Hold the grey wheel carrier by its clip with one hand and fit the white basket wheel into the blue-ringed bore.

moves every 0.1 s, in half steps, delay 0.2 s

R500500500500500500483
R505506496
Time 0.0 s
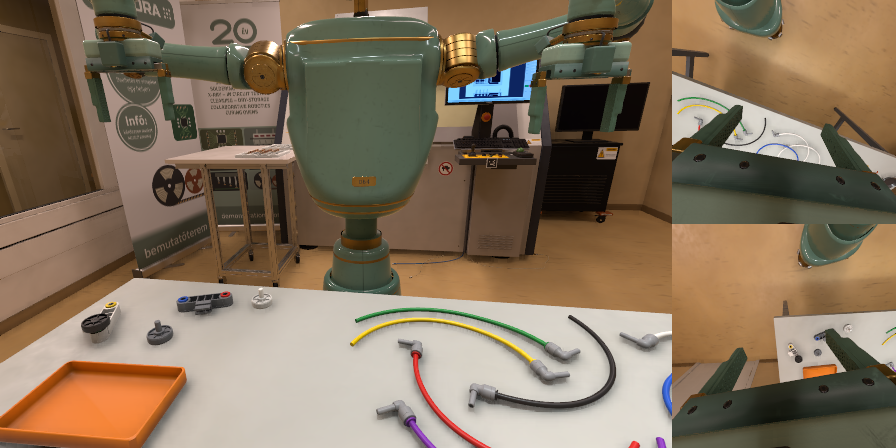C519 R408502414499600499600501499110e378467477 L599514399500600501600500499110e647461453

R510518490500498500471
R517538477500496500500e503492478
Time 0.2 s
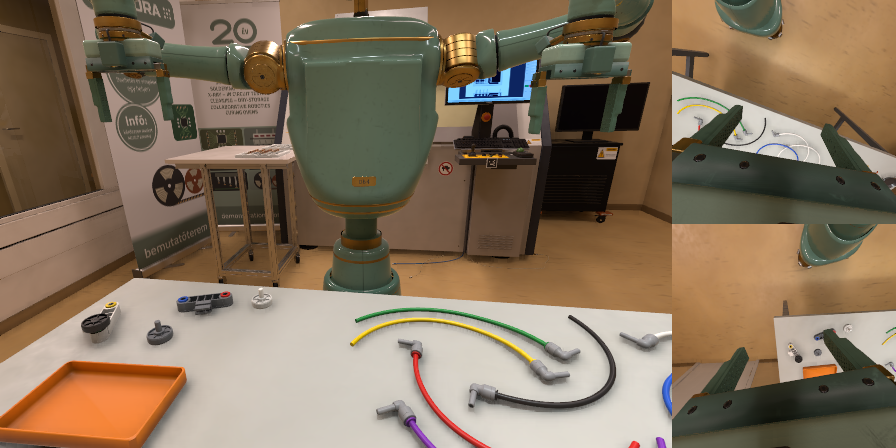C519 R408502413499600499600501499093e378467477 L599514399500600501600500499110e647461453

R529558463500494500482e505494464
R539574452500494500500e510490450
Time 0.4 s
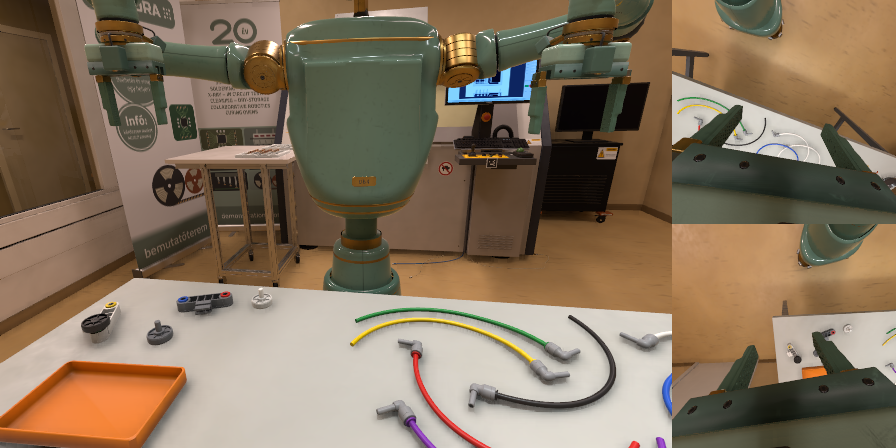C519 R410505412499600499600501500076e378466476 L599514399500600501600500499110e646461453

R544582446499494498483
R545584443497492500500
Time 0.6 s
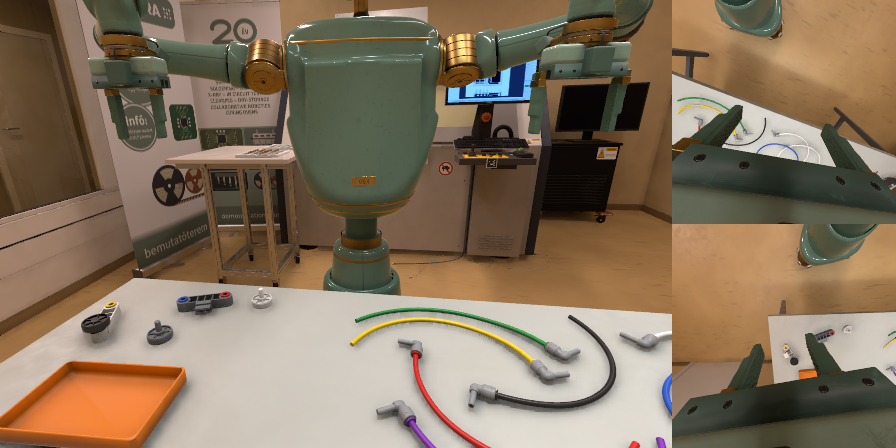C519 R414514406499600500600501503059e380465470 L599514399500600501600500499110e646461453

R543584444497492500500
R543584444499492498500
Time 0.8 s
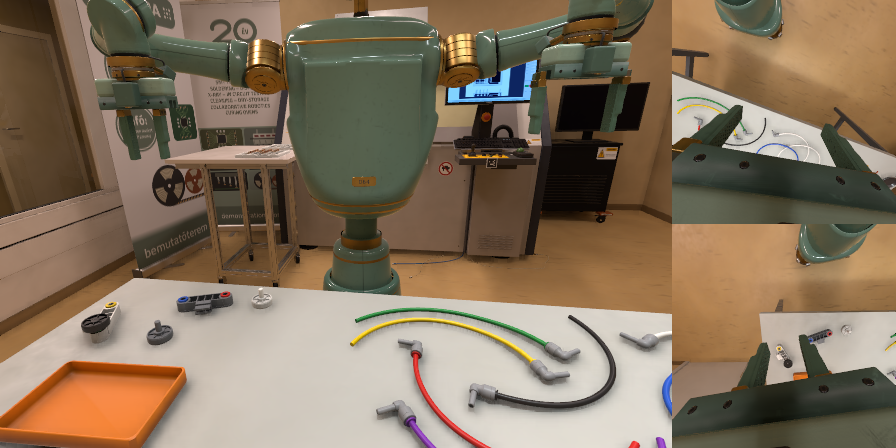C519 R419523400499600500600501506042e382463462 L599514399500600501600500499110e646461453

R543584444499492498500
R545586443497492500500
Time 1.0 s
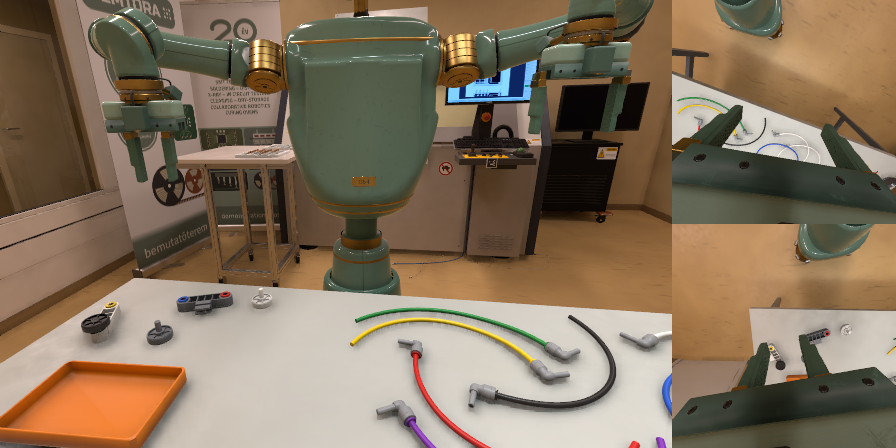C519 R422530396499600501600501508042e384463458 L599514399500600501600500499110e646461453

R545584443497492500500
R545584443497492500500
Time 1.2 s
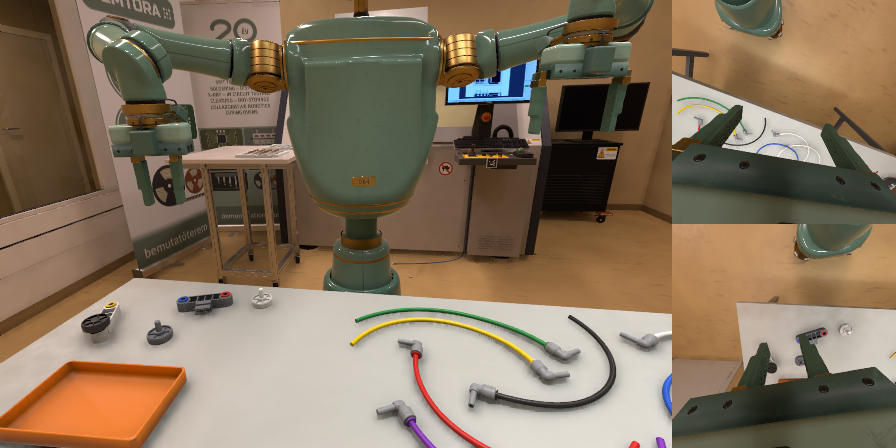C519 R428541389499600501599501511042e389465446 L599514399500600501600500499110e646461453

R543584444497492500500
R543582444497492500500
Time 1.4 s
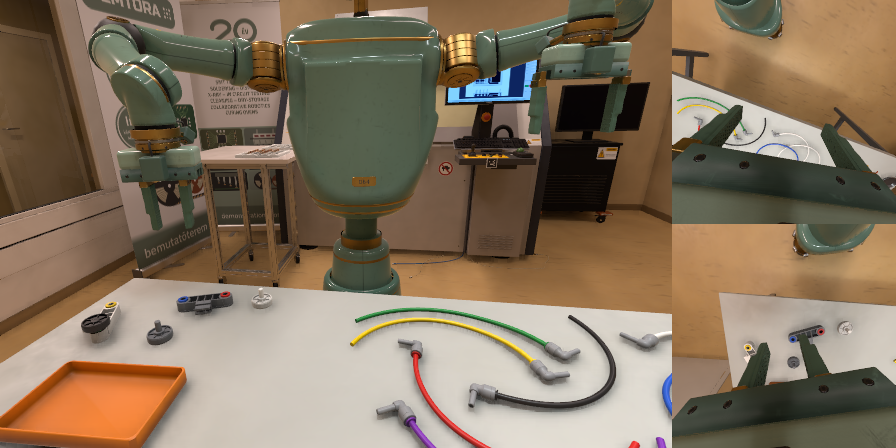C519 R433550383499600501599501514042e395468438 L599514399500600501600500499110e646461453

R541580446497494500500
R534566456499494498500
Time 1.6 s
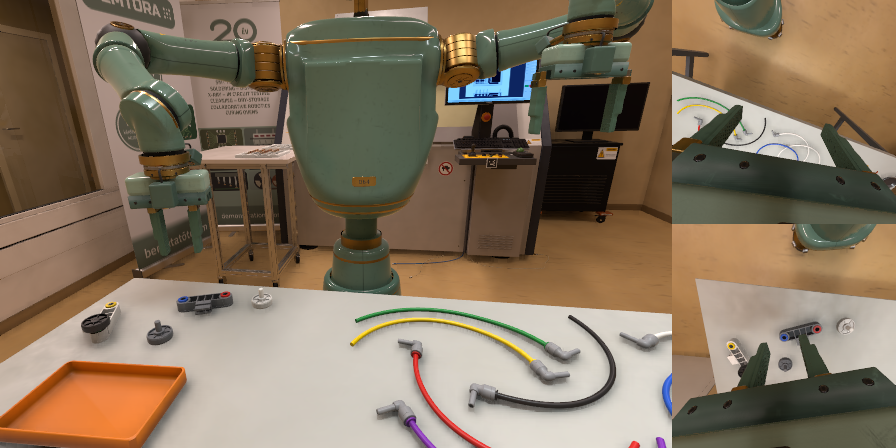C519 R438559377499600501599501517042e401473431 L599514399500600501600500499110e646461453

R524544469
R512522483497498500500 L500498503
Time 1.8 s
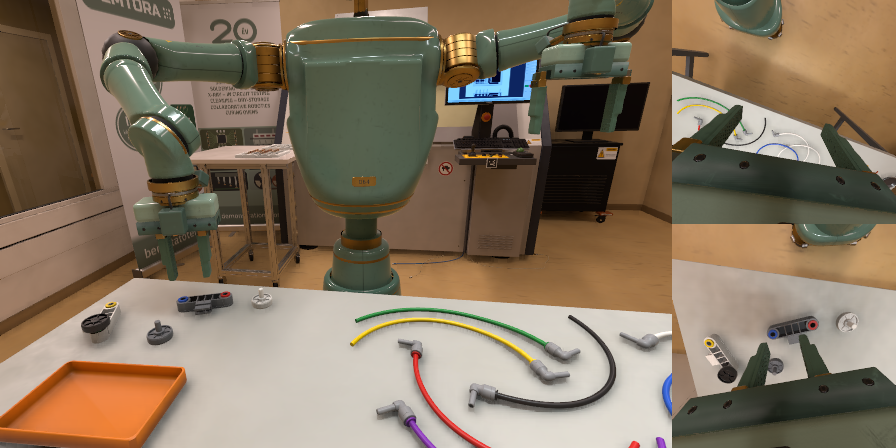C519 R442566372500600501598500519042e406478426 L599514399500600501600500499110e646461453

hold
hold
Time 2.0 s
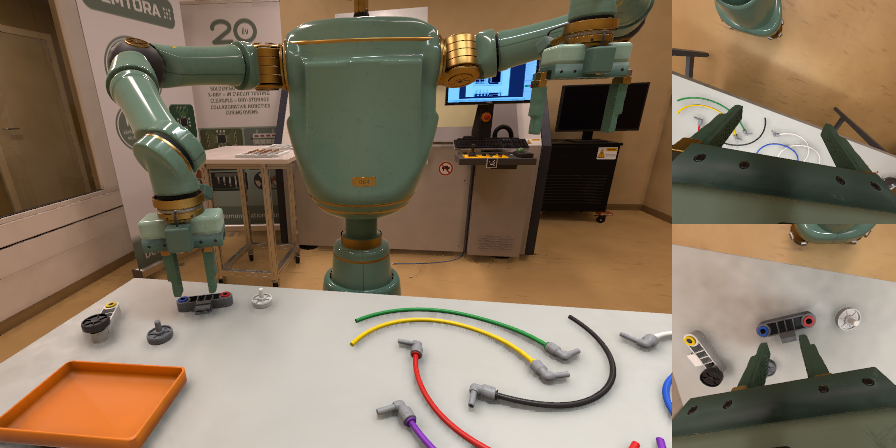C519 R443569370500600501598500520042e408479425 L599514399500600501600500499110e646461453

hold
hold
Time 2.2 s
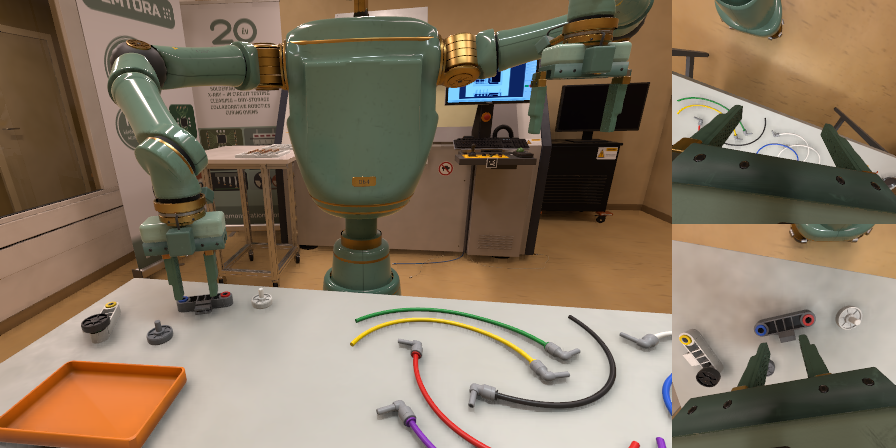C519 R443569370500600500598500520042e409480424 L599513399500600501600500499110e646461453

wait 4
R504506502e505496496
R506514501
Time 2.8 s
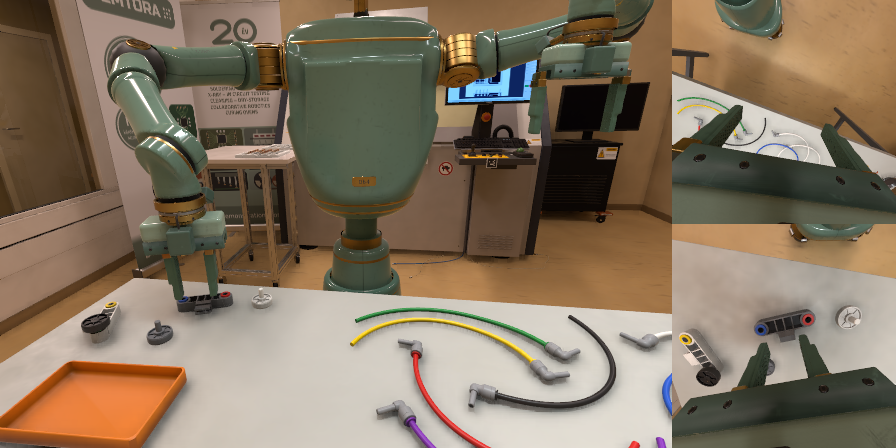C519 R443569370500600500598500520042e409480424 L599514399500600501600500499110e647461453

R506528501
R504536502
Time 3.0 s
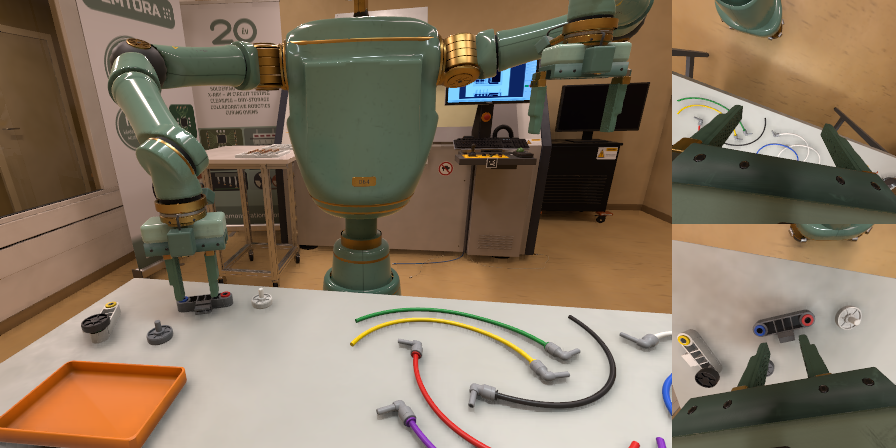C519 R444571370500600500598500520042e410480423 L599514399500600501600500499110e647461453

R501532502
R501520502
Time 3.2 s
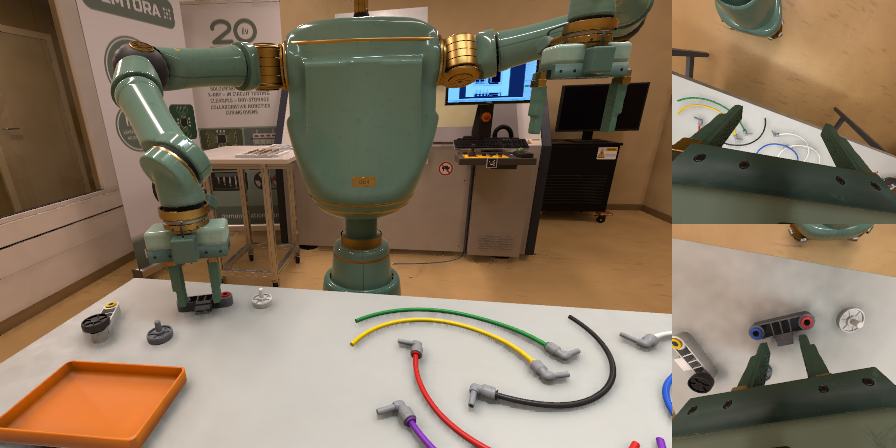C519 R444574370500600500598500520042e410481423 L599514399500600501600500499110e647461453

R500508500
hold
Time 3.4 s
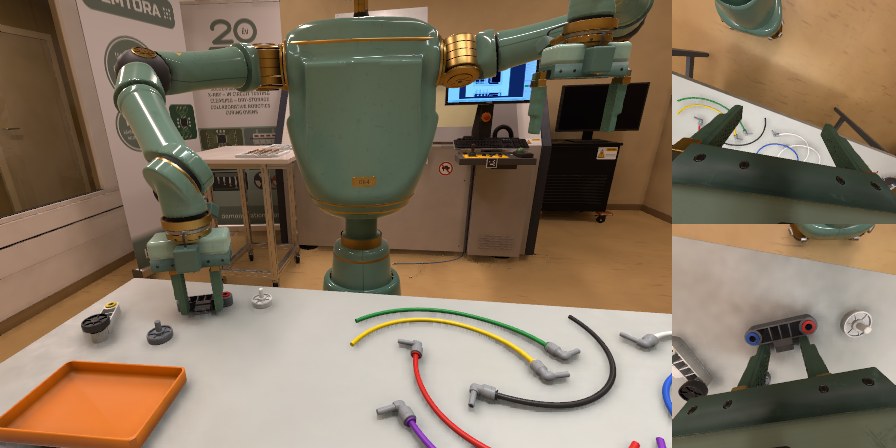C519 R445577370500600500598500520042e411483423 L599514399500600501600500499110e647461453

R500500500
R500500500500500500460
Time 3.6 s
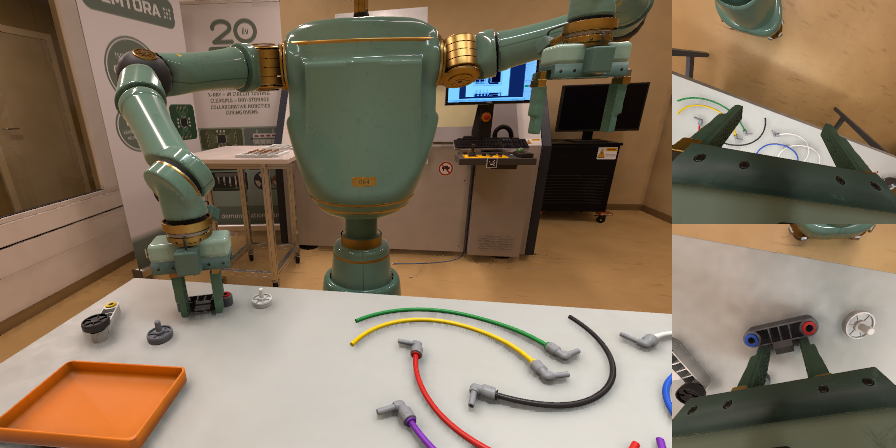C519 R445577370500600500598500520042e411484422 L599514399500600501600500499110e647461453

hold
hold
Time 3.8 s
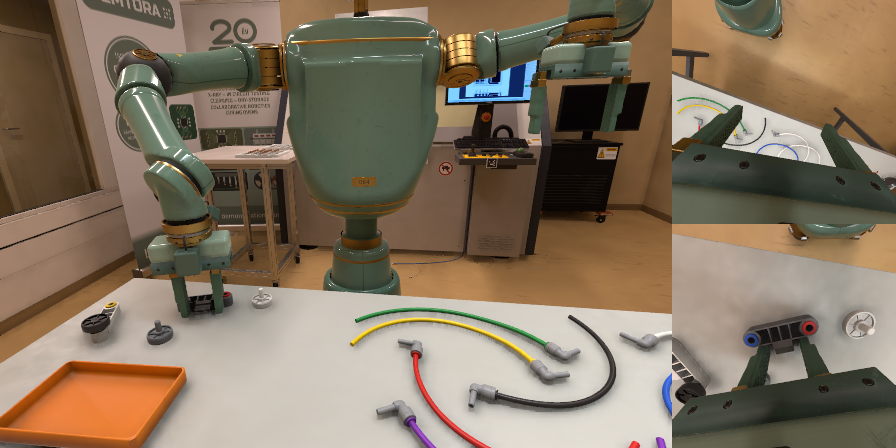C519 R445577370500600500598500520024e412484422 L599514399500600501600500499110e647461453

hold
hold
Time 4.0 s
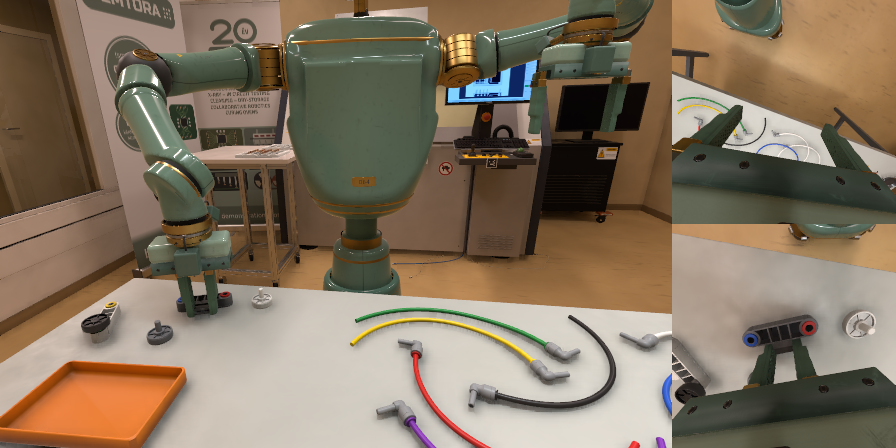C519 R445577370500600500598500520024e412484422 L599514399500600501600500499110e647461453

hold
R500484503
R501466502
R500446500
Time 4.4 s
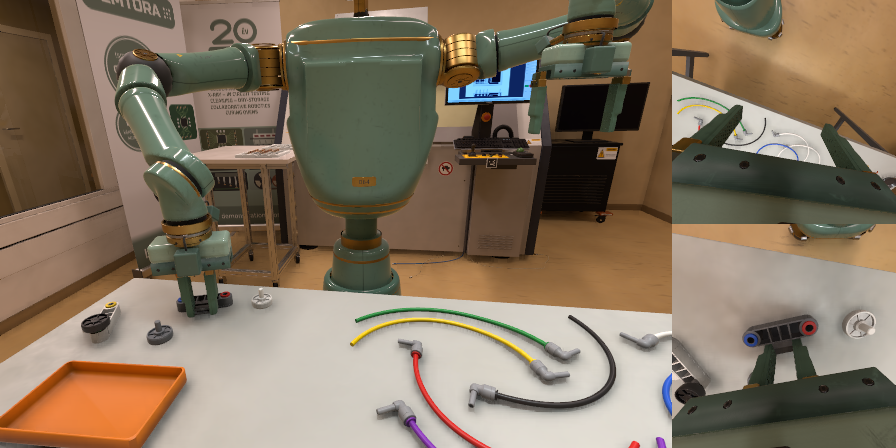C519 R445577370500600500598500520024e411483423 L599514399500600501600500499110e647461453

R503438500500502500500
R517458499500516500500
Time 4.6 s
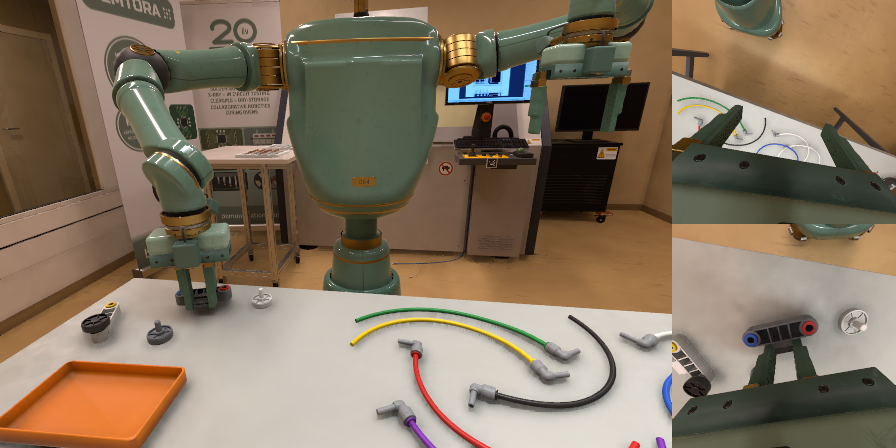C519 R445571370500600500598500520024e410480423 L599514399500600501600500499110e647461453

R538484496500532500500
R562498493500538500500
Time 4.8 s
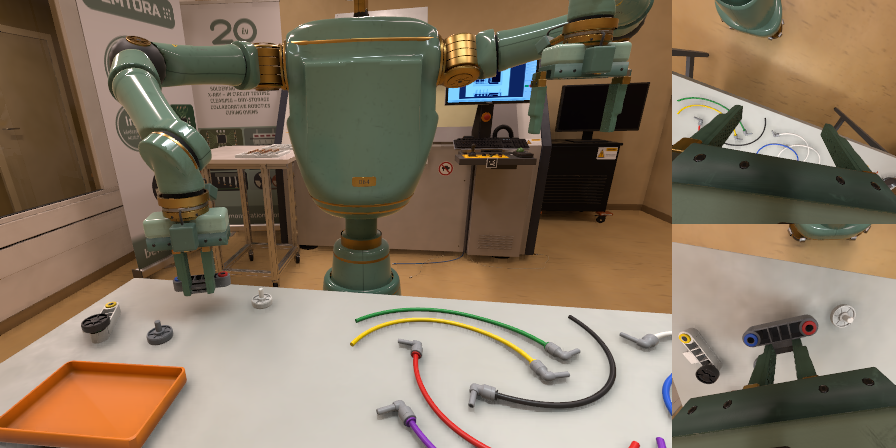C519 R446566370500600499599500516024e409477424 L599513399500600501600500499110e647461453

R580500489500540500500e556488465
R590500489500540500500
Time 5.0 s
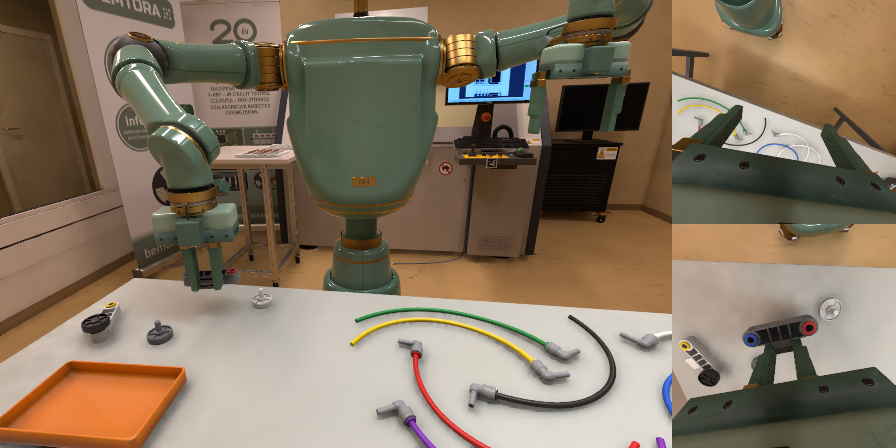C519 R452566369500600500600500502024e413477421 L599514399500600501600500499110e647461453

R590498489500540500500
R588498490500540500500
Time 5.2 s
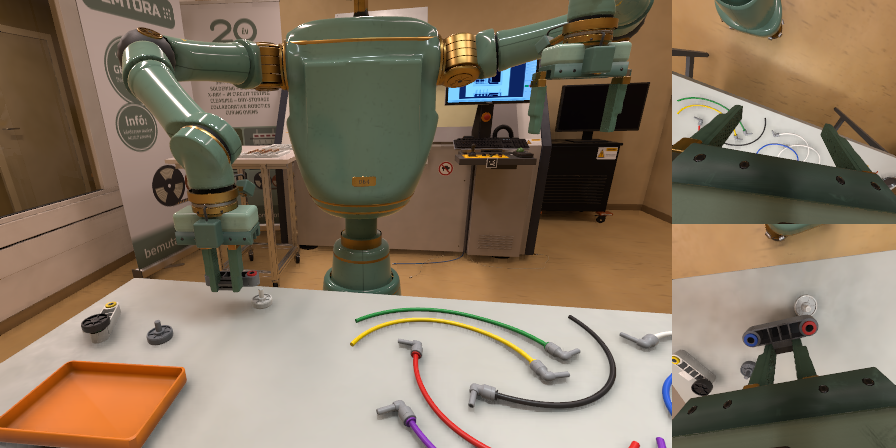C519 R461566368500600500599500487024e420476417 L599513399500600501600500499110e646461453

R584498488500540500500
R571498491500540500500
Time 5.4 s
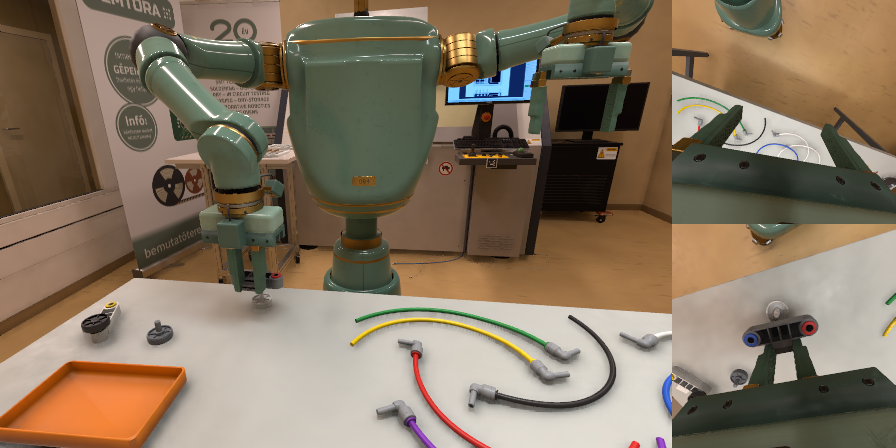C519 R468566367500600500597500476024e423476415 L599514399500600501600500499110e646461453

R554500494498540501500
R528498497497542500500
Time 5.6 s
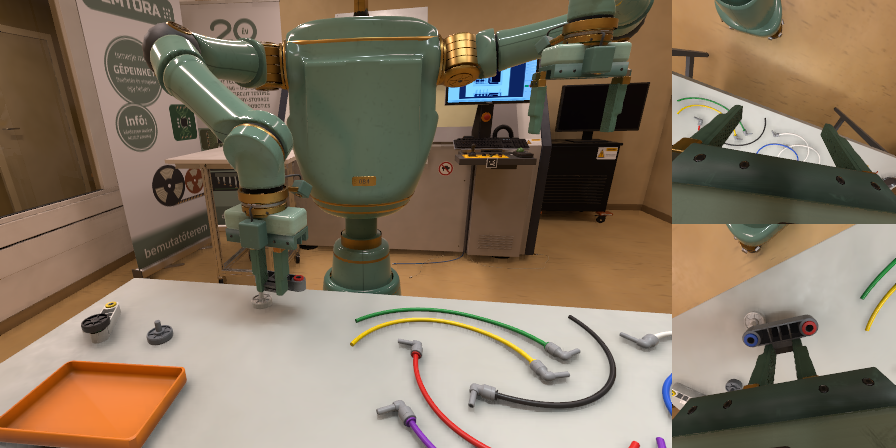C519 R479566366500600501591501459024e434476411 L599514399500600501600500499110e646461453

R509498498499546498500
R498498501500558500500e502498499
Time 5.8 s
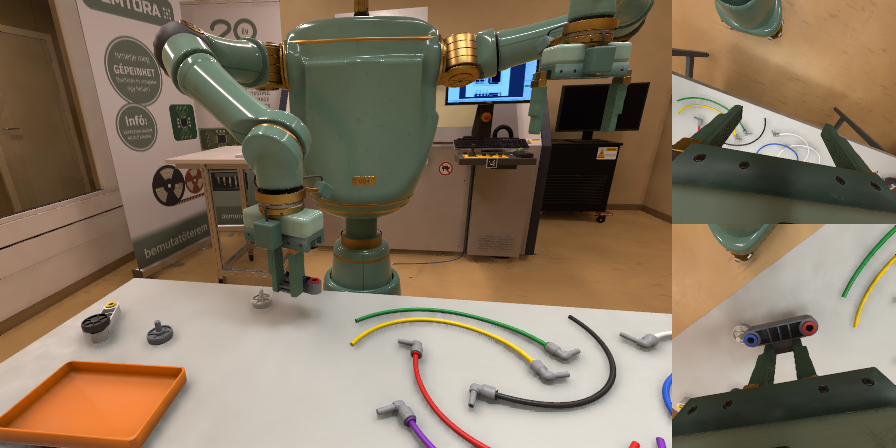C519 R482566366499600500584501446024e437475410 L599514399500600501600500499110e646461453

R500500503500568500500
R501500502500562500500
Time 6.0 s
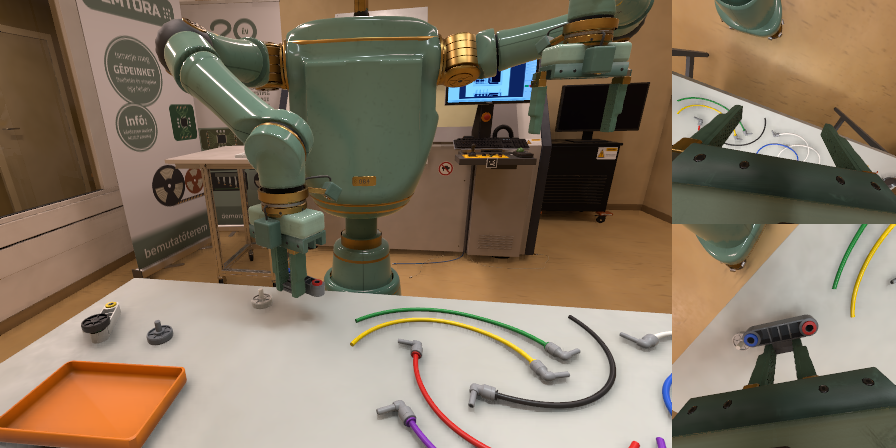C519 R482566366500600500571500430024e437475410 L599514399500600501600500499110e646461453

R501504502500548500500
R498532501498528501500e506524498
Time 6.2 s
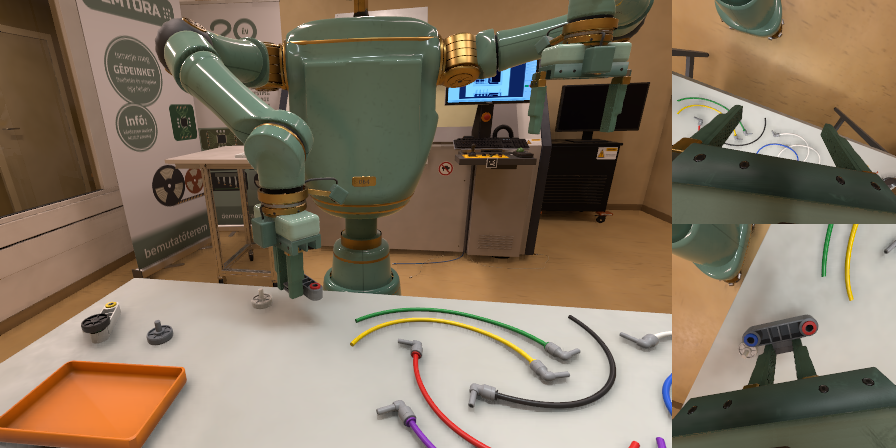C519 R482566366500600500557500418024e437475410 L599514399500600501600500499110e646461453

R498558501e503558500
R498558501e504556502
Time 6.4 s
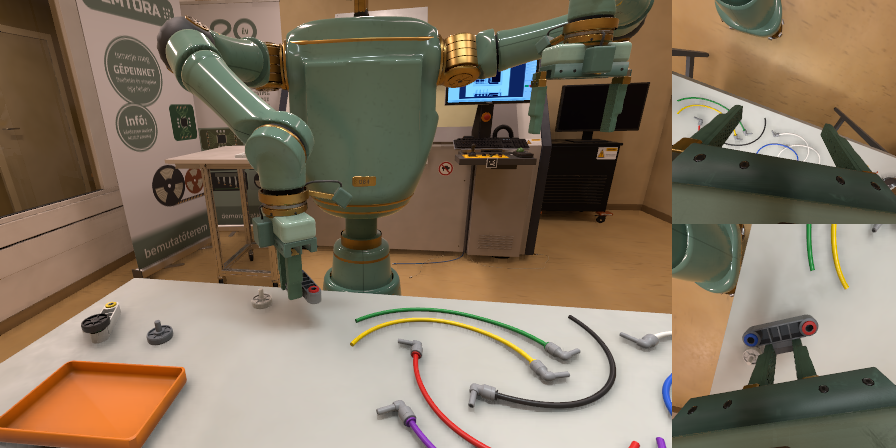C519 R482567366500600500544500410024e438474410 L599514399500600501600500499110e647461453

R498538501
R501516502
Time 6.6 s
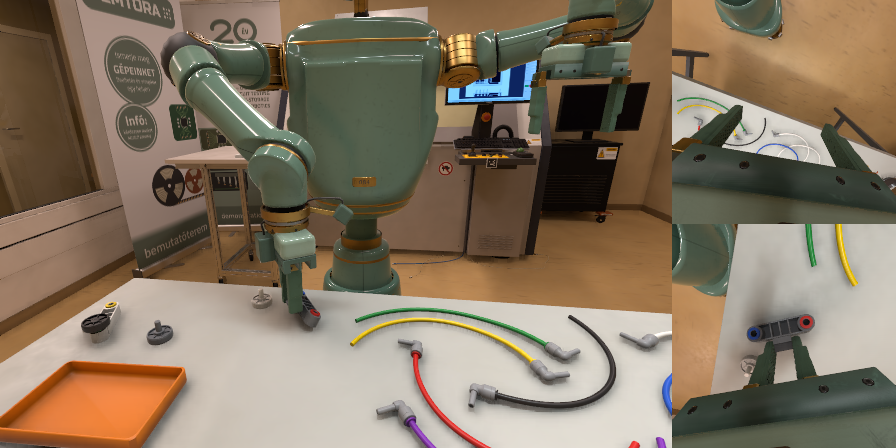C519 R482575366499600500542501409024e439482410 L599514399500600501600500499110e647461453

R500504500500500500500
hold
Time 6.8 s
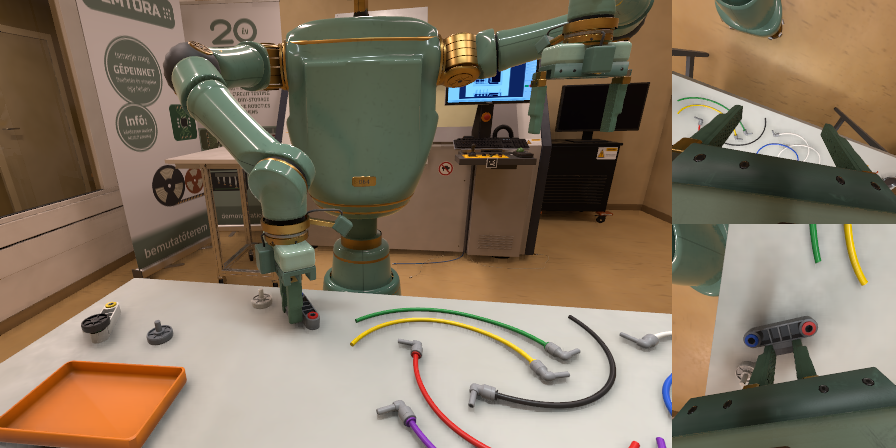C519 R482577366500600500542500409024e439484410 L599514399500600501600500499110e646461453

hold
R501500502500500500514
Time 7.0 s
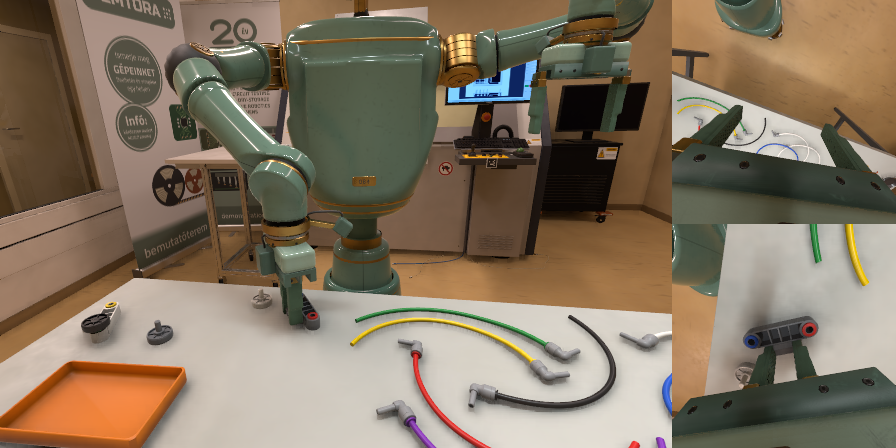C519 R482577366500600500542500409024e439484410 L599514399500600501600500499110e646461453

hold
hold
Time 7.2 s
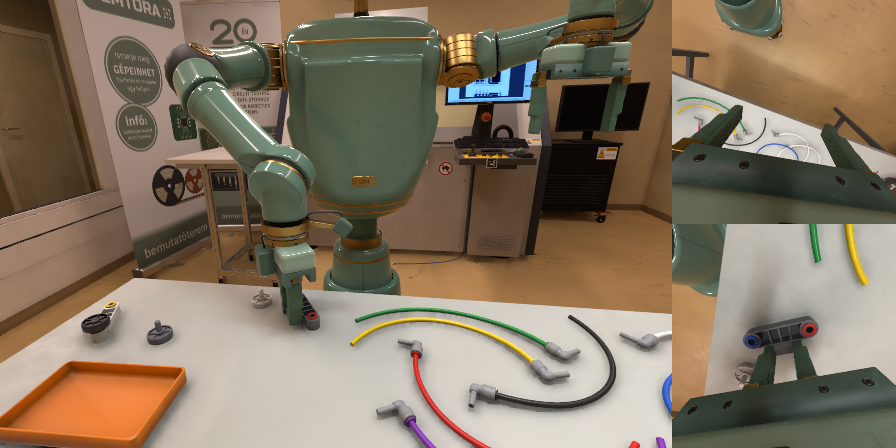C519 R482577366500600500542500409035e439484410 L599514399500600501600500499110e647461453

R498492501
R498478501
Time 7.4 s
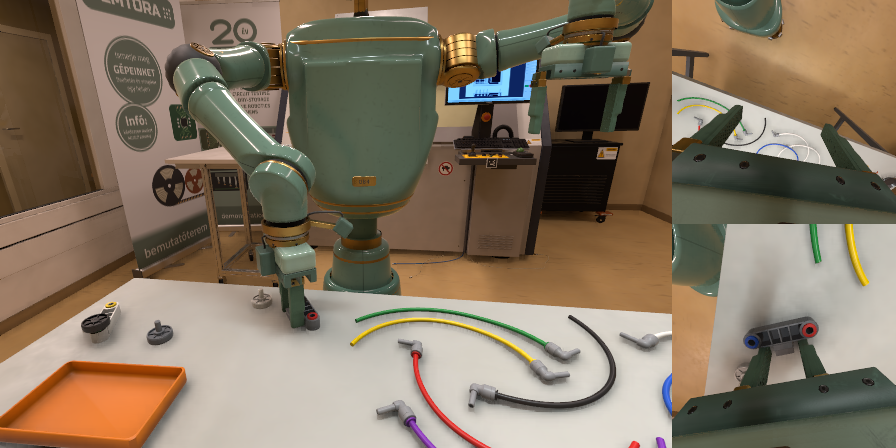C519 R482577366500600500542500409038e439484410 L599514399500600501600500499110e647461453

R498460501
R498442501
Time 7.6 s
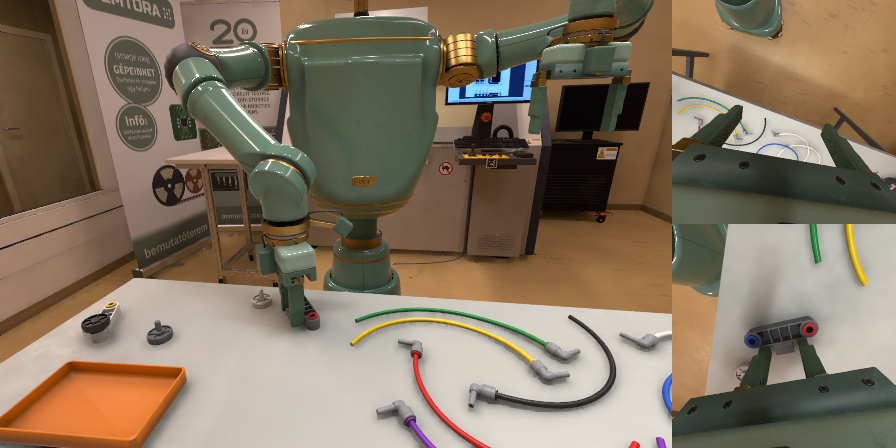C519 R482577366500600500542500409038e439484410 L599514399500600501600500499110e647461453

R487446513500498500500
R471464525500496500500
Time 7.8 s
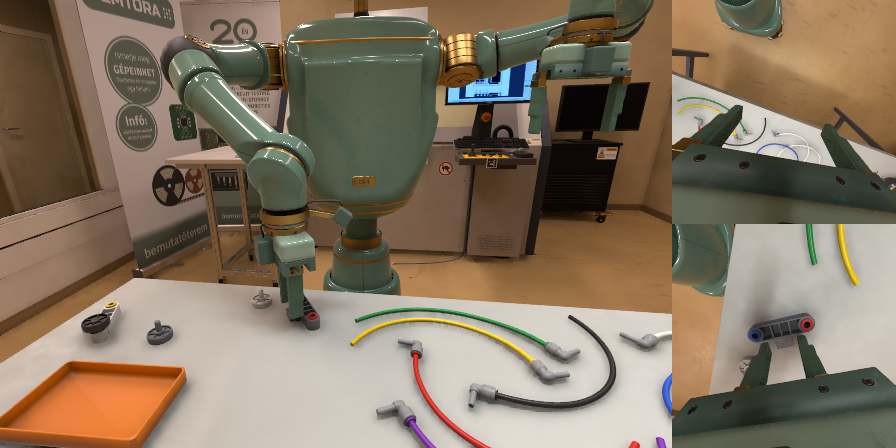C519 R482570366500600500542500409038e437479410 L599514399500600501600500499110e647461453

R452484539502492499500
R439496549502490499500
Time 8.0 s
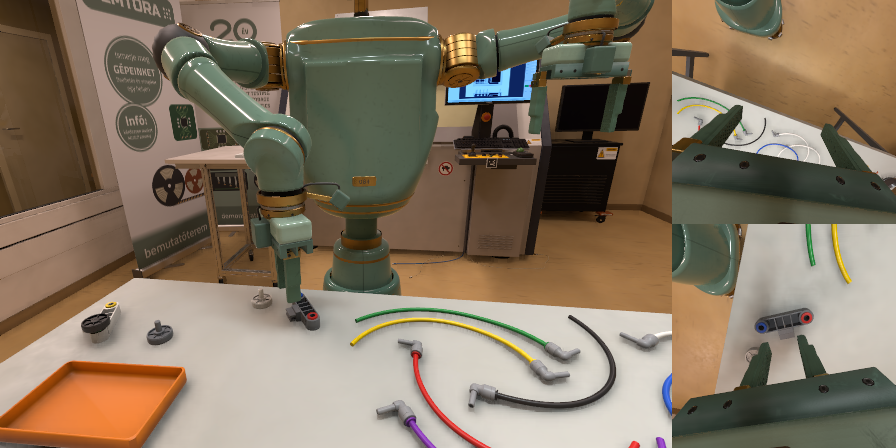C519 R479566368500600499543500410038e433475412 L599514399500600501600500499110e647461453

R444500545502490499500
R460502533500492500500
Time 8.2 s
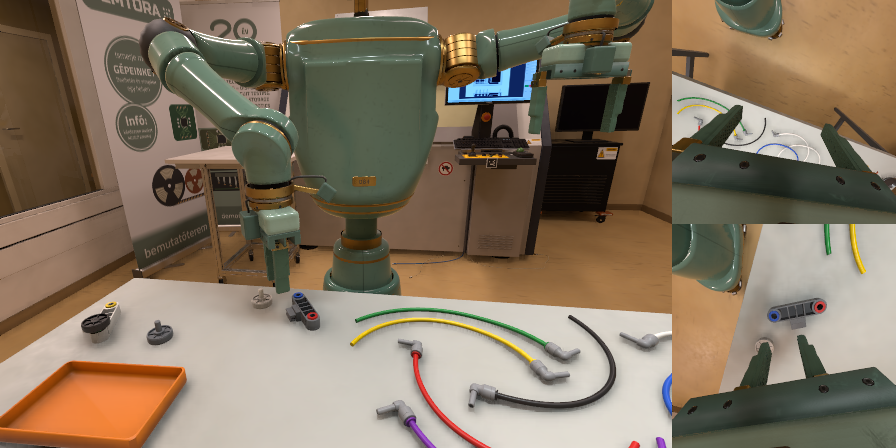C519 R473565373500600500546500411038e425473414 L599514399500600501600500499110e647461453

R477502520
hold
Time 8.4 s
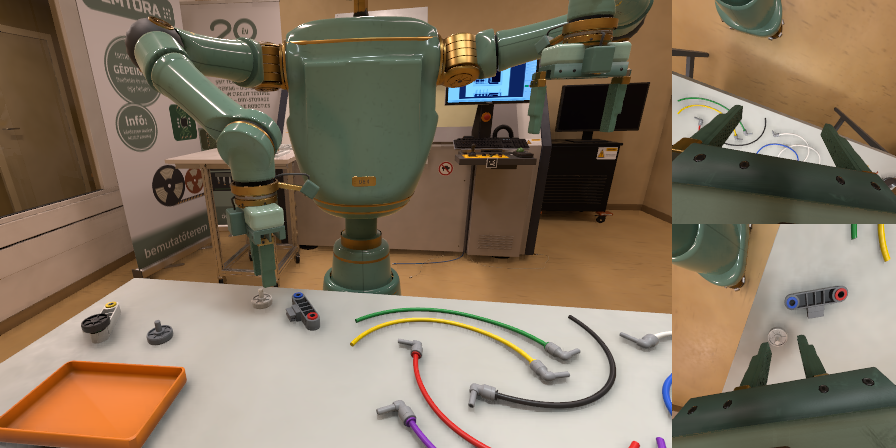C519 R468565376500600499549499413038e420473417 L599513399500600501600500499110e647461453

hold
hold
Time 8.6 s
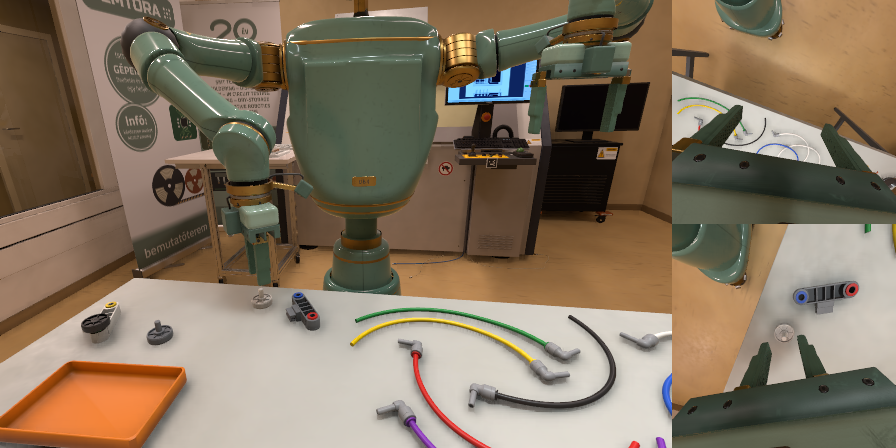C519 R467566377500600499549499413038e419473417 L599514399500600501600500499110e647461453

R500506500
R502516499
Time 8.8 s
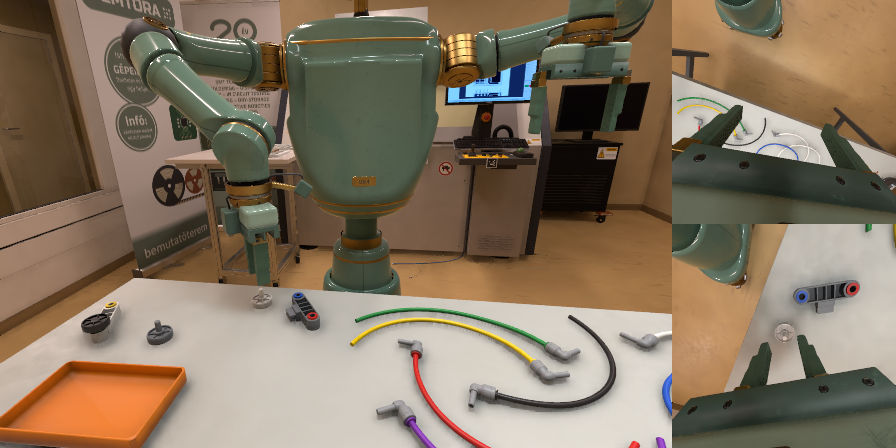C519 R467566377500600500549500413038e419473417 L599514399500600501600500499110e647461453

R502528499502500499500
R500536500
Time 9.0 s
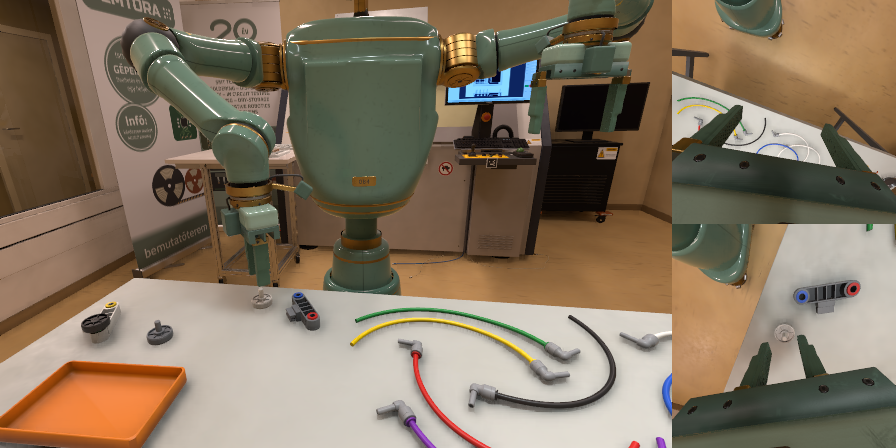C519 R467567377500600500549500413038e419473417 L599514399500600501600500499110e647461453

R500532500
R500522500
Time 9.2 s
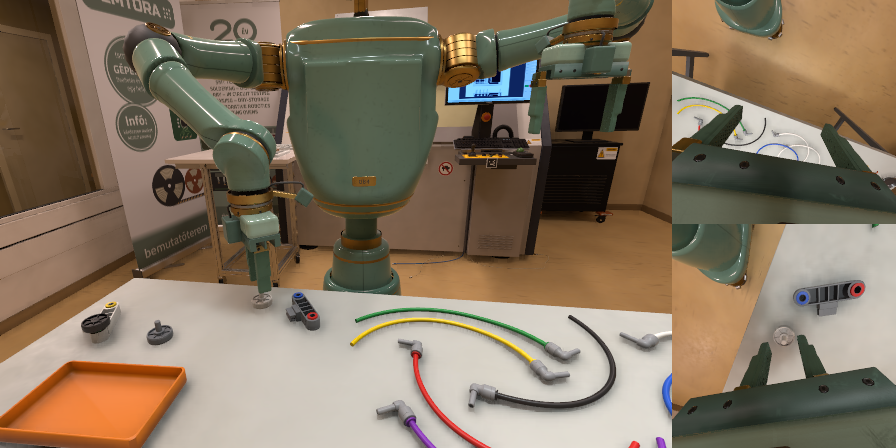C519 R468571377501600501549500413038e421476416 L599514399500600501600500499110e647461453

R500510500
hold
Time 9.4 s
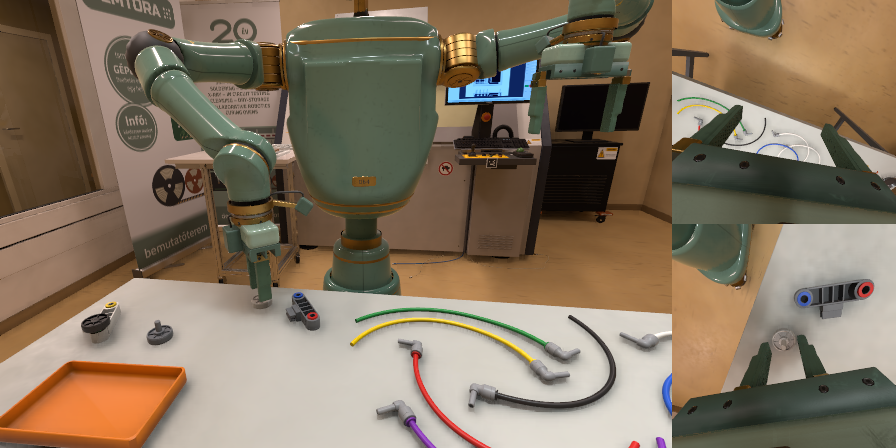C519 R468574377501600501549500413038e421478416 L599514399500600501600500499110e646461453

hold
R500500500500500500462
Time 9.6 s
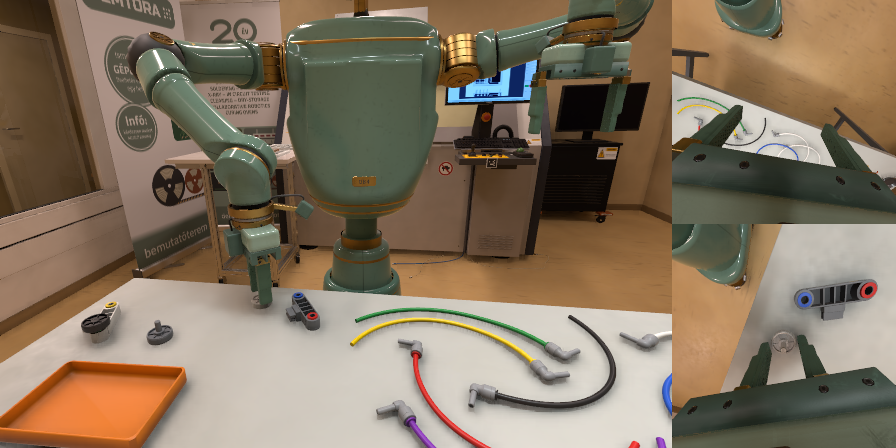C519 R468574377501600501549500413038e421479416 L599514399500600501600500499110e647461453

hold
hold
hold
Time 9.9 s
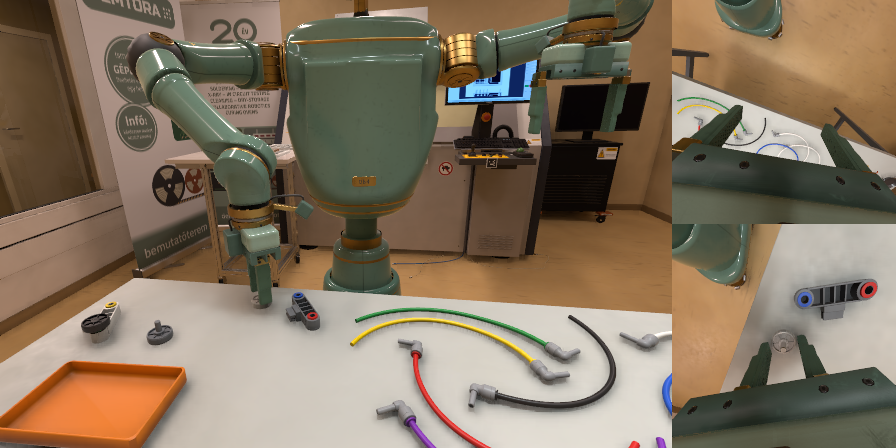C519 R468574377501600501549500413014e421479416 L599514399500600501600500499110e647461453

hold
hold
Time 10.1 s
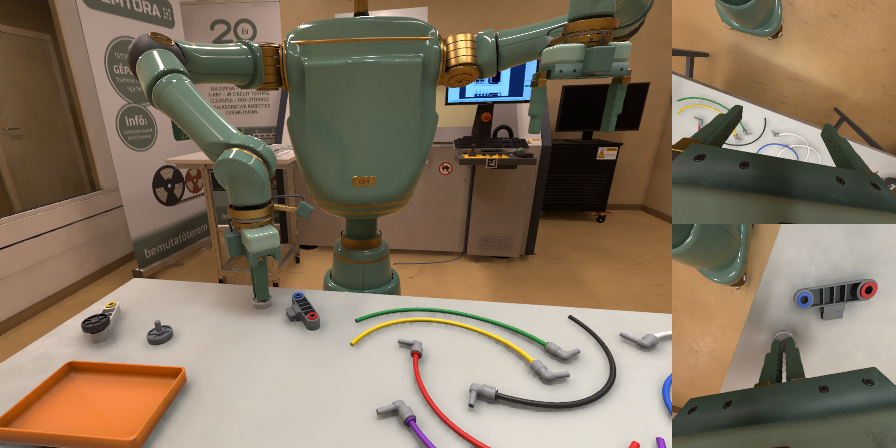C519 R468574377501600501549500413007e421479416 L599514399500600501600500499110e647461453

R498484501 L487502500501498504500
R501468502e496474501 L471508495501498512486
R503452500499500496500e486468505 L447516490501496522500
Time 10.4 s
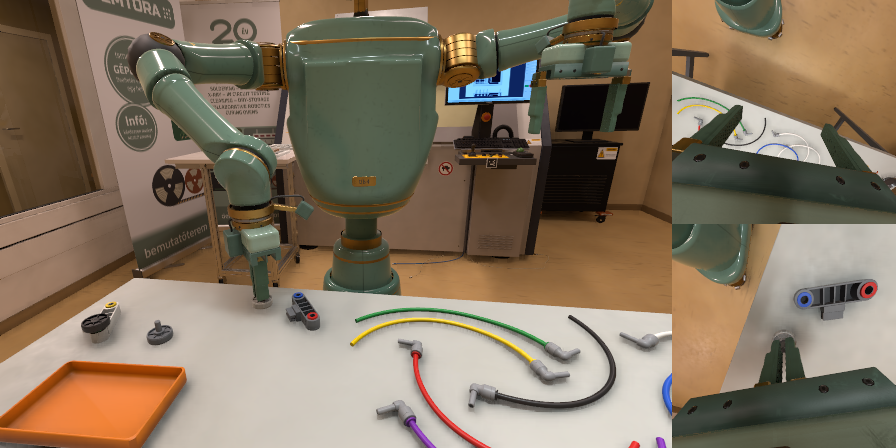C519 R468574377501600501549500413007e421479416 L599514399500600501600500499110e647461453

R506446501500500487500e477470513 L427522488500492530471
R510456500502500476500e463490521 L413524486501492534500
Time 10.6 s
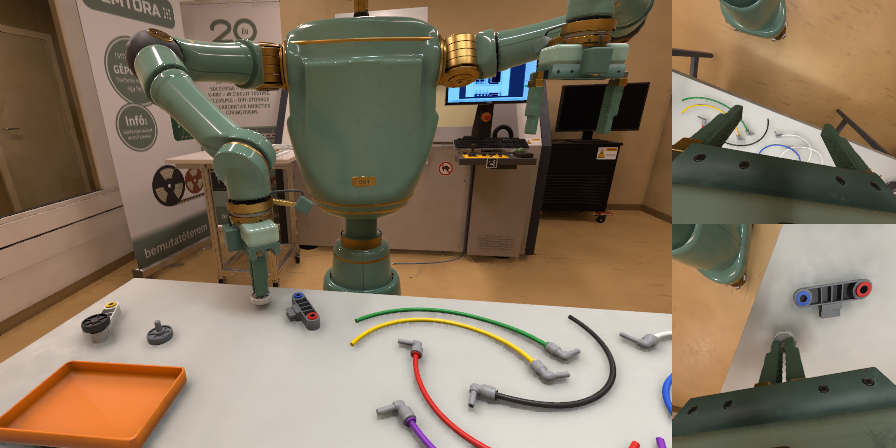C519 R467571377501600500549500413007e421476416 L596514399496600501600504500110e646461452

R516470501500500467500 L406524486501492537486
R517482499499500463500 L405526485501490537500
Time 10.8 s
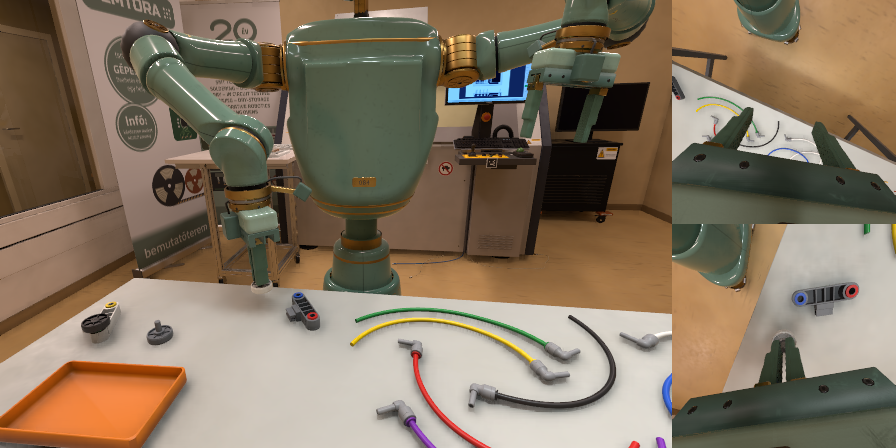C519 R468566377504600500549498413007e418473418 L589517397486599501599514503081e645463450

R519480498498500458500 L405524482499490538487
R519482498500500457500 L407524483500490540500
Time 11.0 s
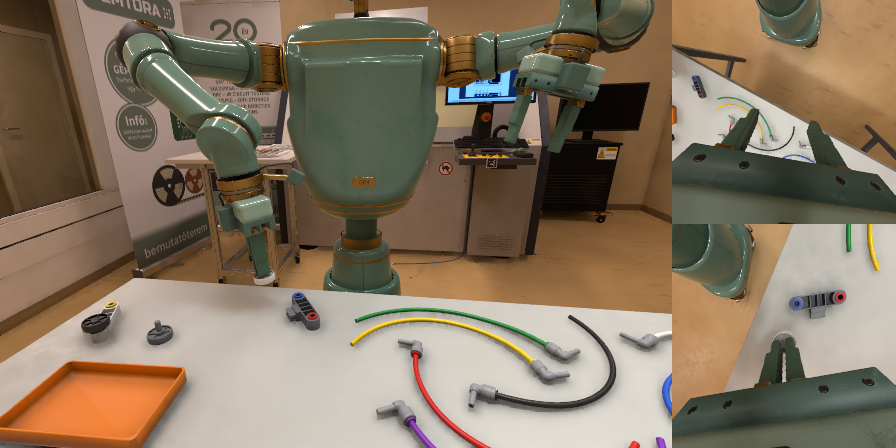C519 R470563377515599500549493413007e414474420 L580519396474597501596526506067e644466446

R517480499500500457500 L407524483500492540500e483532475
R517480499498502458500 L408522482500492540500
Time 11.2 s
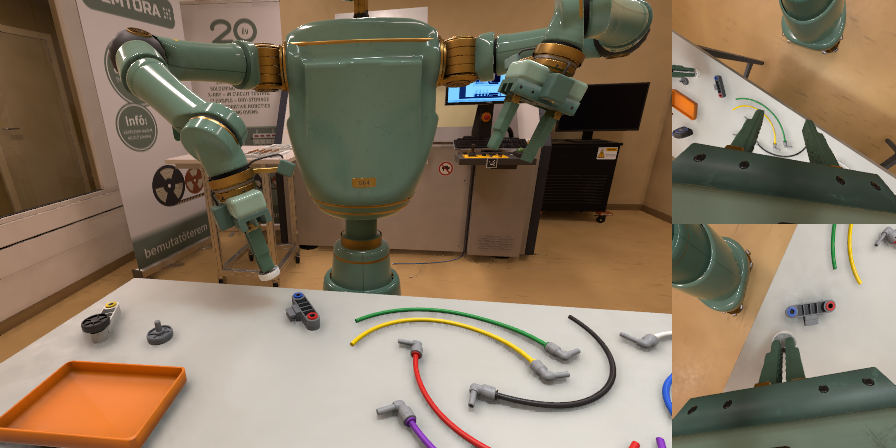C519 R472560377533594500547484413007e407478425 L567523393459591500591541510054e642471442

R517478499498502458500 L408522482500490540500
R517480499498500458500 L409522484502490539500
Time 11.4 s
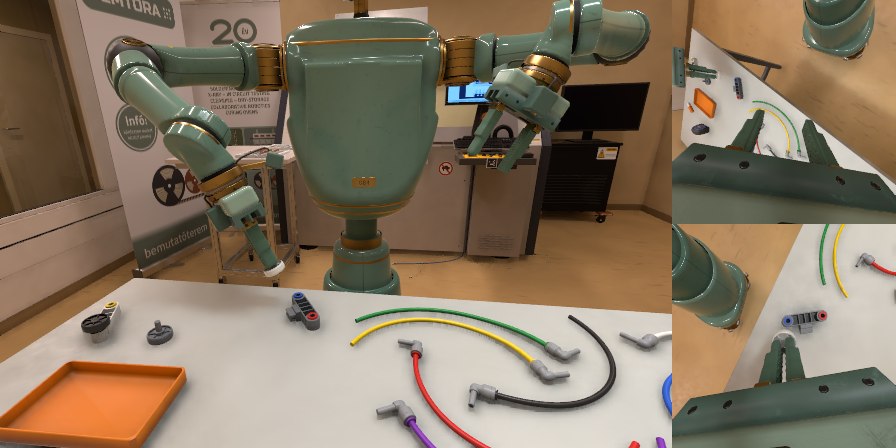C519 R474558376547588500544477413007e404481428 L558525391447585499584553512054e640474439

R517478499498500458500 L411520482501490537500
R516478498498500458500 L410520481499490538500
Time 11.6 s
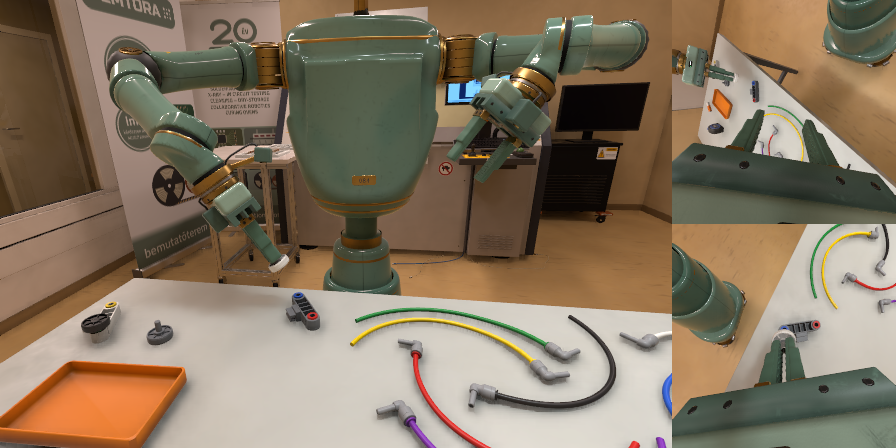C519 R476556376559581500540470413007e402485431 L548528389436577497576563516054e637479436

R516476498500500457500 L410520481500490540500
R516474498500500457500e495558524 L411520482502490539500
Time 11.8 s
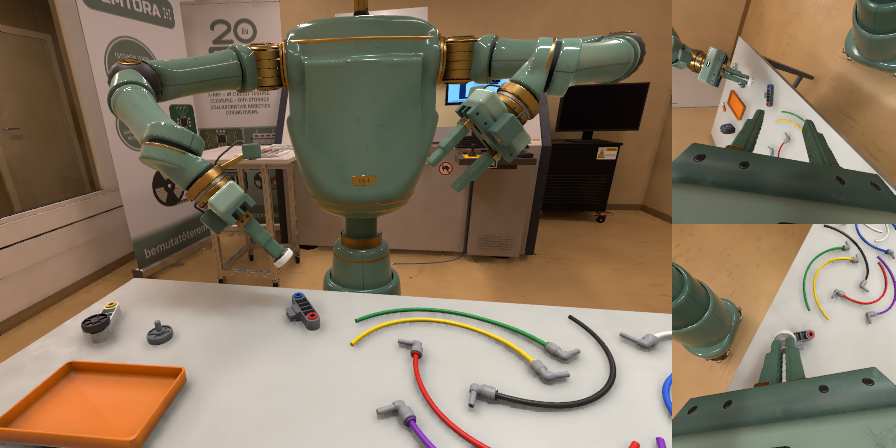C519 R477554376570571499535465413007e400490434 L539530387427568496567572518054e634485434

R516474501498500458500e499568526 L413520481501490537500e458568482
R514474502500500460500e507570525 L414520480499490538500e452574486
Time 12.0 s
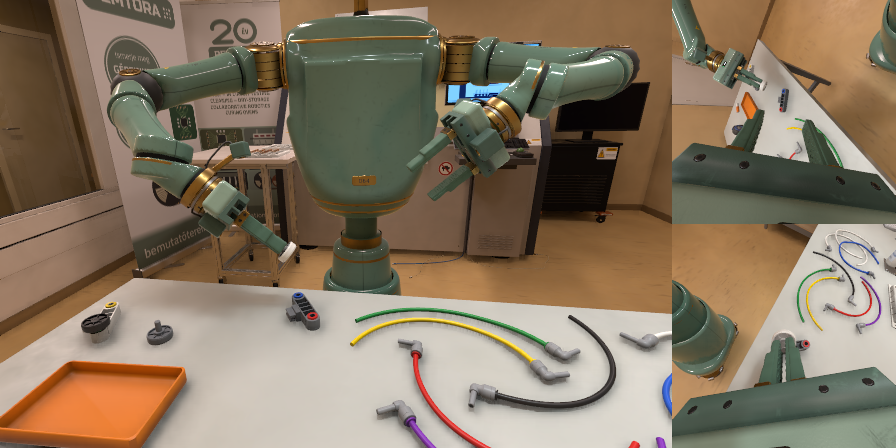C519 R479551376580559500529460413007e400495436 L530532385418558493555581521054e630492431

R514474499500500460500e515566523 L414516480499490538500
R516474501500500457500e525570519 L415518482502490539500
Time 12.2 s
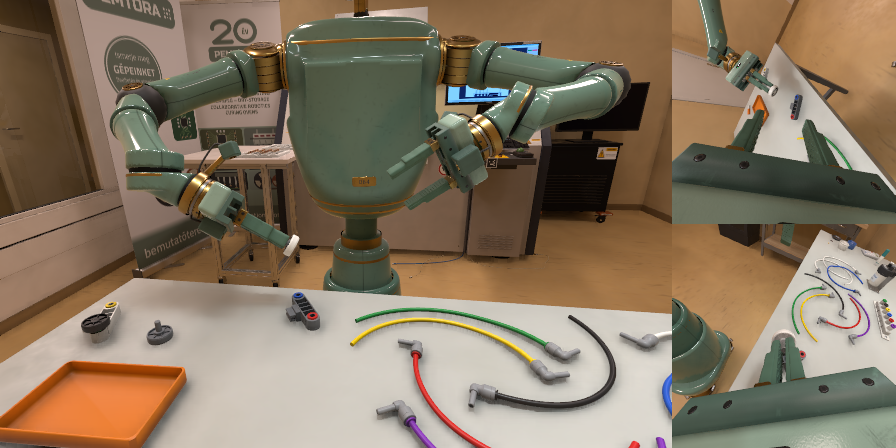C519 R480548376588547499523456413007e400502439 L521535383412547491544587523054e625499429

R516474501500498457500e534580522 L414518480502490539500
R514474499500498460500e545584523 L417520480501488537500
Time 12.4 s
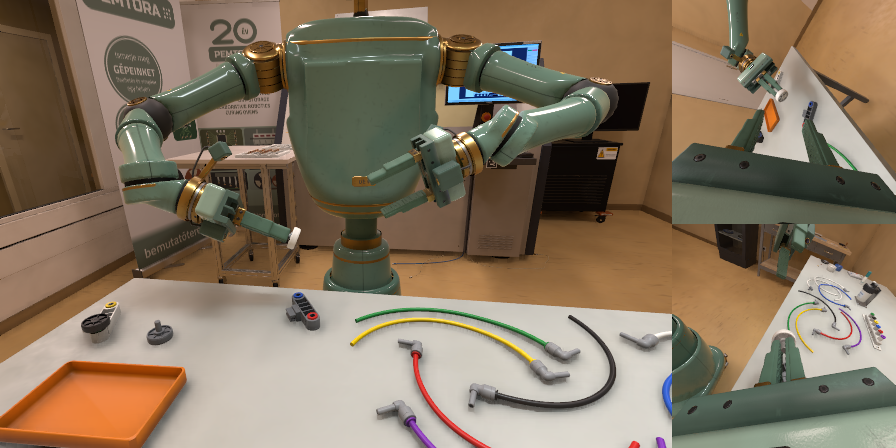C519 R482546375594534499516453413007e402509441 L512536381407535488531592524054e619509429

R512476499499500463500e551580521 L424518483501488534500e408604535
R508480501500500470500e545558516 L445512487499492526500e421580535
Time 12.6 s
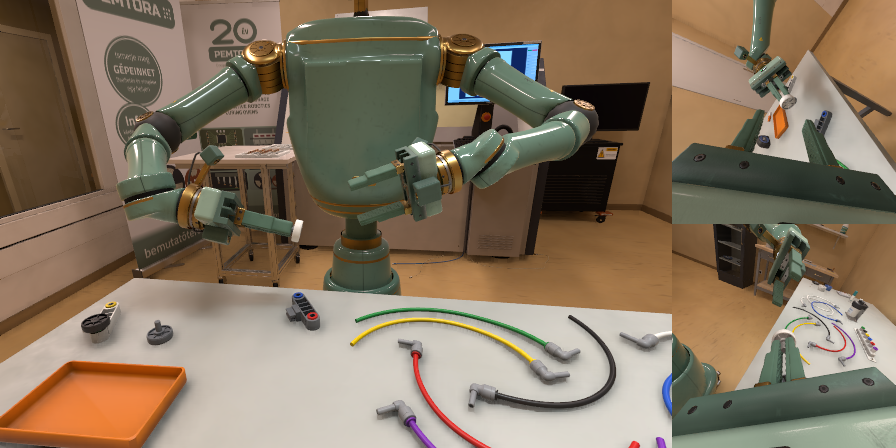C519 R482543375597523499511451413007e404513442 L505538379404525486521594525054e615514430

R507488502500500480500e533538510 L464508492499494518500e445550524
Re518518504 L484502495e473522511
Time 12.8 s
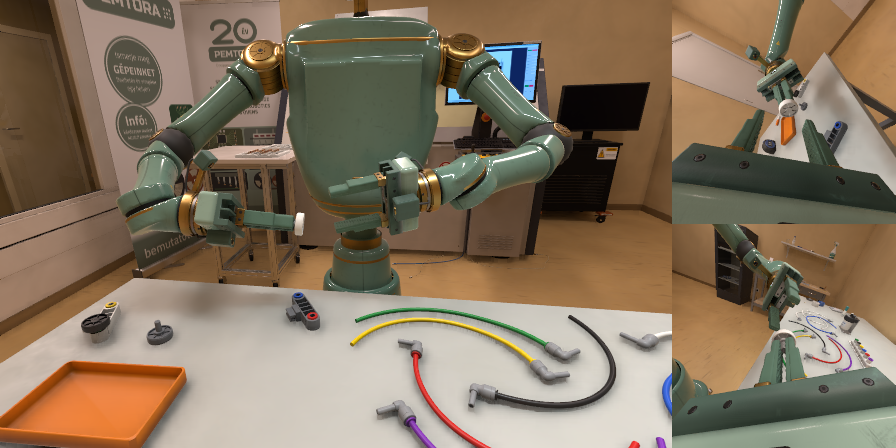C519 R483541375600507499503450414007e411524445 L495541377402511482506596527054e601528434

L494502499
L500500500
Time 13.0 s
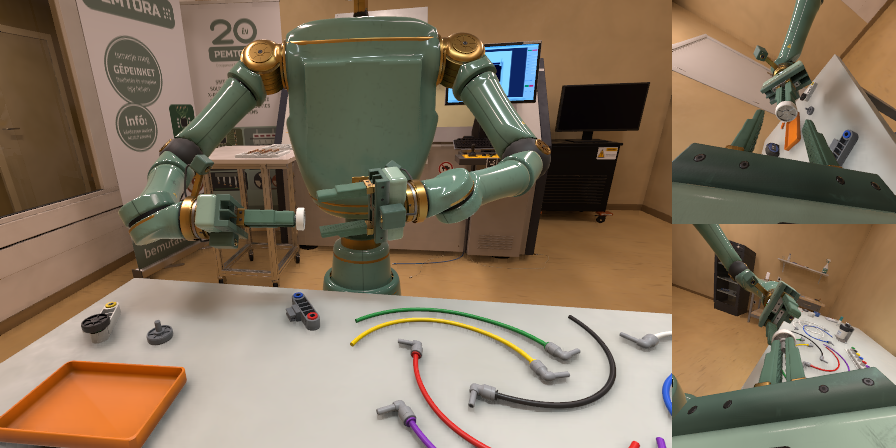C519 R484540375600501499500450414007e413525445 L493541376402507481502597526054e599530435

hold
hold
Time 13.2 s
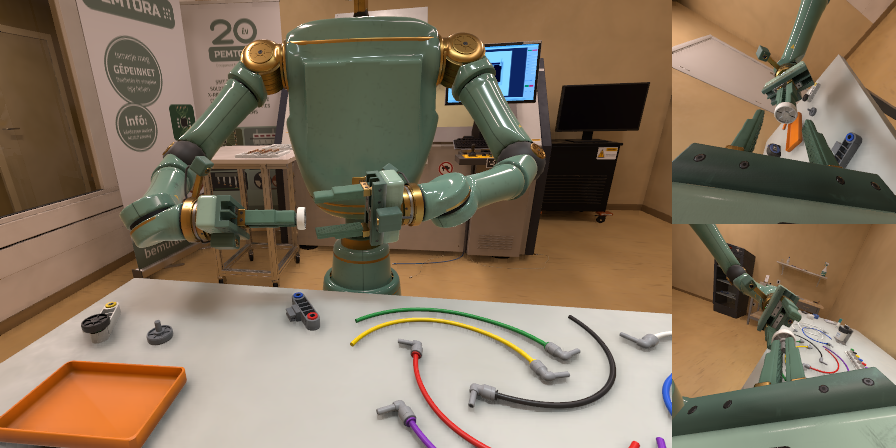C519 R484540375600501499500450414007e413526445 L492541376402505480500597526054e598531436

L494500499
L489502499e484508502
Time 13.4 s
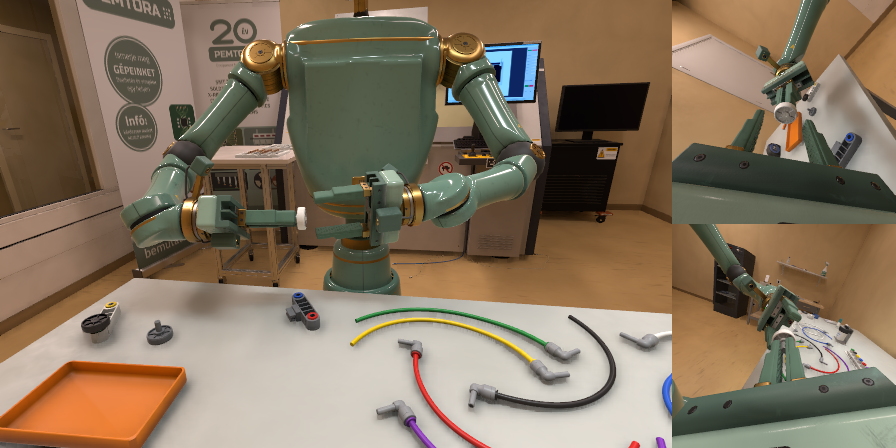C519 R484540375600501499500450414007e413526445 L492541376402505480500597526054e598531436

L479504499e472512503
L473502498
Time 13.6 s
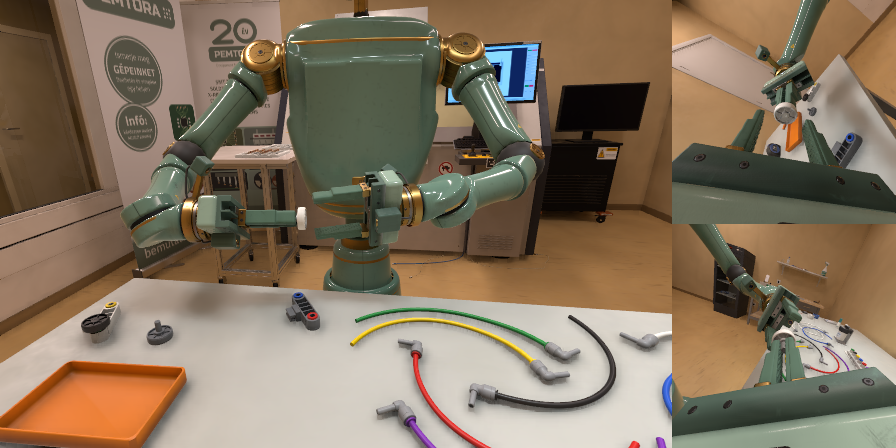C519 R484540375600501499500450414007e413526445 L491541376402505480500597526054e598531436

L476500498
L484500499
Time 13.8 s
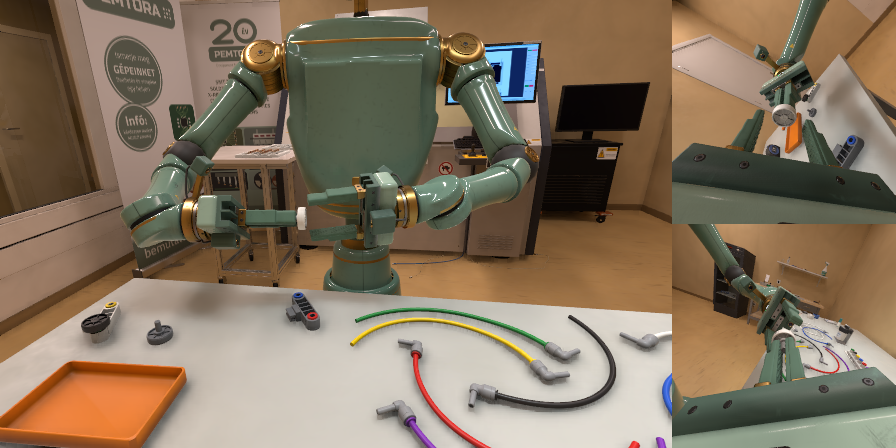C519 R484540375600501499500450414007e413526445 L488542375402505480500597526054e593533436

L493500500
hold
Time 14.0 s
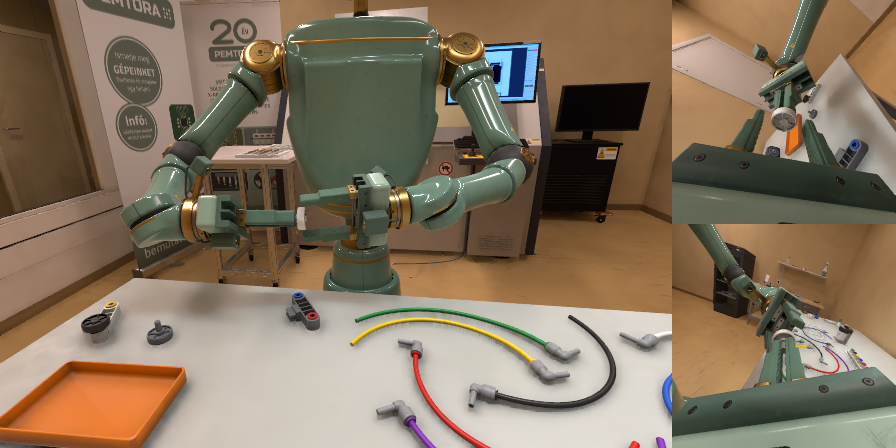C519 R484540375600501499500450414007e413526445 L487542375402505481500597526054e592533436

hold
L501498502500500500460
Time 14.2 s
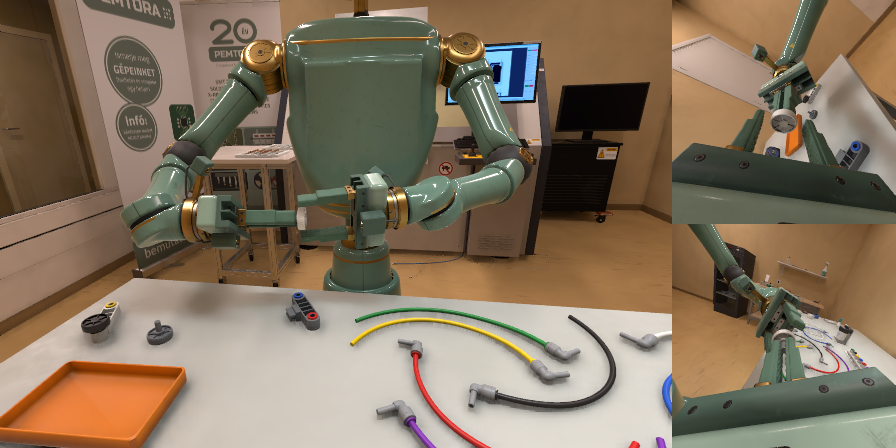C519 R484540375600501499500450414007e414526445 L486542375402505480500597526054e592533435

L501498502500500500460
L500498500500500500460
L500500500500500500490
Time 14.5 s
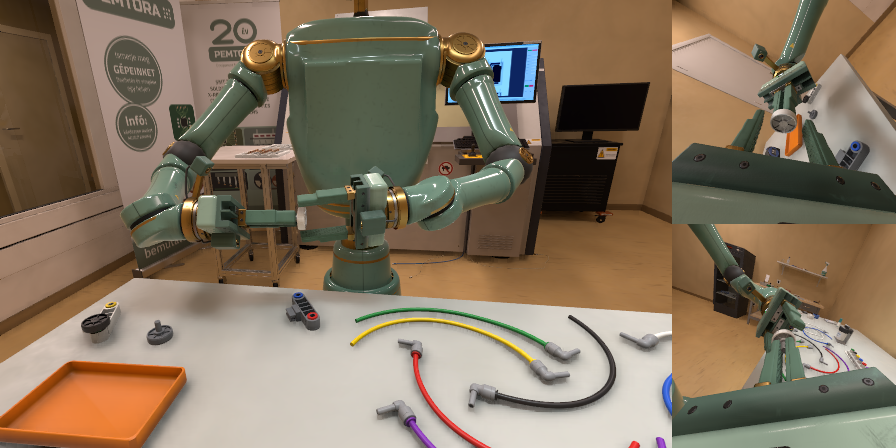C519 R484540375600501499500450414007e414526445 L486542375402505480500597526037e592533435

L500500500501500502490
L500500500500500500490
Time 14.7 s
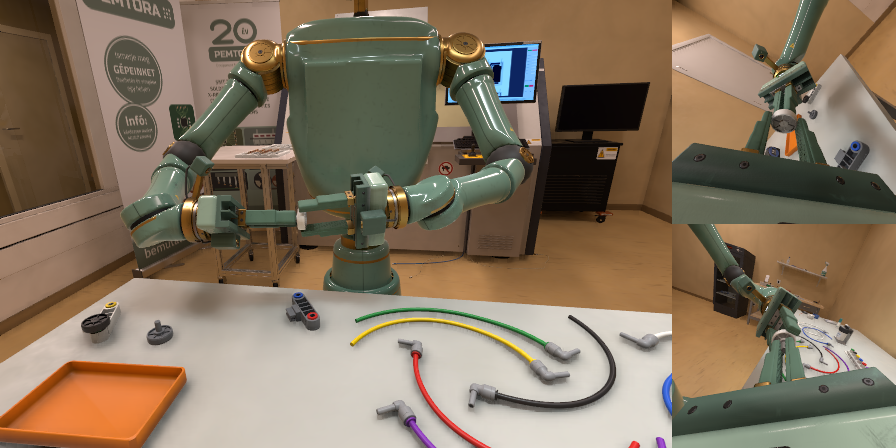C519 R484540375600501499500450413007e414526445 L486542375402506481500597526034e592532435

hold
hold
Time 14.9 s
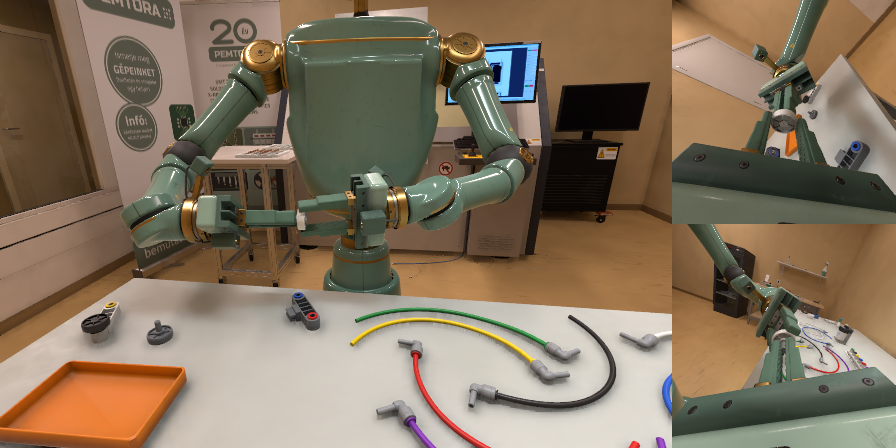C519 R484540375600501499500450413007e413526445 L486542375402505481500596526034e591533435

hold
hold
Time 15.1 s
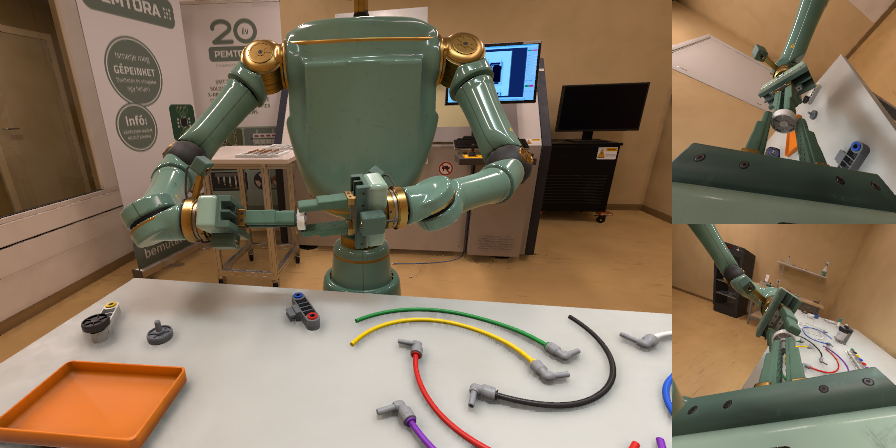C519 R484540375600501499500450414007e413526445 L486542375402505481500597526034e592533435

hold
R501498502500500500516
hold
R498500501
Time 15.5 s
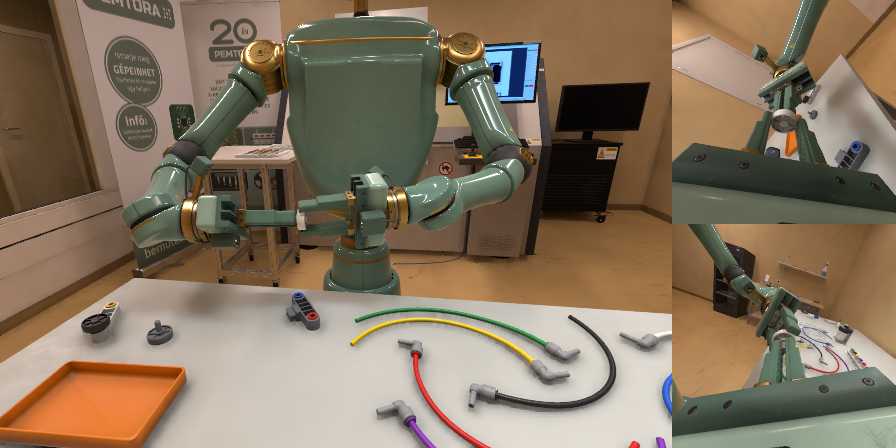C519 R484540375600501499500450414007e414526445 L486542375402505481500597526034e592533435

R498500501 L500498503
R496500501 L501498502
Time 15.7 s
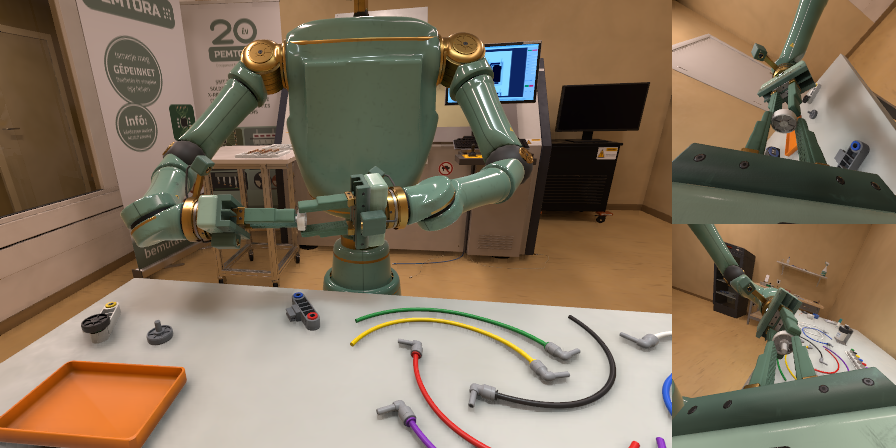C519 R484540375600501499500450414023e413526446 L486542375402506481500597526034e592533435

R491498502 L506498501
R480500500 L508500501
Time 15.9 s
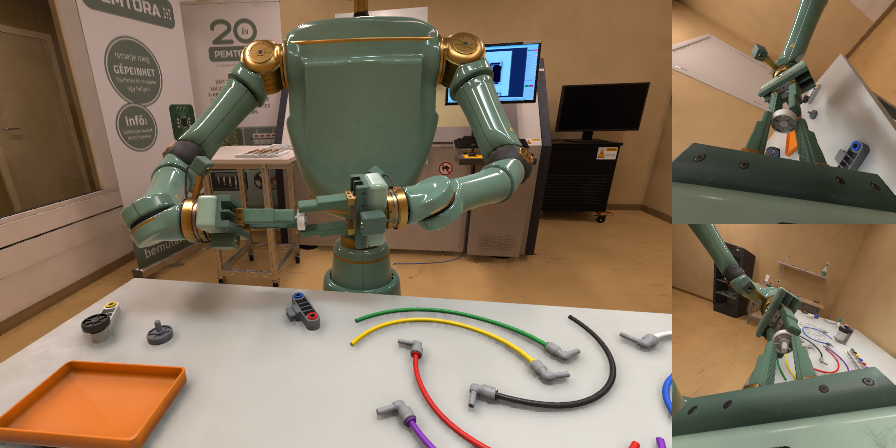C519 R484540375600501499500450414023e413526446 L486542375402506481500597526034e592533435

R472504499502500503500e498500501 L512504503499502496500
R469508496503498508500e500500497 L510508503496504485500
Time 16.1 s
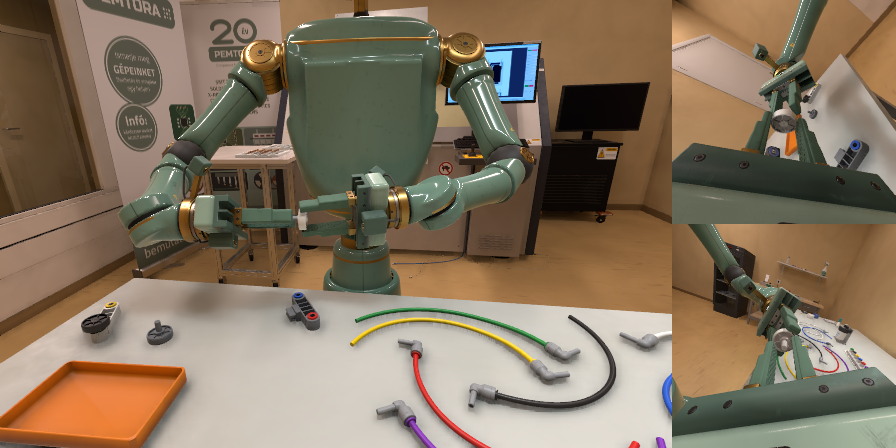C519 R482540375600501499500450413023e413526446 L487542375402506480500597526034e592532435

R478516494505496514500e506498491 L504512505495504474500
R488520491506496518500e512498486 L496518505493506468500
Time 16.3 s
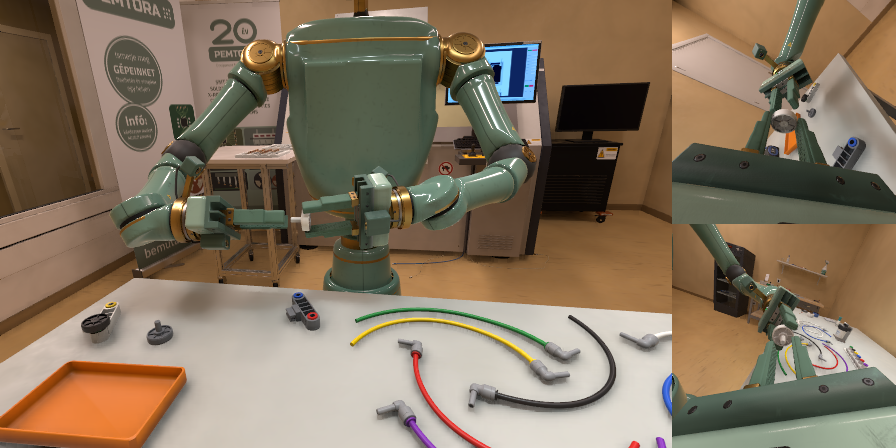C519 R479541375600503500501451413023e413526446 L488543375402510482505597525034e594531434

R497524490506496521500e515498483 L494520505493506465500
R501524492507496522500e517500479 L492522506494506462500
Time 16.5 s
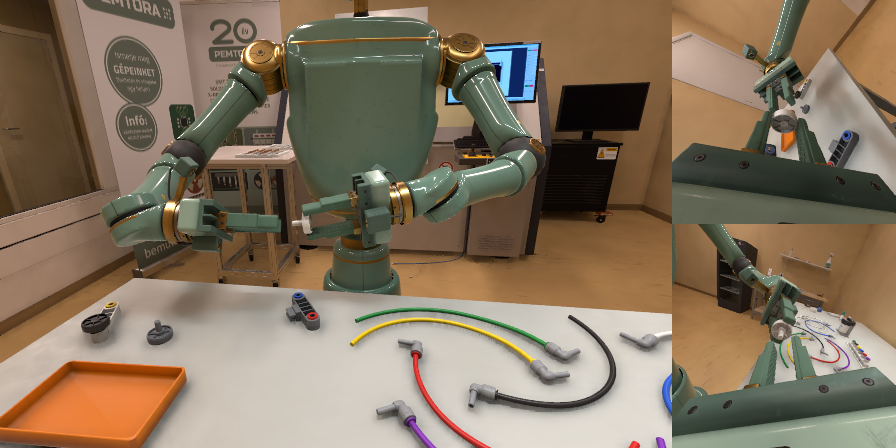C519 R477543374600509501506453412023e414526444 L488545376404520483516596523034e597525430

R503524490509494521500e518498481 L492522506492506460500
R501524489509496521500e516494478 L494522505492508460500
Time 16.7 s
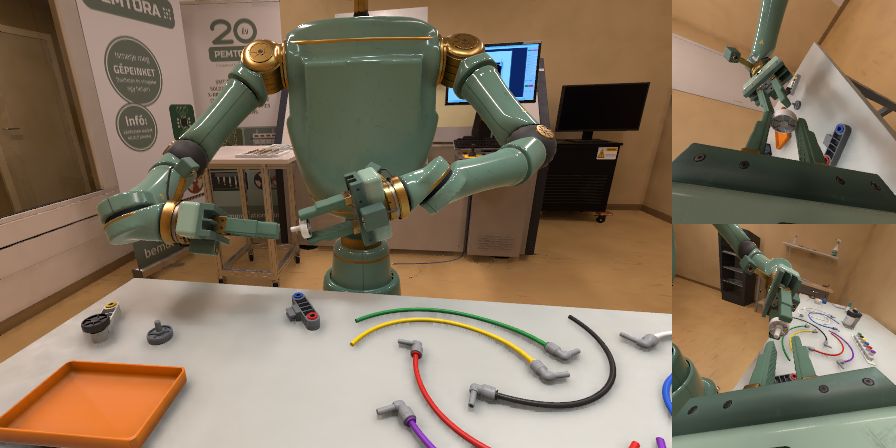C519 R477546373599517503511456411023e416526443 L487547376407532484529594520034e597518424

R500524490507496522500e513488477 L494522505494508462500
R500524490507496522500e510484477 L494520505494506462500
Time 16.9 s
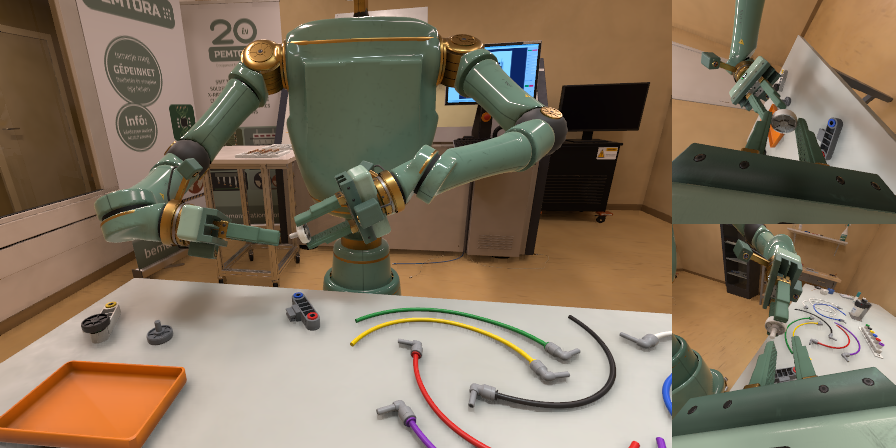C519 R478548372597524506515460410023e417525440 L486549377411544486542589516034e596510419

R500524490509496521500 L494518505492506460500
R500524490509496521500 L495520504492506460500
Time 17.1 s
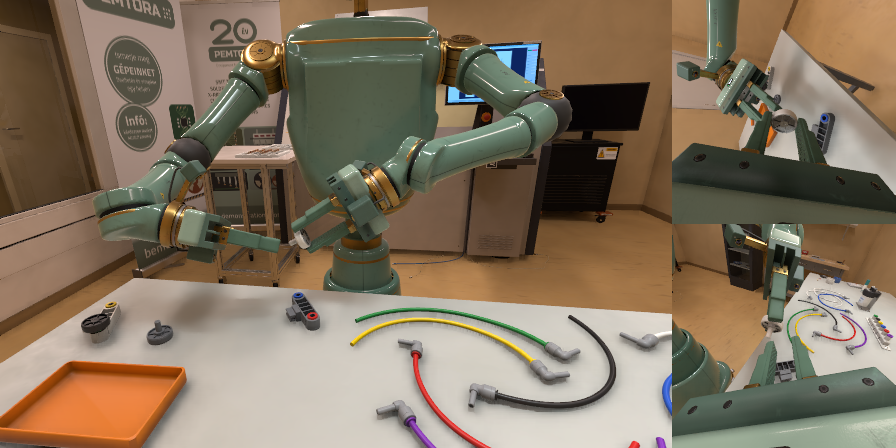C519 R478551371595531508520463409023e419523438 L485552377418555487554583513034e593503415

R500524490507496522500 L496518501492506460500
R498524491507494522500 L495518504492506460500
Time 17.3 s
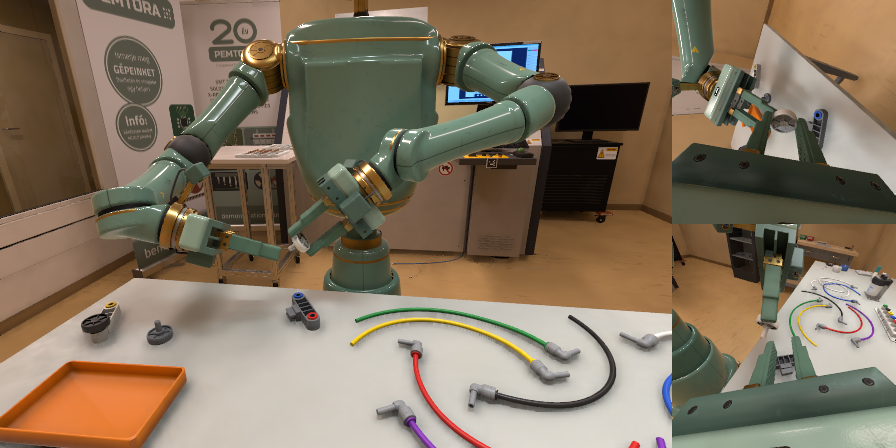C519 R478553370593536510523467408023e419523436 L485553377424563487562577511034e591500413

R498524491509496521500 L497518502492506460500
R498522491507496520505 L497518502494506462500
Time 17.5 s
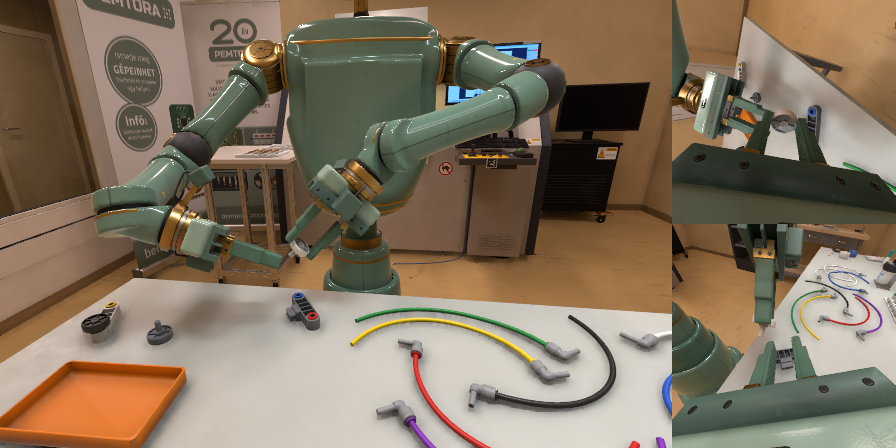C519 R478556368588544514528473408023e422520432 L484556377435575487575566506034e584492410

R500522490506496521500 L497516502494506462500
R498522491507496522508 L496514505491506462500
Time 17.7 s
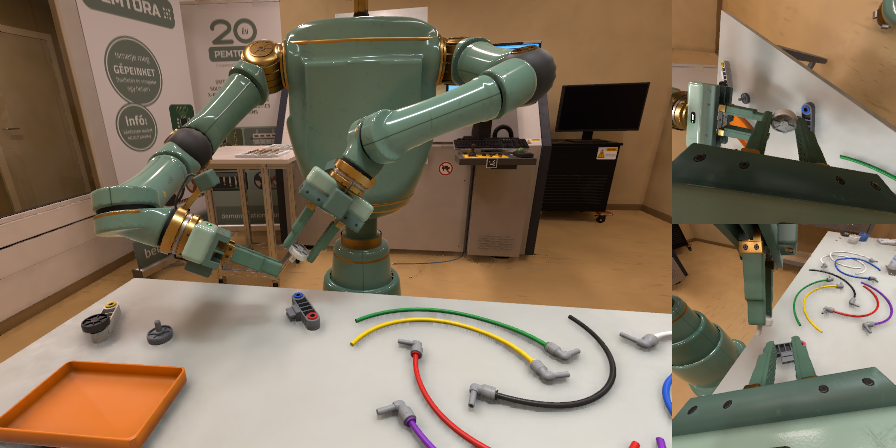C519 R478559367585550517531478408028e424518430 L484558377446583486584555503034e578488408

R498524491507496522500 L496514505491506462500
R497522490507496522500 L498514504494506462500
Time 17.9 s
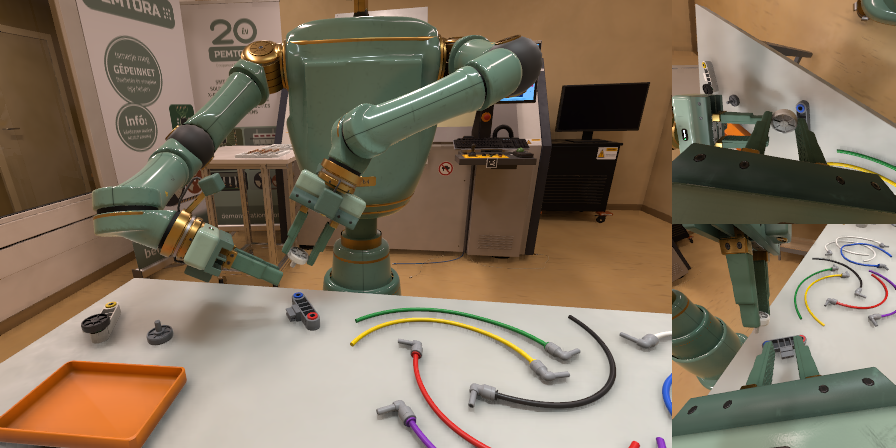C519 R478560367582555518534481408036e425517428 L484559377454588486589546501034e574486408

R500522490507494522500 L497514502494506462500
R500522490509494521500 L497514502492506463500
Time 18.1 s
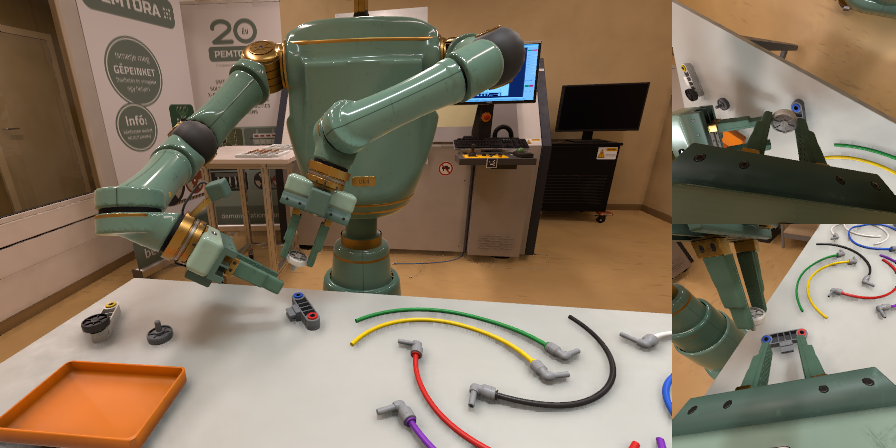C519 R477564365576561522537488408036e430514424 L483561378470594484595530497034e563481409

R498522491507496520500 L498512504492506463500
R498518491505498516503 L500508503493504470500
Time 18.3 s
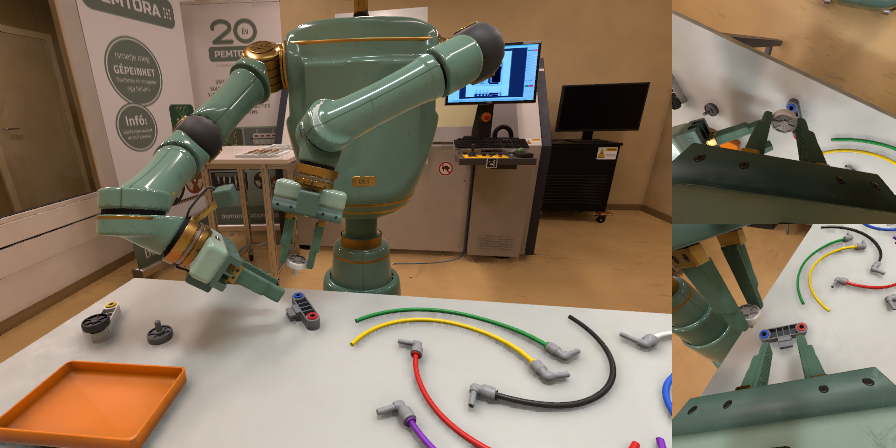C519 R477566364570566526540493409036e435511420 L483563378482597482598517494034e555479411

R498512494503498513500 L498506501495504481500e459508516
R500504497502498509500 L498504501499502488500
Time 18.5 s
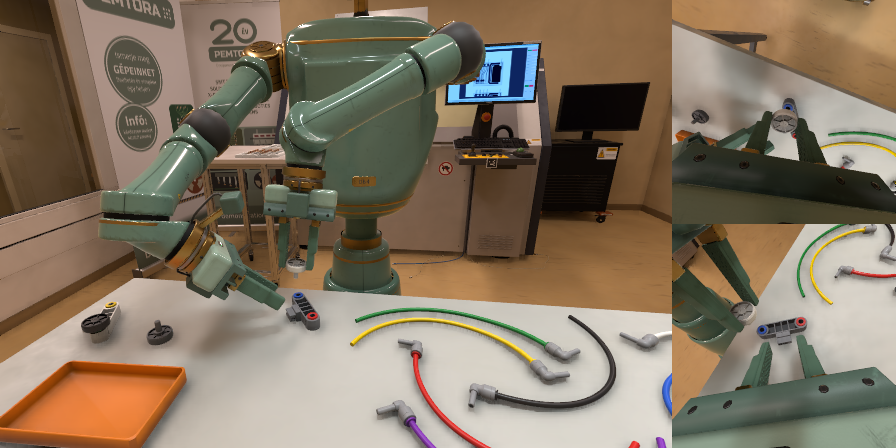C519 R477568364567569528541497409036e437510419 L483563378491598481599508492034e551479412

R502500499
L501498502499500498500
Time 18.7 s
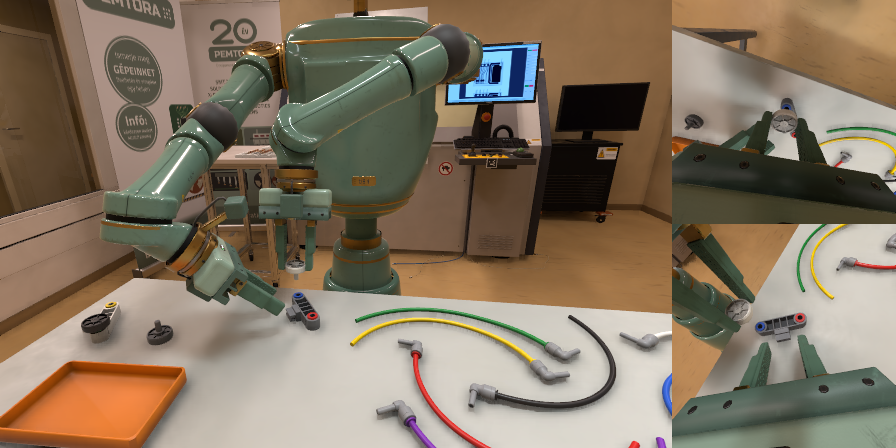C519 R477569363564571529542500409039e443506416 L483564378497598480600501491034e545480414

hold
L500498500
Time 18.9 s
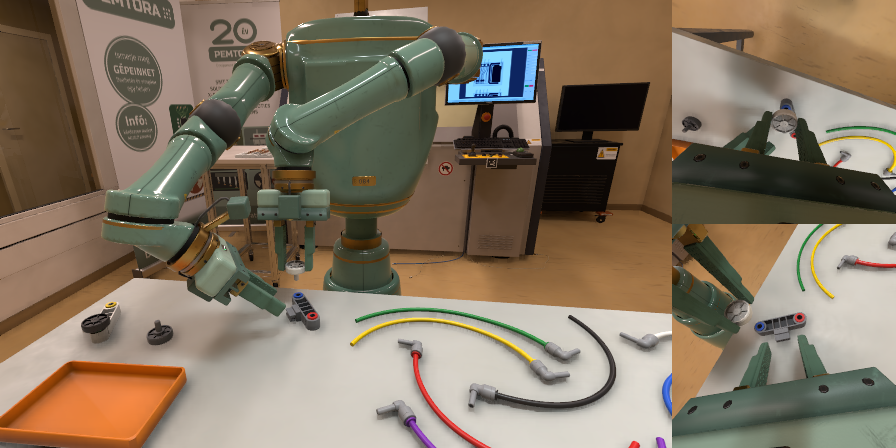C519 R477569363563572529542500409039e444506416 L483564378498598480600500491034e545480414

hold
hold
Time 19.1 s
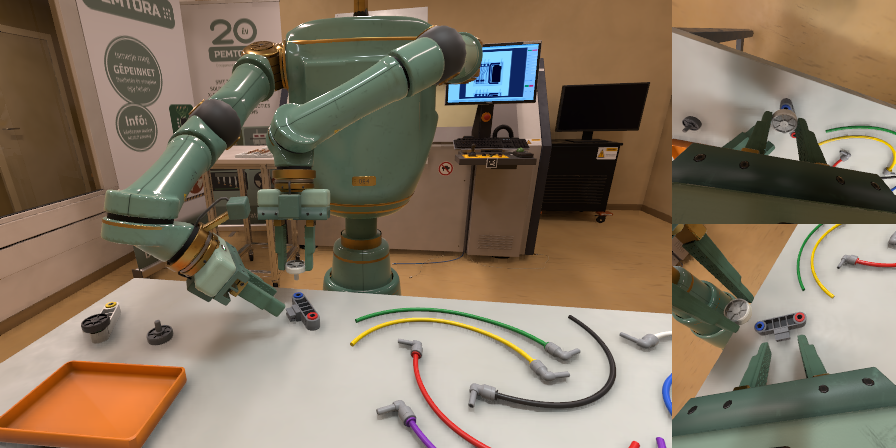C519 R477569363563572529542500409039e444506416 L483564378498598479600500491034e545480414

hold
hold
hold
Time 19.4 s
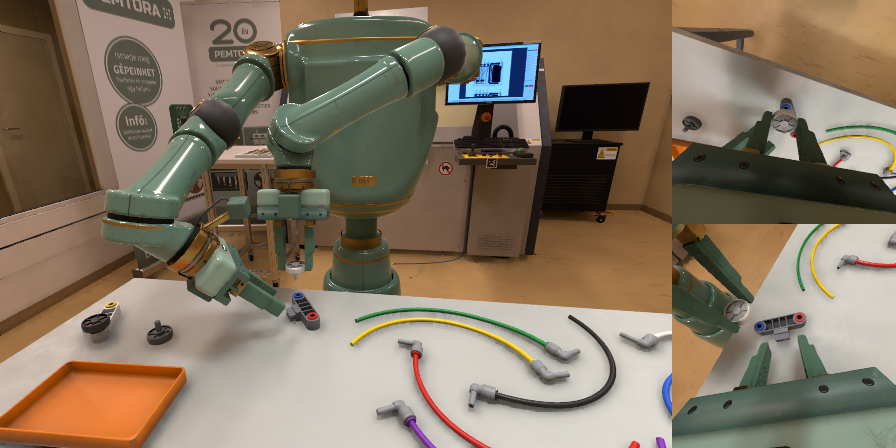C519 R477569363563572529542500409039e444506416 L483564378498598479600500491034e545480414

L501498502
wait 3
R501502504 L500502497
R503506508 L502506493
R510514510 L501514489499500498500
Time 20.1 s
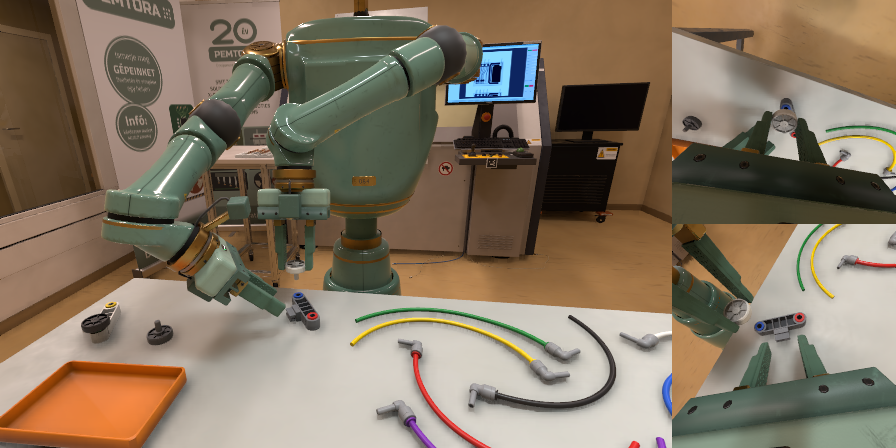C519 R477569363563572529542500409039e444506416 L483564378498598479600500491034e545480414

R516520511 L502518486e494524505
R521524511 L501516492e500528503
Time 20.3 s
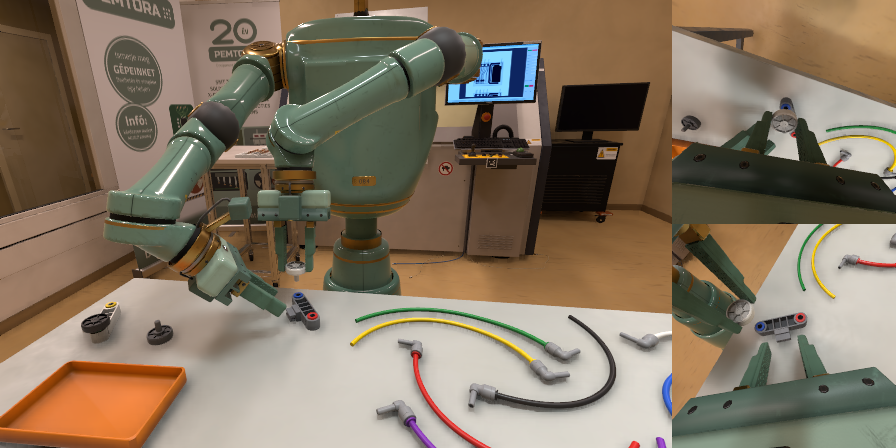C519 R477570364563572529542500409039e442508417 L483565377498598479600500491034e544481415

R521526511 L502512496e503522500
R516518508 Le501510502
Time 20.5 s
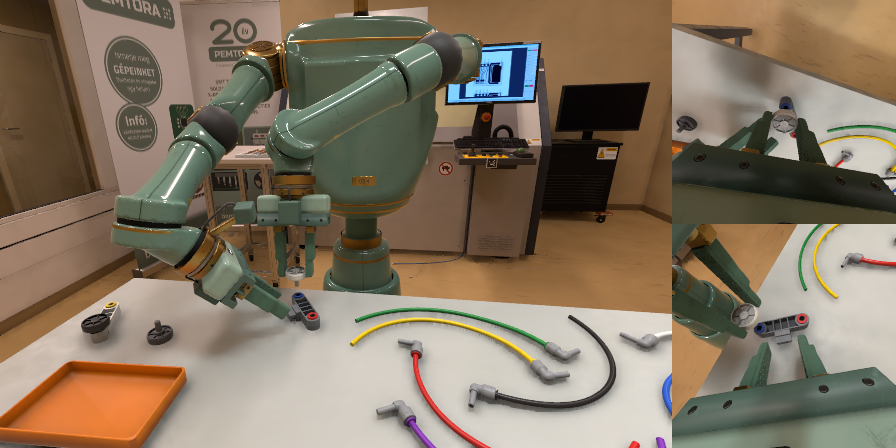C519 R479572365563572529542500409039e442510418 L483567376499598479600499491034e544484415

R509512506
hold
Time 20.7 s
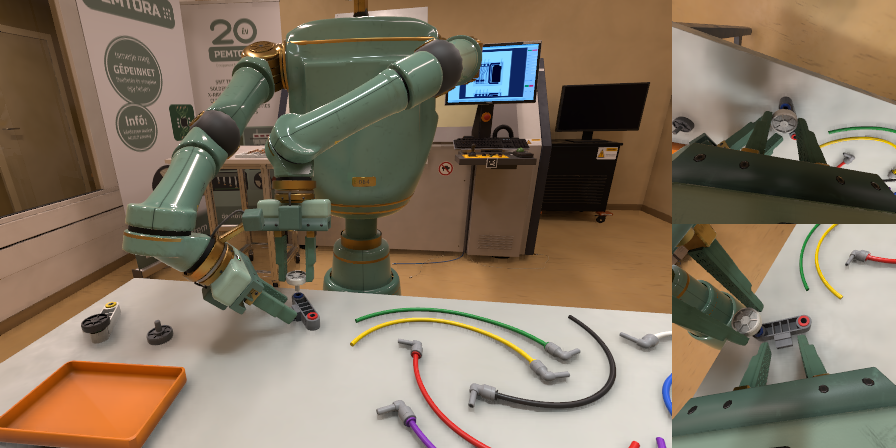C519 R481574366563572529542500409039e442511418 L483568375499598479600499491034e544485415

hold
hold
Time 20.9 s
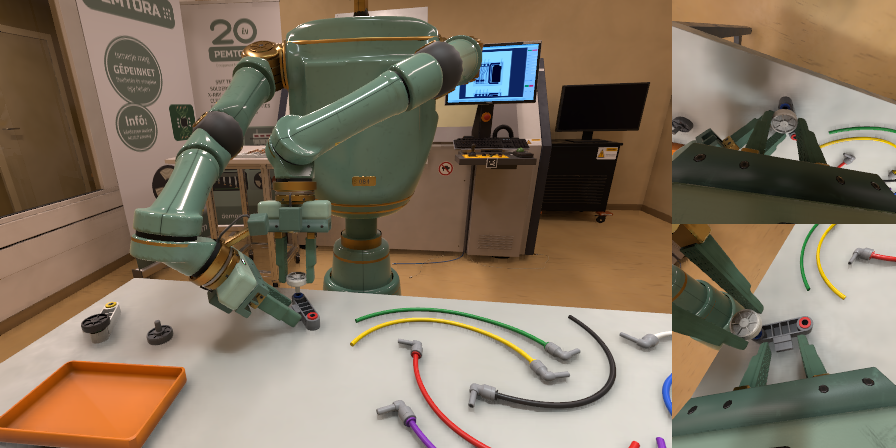C519 R482576366563572529542500409039e444511418 L483568375499598479600499491034e544486415

R501498502500500500462
hold
hold
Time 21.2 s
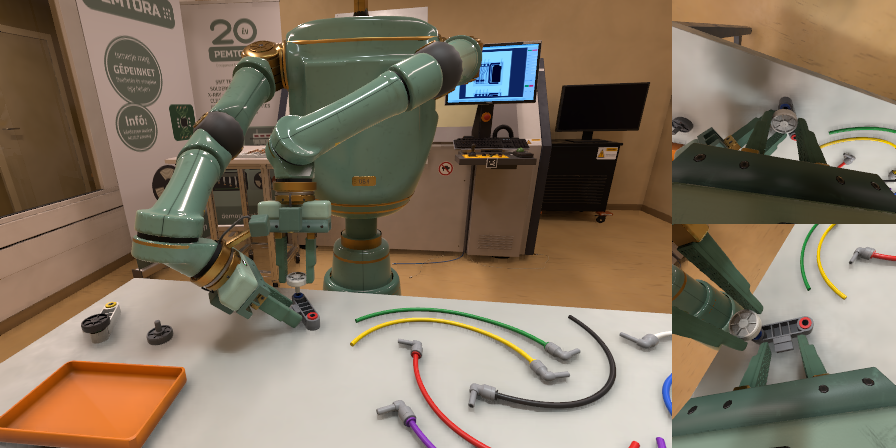C519 R482576366563572529542500409039e444511418 L483568375499598479600499491034e544486415

hold
hold
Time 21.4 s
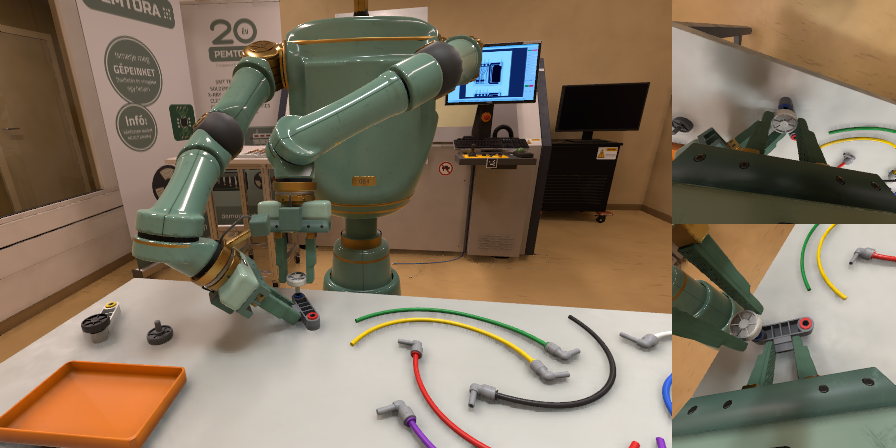C519 R482576367563572529542500409023e444512419 L483568375499598479600499491034e544486415

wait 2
L501502502
L501504502
L500506500
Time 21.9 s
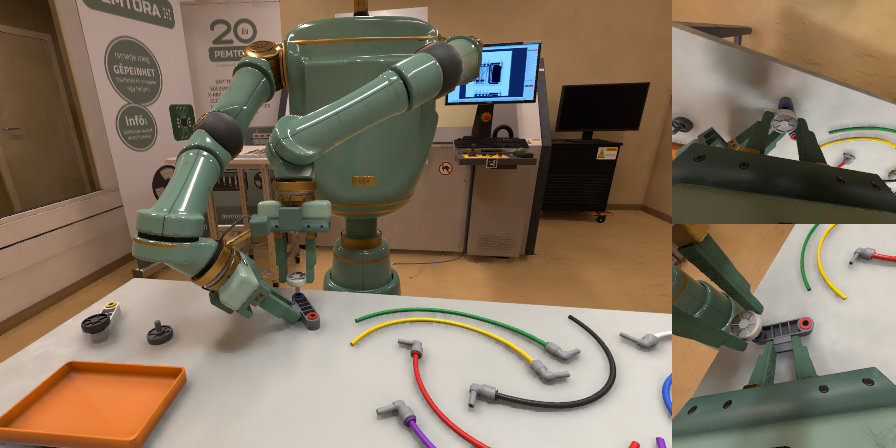C519 R482576367563572529542500409024e444512419 L483568375499598479600499491034e544486415

L500508500
L500510500
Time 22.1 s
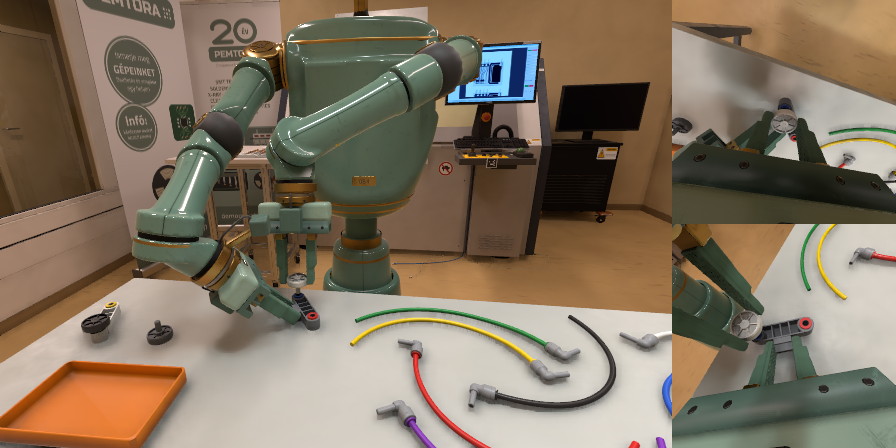C519 R482576366563572529542500409024e444512419 L484569375499598479600499491034e544486415

L500510500
L500510500
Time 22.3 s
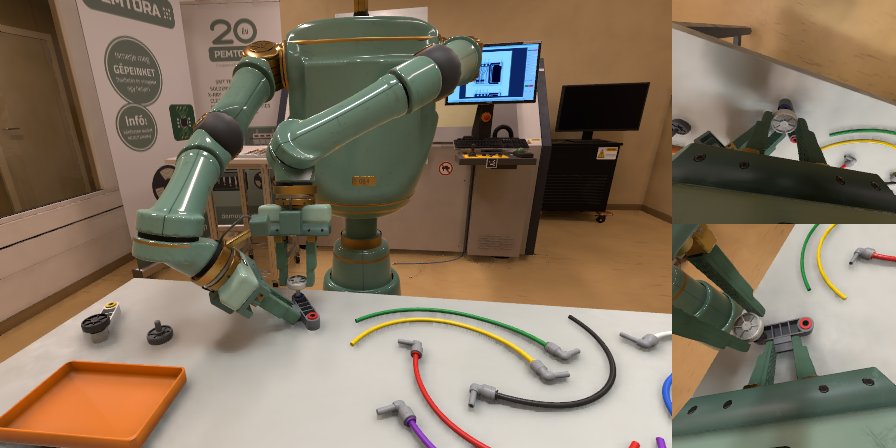C519 R482576366563572529542500409024e444512419 L484570375499598479600499491034e544487416

L501512502
L501512502
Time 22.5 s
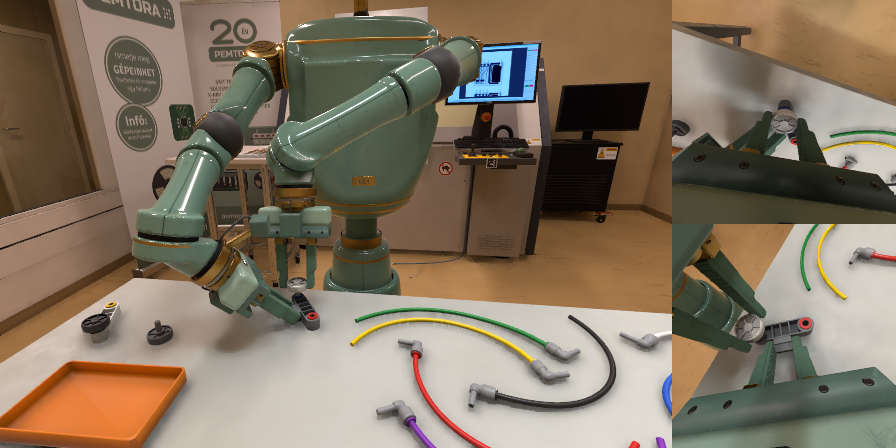C519 R482576366563572529542500409024e444512419 L484571375499598479600499491034e544487416

L500510500
L500512500
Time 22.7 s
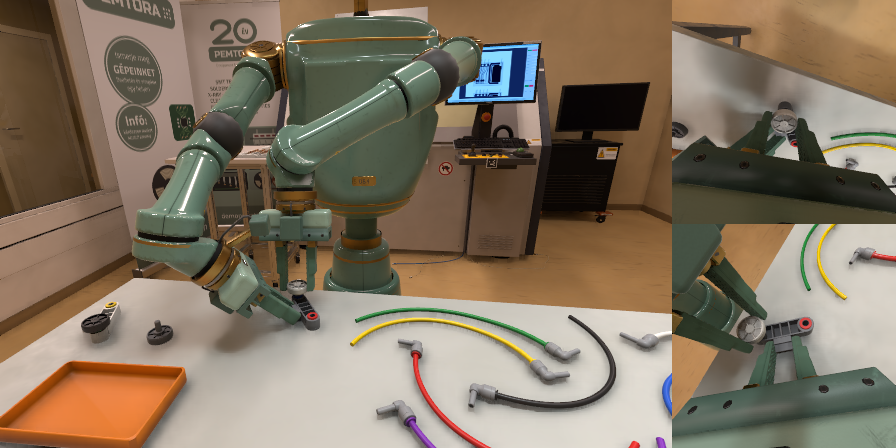C519 R482576366563572529542500409024e444512419 L484572375499598479600499491034e543488416

L500512500
L500510500
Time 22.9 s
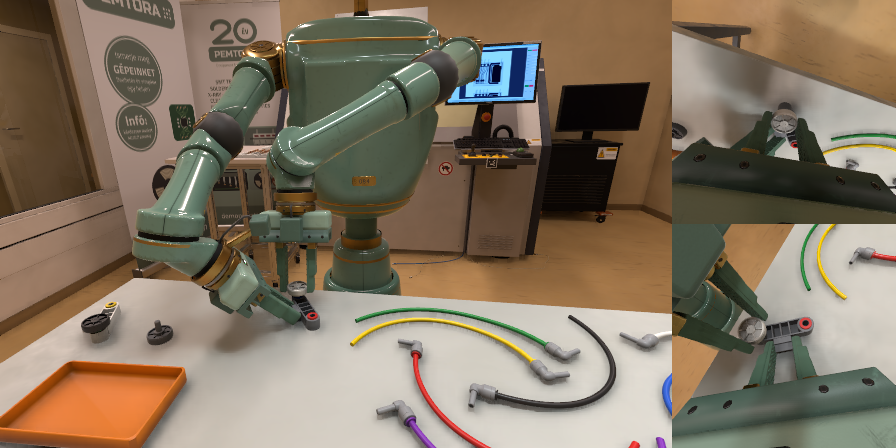C519 R482576366563572529542500409024e444512419 L484573375499598479600499491034e543489416

hold
hold
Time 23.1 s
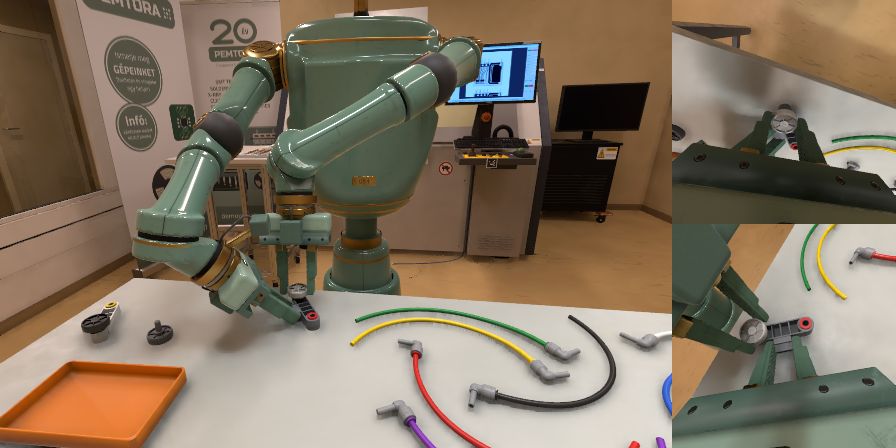C519 R482576366563572529542500409024e444512419 L484574375499598479600499491034e543490417

L500500500
hold
hold
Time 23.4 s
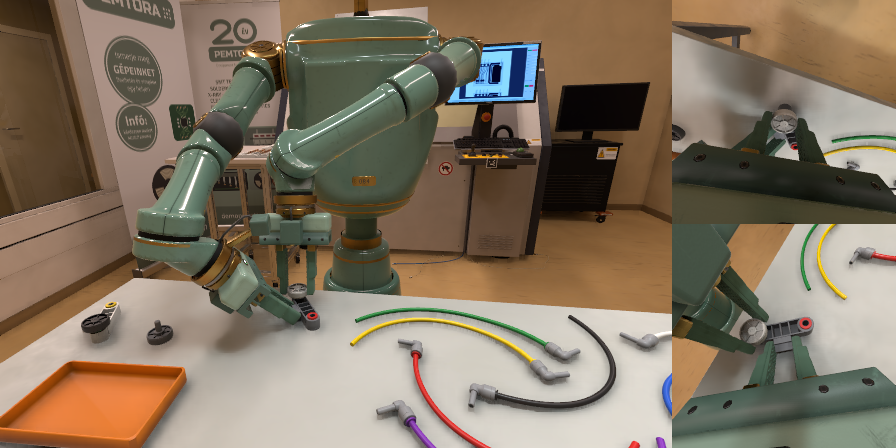C519 R482576366563572529542500409024e443512419 L484574375499598479600499491034e543490417

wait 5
R501500502500500500510 L500498500500500500512
hold
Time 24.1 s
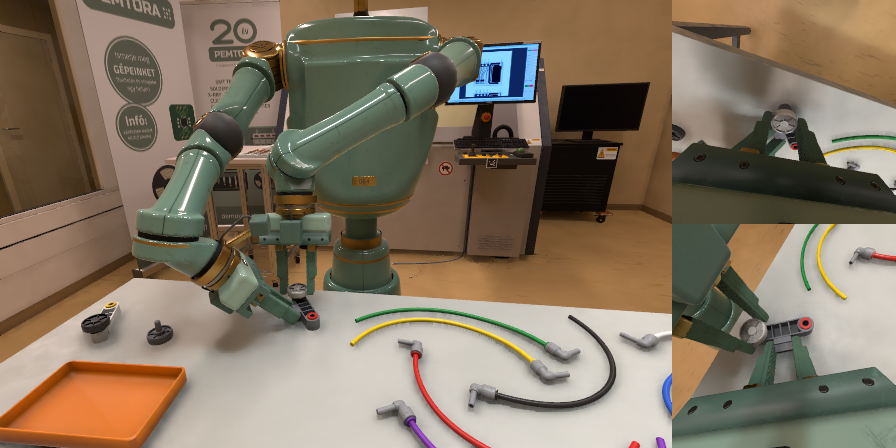C519 R482576366563572529542500409024e444511419 L483574375499598479600499491034e543490417

hold
L500500503
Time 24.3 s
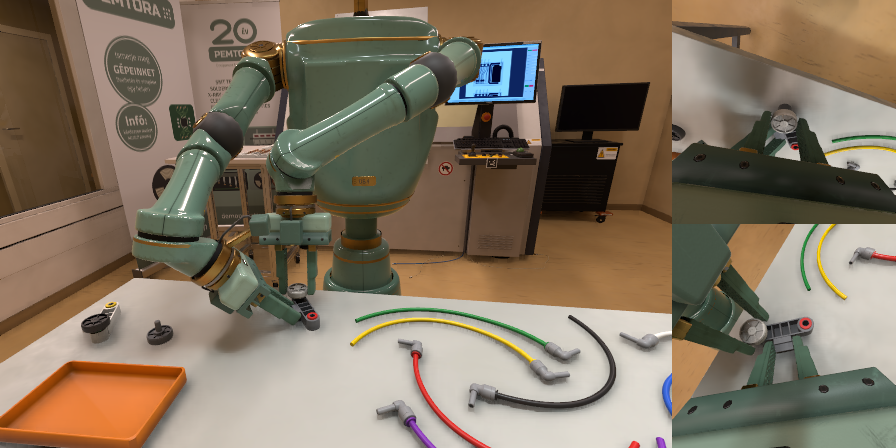C519 R482576366563572529542500409034e444512419 L484574375499598479600499491046e543490417

R497496500 L500498503
R493488498 L501492502
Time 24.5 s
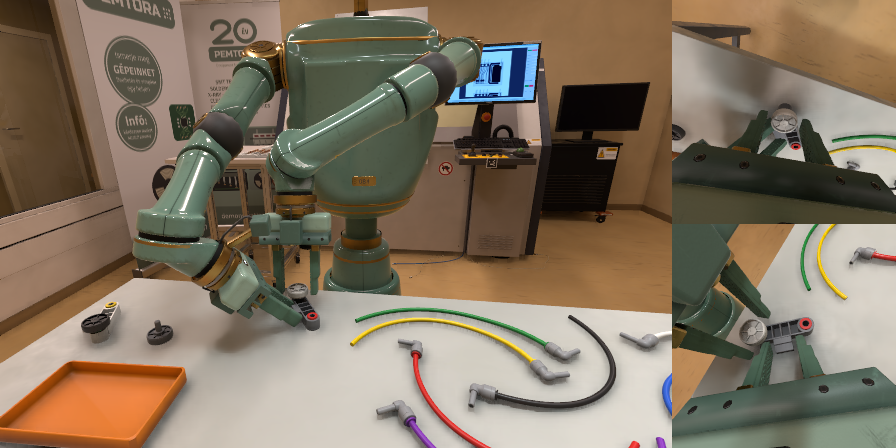C519 R482576367563572529542500409034e444512419 L483573375499598479600499491046e543489417

R486478495 L502480503
R474462489 L502456506
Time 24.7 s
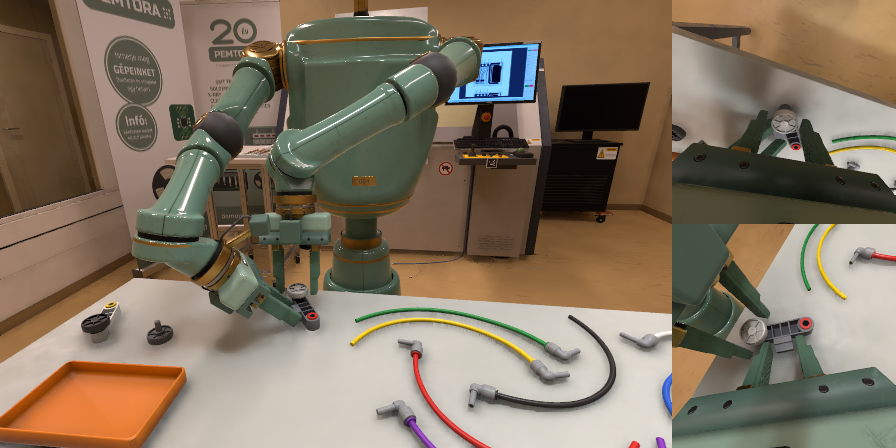C519 R482576366563572529542500409034e444511419 L483573376499598479600499491046e543489417

R463446485 L502436509
R461440485 L500426510
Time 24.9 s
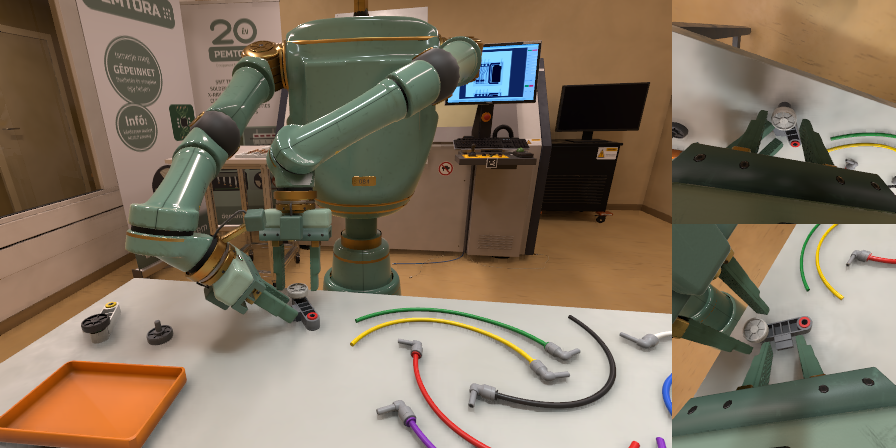C519 R479572365563572529542500409034e441510418 L484569376499598479600499491046e544486415

R463444485 L502430509
R474458489 L502446509
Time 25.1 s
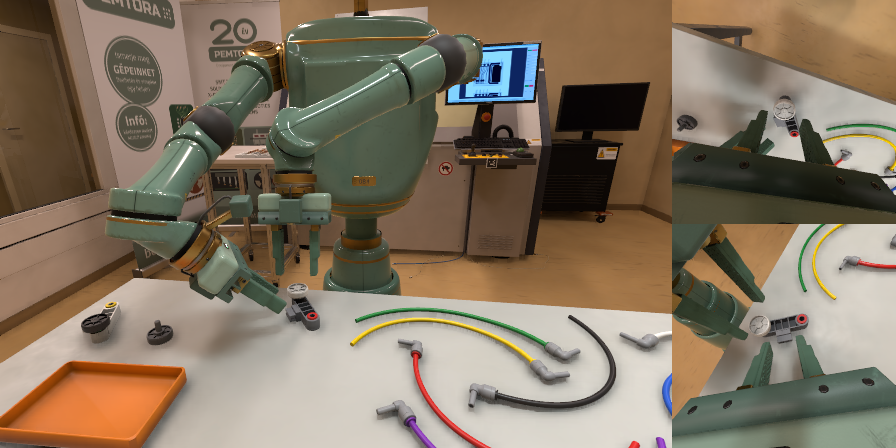C519 R476567364563572529542500409034e440509418 L484563377499598479600499491046e545483414

R485474494 L502466506
R493490498 L500484503
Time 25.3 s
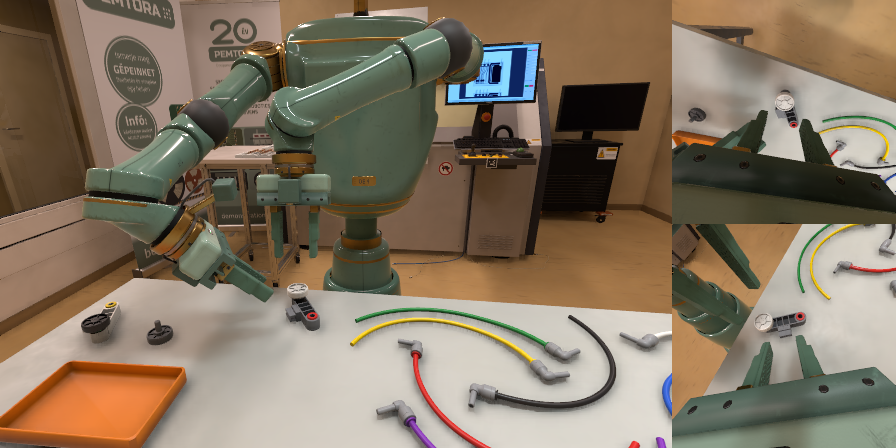C519 R473562362563572529542500409034e438506417 L484556377499598479600500491046e547477413

L498494501499500498500
hold
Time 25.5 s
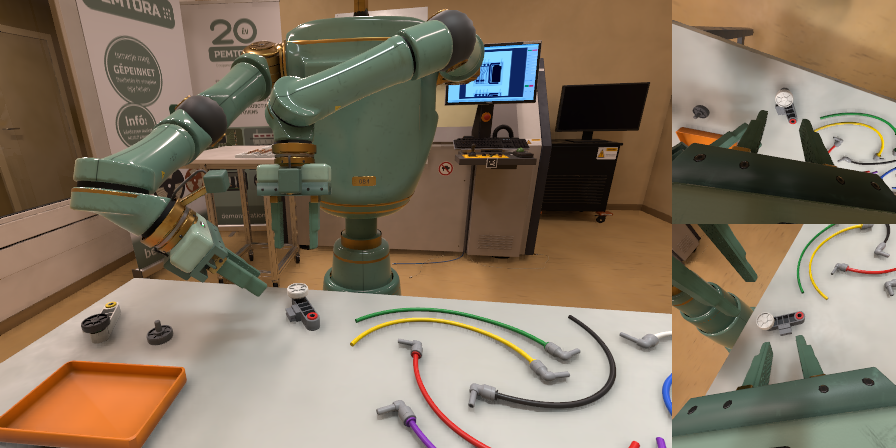C519 R471560361563572529542500409034e437504416 L484553378499598479600499491046e548474413

R501498502 L501500502
hold
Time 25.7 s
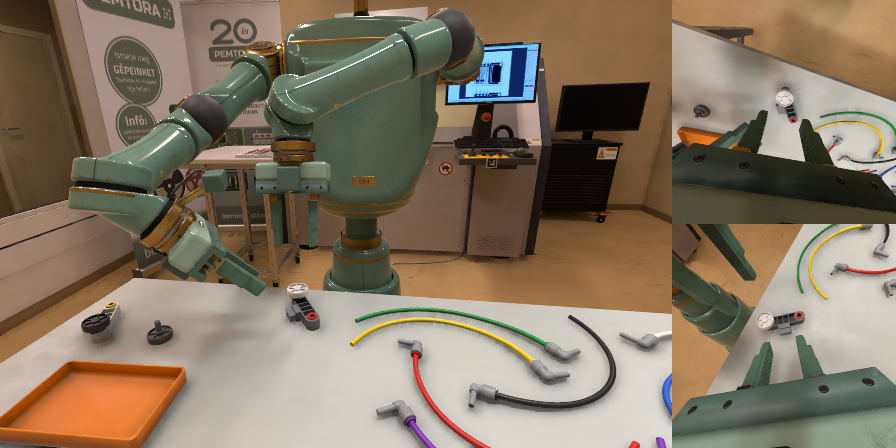C519 R471560361563572529542500409034e438504416 L483553378499598479600499491046e547474413

hold
hold
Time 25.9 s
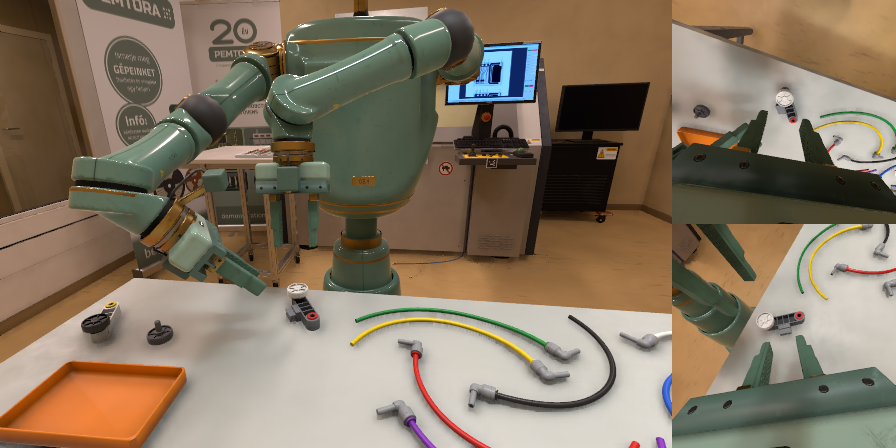C519 R471560361563572529542500409034e437504416 L484553378499598478600499491046e547474413

hold
hold
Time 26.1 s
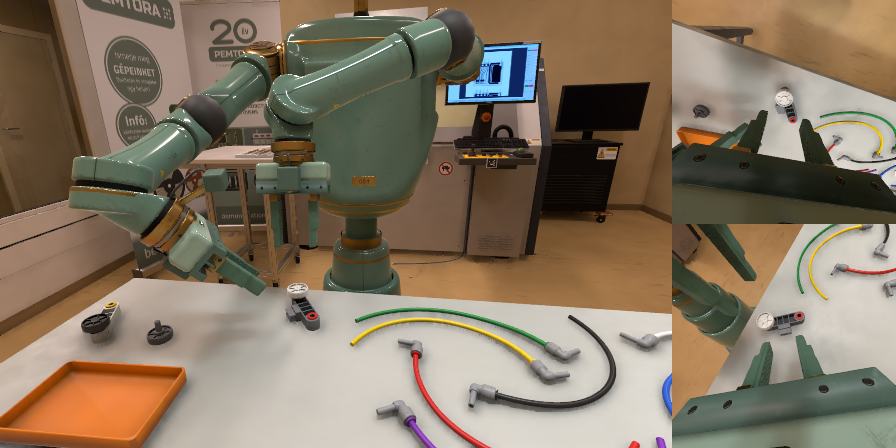C519 R471560361563572529542500409034e437504416 L484553378499598478600499491046e547474413

hold
hold
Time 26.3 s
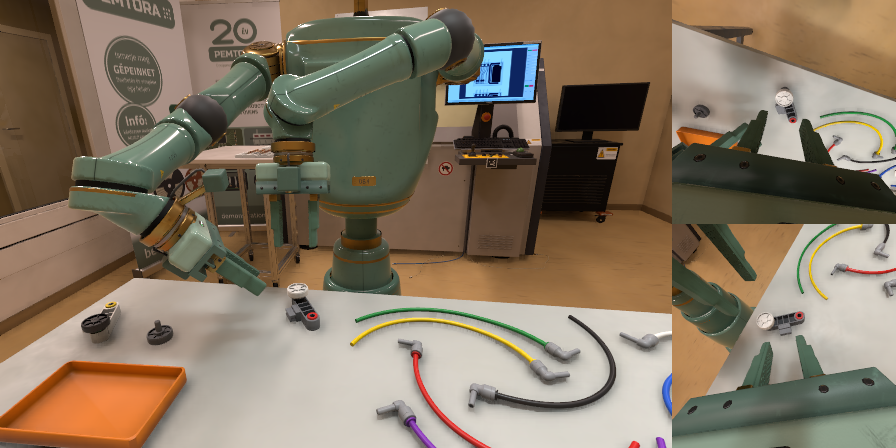C519 R471560361563572529542500409034e437504416 L484553378499598479600499491046e547474413

hold
hold
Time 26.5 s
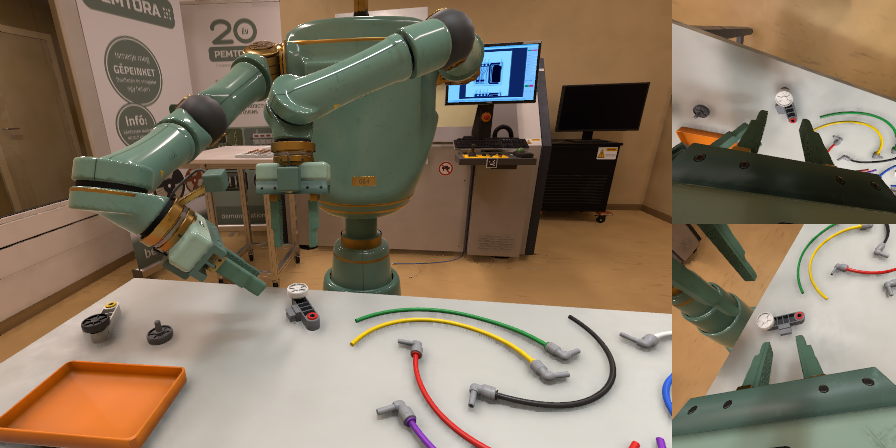C519 R471560361563572529542500409034e437504416 L484553378499598479600499491046e547474413

done
